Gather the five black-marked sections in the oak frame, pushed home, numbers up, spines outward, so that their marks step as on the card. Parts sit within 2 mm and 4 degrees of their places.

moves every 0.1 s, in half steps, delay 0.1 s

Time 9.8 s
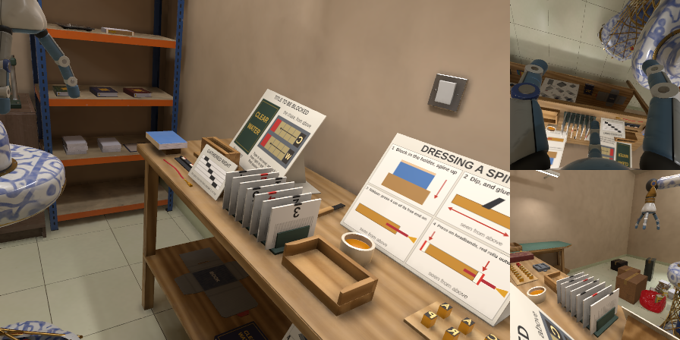C521 R414533392501600500470500595142t500418647i571541647m429541647e340466427

hold
B501499503
B504498512
B508497523
B511495535
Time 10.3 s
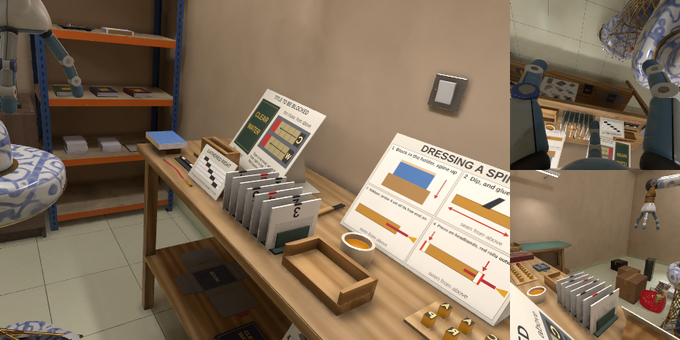C521 R417533394501600500466500594142t500418647i571541647m429541647e342466426

B514493546
B518492554
B521491563
B523490569
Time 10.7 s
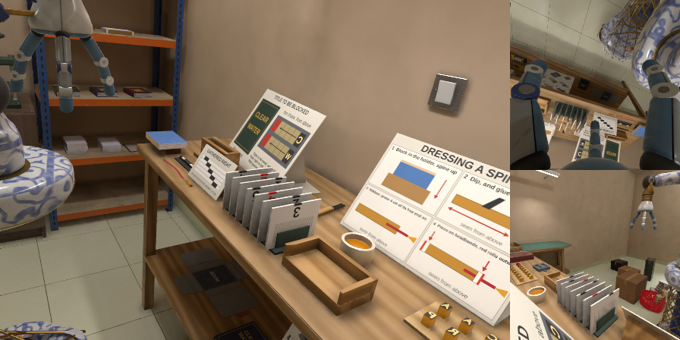C521 R431533406501600500452500588142t500418647i571541647m429541647e352466426

B525490574
B526490577
B525489577
B525489576
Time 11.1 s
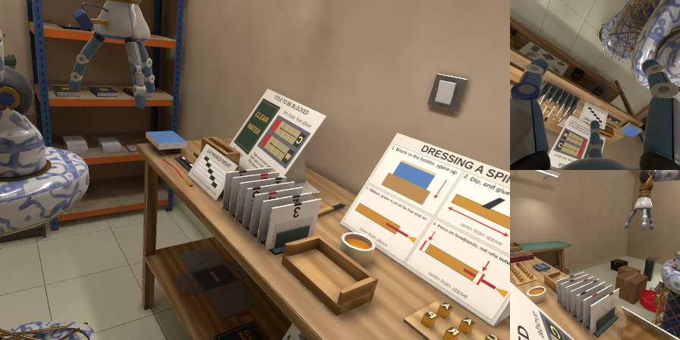C521 R447533427501600500433500574142t500418647i571541647m429541647e365466428

B524490572
B522491567
B520491560
B517492552
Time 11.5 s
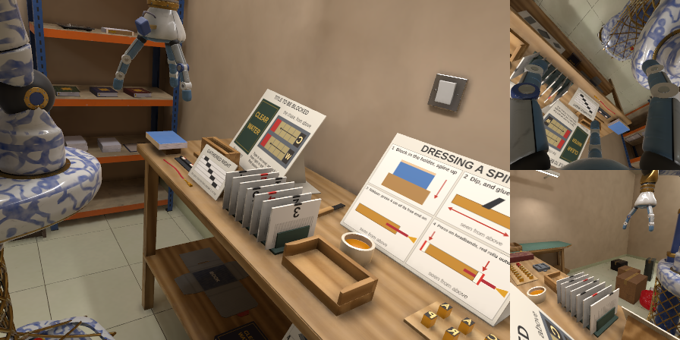C521 R457533448501600500419500559142t500418647i571541647m429541647e377466432

B514494544
B511495533
B507496521
hold
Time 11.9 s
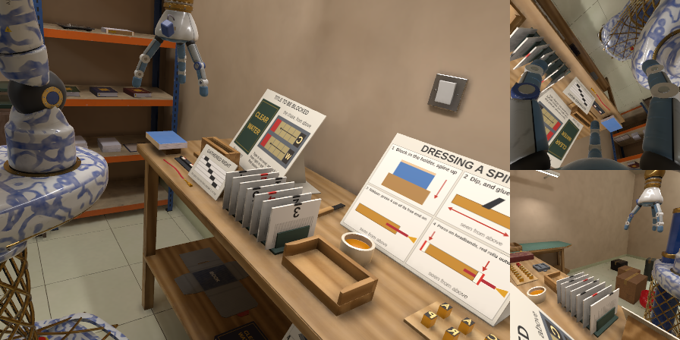C521 R460533460500600500413500550142t500418647i571541647m429541647e382466435

hold
hold
hold
R508504500500502500500t500502500i498499500m502499500
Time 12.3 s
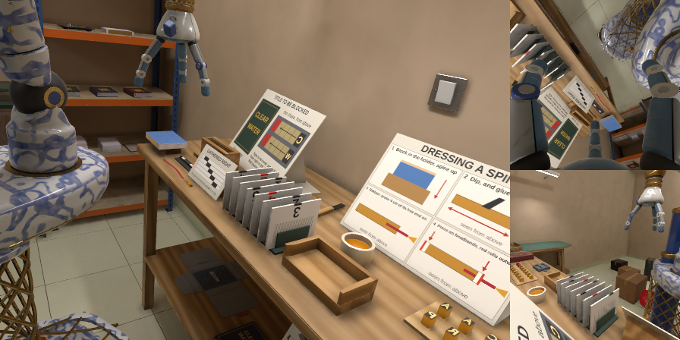C521 R460533460500600500413500550142t500418647i571541647m429541647e382466435

R515510502500504500500t500508500i493496500m507496500
R530520505500506500500t500512500i490494500m510494500
R542526504499508499500t500511500i491495500m509495500
R548530505499510499500t500508500i491495500m509495500
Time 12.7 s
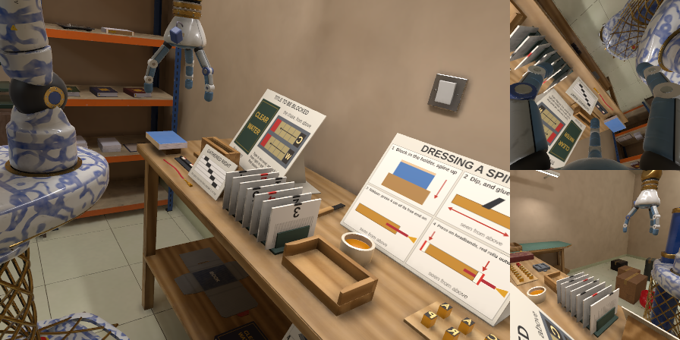C521 R466537460500600500416500554124t500430647i561535647m439535647e387464443

R549532506500512500500t500506500i491495500m509495500
R549532506500512500500t500505500i491495500m509495500
R552532506500512497500t500505500i491495500m509495500
R551532505500512497500t500507500i491495500m509495500
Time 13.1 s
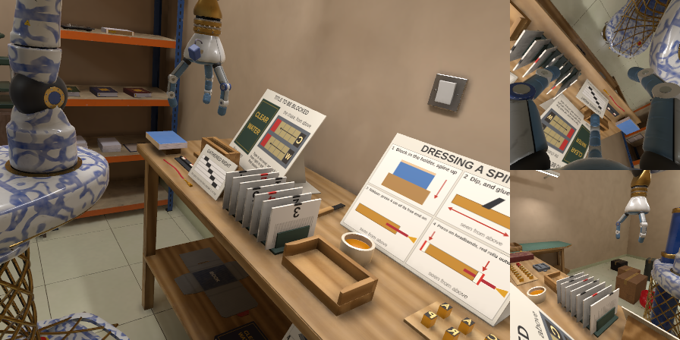C521 R477544462500600500421500561104t500437647i551529647m449529647e398464461

R551532505500510497500t500508500i491494500m509494500
R552532506500510497500t500508500i490494500m509494500
R551532507499512499500t500508500i490494500m510494500
R549532506499512499500t500508500i490494500m510494500
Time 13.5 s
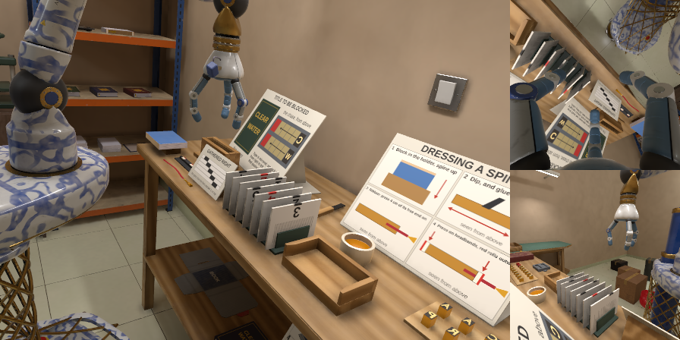C521 R489551463500600499426501567080t500447647i539523647m460523647e410469474

R552532506500512497500t500508500i489494500m511494500
R551532505500512497500t500510500i489494500m511494500
R551532505500510497500t500512499i489494499m512494499
R551532505499510499500t500512499i488493499m512494499
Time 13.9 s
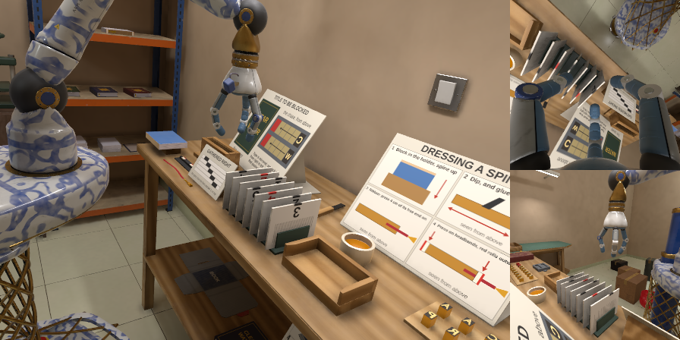C521 R500559464501600499432501573053t500459647i527516647m473516647e422476480

R551532505499512499500t500513500i490494500m511494500
R551532507500512497500t500512500i496498500m504497500
R551532507501512499500t500512500i496498500m504497500
R551532505501512499500t500504500i498499499
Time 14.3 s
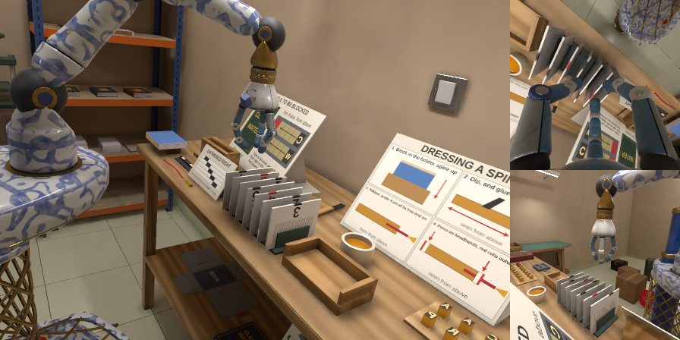C521 R511566465500600498439501579030t500474647i519511647m482511647e433484484

R551534505500510497500t500505498i489494496m511494496
R542538504500510497500t500502500i499499500m501500500e538540511
R532542505499508499500t500503499i498499499m503498499
R521548502t500510496i490494494m510494494
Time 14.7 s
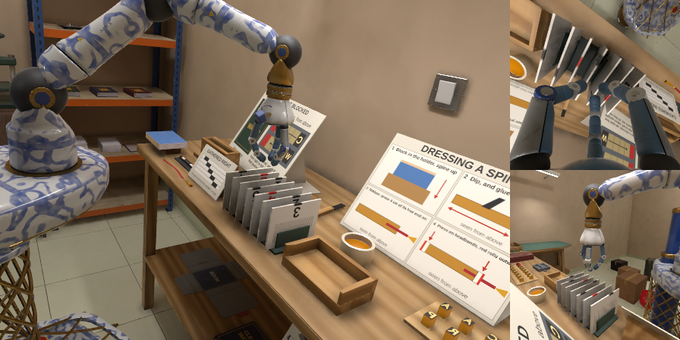C521 R520574466500600498445502583019t500478646i514508645m486508646e443493485

R510552499t500503501i503501501m497502501
R501542499t500503500i496498499m503498499
R499526501t500497503i508505504m492505504
R499512501
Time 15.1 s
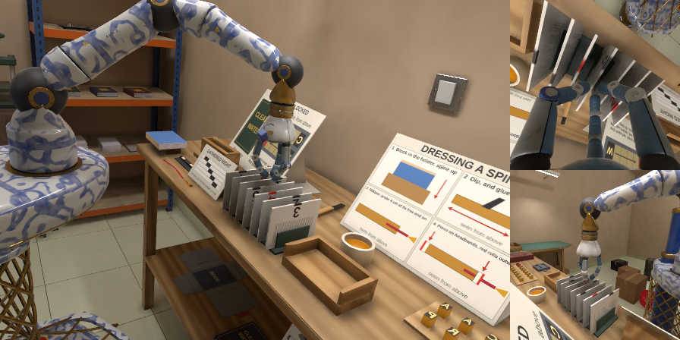C521 R522584466501600498445502583013t500483646i511507644m489506645e445497486

Ri505503502
hold
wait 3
R501498501
hold
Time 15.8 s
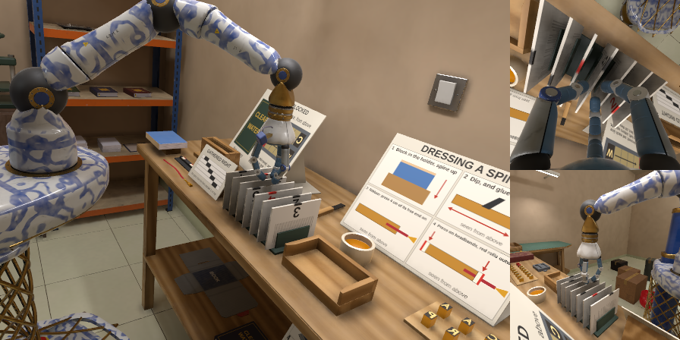C521 R522584466501600498445502583021t500481647i516509646m484509647e445497486

hold
hold
R499508501
R499516501t500503500i498499500m502499500
R500524503501502499500t500506500i497498500m504497500
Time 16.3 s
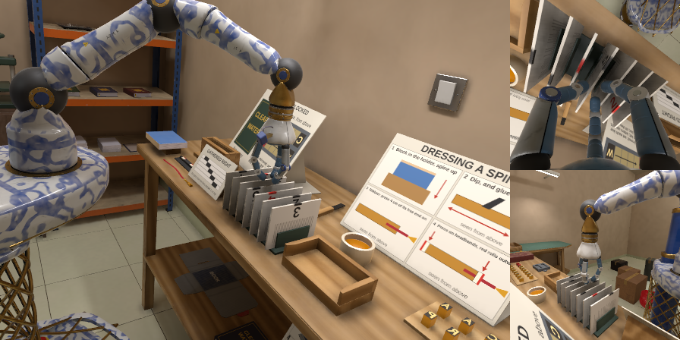C521 R522585466501600498445502583021t500481647i516509646m484509647e446497486

R501530501i496498500
R500528500t500506500i496498500m504497500
R501520499t500506500i496498500m505498500
R501510499t500506500i496498500m505498500
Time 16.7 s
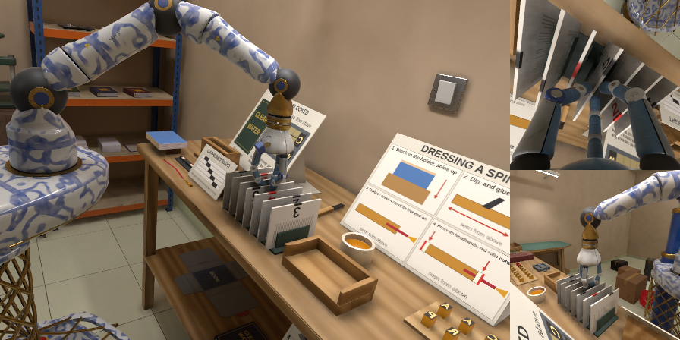C521 R522591467501600498446502584010t500488647i512507646m488507647e447499486

Rt500500499i496497500m505497499
Ri501500500m505496499
Rm505495499
Rt500503499i498498499m501498499
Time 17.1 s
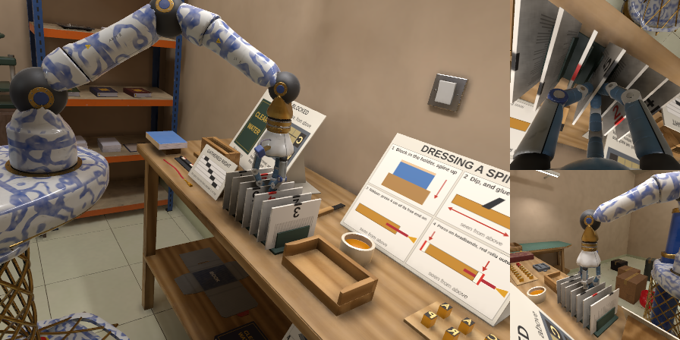C521 R522592466502600498446502584006t500487647i510506647m493506647e447499486

Rt500512495i487492493m511492492
R500496500t500521489i476486484m521487483
R500480500t500525484i473483477m527483475
R500456500m526483476e489488502
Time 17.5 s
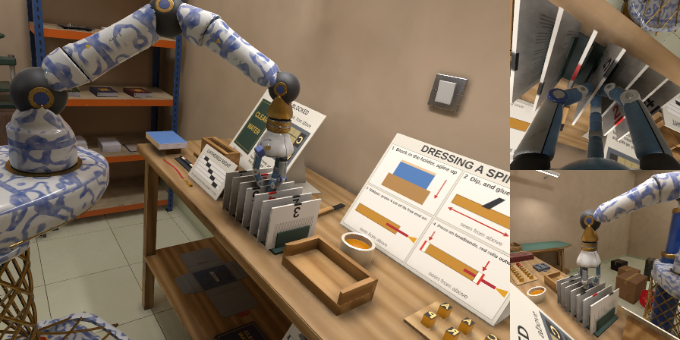C521 R522591466501600498446502584000t500490647i506505645m495505646e447499486

R500422500i474484478e482478498
R500394500e478468488
R499376499e478466482
R500374497500498500500i475484478e481470482
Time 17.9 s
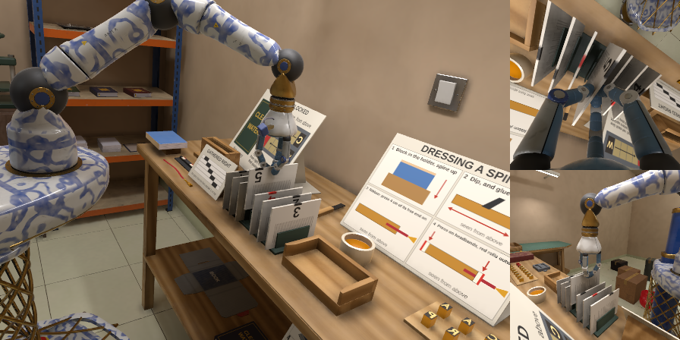C521 R522572466502600498446502584000t500490646i506505645m495505645e442492484

R506398489493496496500
R514432476485494487500
R520478460475488476500
R526514446469482469500i475485479m525484478
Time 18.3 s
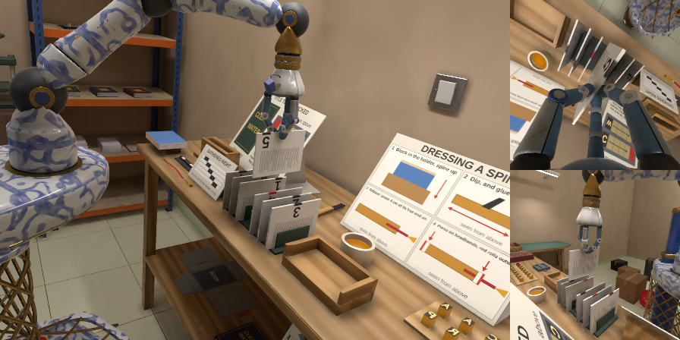C521 R524553462510599491443513581000t500493645i505503644m495503645e437487484

R528532442463478466500t500520487
R528538439462474465500t500498502i502502503m499501502
R525540441462472465500t500501502i499500503m501499502
R523538440463472466500
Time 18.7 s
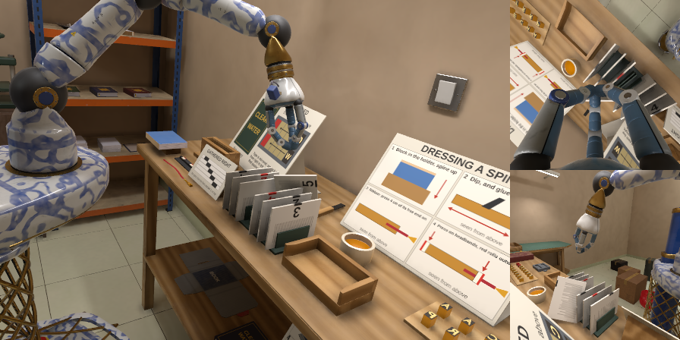C521 R531560449536588470438547563000t500492646i507503646m494504646e431485489

R521536440463472469500t500503499i497499499m503498499
R518534443464472470500t500507496i492495495m509495495
R511528457471476478500t500506497i494496496m507496496
R505514479486488488500
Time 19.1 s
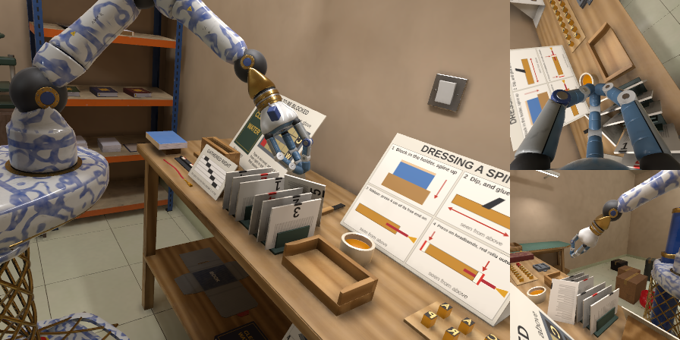C521 R536567436560569459441573535000t500492647i506503647m494503647e432486489

R502504496496496496500i494497497
hold
hold
R501500501506504500500t500503498i497498497m504498497
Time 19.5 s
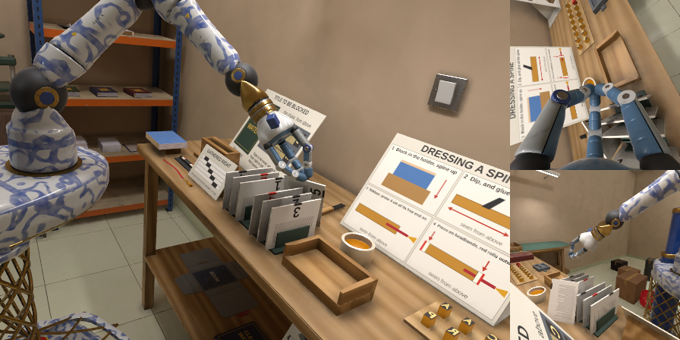C521 R536568434564565459442576530000t500492647i506503647m494504648e432486489

R503500506511510500500t500496499i503502499m497501499
R507498513521520502500t500490499i509505499m490505499
R511498520534530504500t500490500i510506500m489506500e510500485
R512500524542536504500m492505500
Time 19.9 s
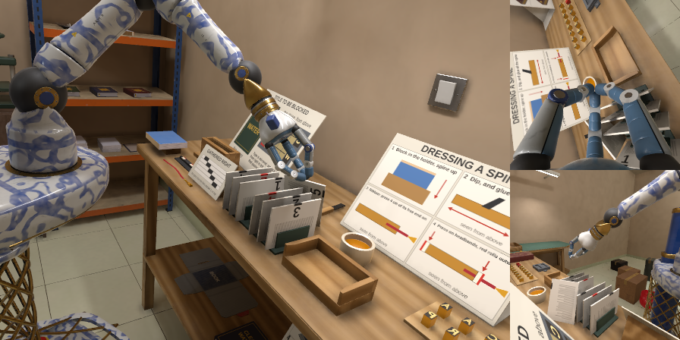C521 R537568437559571461446571545009t500486646i511506646m489506646e433486488

R512498527545540504500
R510498531546542506500t500499500i501501500
R510500532548542507500
R512500530546542509500
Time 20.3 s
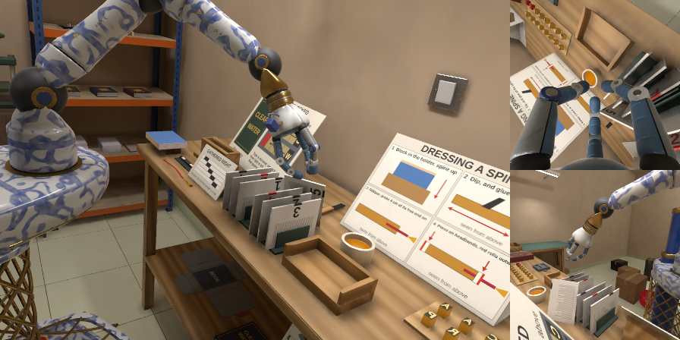C521 R539568443545584471464547580022t500481647i517510646m484509646e438488484

R512500530546542512500
R512500530545542513500
R510502532545542513500
R510504534545542516500
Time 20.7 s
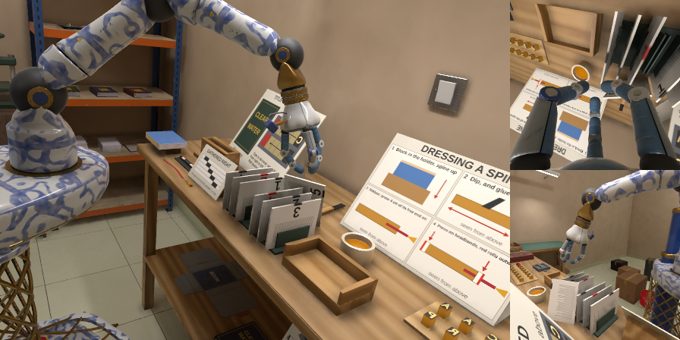C521 R541568451532594490491514599022t500481647i517510646m484510646e446493479

R510506534545542519500
R512512533543540520500
R511518536542540521500
R510524534535532520500
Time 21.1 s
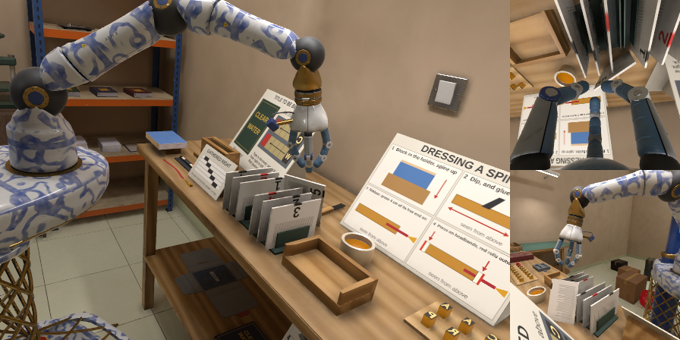C521 R543570459519597513522483596022t500481647i517510646m484510646e454501471

R509532527528524515500
R508530520517514509500
R505524512508506503500
R503514506
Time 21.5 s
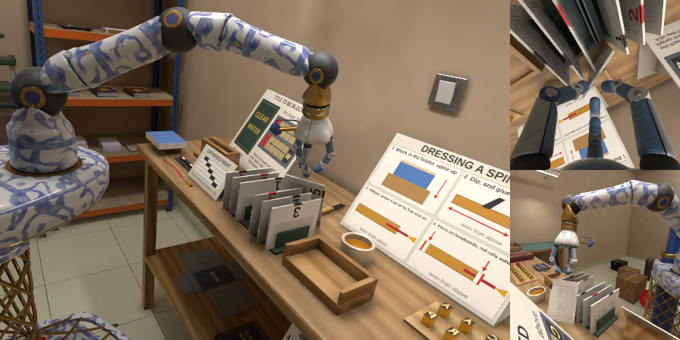C521 R545576465512596527539471587022t500481647i517510646m484510646e459507468

hold
R500500500500500500500
hold
hold
R500502500503500503500
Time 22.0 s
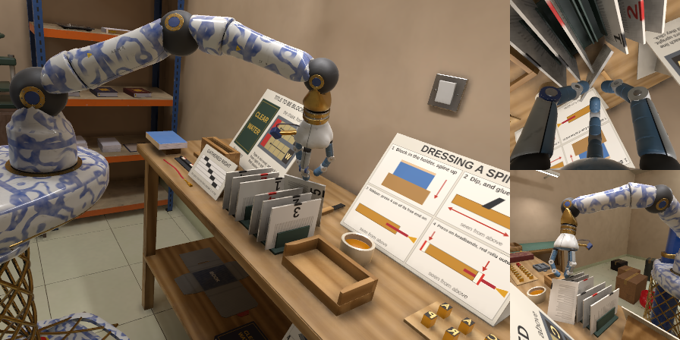C521 R545578466512595527540470587022t500481647i517510646m484510646e459507468

R500506500504498507500
R504514502507494510500
R506518503509494513500
R506522503509496513500
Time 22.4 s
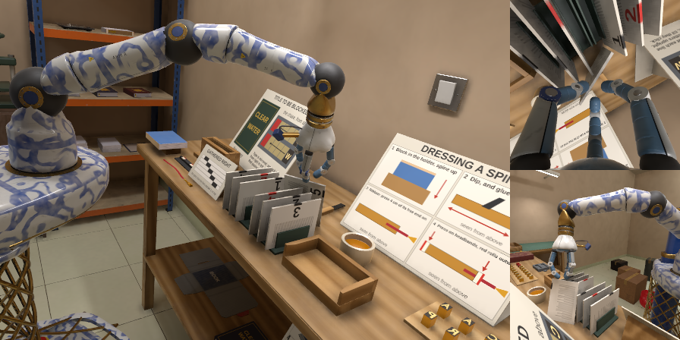C521 R545580466504595532539469587022t500481647i517510646m484510646e463515463

R504524504505496509500t500501500m501500500
R503522506t500505500i496498500m504498500
R503516506
R501508504t500505500i496498500m504497500
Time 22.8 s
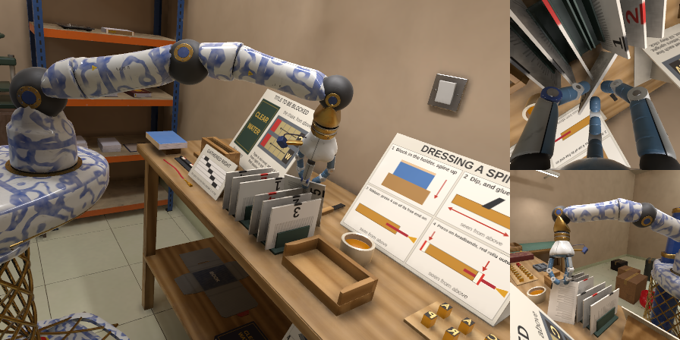C521 R546585468500594534539469587016t500485647i514508646m486508647e466522460

R500504500t500505500i496498500m504497500
Rt500505500i496498500m504497500
Rt500505500i496497500m504497500
Rt500500499i496497500m505497500
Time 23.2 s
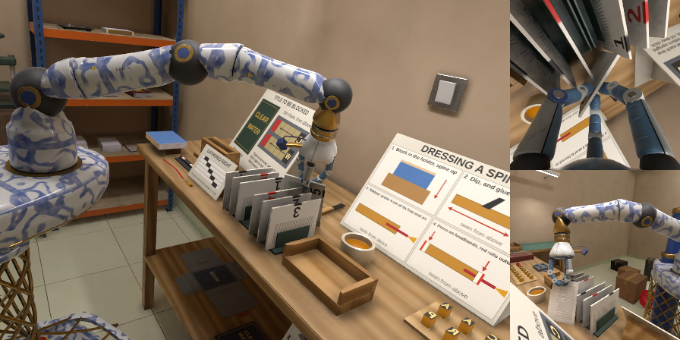C521 R546585467500594534539468587008t500489647i510507647m489507647e466521460

Ri500499500m506496499
Rm506496499
Rt500510496i492495495m508495495
Rt500519491i480488487m518489486
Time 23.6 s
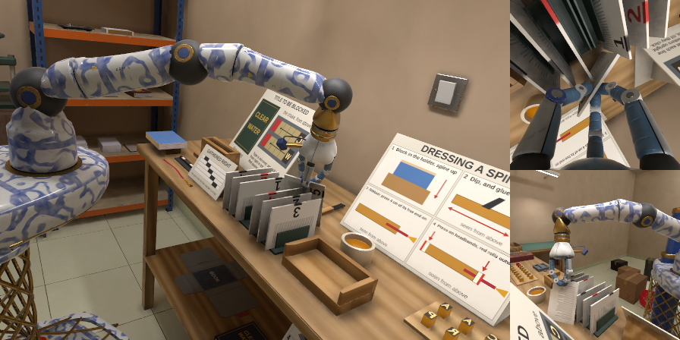C521 R546585468500594534539468587004t500488647i509505646m494505647e466521460

Rt500526485i472483478m525484477
R499498499t500525485i474483478m526482476
Ri474484478
Rt500524485
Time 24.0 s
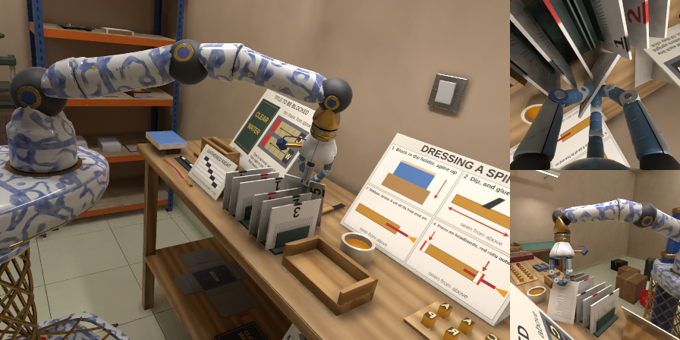C521 R546585467500594534539468587000t500491646i506505645m495505646e466521460

R501500499m525482477
hold
hold
hold
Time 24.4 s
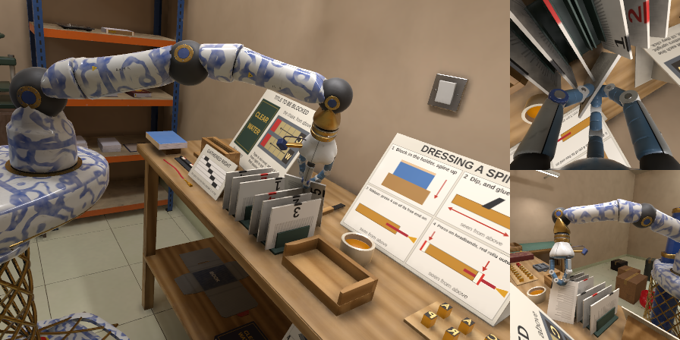C521 R546585467500594534539468587000t500491646i506505645m495505646e466522460

R497488500
R494472500500502497500
R493452501497502494500e481458521
R491438503495504491500e475448529
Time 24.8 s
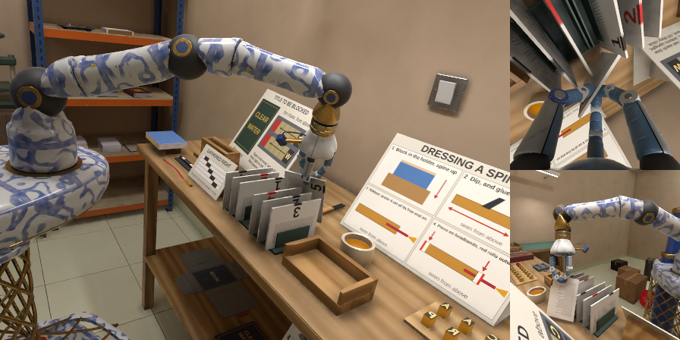C521 R545580467502594534539468586000t500491646i506505645m495505646e464516462

R493436507492506486500
R497444511487508480500
R499458517481510471500t500524484m526483476
R503470521477512464500
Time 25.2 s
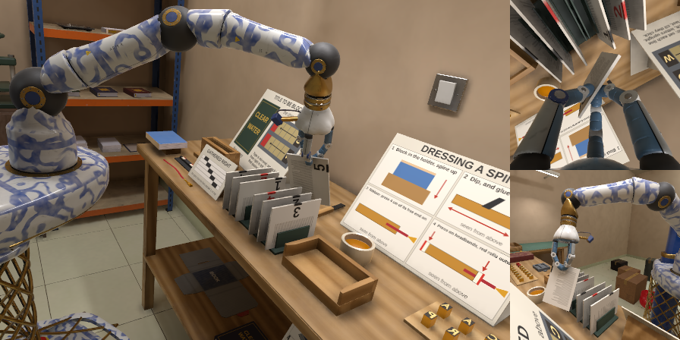C521 R545569469516595526540469587000t500491646i506505645m495505646e457505469

R502476520475512461500
R501480516473508459500
R497484511473504459500
R493486510473502459500e433466549
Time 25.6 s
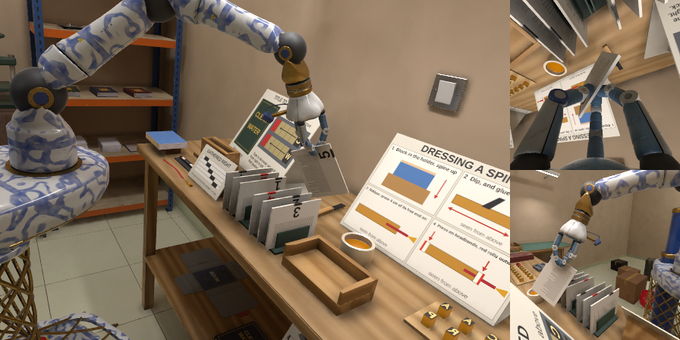C521 R546563472548588505536475590000t500491646i506505645m495505646e439489485

R491488505472498461500e440472542
R489490502470496462500e444476531
R485494498469494463500e453476517
R480496494467492465500e462476500
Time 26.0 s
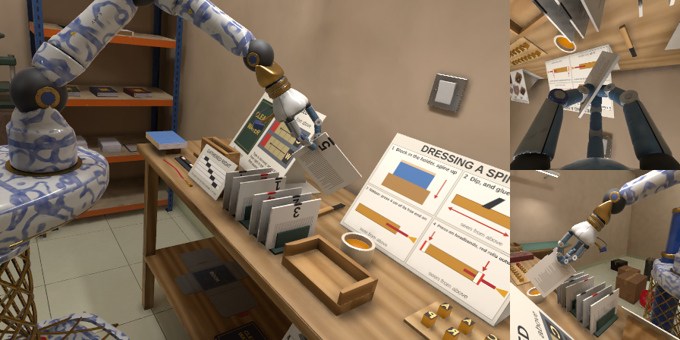C521 R544561472570571490528485595000t500491646i506505645m495505646e427483490

R478498491466488466500e471474481
R476500489466486466500e484476468
R472502485466484469500e493480463
R469502485467480471500e500486467
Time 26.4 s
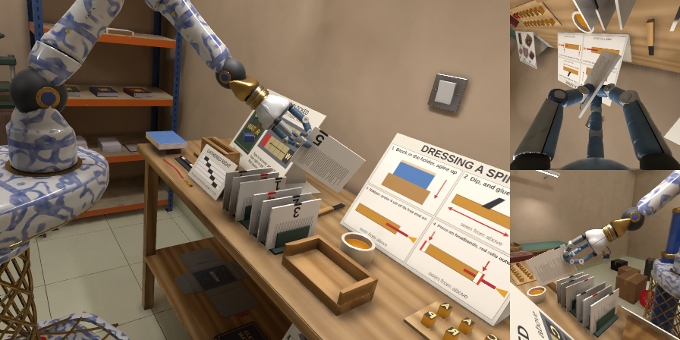C521 R539560469586548483517505598000t500491646i506505645m495505646e423478484

R464504482470476473500
R463506480474472475500
R457508477478466477500
R456510476485464481500
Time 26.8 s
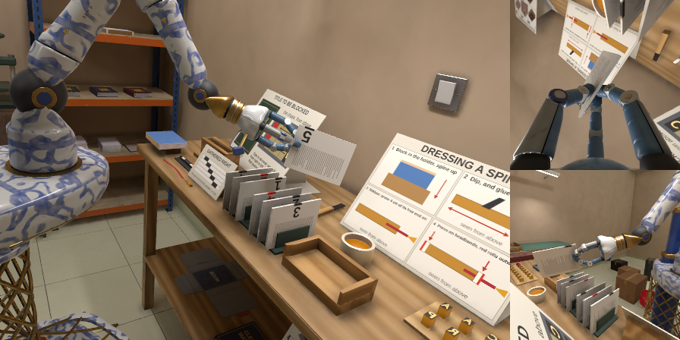C521 R531561465596528494499524597000t500491646i506505645m496505646e425476478

R451510474493462484500
R449510474501462486500t500523485
R447510473507462490500
R446512471512462495500
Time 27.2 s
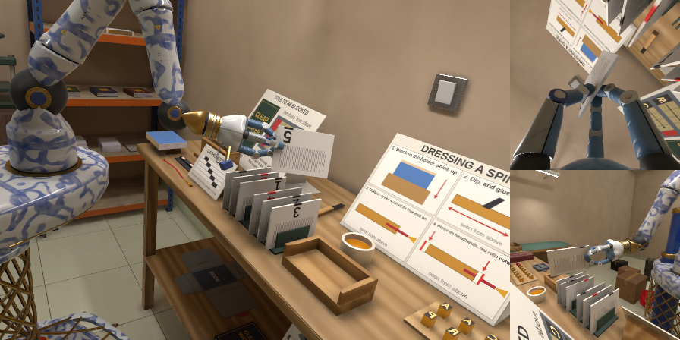C521 R519563461596518521475527593000t500491646i506505645m496505646e430478469

R442512470514462498500
R442512472517464501500
R451514477515472502500
R467522482511480503500
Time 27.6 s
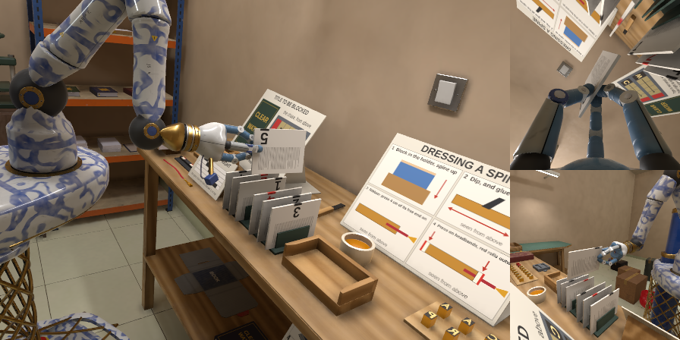C521 R506565457588514546452517586000t500491646i506505645m496505646e438482459

R485536487507488502500
R499548493
R501554499
R500552500
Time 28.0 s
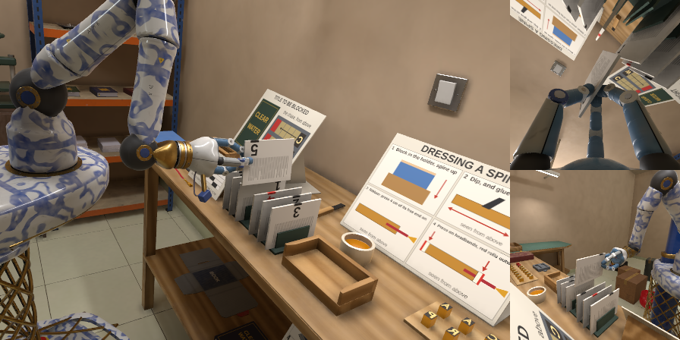C521 R504575456585513551448514584000t500491646i506505645m496505646e449491456

R500542497
R501528499
R500512500
hold
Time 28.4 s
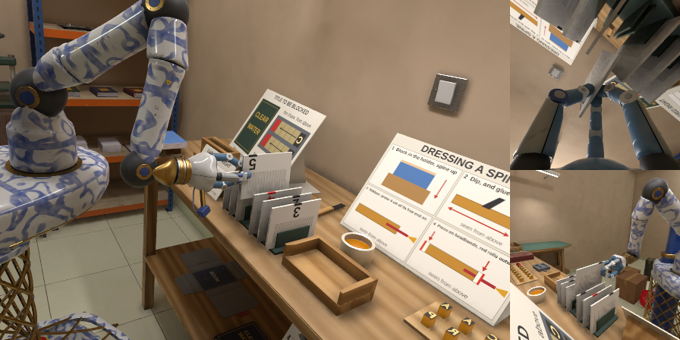C521 R504581455585513551448514584000t500491646i506505645m496505646e454498455

hold
R503510494
R506520489
R509532486500500497500
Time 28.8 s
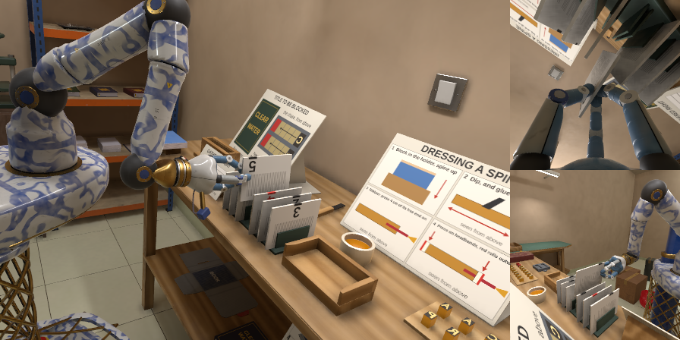C521 R505584454585513551448514584000t500491646i506505645m496505646e455500454

R508542488e527544470
R506548492501500499500e523542460
R502548496e520542468
R499546499e517538471
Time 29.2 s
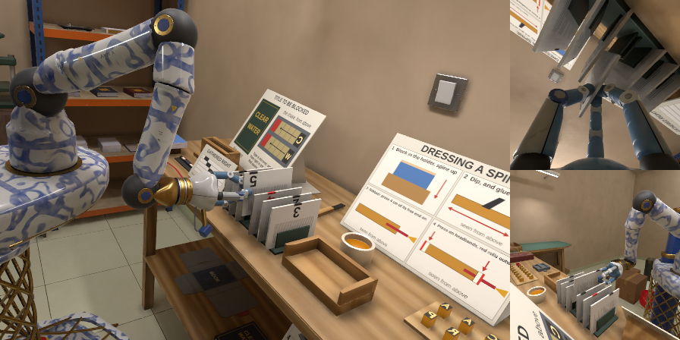C521 R506594452585511551448514584000t500491646i506505645m496505646e461510447

R499542501e511532468
R497534503e509526478
R497524503
R499514501
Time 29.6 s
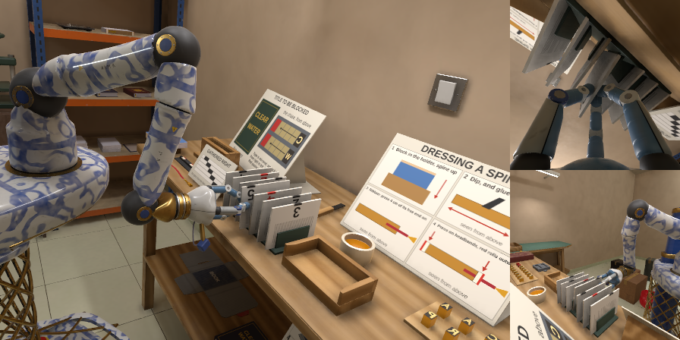C521 R506601453585512551448514584000t500491646i506505645m496505646e463516442

R500508500
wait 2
Rt500518489i480487484m520486483
Rt500506497i493495496m507495496
Rt500499500i501500500m499500500
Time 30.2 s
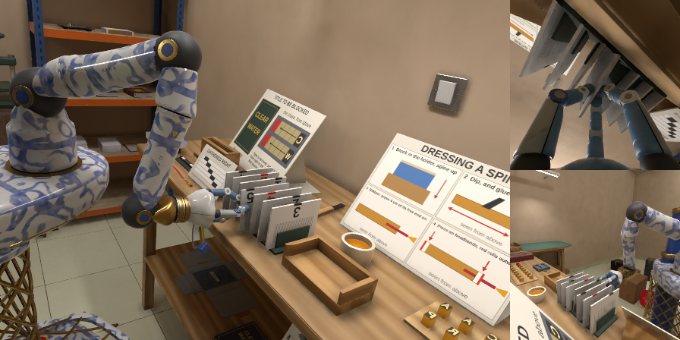C521 R506602453585512551448514584000t500491646i506505645m495505646e463517442

R500502500t500499500i501501500m499501500
Rt500499499i501501499m499501499
Rt500499499i501501499m499501499
Rt500495500i505502500m494503500
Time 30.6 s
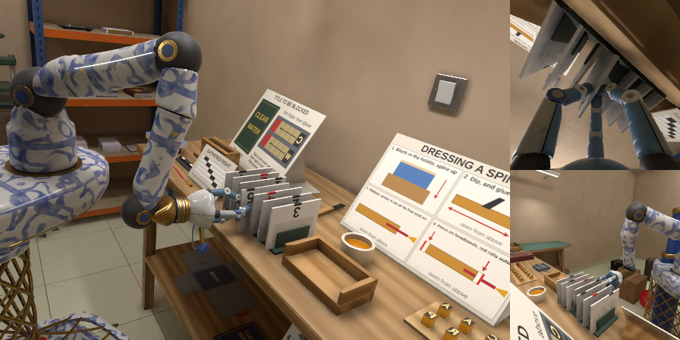C521 R506603453585512551448514584006t500487646i508507645m493507646e463517442

Rt500491500i507503501m491503500
Rt500494500i507502501
hold
hold
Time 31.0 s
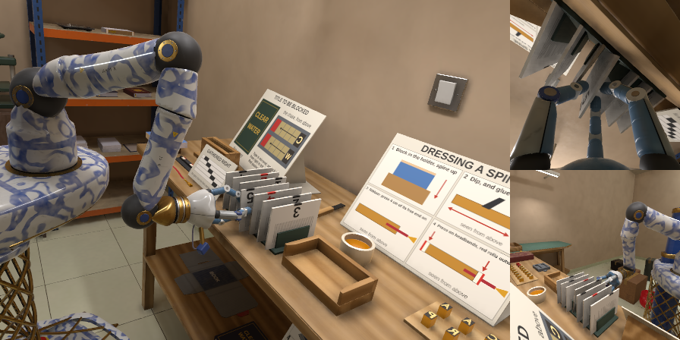C521 R506603453585512551448514584020t500480646i515509646m485510646e463517442

R499498501i502500500
hold
R500500503
R499500501
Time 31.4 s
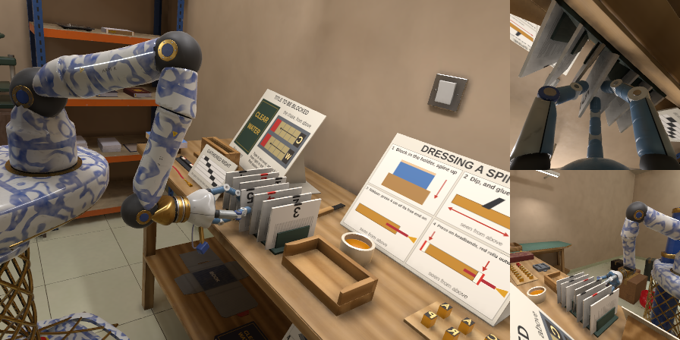C521 R506603453585512551448514584022t500480646i516509646m484510646e463517442

R493498498e498498489
R486498494e495496477
R475496485e490494466
R468492480e485490454
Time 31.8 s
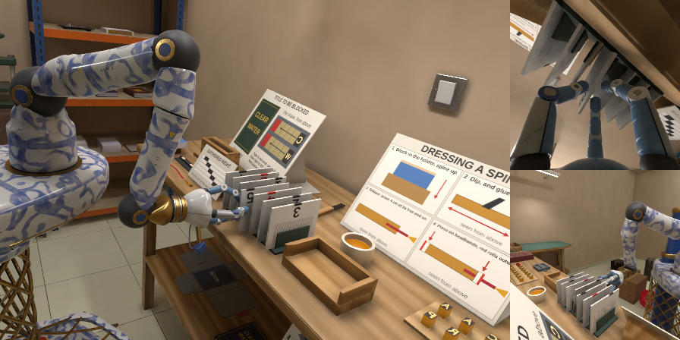C521 R502602451585512551448514584022t500480646i517509646m484510646e462516438

R464486479500500500500e479484448
R467482476496502501500e475474455
R483472470484508504500e464448473
R501462463474516508500e457422507
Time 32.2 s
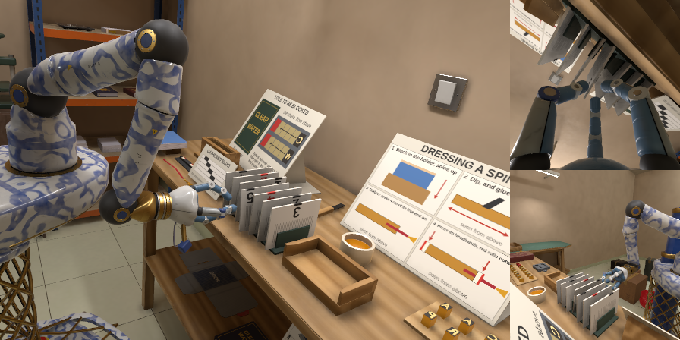C521 R496598446587516547451518585022t500480646i517509646m484510646e456509429

R524454458466522513500
R541448462460526516500
R546446471461528517500
R543450482465528519500
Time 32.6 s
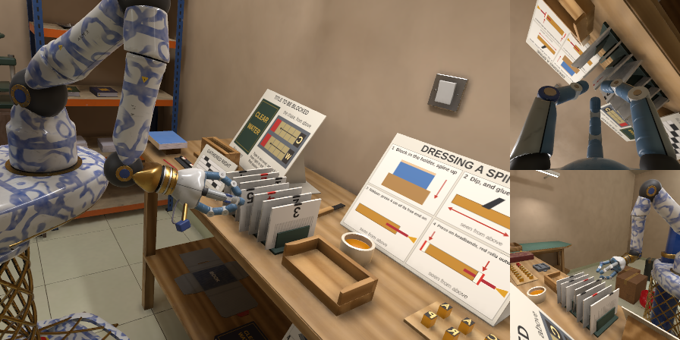C521 R504588437591535524464537586022t500480646i517509646m484510646e443487442

R537456496472526520500
R531460504477524522500
R526466514482520525500
R525472521485518528500
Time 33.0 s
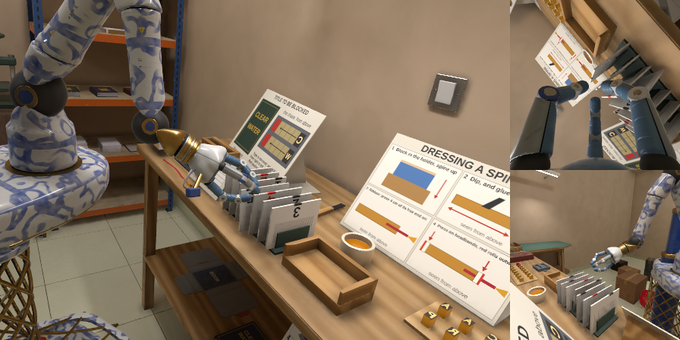C521 R510580436586551502471546584022t500480646i517509646m484510646e427474455

R523476528488516531500
R520480533489514532500
R516484537490512534500
R516488540490510536500
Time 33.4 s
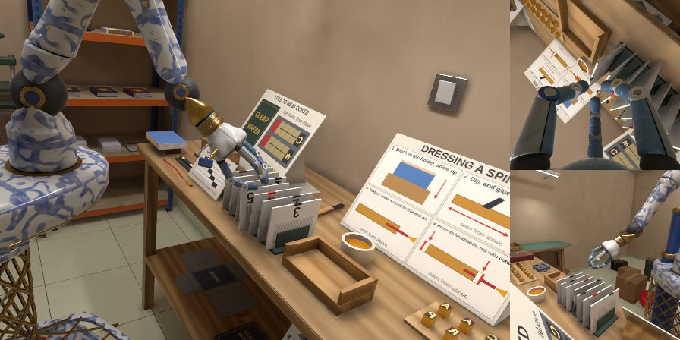C521 R514576443571570489469545583022t500480646i517509646m484510646e419470462

R514490544489508538500
R514494547490506539500
R512496549490506542500
R511500550493504545500
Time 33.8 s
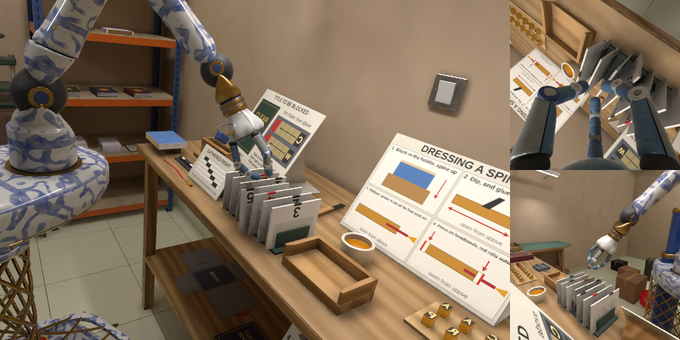C521 R516575453547586481460540582022t500480646i517509646m484510646e421473473

R508508553498500548500
R507518548505498547500
R506530538507498540500
R505538526507498529500
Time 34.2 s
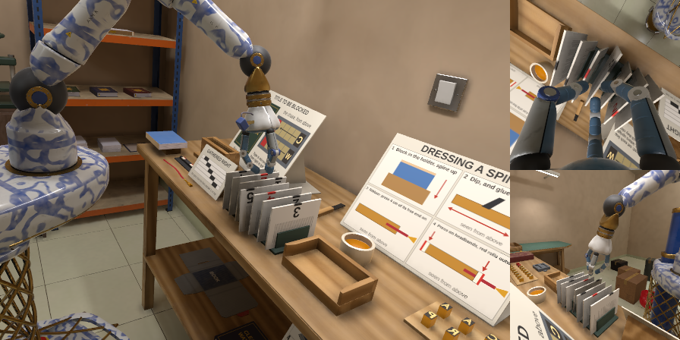C521 R517579464516597483448523582022t500480646i517509646m484510646e434481476

R504534513505498514500
R503524500503498506500
R500512497
R501504499
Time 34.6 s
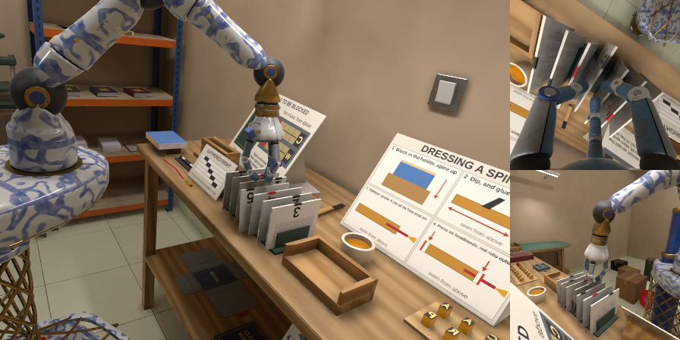C521 R517585465509598485446517582022t500480646i517509646m484510646e439485475

hold
hold
R500506497
R500514497t500502500i498500500m501499500
R503524497t500504500i497498500m503498500
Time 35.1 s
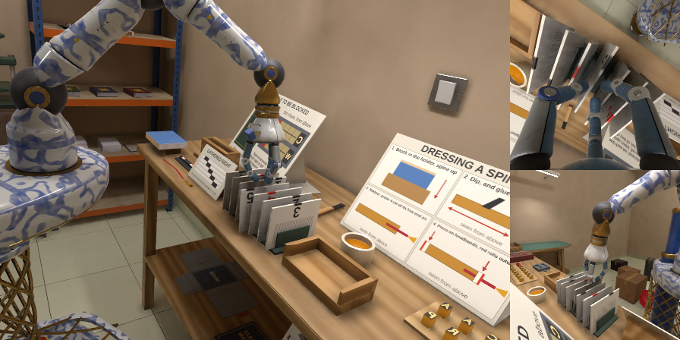C521 R517586465509598485446517582022t500480646i517509646m484510646e440486475

R503530497501502499500
R503526497t500504500i497498500m503498500
R503518497t500504500i496498500m503498500
R503508497t500504500m503498500
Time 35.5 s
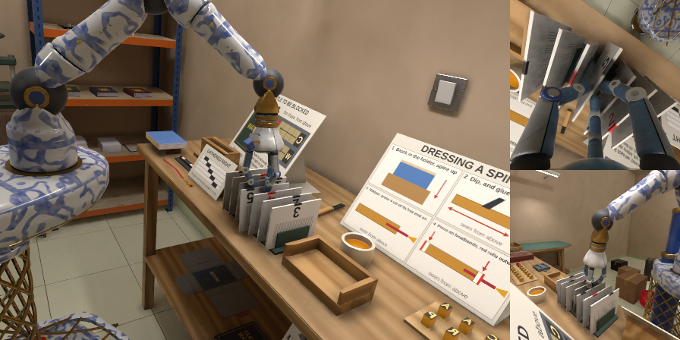C521 R518592464509599486447517583014t500485646i513507646m487508646e442488475

Rt500504500i496498500m504498500
Rt500504500i496498500m504498500
Rt500499500i498499500m504497500
Ri501500500m504497500
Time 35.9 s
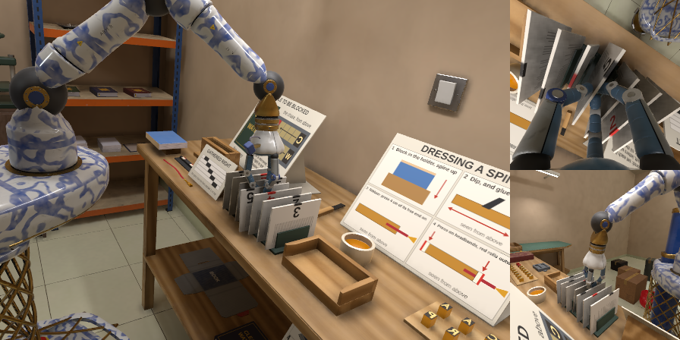C521 R518592464510599486447517583007t500488647i510506647m491507647e442488475

Rm505496500
Rt500501500i500499500m503497500
Rt500510495i488493493m511493492
Rt500519490i477487485m520487483
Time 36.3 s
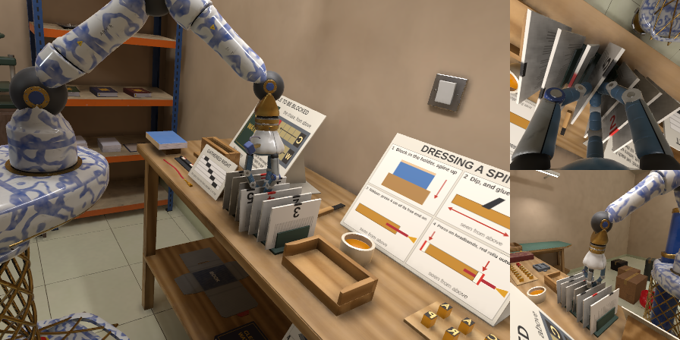C521 R518592464510599486447517583006t500486647i510506647m494504648e442488475

Rt500525485i472484477m526484475
hold
hold
R500480500501500501500
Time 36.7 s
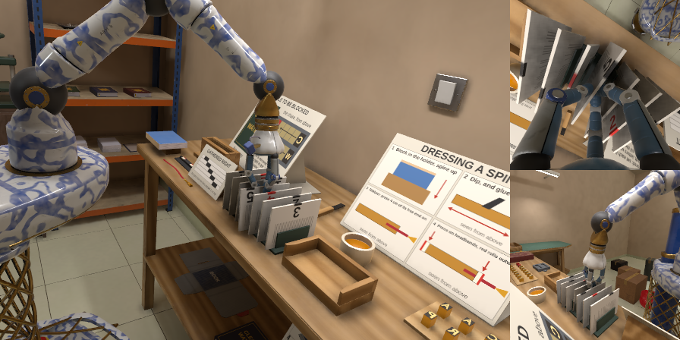C521 R518592464510599486447517583000t500489646i506504645m496504645e442488475

R500456500503500503500
R499422499507500504500
R499394499508500506500
R500378497510500507500
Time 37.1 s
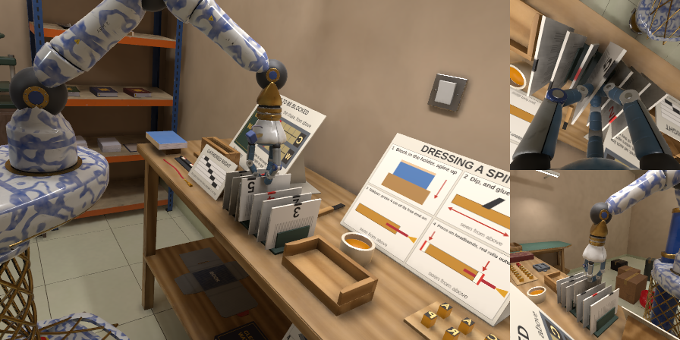C521 R518580464507599489446513583000t500489646i506504645m496504645e438483471

R502374496510498507500
R508396488504496502500
R512426478497492491500
R520474460485486478500
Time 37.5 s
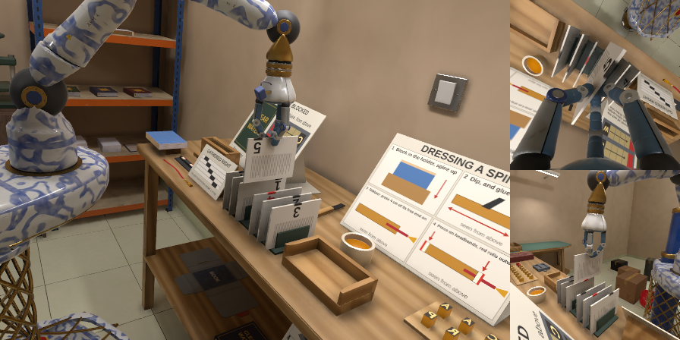C521 R519555462506600494444509582000t500489646i506504645m496504645e434479467

R526510446476480468500
R528532439473474465500
R528538436473470462500
R525540439473470462500
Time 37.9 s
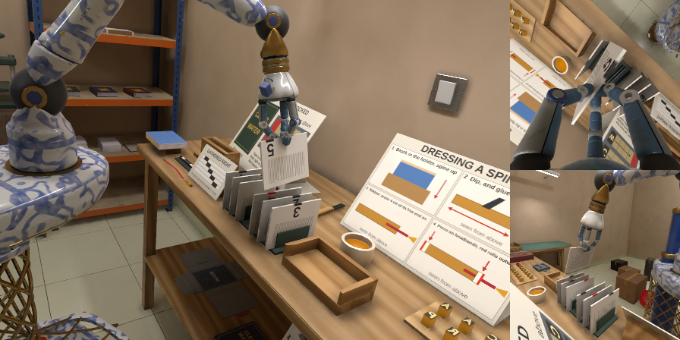C521 R526558450531593480437535569000t500490646i506504645m496504645e428475466

R522540439474468464500
R522538441477466467500
R519536438479466465500
R516534441481466465500
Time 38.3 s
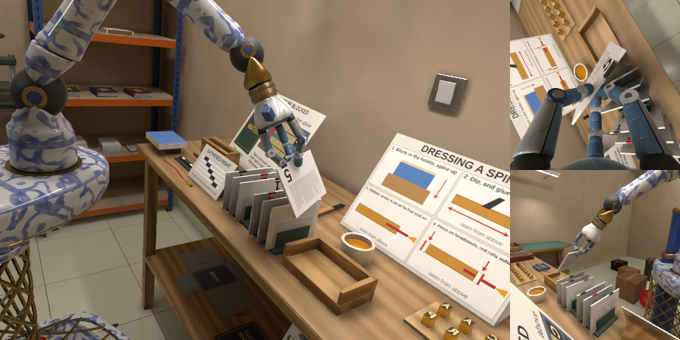C521 R532566436558577476435562544000t500490646i506504645m496504645e427474464

R513534441483466467500
R511534441484466468500e535520459
R508534441486466470500
R504532439490464469500
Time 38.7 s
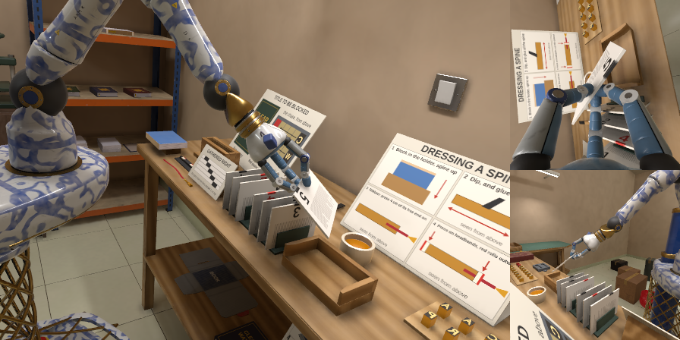C521 R535572423580558484444581519000t500490646i506504645m496504645e434479456

R502530441494462467500
R498530439498460466500
R492530439503458468500
R485530437507454466500
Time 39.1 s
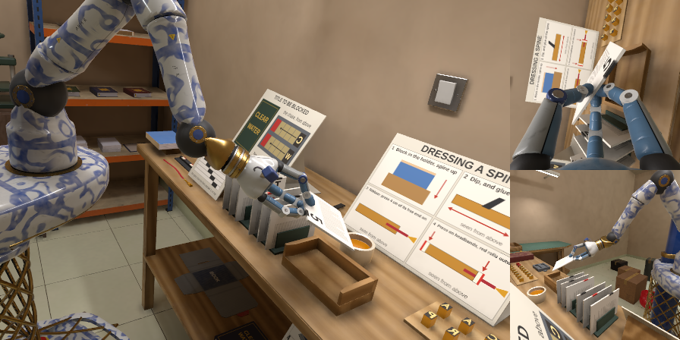C521 R536578411592538506462593501000t500490646i506504645m496504645e445490439

R478530436510452464500
R473528435511450462500
R470524441510452464500
R472520455508462471500
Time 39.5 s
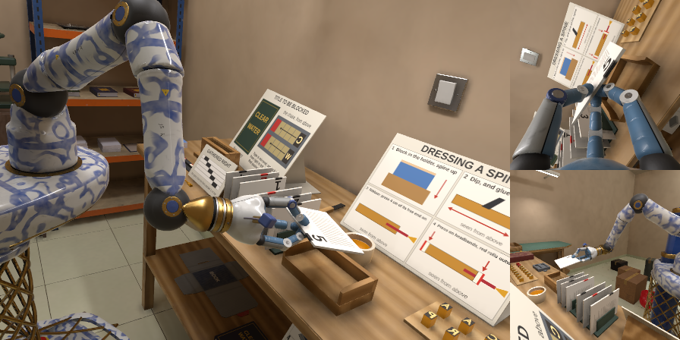C521 R531583398591513540487599497000t500490646i506504645m496504645e452513415

R480514472506474480500
R488506487505488490500
hold
hold
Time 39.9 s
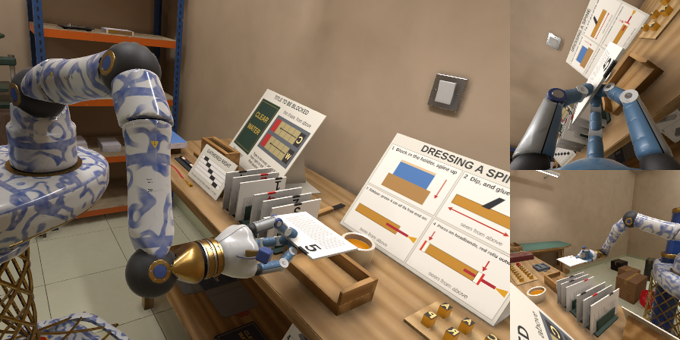C521 R527585393584501554500600500000t500490646i506504645m496504645e451523408

R501500501501500499500
hold
R499504499
R494520497499500501500
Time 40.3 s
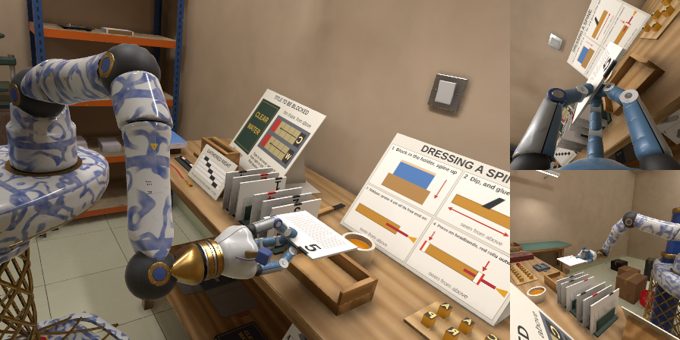C521 R527585394584500554500600500000t500490646i506504645m496504645e451524407

R490540495497498506500
R486566491497498508500
R485584490497498508500
R488580492496498507500
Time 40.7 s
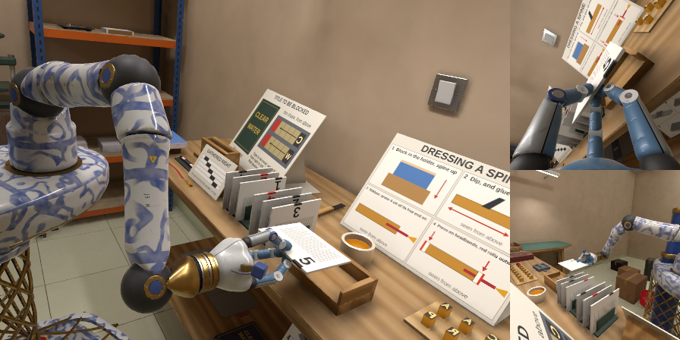C521 R525596392583504555496600499000t500490646i506504645m496504645e452533405

R496570498497500506500
R510546507498500504500
R523526516e504520502
R535510522
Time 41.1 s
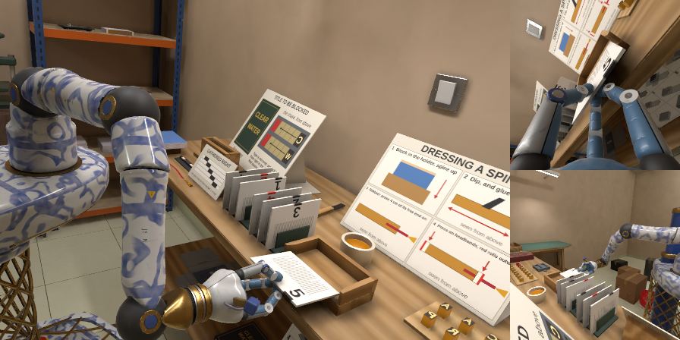C521 R526609393582508556492600497000t500490646i506504645m496504645e453541404

R539504527
R539502527
R536502524t500517490i480488485m520487484
R530502521497500503500t500506497i493496496m507495495
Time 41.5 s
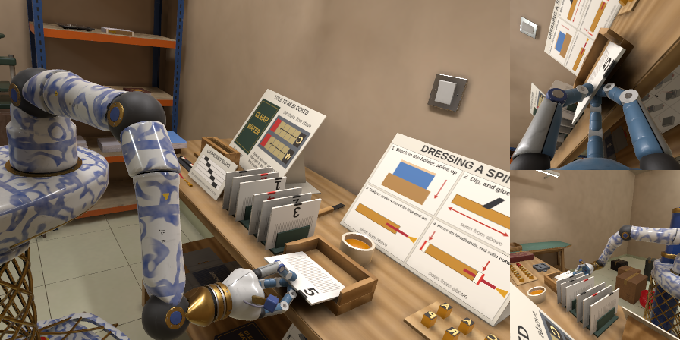C521 R534611398582508556492600497000t500490646i506504645m496504645e455543408

R523504516494502505500t500499500i501500500m499500500
R514504509493502510500t500499500i501501500m499501500
R507504504490500512500t500499500i501500500m499501500
R501504501488500514500t500498499i501500499m499501499
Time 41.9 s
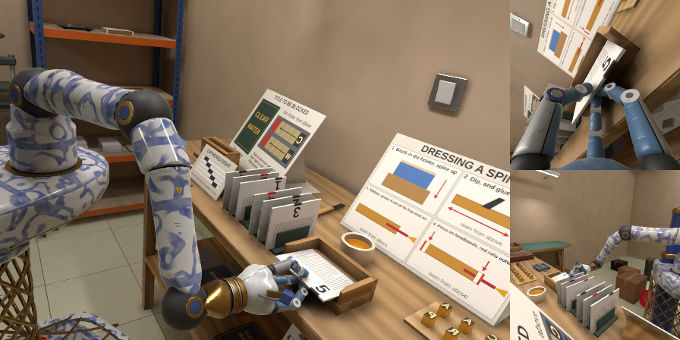C521 R538612401582515555487599493004t500487646i508506645m494506646e457540411

R501504501488500514500t500495500i505502500m494503500
R501506501490500515500t500492500i508504501m491504500
R500506500490500515500t500494500i508504501
R490504495491500511500t500499500i505502501m494502501
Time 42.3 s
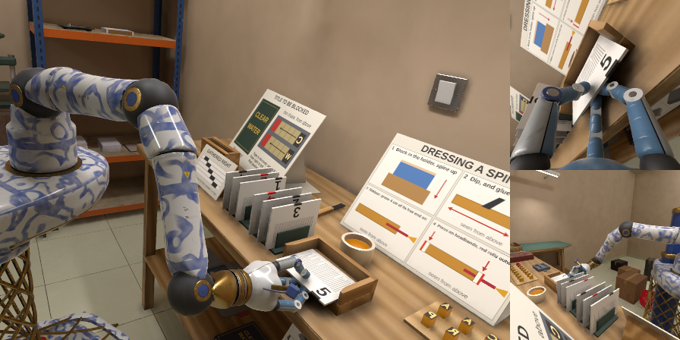C521 R539614401580528554476596485017t500481646i513508646m488508646e459535415

R481500488493502507500
R478492485
R479486487
R488482492
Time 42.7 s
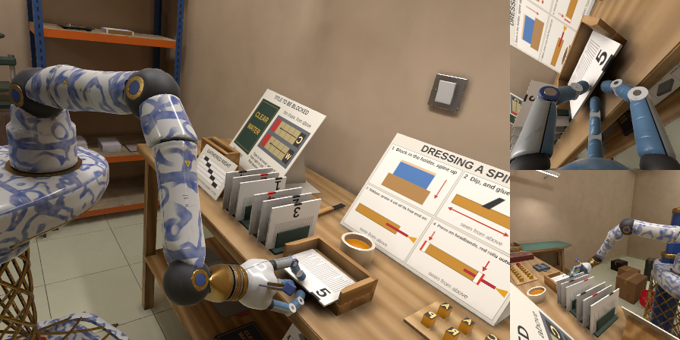C521 R535613399579534551472594481021t500481646i516509646m484510647e458531415

R496482498
R511488506
R522496515
R522500515
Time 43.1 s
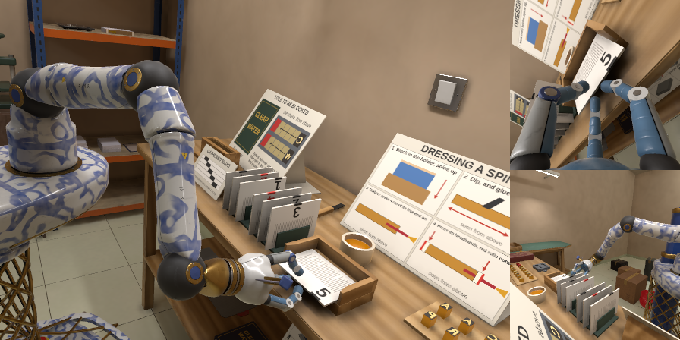C521 R535610399579534552472594481021t500481646i516509646m484510647e458530416

R515500510
R507500504
hold
hold
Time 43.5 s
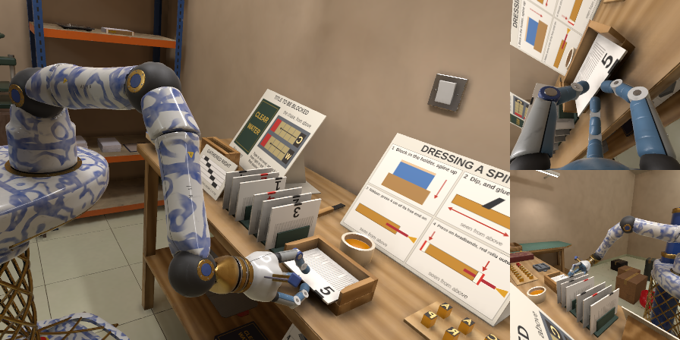C521 R538610400579534552472594481021t500481646i516509646m484510646e459530417

R497494500500502500500
R489484497501504501500
R479466498504512504500m499499500
R473446509507522510500
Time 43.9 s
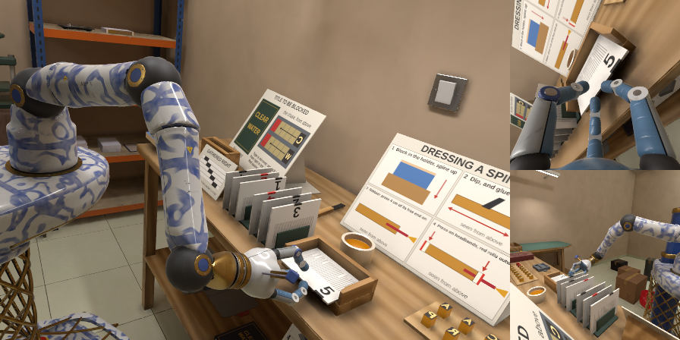C521 R535606400580534548470594484022t500481646i517509646m483510647e458525418

R476428533509536516500
R481420556512548519500
R484420577512554524500
R485424590513554529500e425368610
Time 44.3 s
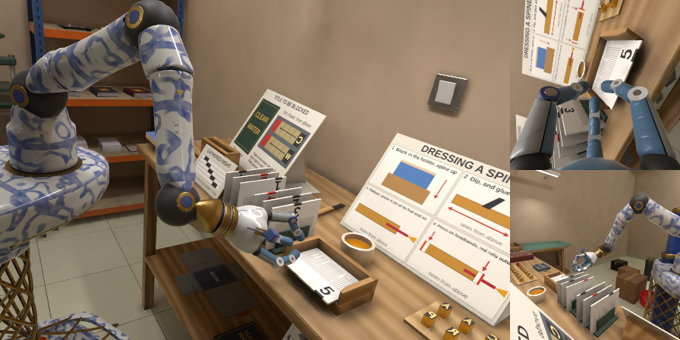C521 R531590410587543523455589504022t500481646i517509646m483509647e451498436

R485436596513550529500
R484446597513546532500m501501500
R482458596513542532500
R480466595513538532500
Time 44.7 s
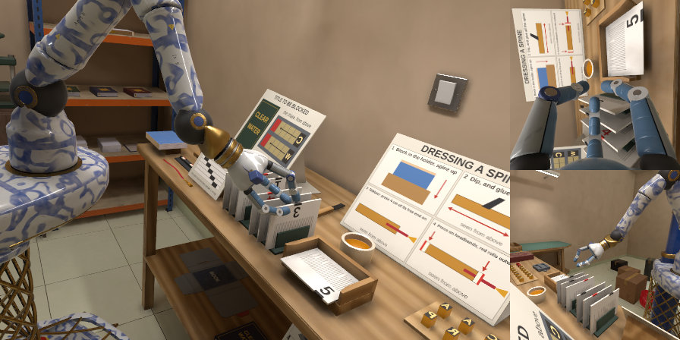C521 R528579430580560499443576531022t500481646i517509646m484510647e433478456

R479474598513536534500
R478482597513536534500
R474486601513534537500
R469490602513532540500
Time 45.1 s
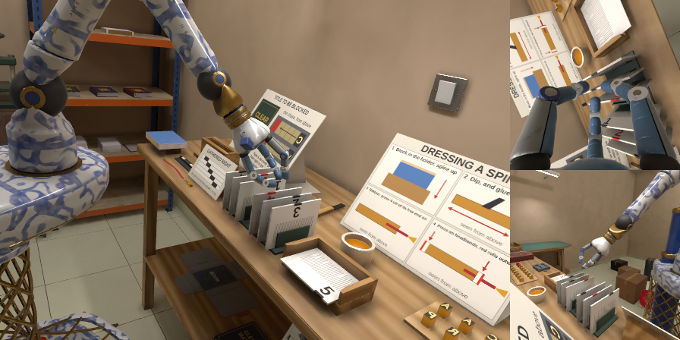C521 R522575451561578488438556555022t500481646i517509646m484510647e423472463

R467494605515532543500e508506517
R463500610518532549500e526516525
R461508613519530553500
R461516608522528553500
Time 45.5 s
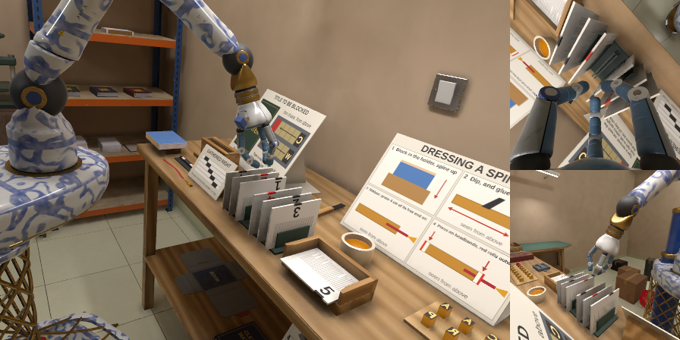C521 R513576474528595489439527575022t500481646i517509646m484510647e427475468

R469528587520522545500
R478536559514514533500
R486532532509506519500
R497524511504502507500
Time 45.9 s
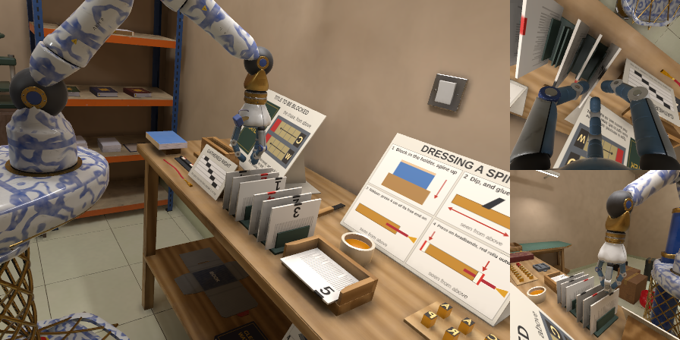C521 R507583488503600497445504583022t500481646i517509646m484510647e436482471

R500514503
hold
hold
hold
R500506500
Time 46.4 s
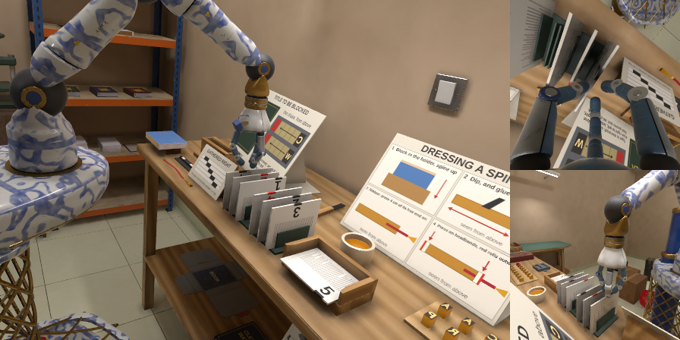C521 R507584489502600498445503583022t500481646i517509646m484510647e437483471

R499514499t500502500i498499500m502498500
R499524499t500504500i496498500m504497500
R499530499m504497500
R500526500t500504500i496498500m504497500
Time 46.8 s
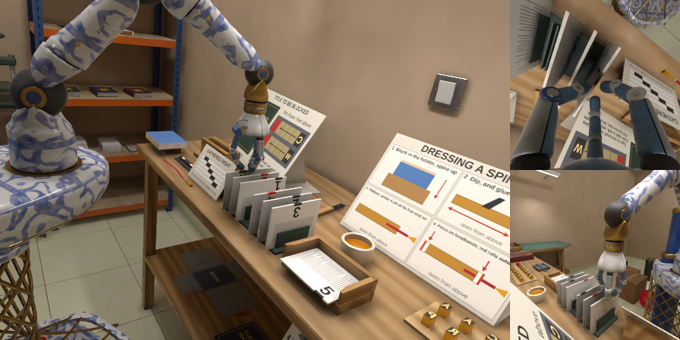C521 R507589489502600498445503583015t500485646i514508646m487508647e439484471

R500518500501502501500t500504500i496498500m505497500
R501510499t500504500i496498500m505497500
R501502499500500500500t500504500i496498500m505497500
Rt500499500i496497500m505497499
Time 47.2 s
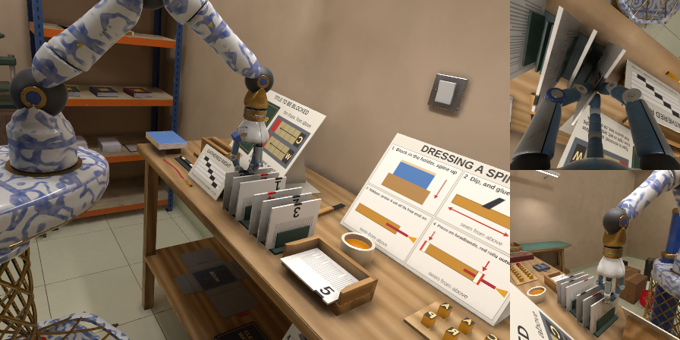C521 R507592488501600498446502584007t500488647i510506647m491506647e440485471

Rt500501500i499499500m502498499
Rt500510495i489493493m512492492
Rt500520488i480488484m521487483
Rt500525484i474484477m527483476
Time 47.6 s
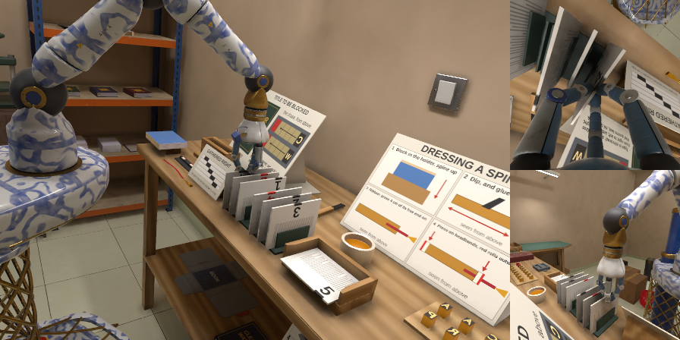C521 R507592488501600498445502584001t500489646i506504645m495504646e440485471

Rt500523485i475485478
hold
hold
R500482500
R500458500t500522486
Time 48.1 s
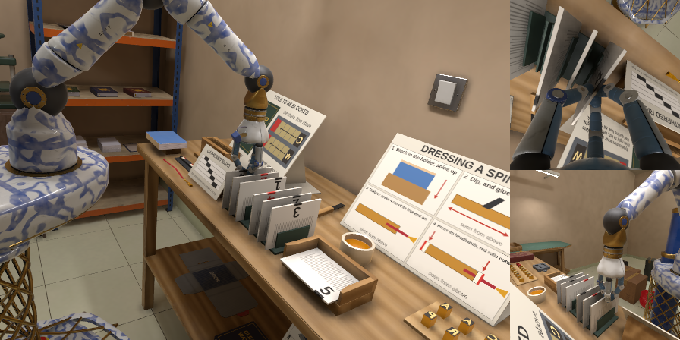C521 R507592488501600498445502584000t500490646i506504645m495504645e440485471

R500426500
R500400500
R499384499
R500380497
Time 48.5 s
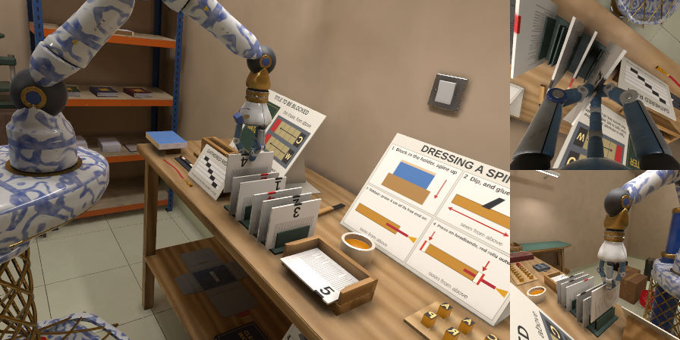C521 R507574488502600499445502584000t500490646i506504645m495504645e432479469

R508394488495496494500
R515420472491490487500
R527462447484480477500
R540496425479472465500
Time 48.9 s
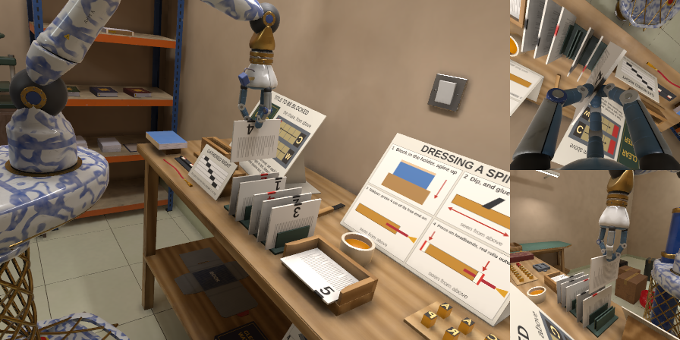C521 R510553484510599494441510580000t500490646i506504645m495504645e426474467

R546520414475466458500
R546530408473462457500
R541534410475460461500
R536534412480460464500
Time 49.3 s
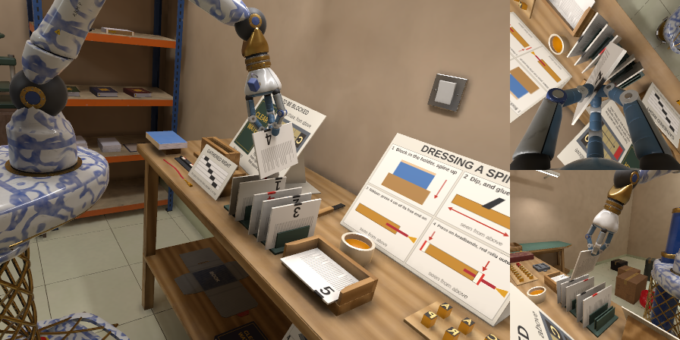C521 R520557464541590483431543558000t500490646i506504645m495504645e420471463

R531536413481460465500
R528534416486462467500
R524536420490464469500
R521536417491466470500
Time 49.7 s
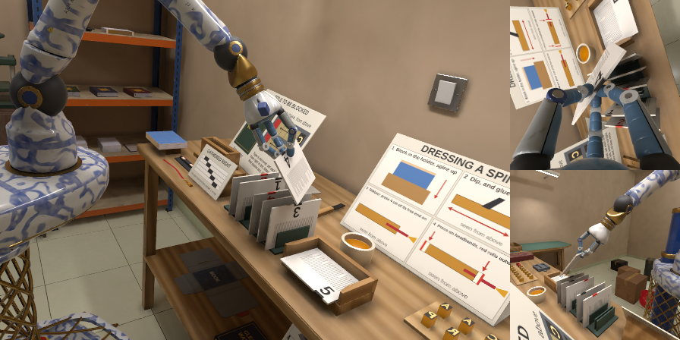C521 R528564446566574487431566531000t500490646i506504645m495504645e421471457

R517534421494466470500
R514536421495466469500
R509536421498468469500
R506534421501466469500
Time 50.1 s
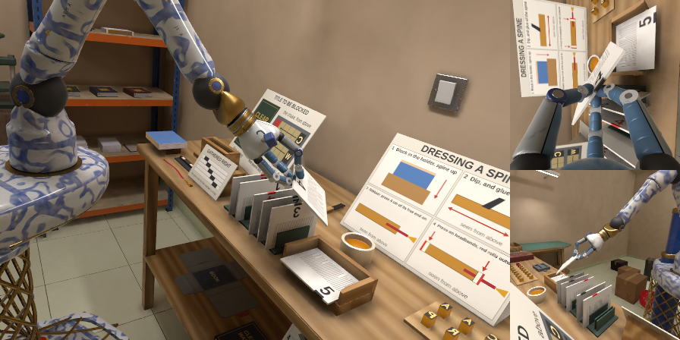C521 R532571429582558502442581511000t500490646i506504645m495504645e430477445

R500534421504464469500
R496534419507464466500
R492534418508464462500
R485536416510462458500
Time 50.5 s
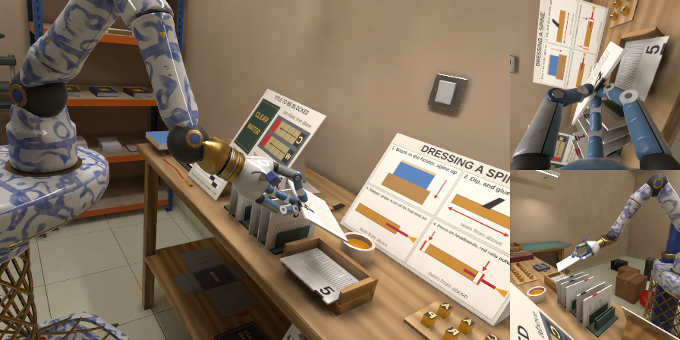C521 R533578412589537525462592500000t500490646i506504645m495504645e441491426

R478534417510462455500
R474530423509466456500
R478524441507474463500
R484518463507484475500
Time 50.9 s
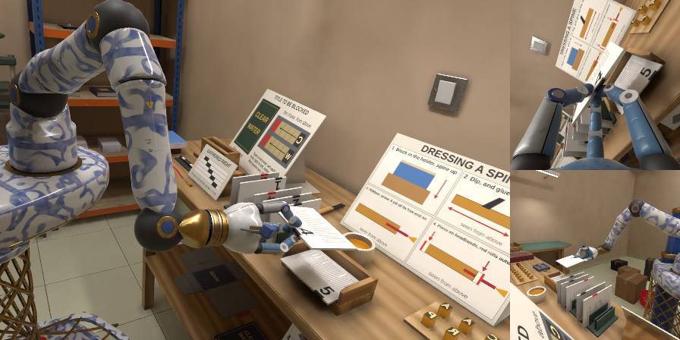C521 R528584396586508550491600498000t500490646i506504644m495504645e445516405

R491508484505492487500
hold
hold
R500502500
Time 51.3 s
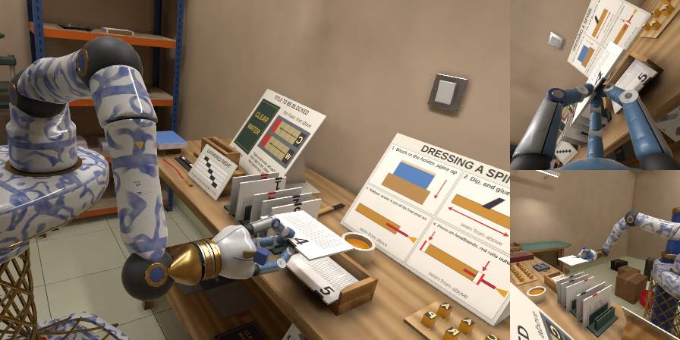C521 R526585393584500555500600500000t500490646i506504644m495504645e445521401

R499504499
R493518496499500501500
R488538492497500503500
R482562487496498507500
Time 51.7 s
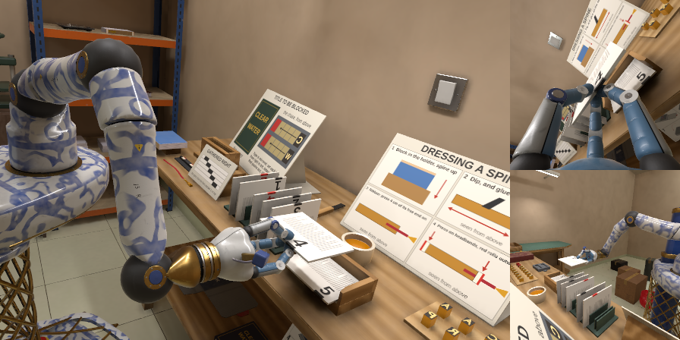C521 R525588392584501555499600500000t500490646i506504644m495504645e445524400

R477580484495498510500e499552479
R482578487497500508500e497552479
R492566494497500506500e502546490
R508544506
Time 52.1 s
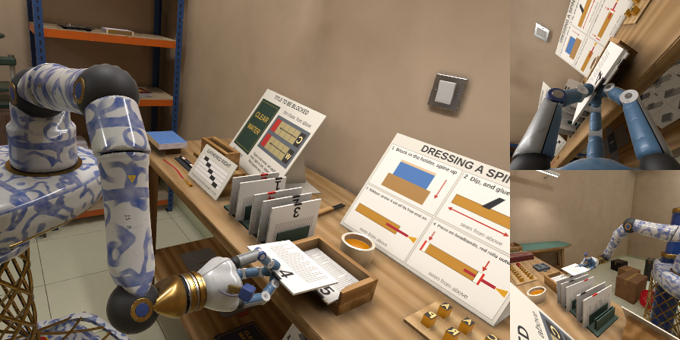C521 R521604390583507556493600497000t500490646i506504644m495504645e445535397

R523522516499500501500
R535510522
R543504528
R543502528
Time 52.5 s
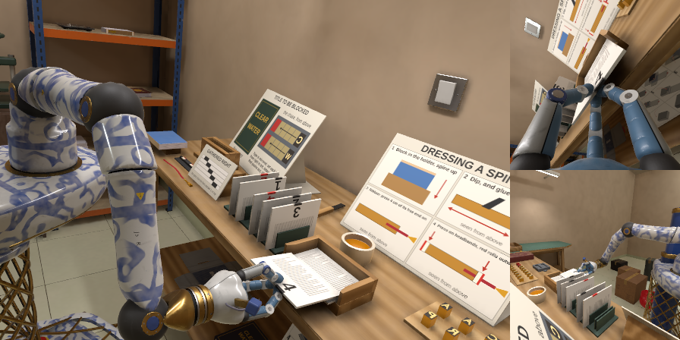C521 R527609393582509556492600496000t500490646i506504644m495504645e449539399

R539502527t500517490i481488485m520487484
R532504522497500503500t500506497i493496496m507495496
R525504518496500504500t500499500i501500500m499500500
R515504510494502508500t500499500i501501500m499501500
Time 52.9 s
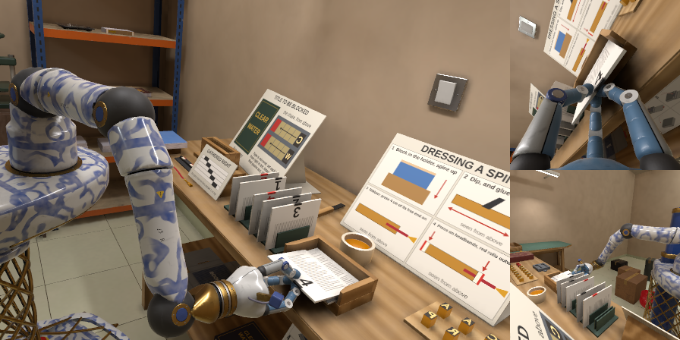C521 R535610399582510556491599495001t500489646i506505645m495505646e452540403

R507504504491502514500t500499499i501501499m499501499
R501504501490500515500t500498499i501501499m498501499
R500506500488500514500t500495500i505502500m494503500
R500506500487500515500t500492501i507503501m491504501
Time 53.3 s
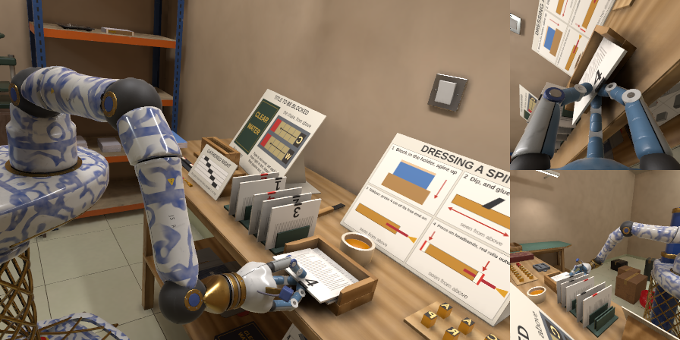C521 R537612399581521555482598489006t500486645i508506645m493506645e453535406

R499504499488500514500t500495501i507503502m492503501
R492502494491500511500t500499501
R483500488494502508500t500501500i503501501
R478494488
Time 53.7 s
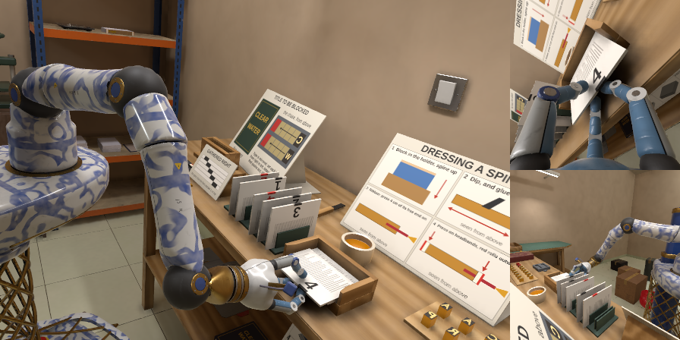C521 R535613398579532552473595482021t500481647i515509646m484510646e454530409

R478486488499502501500
R486484491
R499482499
R510488507
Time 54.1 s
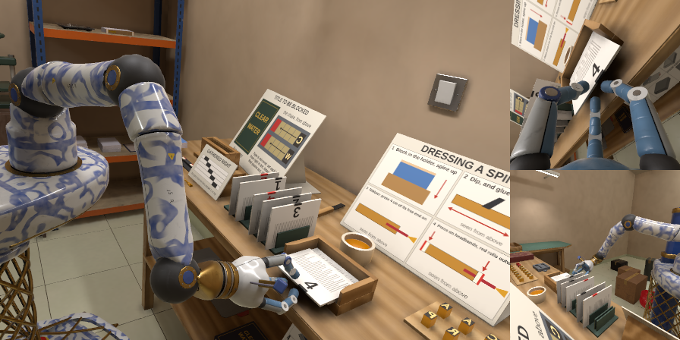C521 R532610396579534551472594481021t500481646i516510647m484510646e453526409

R518496513
R522500515
R522500515
R519500512
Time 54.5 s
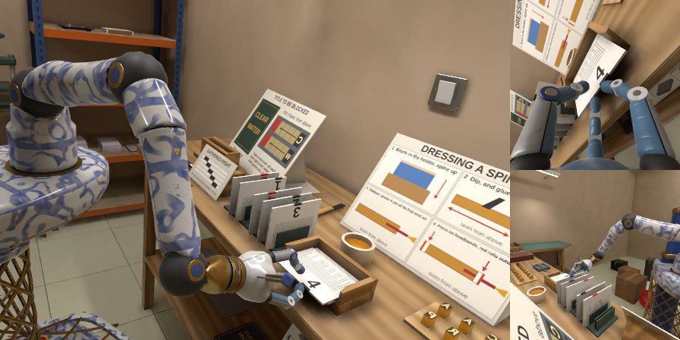C521 R536609399579534551472594481021t500481646i516510647m484510646e454527411

R514500509
R507500504
hold
hold
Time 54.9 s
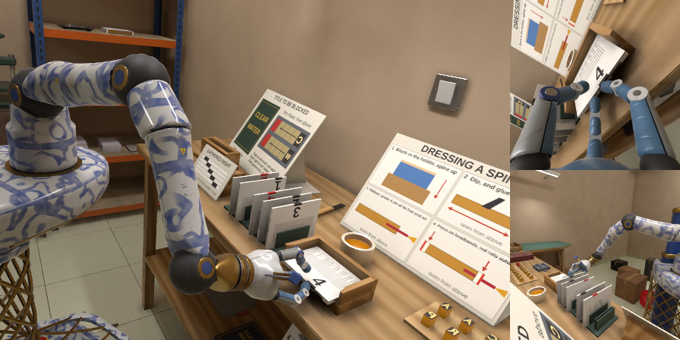C521 R538609400579534551472594481021t500481646i516510646m484510646e455527411

R496492498500502500500
R490482495501504501500m499499501
R488462492501514504500
R490442495503528509500e478414523
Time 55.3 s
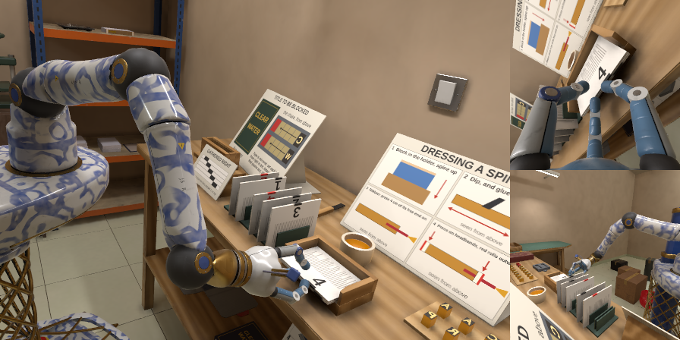C521 R536605399581535547469594483022t500481646i516510646m483509647e454521413

R500430511502544514500
R512426524503556521500
R517434536503558527500
R518444543502558528500
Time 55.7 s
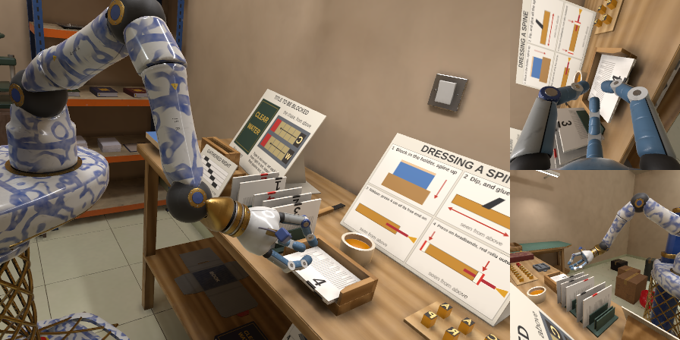C521 R538590402587546516453588501022t500481646i516510647m483509647e447497428

R517456547503556530500
R514466550506550530500
R511470550506548530500
R509474551506546530500
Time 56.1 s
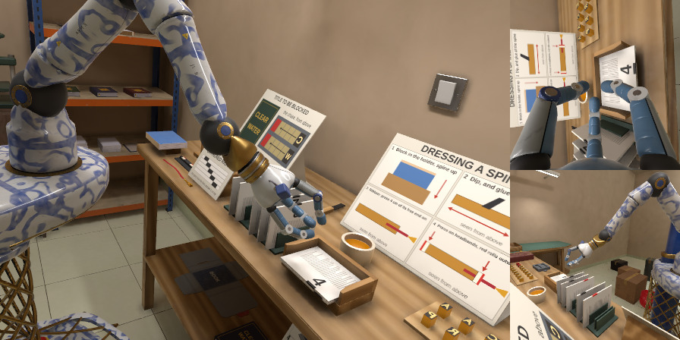C521 R541583412576564486440576526022t500481646i516510647m483509647e441485446

R508476553507544529500
R507478551509542530500
R504480554513540532500
R499482555516540532500
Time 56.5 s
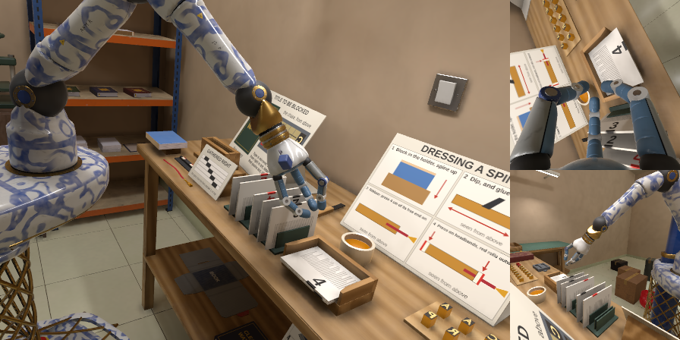C521 R541579423553580472438559552022t500481646i516510647m483509647e440484451

R498486557520536536500
R495490559525532539500
R492496559532530541500
R489506559537524540500
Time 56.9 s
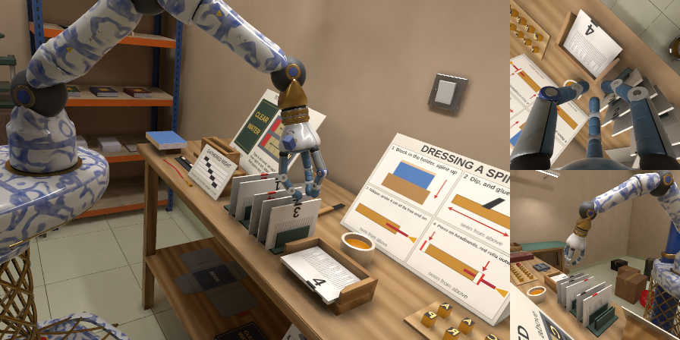C521 R538577436522596480441529575022t500481646i516510647m483509647e448491450

R491520549533518535500
R493532534525512526500
R497532517515506513500
R500526506
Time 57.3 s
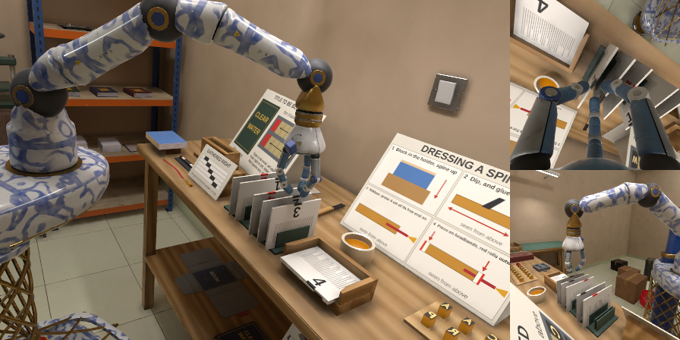C521 R536583444502600497446503584022t500481646i516510647m483509647e455501447

R501514501
hold
hold
hold
R500506500
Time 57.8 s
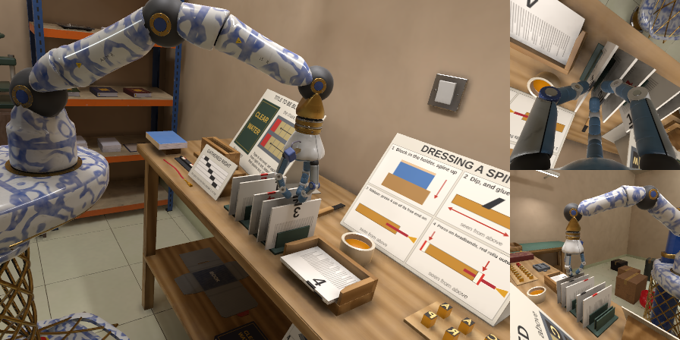C521 R536584445502600498446503584022t500481646i516510647m483509647e456502447

R500514500t500502500i498499500m504499499
R501522499t500505500i496498500m506498499
R500528497501500501500i496497500
R500524497t500505500i496497500m504498500
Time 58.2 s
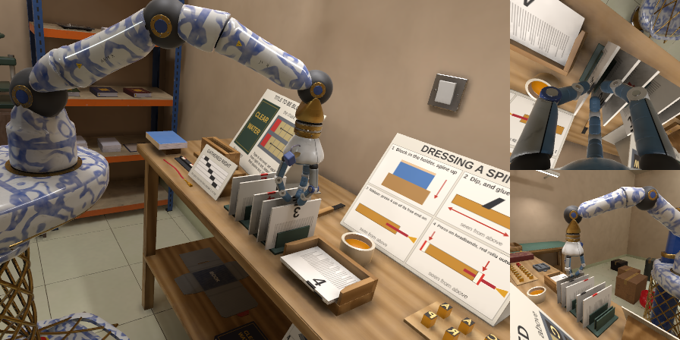C521 R536588445502600498446503584016t500484646i514508647m487508646e457504446

R501516499t500505500i496497500m504498500
Ri495498500m504498500
R500502500t500499500i498499500m504497500
Rt500499500i500500499m504497500
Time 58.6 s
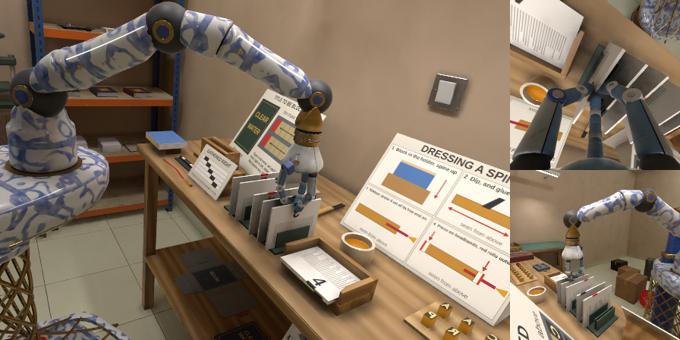C521 R537591444501600499446502584007t500488647i510506647m491507647e458505446

Rm504496500
Ri499499499
Rt500510495i488493494m511493492
Rt500519489i478487485m521487483
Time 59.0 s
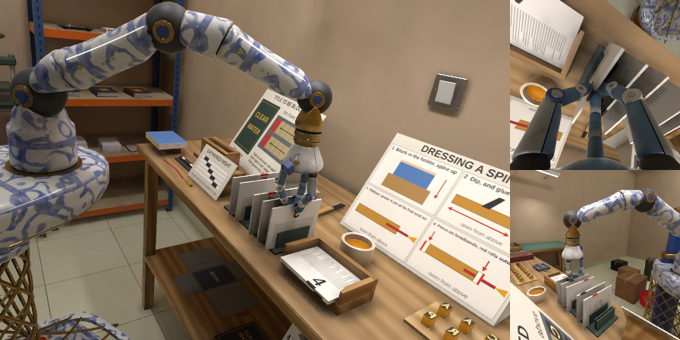C521 R537591444501600499446502584005t500487647i509506646m494504648e458505446

Rt500525485i473484478m527483475
Rm526484476
Rt500523486
R500496500
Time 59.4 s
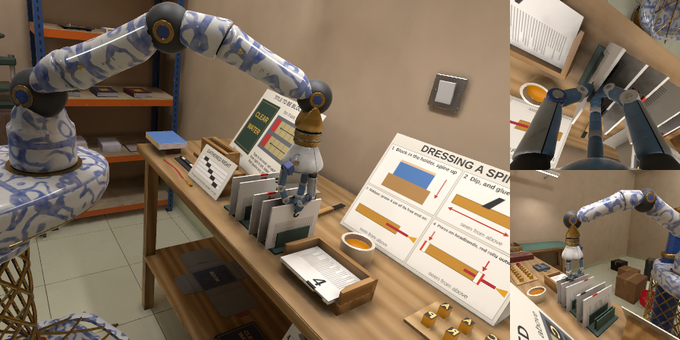C521 R537591444501600499446502584000t500490646i506504644m496504646e458505446

R500480500
R500458500
R500424500
R500394500
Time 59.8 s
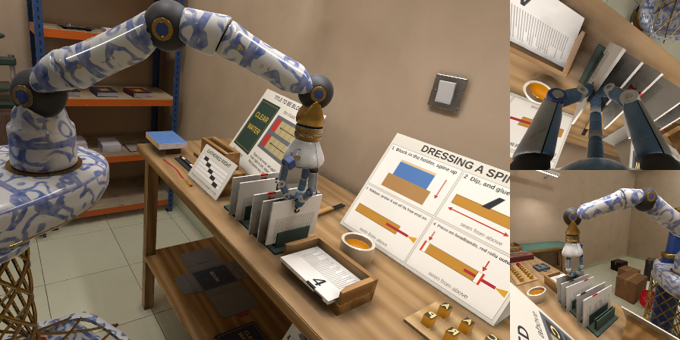C521 R537585444501600499446502584000t500490646i506504644m496504646e456502446

R500376500499500501500
R501376499
R503400492494496497500
R508430482488492490500
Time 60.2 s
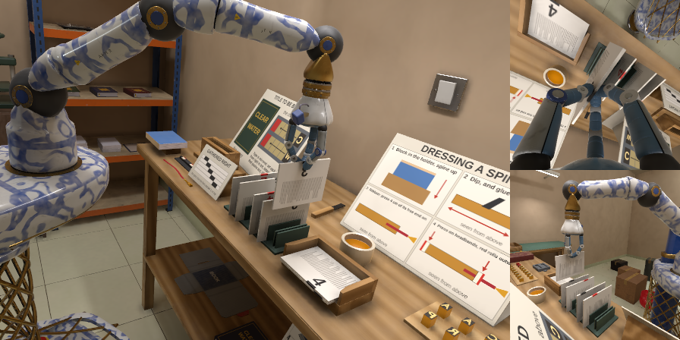C521 R537559444502600497445503584000t500490646i506504644m496504646e454498448

R514474468478488482500
R517512457470482476500
R516532452468474472500
R515538451470470468500
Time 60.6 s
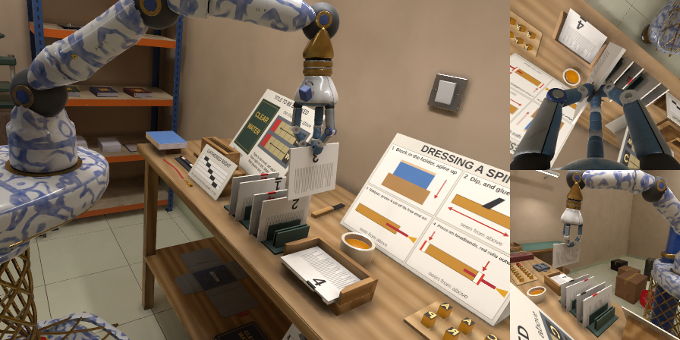C521 R540556436517597481438526574000t500490646i506504644m496504646e447490449

R512540451474466467500
R509540454477464469500
R505538452480462470500
R502538455484460468500
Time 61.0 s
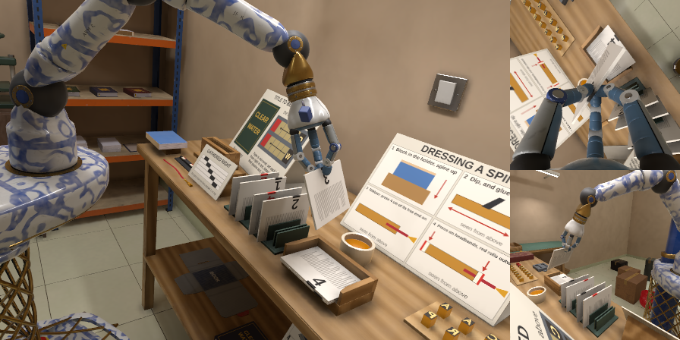C521 R544564425544585471431553550000t500490646i506504644m496504646e438482448

R497536456490460468500
R497534456491460470500
R493536454493460469500
R489534456495460469500
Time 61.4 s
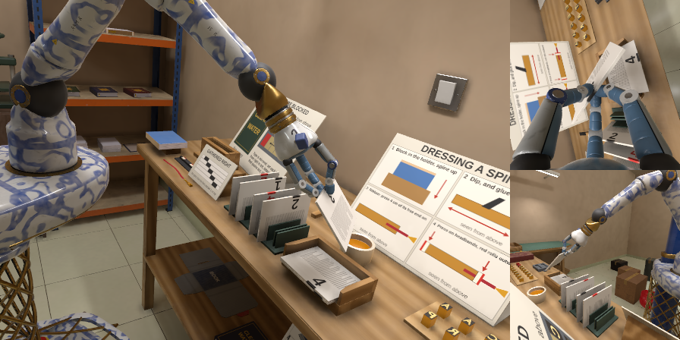C521 R545571415569570481434572524000t500490646i506504644m496504646e435481441

R486532456497458467500e497524415
R483532456500458465500
R476532457504458463500
R472530458508456462500
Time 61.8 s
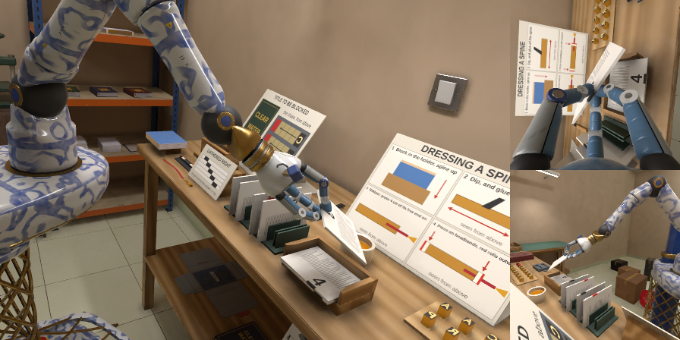C521 R542577406587550503450586504000t500490646i506504644m496504646e435488422

R465530456510454458500
R459530456511454457500
R453526459511456457500
R450524461513456458500
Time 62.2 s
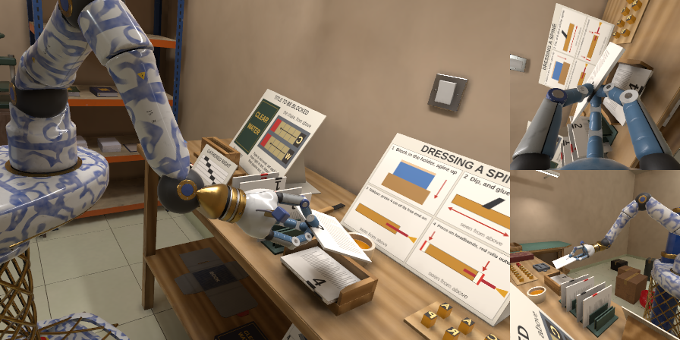C521 R534582398591522534478597497000t500490646i506504644m496504646e436506401

R459518470511466468500
R471514481506478478500
R485506492505488487500
hold
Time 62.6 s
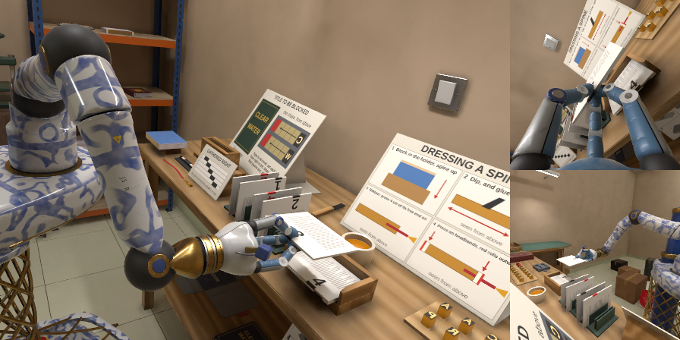C521 R527585393584501554499600499000t500490646i506504644m496504646e435521392

R500500500
hold
R500504500e495504494
R493518496499500501500
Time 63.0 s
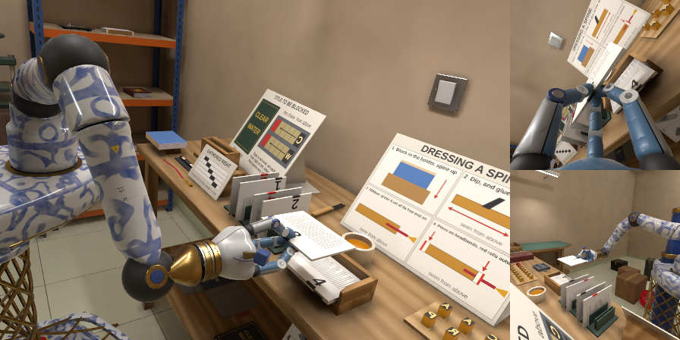C521 R526585393584500555500600500000t500490646i506504644m496504646e435522392

R486536491498500504500
R476560486496502507500
R472578482494502508500
R481574488495500510500
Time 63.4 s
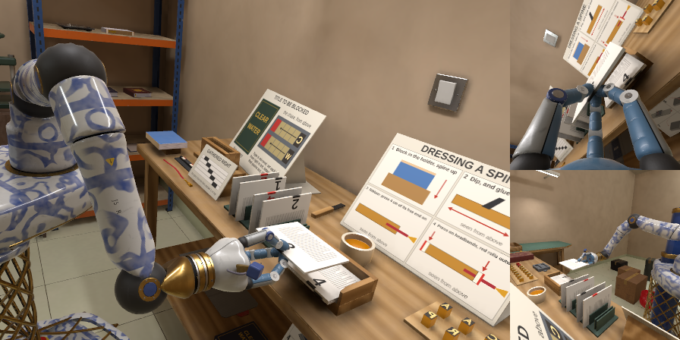C521 R522595390584504554496600498000t500490646i506504644m496504646e435528389

R494560497
R510540507
R523522516499500501500
R536508524
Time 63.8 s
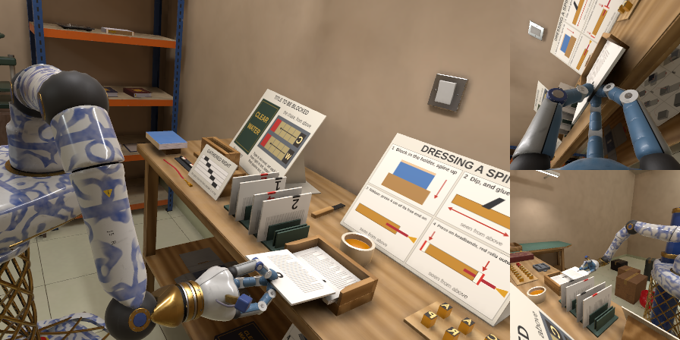C521 R522606390583508554493600497000t500490646i506504644m496504646e436535389

R543502528
R543502528
R539502527t500517490i481488485m520487483
R532502522499502501500t500506497i493496496m507495495e510500510
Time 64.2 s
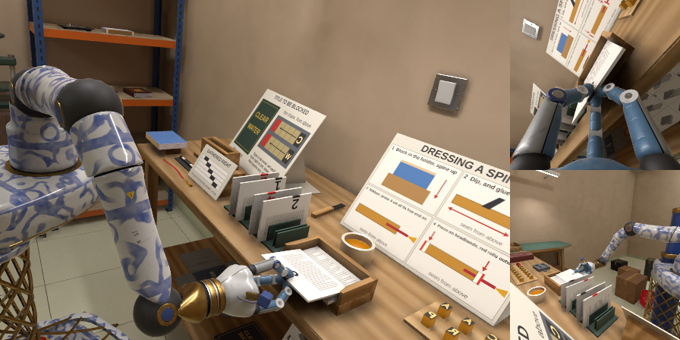C521 R532608396583509555492600496000t500490646i506504644m496504646e442537393

R526502517496502504500t500499500i501500500m499500500
R517504512494500508500t500499500i501501500m499501500
R508506506492500512500t500499500i502501500m499501500
R501504501490500515500t500498499m499501499
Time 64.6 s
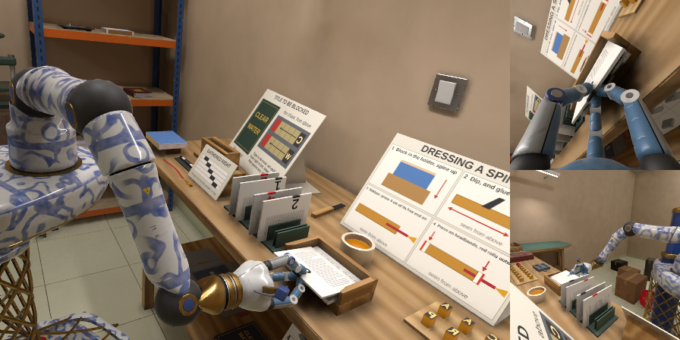C521 R537609400583514554488599493004t500487646i507506645m493506646e444535395

R500504500488500517500t500495499i505502500m494503499
R500506500488500517500t500492500i508503501m490504500
R499506499488500514500t500495501
R493504496491500511500t500499501
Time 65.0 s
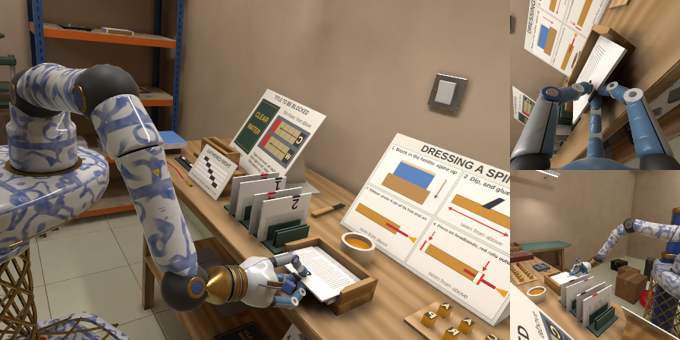C521 R537611399581528552476596485017t500481646i513508645m487509646e446529399

R486502491494500508500i502501501
R481494488t500501500
R481486488499502501500
R488482492
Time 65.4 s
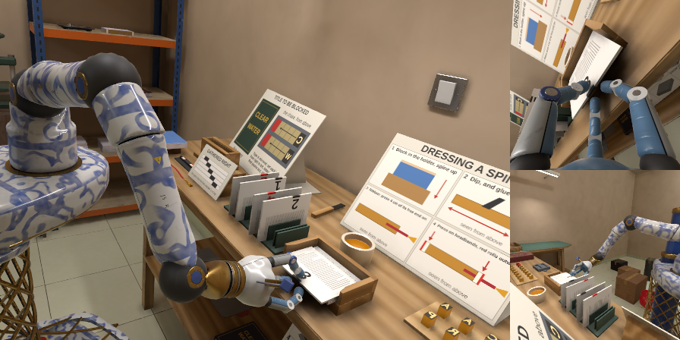C521 R533611397579534551472594482022t500481647i516509647m483510646e445525399

R496480498
R508488506
R519496512
R522500515
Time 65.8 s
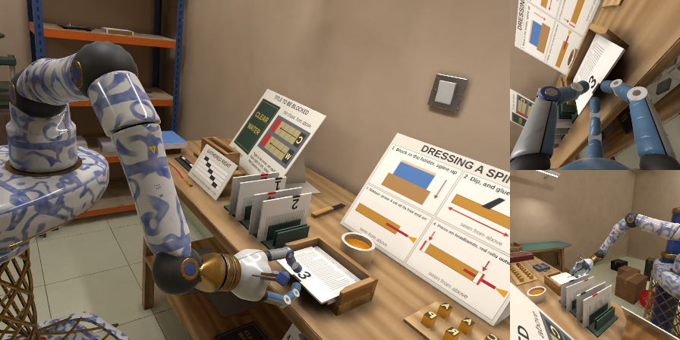C521 R534608398579534550472594482022t500481647i516509647m483510646e445523400

R519500512
R517500512
R512500510
R507500504
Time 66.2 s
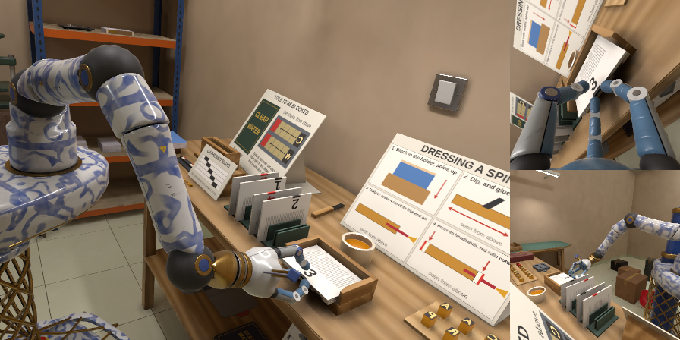C521 R538608400579534550471594482022t500481647i516509646m483510646e446524401

hold
Ri501500500m500499501
hold
R503498503
R499494499500500500500
R492486497501502501500m500499501
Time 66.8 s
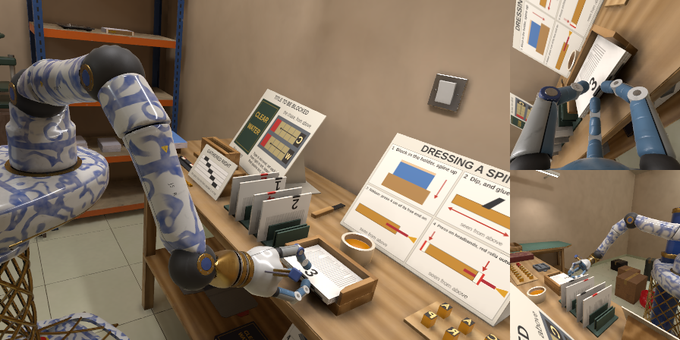C521 R538607400579534551471594482022t500481647i516510646m484510646e446524402

R487468498501510507500
R487448504501522513500e477422519
R496436520502536520500
R506428536502546526500m500500499
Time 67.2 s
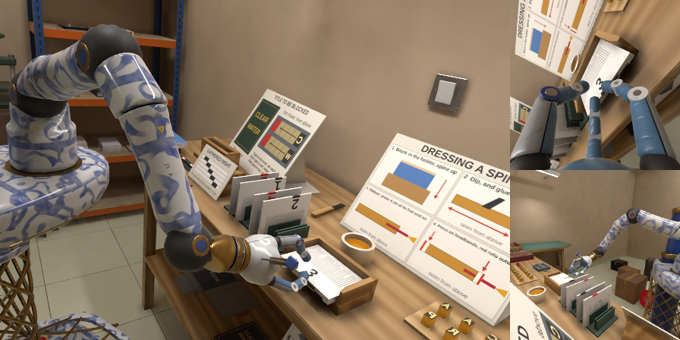C521 R536599400583539541463592487022t500481647i517510646m484509647e442508407

R512434549502550531500
R512446554502552534500
R511454558502550534500
R509462560502550534500
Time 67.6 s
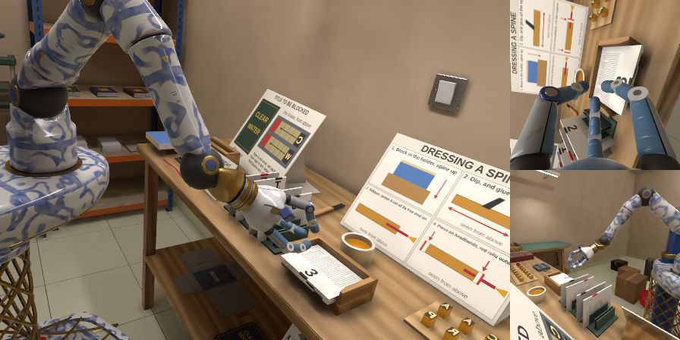C521 R538587410581557511442581507022t500481647i517510646m484509646e437488427

R506468560503548533500
R504472560503546530500
R502472558505546531500
R501476559507544531500
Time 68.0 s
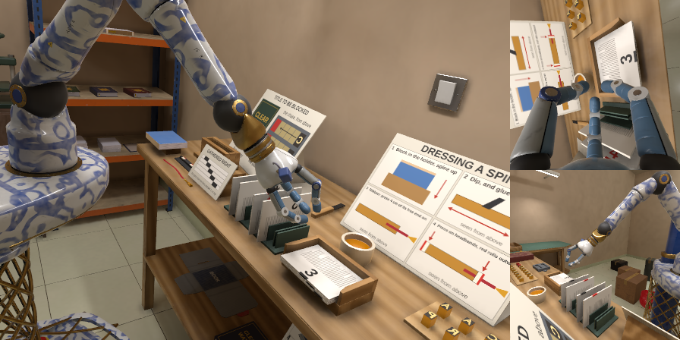C521 R539581422566574488432566533022t500481647i517510646m484509646e435481440

R498478559510542531500
R496482564514542533500
R492486565520540536500
R491492563523538539500
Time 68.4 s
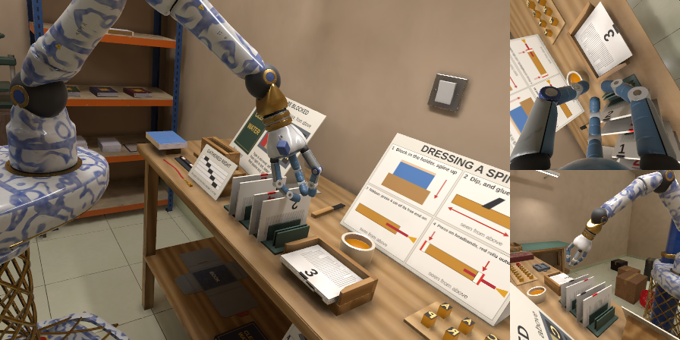C521 R537577435540589479433544560022t500481647i517510646m484509646e440484444

R489498565527534541500
R488510560528530539500
R491522544524522532500
R495532530518514522500
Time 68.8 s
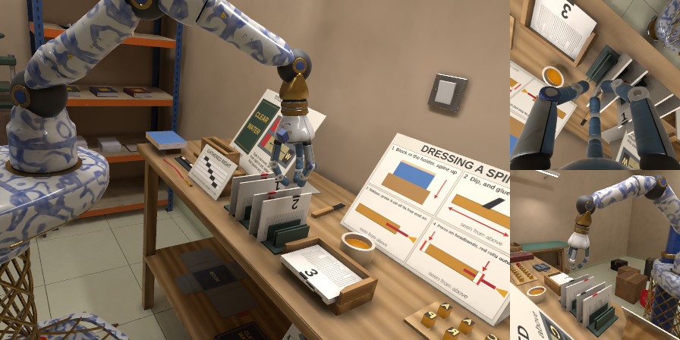C521 R533578449510599492442512581022t500481647i517510646m484509646e450494444

R498532513509508513500
R500524506
R500512500
hold
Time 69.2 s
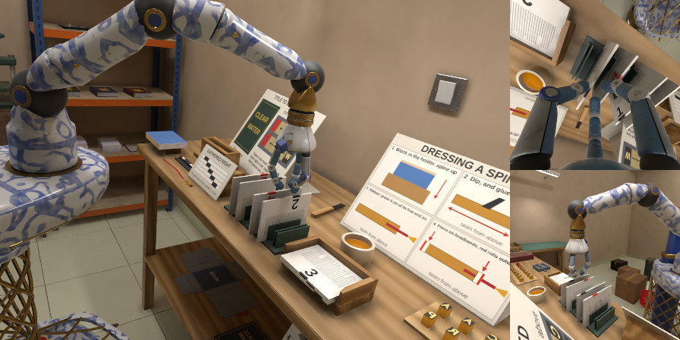C521 R532584452501600498446502584022t500481647i517510646m484509646e453499444

hold
hold
R500508500
R500516500t500503500i498499500m502499500
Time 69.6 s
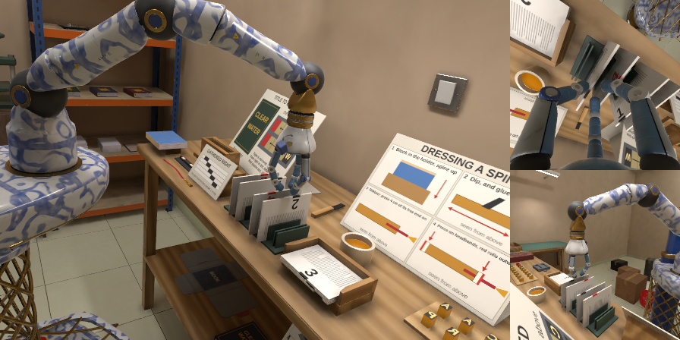C521 R532584452501600498446502584022t500481647i517510646m484509646e454499444

R500524500t500505500i496498500m504498500
R499530499t500505500
R499528499t500505500i496498500m504498500
R500520497t500505500i496498500m504498500
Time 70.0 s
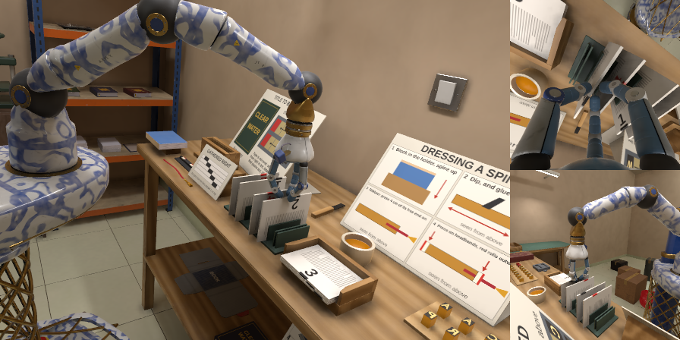C521 R532590452501600498446502584013t500487647i513508647m487507646e455501444

Rt500505500i496497500m504498500
Rt500501500i496497500m504497500
Rt500499500i500499500m504497500
Rm505496499
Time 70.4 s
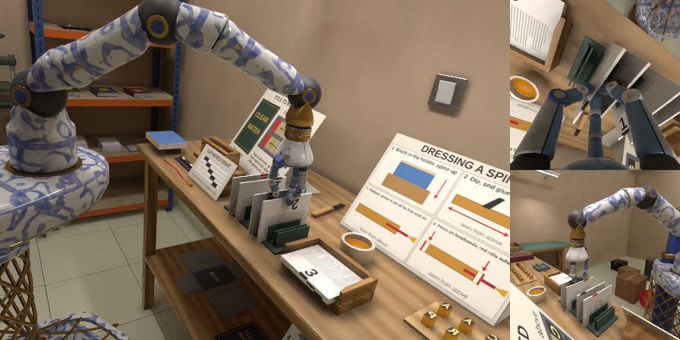C521 R532591451501600498446502584007t500488647i510506647m491506647e455501443

Rm505496499
Rt500507497i493496497m506496496
Rt500516492i482490489m516490488
Rt500524485i473485479m525485478
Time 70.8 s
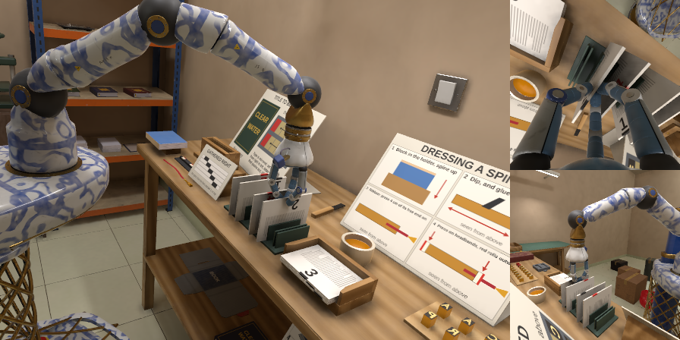C521 R532591451501600498446502584002t500489647i507505646m495505646e455501443

Rt500525484i473484477m526483477
hold
R500498500
R500482500
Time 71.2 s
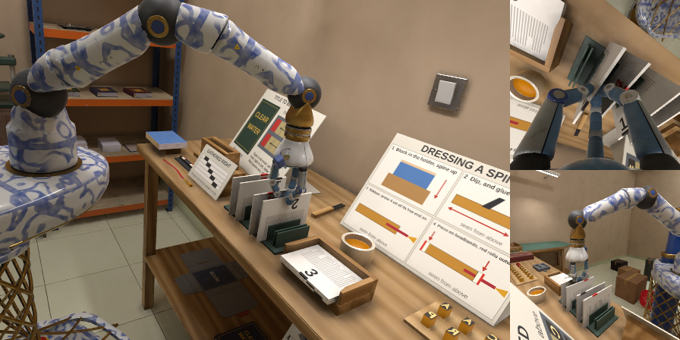C521 R532591451501600498446502584000t500490646i506504645m496504645e455501443

R500460500
R499430501
R500404500
R500384500
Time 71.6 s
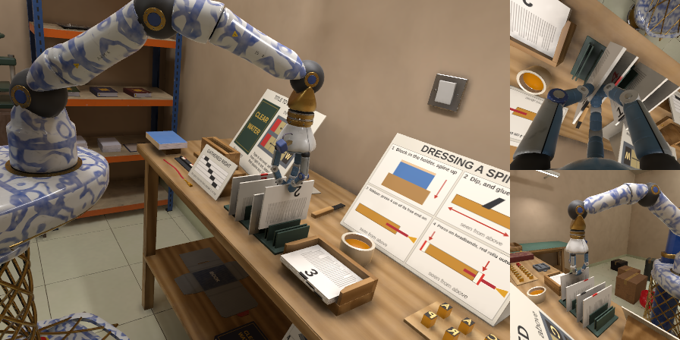C521 R532577451502600498446503584000t500490646i506504645m496504645e452496444

R499382499500500500500
R502396493496496496500
R506418486492492491500
R512464472482486484500
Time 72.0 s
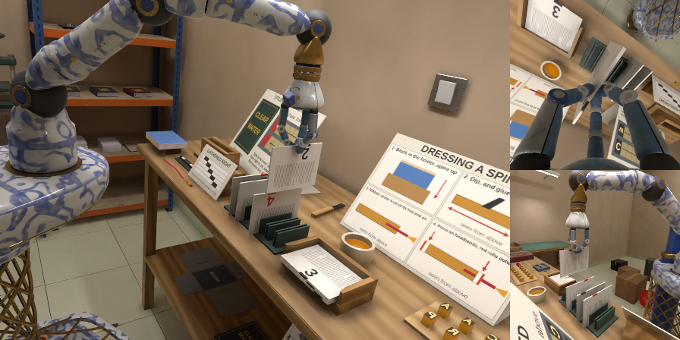C521 R532554450506600495444507582000t500490646i506504645m496504645e448492446

R517502457475480474500
R519526447474474469500
R518538443474470467500
R516542444476466465500
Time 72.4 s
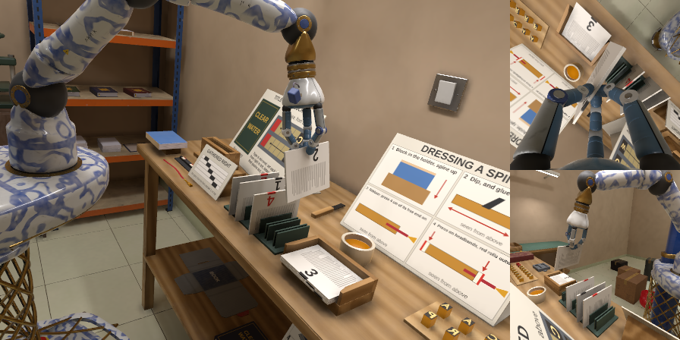C521 R537558438529594480434534567000t500490646i506504645m496504645e440484445

R513540447477464467500
R509538448481462468500
R506540448487460468500
R502538446490460468500
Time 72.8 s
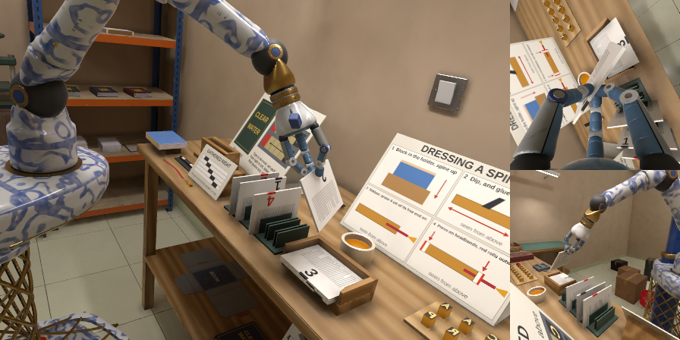C521 R541566427555581479430559541000t500490646i506504645m496504645e433479441

R500536448493460469500
R498534450495460469500
R495534450498460469500
R489534447500458467500
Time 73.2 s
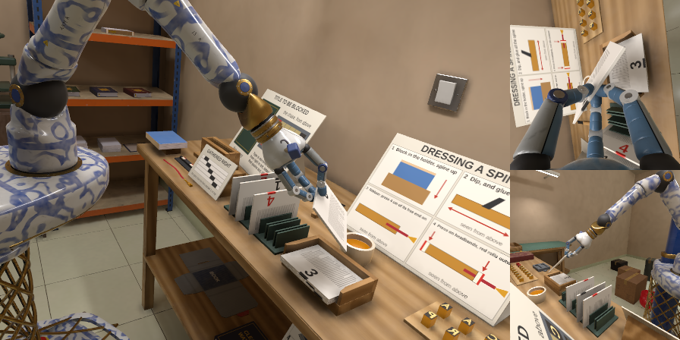C521 R541573416576565495437576518000t500490646i506504645m496505645e431481432

R485532449503460465500
R481532450504458461500
R476532448507458458500
R469532447509458456500
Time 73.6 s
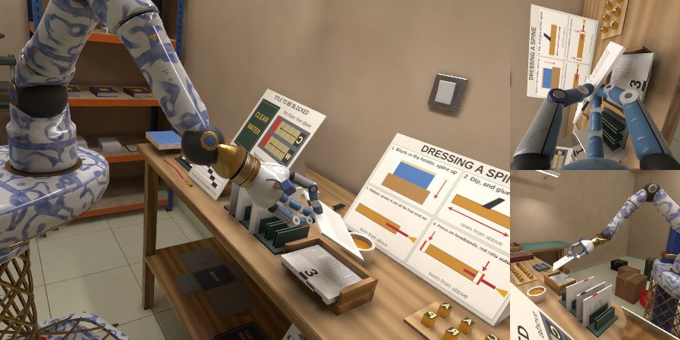C521 R538579405589541520457590502000t500490646i506504645m496505645e432491413

R464530446509458454500
R461526452509462454500e495610401
R459524456510464455500
R464520465507472463500
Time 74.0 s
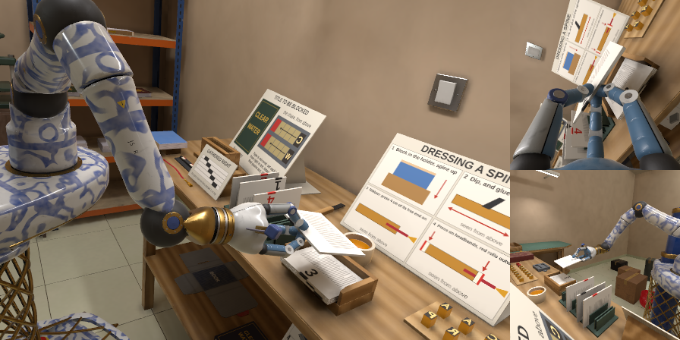C521 R531583396589514544485599498000t500490646i506504645m496505645e432507398

R477514478504482477500
R488506492503492489500
R496504498
hold
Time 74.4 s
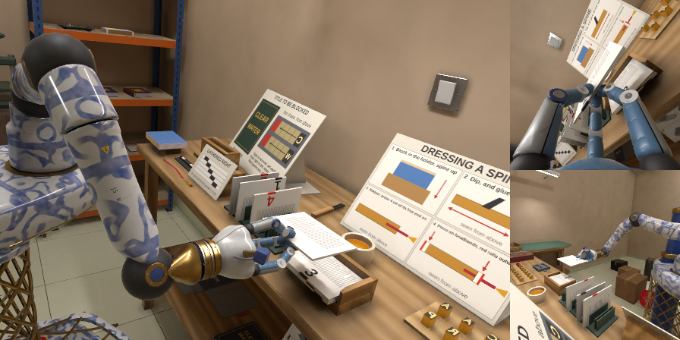C521 R526585393584500554500600500000t500490646i506504645m496505645e431522389

R500500500
R499502499
R493516496
R485536492498500504500
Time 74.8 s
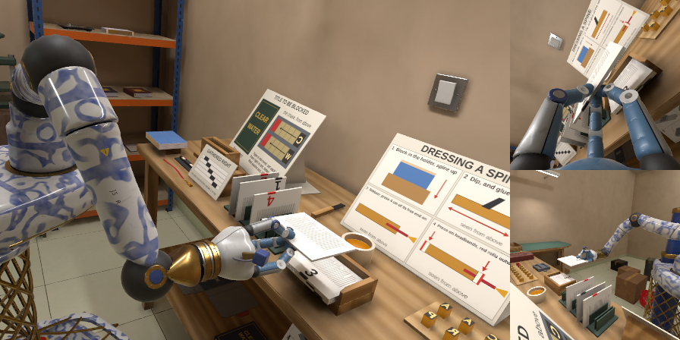C521 R526586392584500554500600500000t500490646i506504645m496505645e431523389

R476558486497498508500
R471574483497498511500
R481570488497500508500
R493556498498500504500
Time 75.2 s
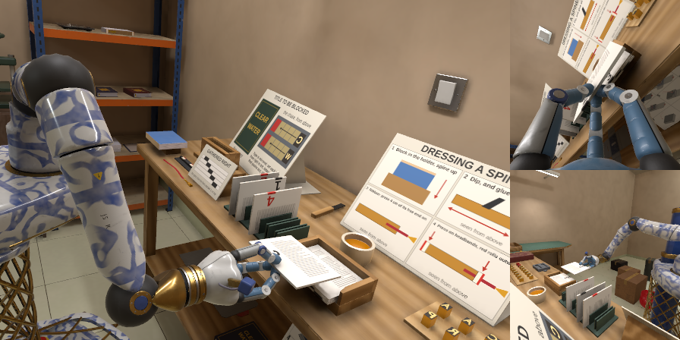C521 R521601389584507555493600498000t500490646i506504645m496505645e432531387

R512536510
R528518518
R537506525
R541502527
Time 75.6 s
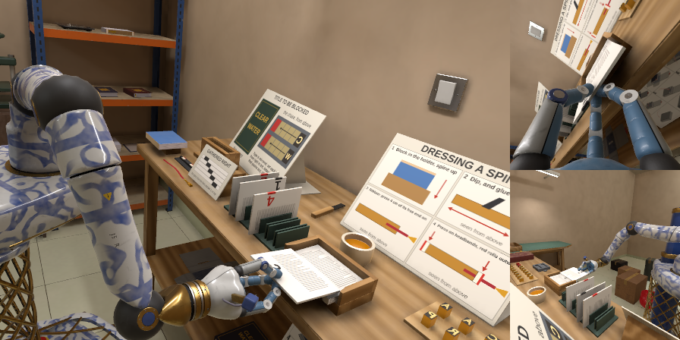C521 R526606393583507555493600498000t500490646i506504645m496505645e436536388

R541500530e517506512
R539502527499500501500t500518490i480488485m520487484e515508510
R532502522497500503500t500506497i493496496m507495496
R526504517496502504500t500499500i501500500m499500500
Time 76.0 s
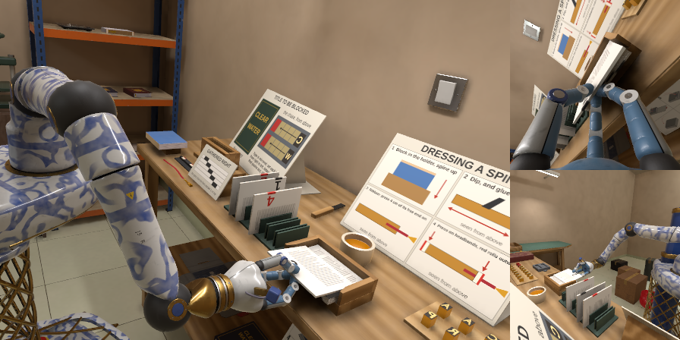C521 R534607398583509555492600497000t500490646i506505645m495505645e440537391

R517504512494502508500t500499500i501501500m499501500
R507506504490500512500t500499499i501501499m499501499
R500506500488500514500t500499499i501501499m498501499
R500504500488500514500t500495500i505502500m494503500
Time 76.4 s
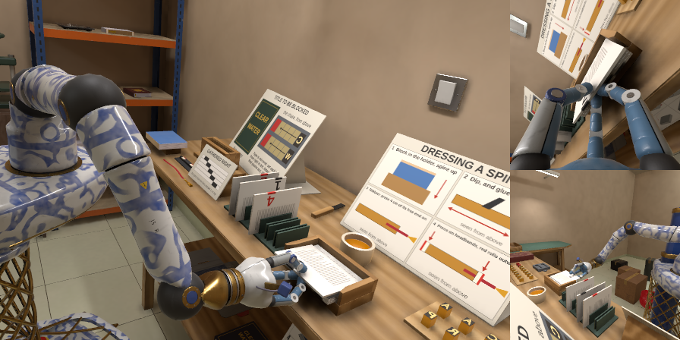C521 R536609400582519554484598491006t500487646i508506645m493506645e442533394

R501504501487500515500t500492500i507503501m491503501
R500506500487500515500t500494500i507503501m491503501
R493504496490500512500t500498500
R485502490494500508500
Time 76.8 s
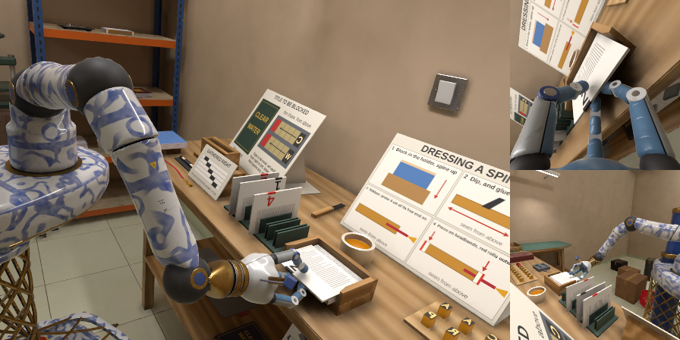C521 R536610399580531552474595483021t500480646i515509646m484510646e443528396

R481494488497500506500
R481486488
R488482492
R497482497
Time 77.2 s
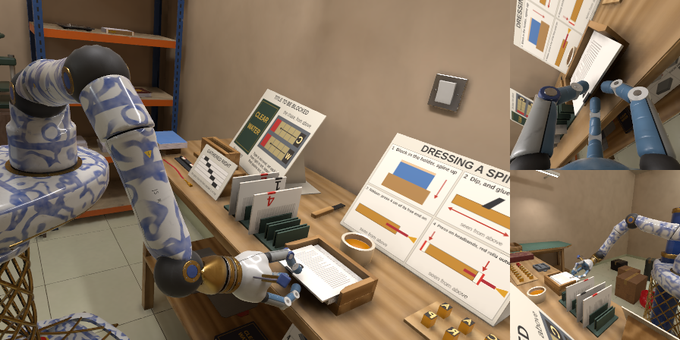C521 R532608397579534551472594481022t500481646i516510646m483510646e441524396

R508488506
R518496513
R522500515
R519500512
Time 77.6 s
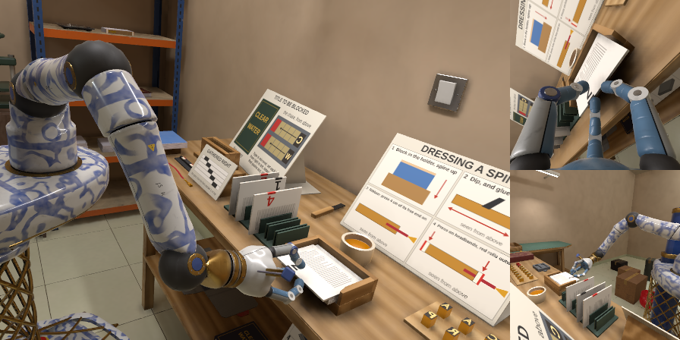C521 R535606399579534551472594481022t500481646i516510646m483510646e443523398

R515498510
R511500509
R507500504
Ri501500501m500500501
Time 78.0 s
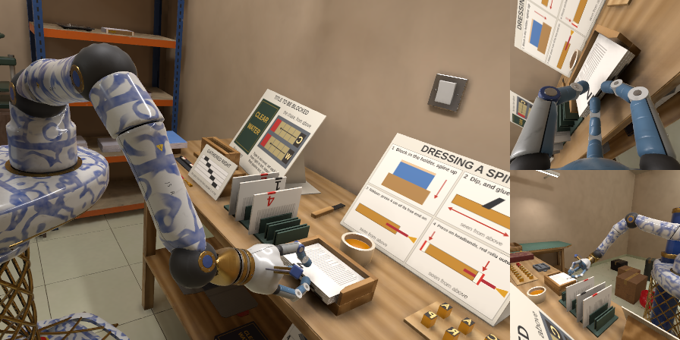C521 R538606400579534551472594481022t500481646i516510646m483510646e444524399

hold
Rm500499501
hold
R507500504
R508500506
hold
Ri502500501
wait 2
R501494501
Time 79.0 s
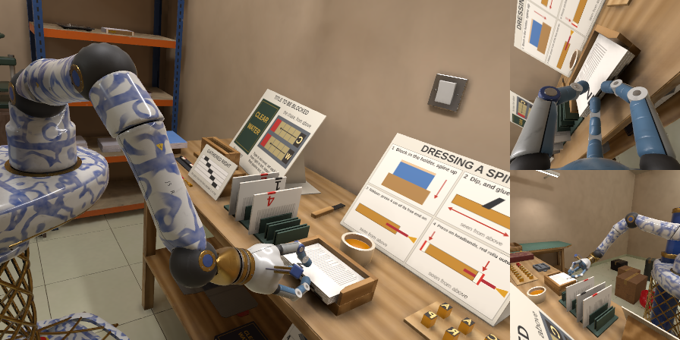C521 R538606400579534551471594481022t500481646i516510646m484510646e444524399

R496486501500504500500
R490466507501512507500
R489446518504522516500e476416525
R498432542506536527500i499500500
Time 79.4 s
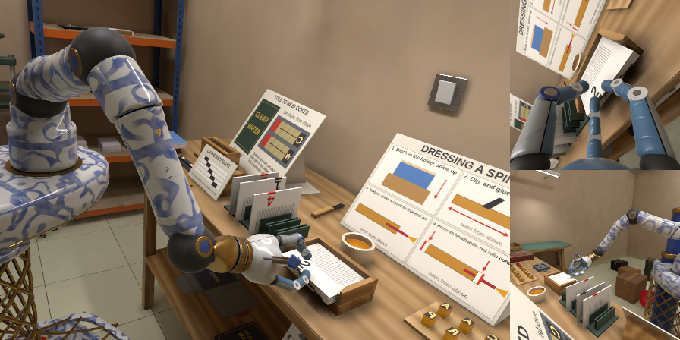C521 R536599402581538545465592486023t500481646i518510647m483509647e441513402

R505424564506548536500
R506428579504552537500i499500499
R501440581503552538500
R497448582504552537500
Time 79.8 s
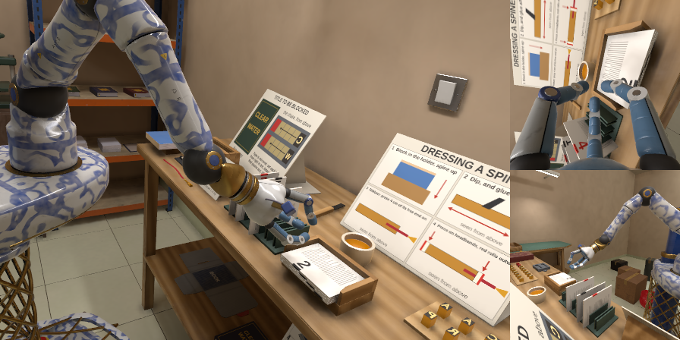C521 R537585417580558516440580508022t500481646i516509646m483509647e435488423

R493454583506552536500
R487462586506550536500
R483470587507550534500
R478476591510550537500
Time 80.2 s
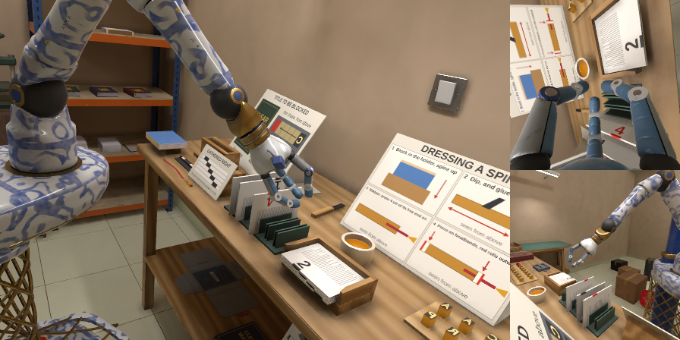C521 R534577434564576493431562538022t500481646i517510646m483509647e431478441

R474482595514548539500
R465492598517546542500
R462498603518544546500
R461504602521540549500
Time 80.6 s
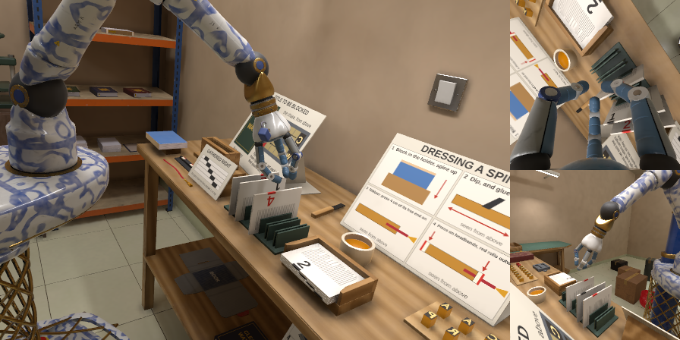C521 R526576455534593487435534568022t500481646i517510646m483509647e434479447

R460510598522536548500
R468522577520526539500
R478532553516518529500
R489532526509508516500
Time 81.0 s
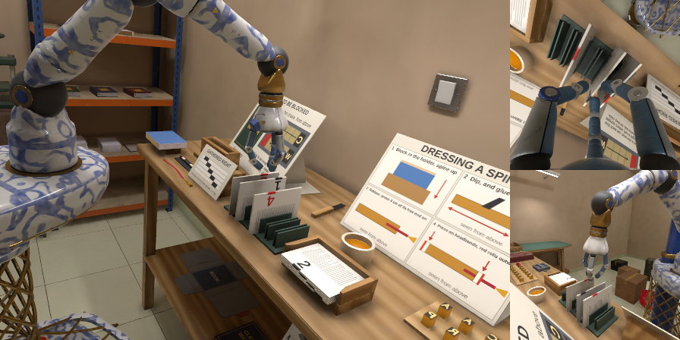C521 R518580473504600497445505583022t500481646i517510646m483509647e443486450

R497526508
hold
R503504500
hold
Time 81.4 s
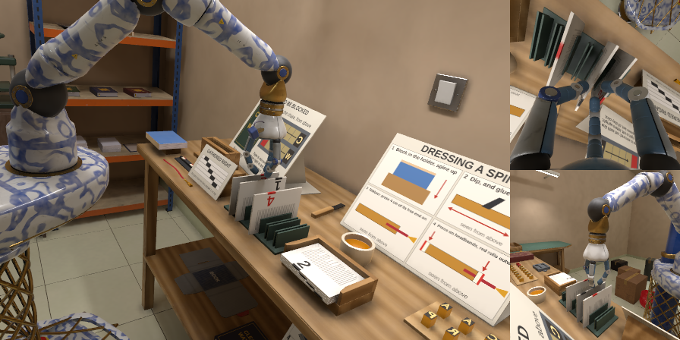C521 R517584474502600498445503584022t500481646i517510646m483509647e445488450

R500500500
R500500500500502500500
R500506500
R500516500t500502500i498499500m503499499
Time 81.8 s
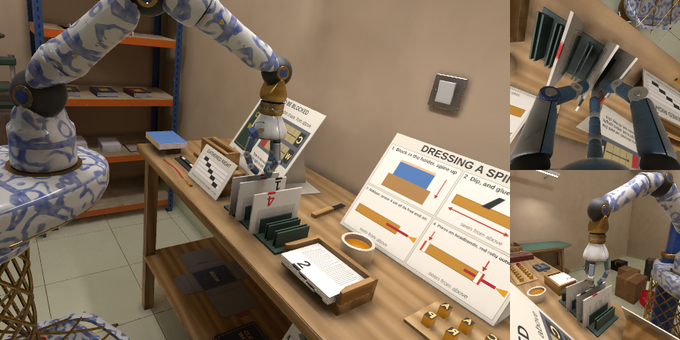C521 R517584474502600498446502584022t500481646i517510646m483509647e446489450

R497526500t500505500i496498500m505498499
R497532500m505498500
R500528500t500505500i496498500m504498500
R501520499t500505500i496498500m504498500
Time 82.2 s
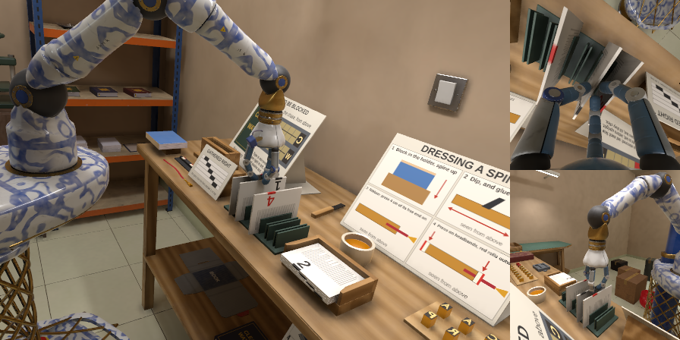C521 R517590474502600498446502584013t500486646i513508646m488507647e448491450

Rt500505500i496498500m504497500
Rt500503500i496497500m504497500
Rt500499500i498498500m504497500
Ri501500499m505496499
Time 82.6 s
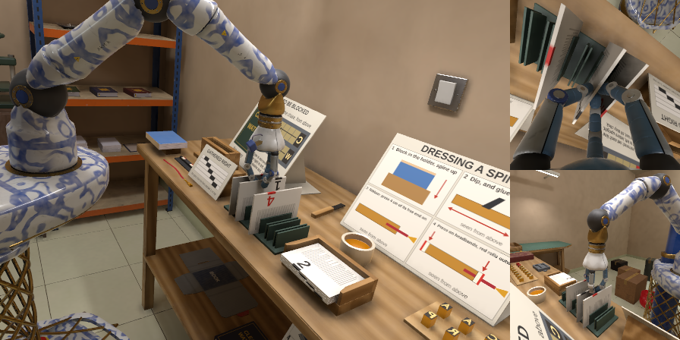C521 R517591474502600498446503584006t500488647i509506647m491506647e448491450

Rt500503499i499499499m502498499
Rt500512495i488493493m512492492
Rt500521489i477487485m522487483
Rt500526484i473483478m528482475
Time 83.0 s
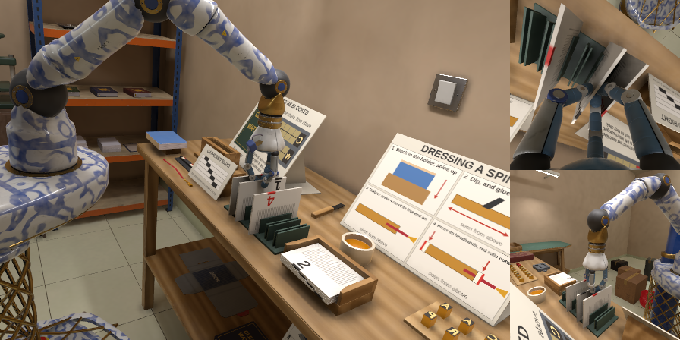C521 R517592474502600498446503584001t500489647i506505645m494505646e448491450

Rm526483476
Ri475484478m527483476
R500496500
R500482500
R500460500
R500424500
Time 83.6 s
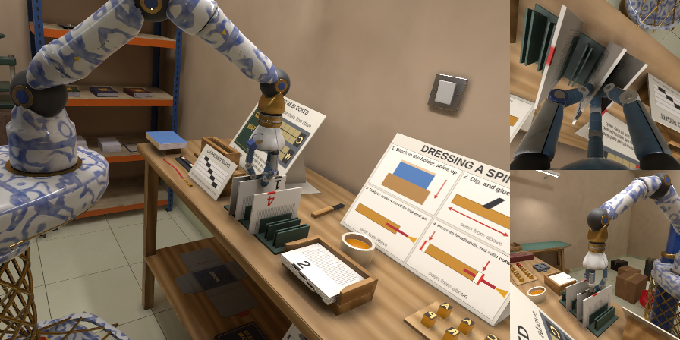C521 R517589474502600498446503584000t500490647i505505645m495505646e447489450

R500396500
R500378500499500501500
R500378497499500501500
R505398487495496494500
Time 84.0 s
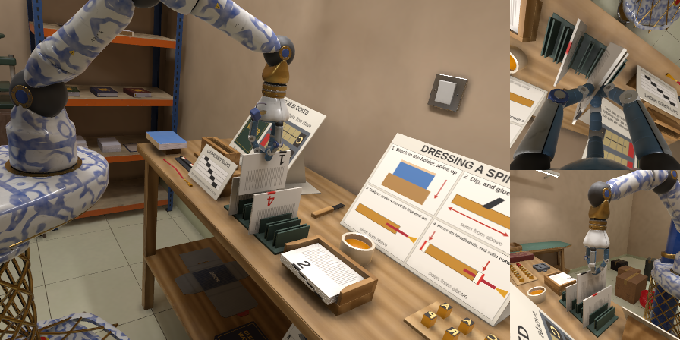C521 R517566474502600498446503584000t500490647i505505645m495505646e440483451

R512426472489490485500
R523466451482478475500
R531506433476470465500
R533530421475464461500
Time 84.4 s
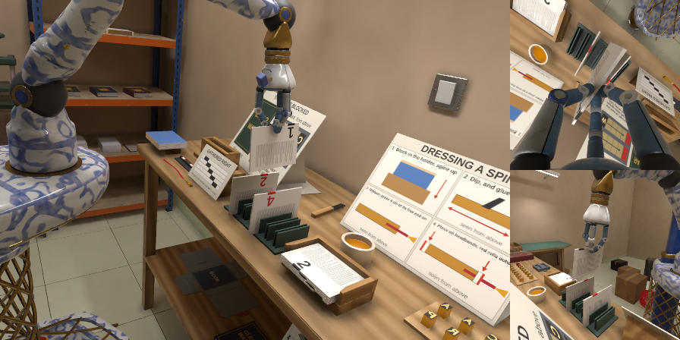C521 R521554465517598489438519576000t500490647i505505645m495505646e432477451

R531538416476460460500
R528540419480460461500
R526540419483458464500
R521540420487456466500
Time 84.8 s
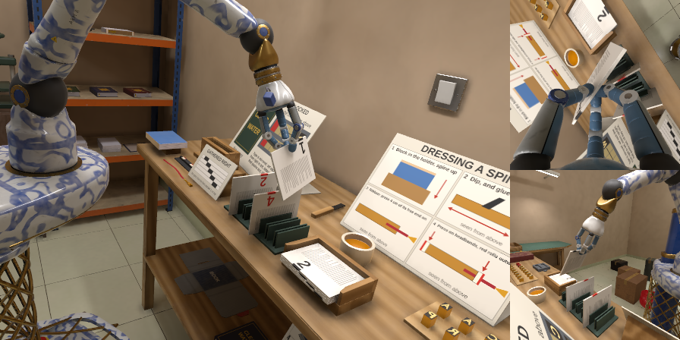C521 R529561447548586483429550551000t500490647i505505645m495505646e425474446

R518540423491458467500
R513538425494458467500
R510538425497458467500
R504538422501458466500
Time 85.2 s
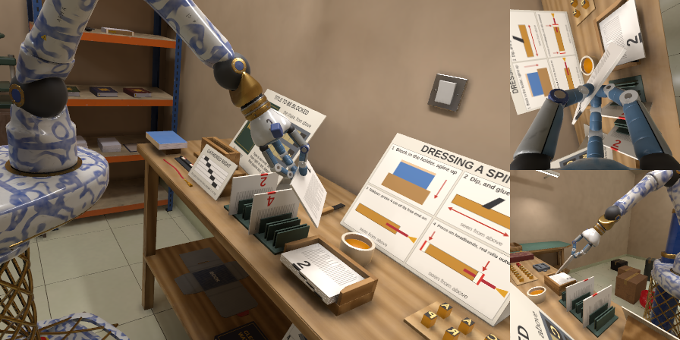C521 R533569431571571496432569524000t500490647i505505645m495505646e425476436

R501538422503460465500
R496536422506460459500
R491536423507460455500
R486536420507460452500
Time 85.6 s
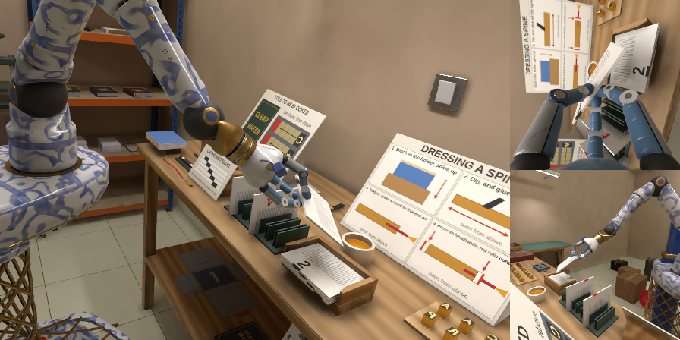C521 R534576414585549520449586507000t500490647i505505645m495505646e429487415

R480534420507460449500
R473534424508462447500
R471530431506468451500
R475524447504476461500
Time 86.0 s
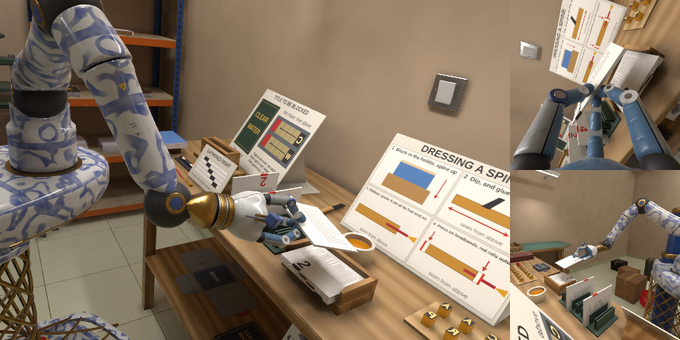C521 R529582399588515546483599500000t500490647i505505645m495505646e430512393

R483516467504486472500
R489510485502494485500
R496504496
hold
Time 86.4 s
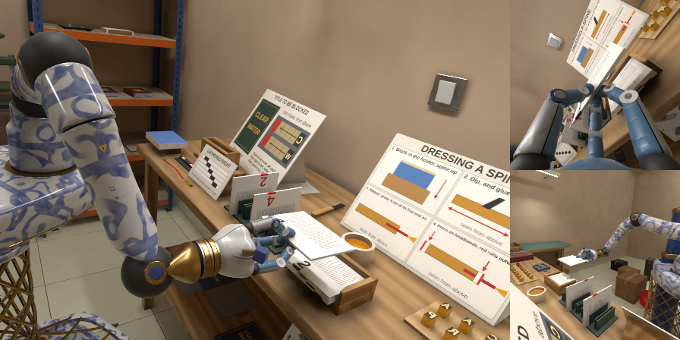C521 R526585392584501554500600500000t500490647i505505645m495505646e430521388

R500500500501500499500
hold
R499502499
R493518496499498501500
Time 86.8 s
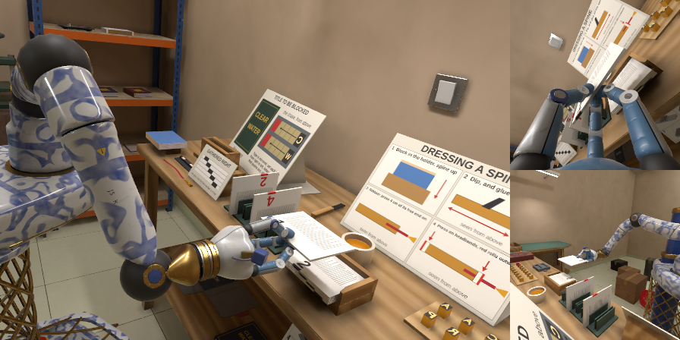C521 R526585392584500554500600500000t500490647i505505645m495505646e430522388

R485540490497498506500
R478564485496500507500
R474580483496498507500
R488568492497498506500
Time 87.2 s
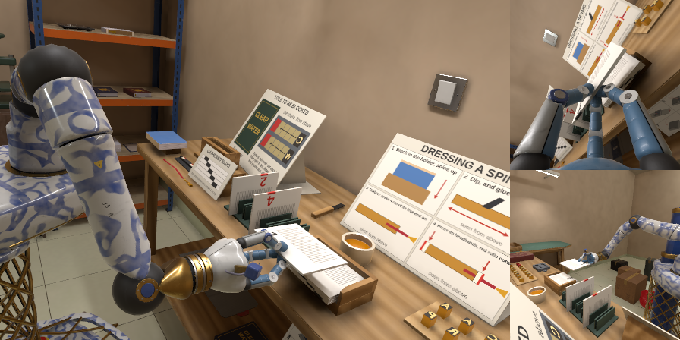C521 R522596390584504555497600498000t500490647i505505645m495505646e431530386

R504548504498500504500
R522526518
R536510524e515514508
R544504530
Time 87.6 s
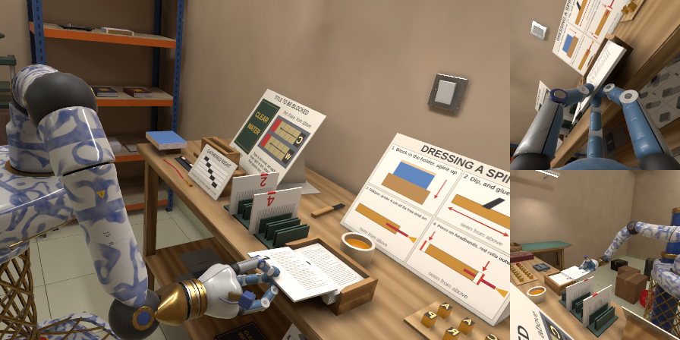C521 R524605392583507555494600497000t500490647i505505645m495505646e434536387

R544502530
R541502530
R536504524497500503500t500519489i480487485m521487483
R523504516496500507500t500507497i493495496m508495496
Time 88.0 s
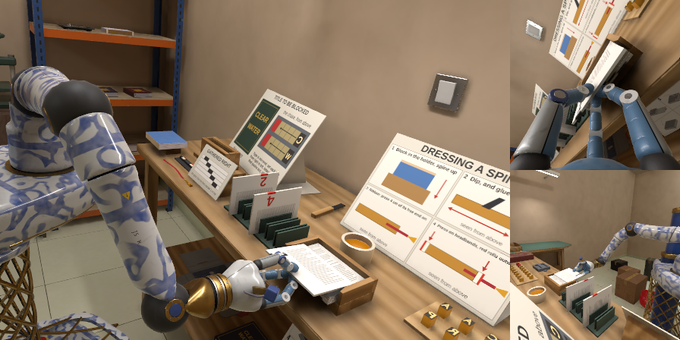C521 R534606398583507555494600497000t500490647i505505645m495505646e439538390

R514504509491502511500t500499500i501500500m499500500
R506506503490502515500t500499500i501501500m499501500
R501506501488500517500t500499499i501501499m499501499
R500506500487500518500t500498499i501500499m499501499
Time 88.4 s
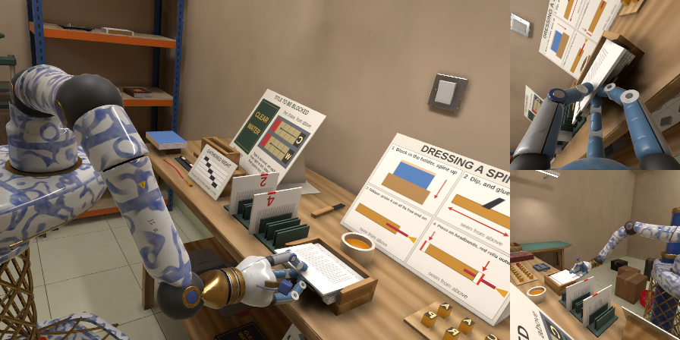C521 R536607399582518554485598491005t500488647i507506645m493506647e441532393

R500504500488500517500t500495500i505502500m494502500
R494504497490500515500t500492500i510504501m492503500
R488504492491500511500t500494500i510504502
R482496487496502507500t500498499i506502501m495502500
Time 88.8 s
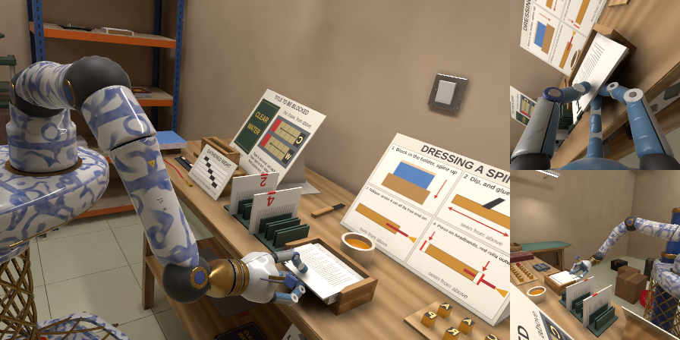C521 R536609399579532552474595483017t500482647i513509645m487509646e442526396

R478488485i501500501
R485482490t500501500
R496480498
R510486507
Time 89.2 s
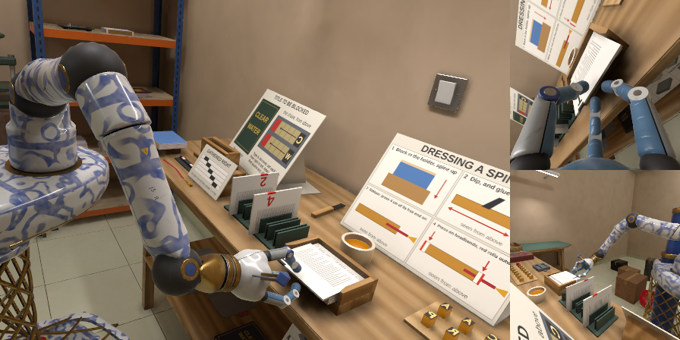C521 R532607396579534551472594482022t500481646i516510647m484510646e440522396

R518496513
R522500515e506506503
R521500513
R515500510
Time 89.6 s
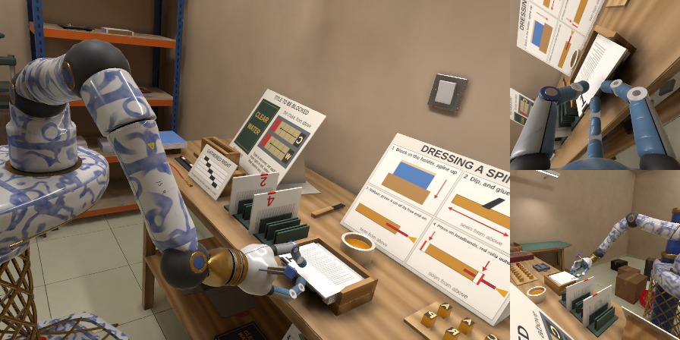C521 R536605399579534551472594482021t500481647i516510647m484510646e442523397

R512498510
R507498504
Ri501500500
Ri502499500
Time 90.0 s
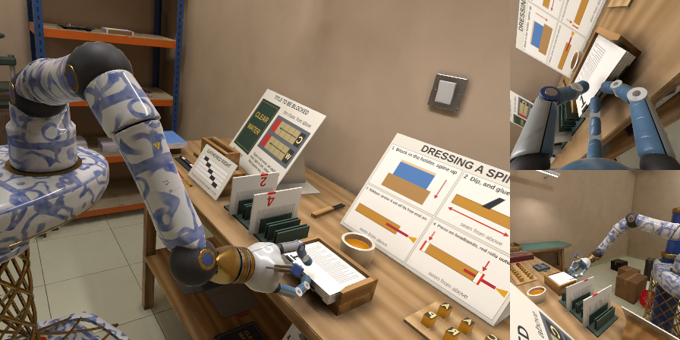C521 R538605400579534551471594482021t500481647i516510646m484510646e443523398

R503500503
R501500501i502499501m499499501
R494496497i502499501
R483492491t500497500i505501501m496501501
R467480479t500491500i508505500m492504500
R452468469t500486500i511508500m488507500
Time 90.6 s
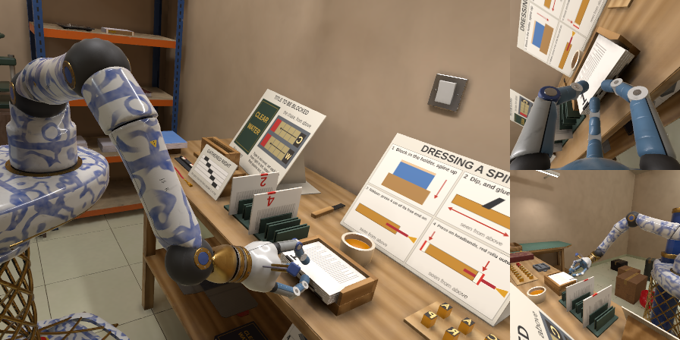C521 R534603398579534551472594482028t500478647i520510647m481511647e440520397

R445458467t500483500i514509500m485509500
R444454470t500486500i513508500m487508500
R457460477t500491500
R472474485
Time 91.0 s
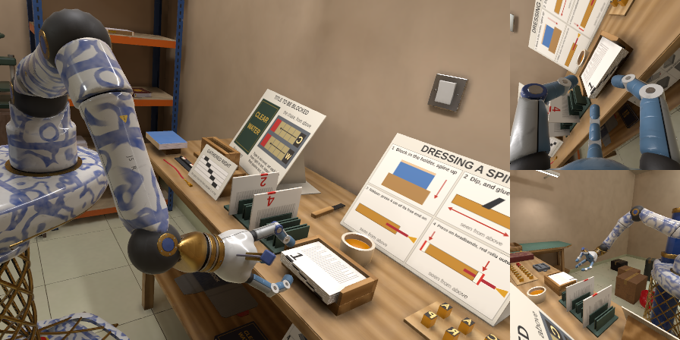C521 R523594392579534551472594482063t500460647i534520647m466520647e433511396

R486488491
hold
hold
hold
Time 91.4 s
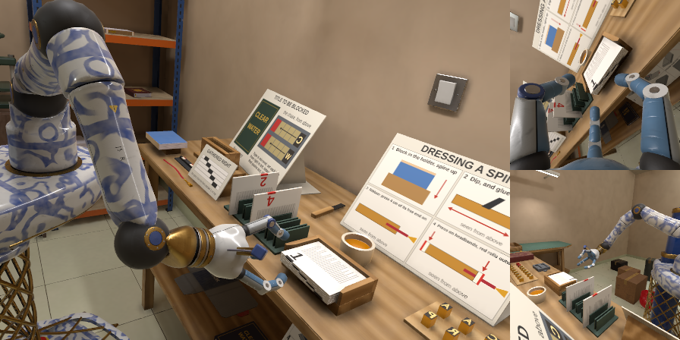C521 R521593390579534551472594482067t500459647i536521647m464521647e432510396

hold
hold
hold
hold
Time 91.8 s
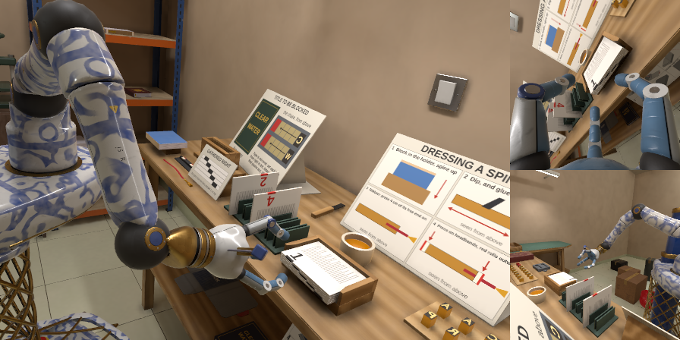C521 R521593391579534551472594482067t500459647i536521647m464521647e432510396

hold
hold
hold
hold
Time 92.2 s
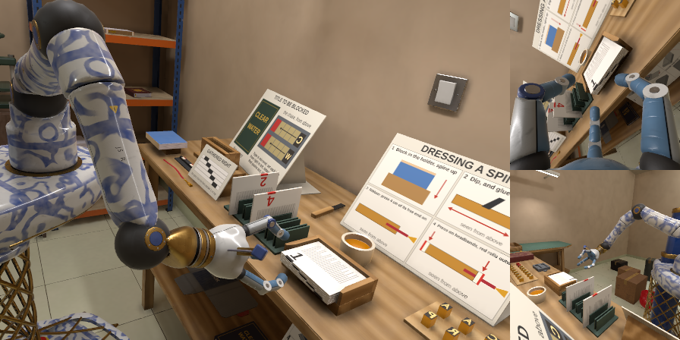C521 R521593391579534551472594482067t500459647i536521647m464521647e432510396

done
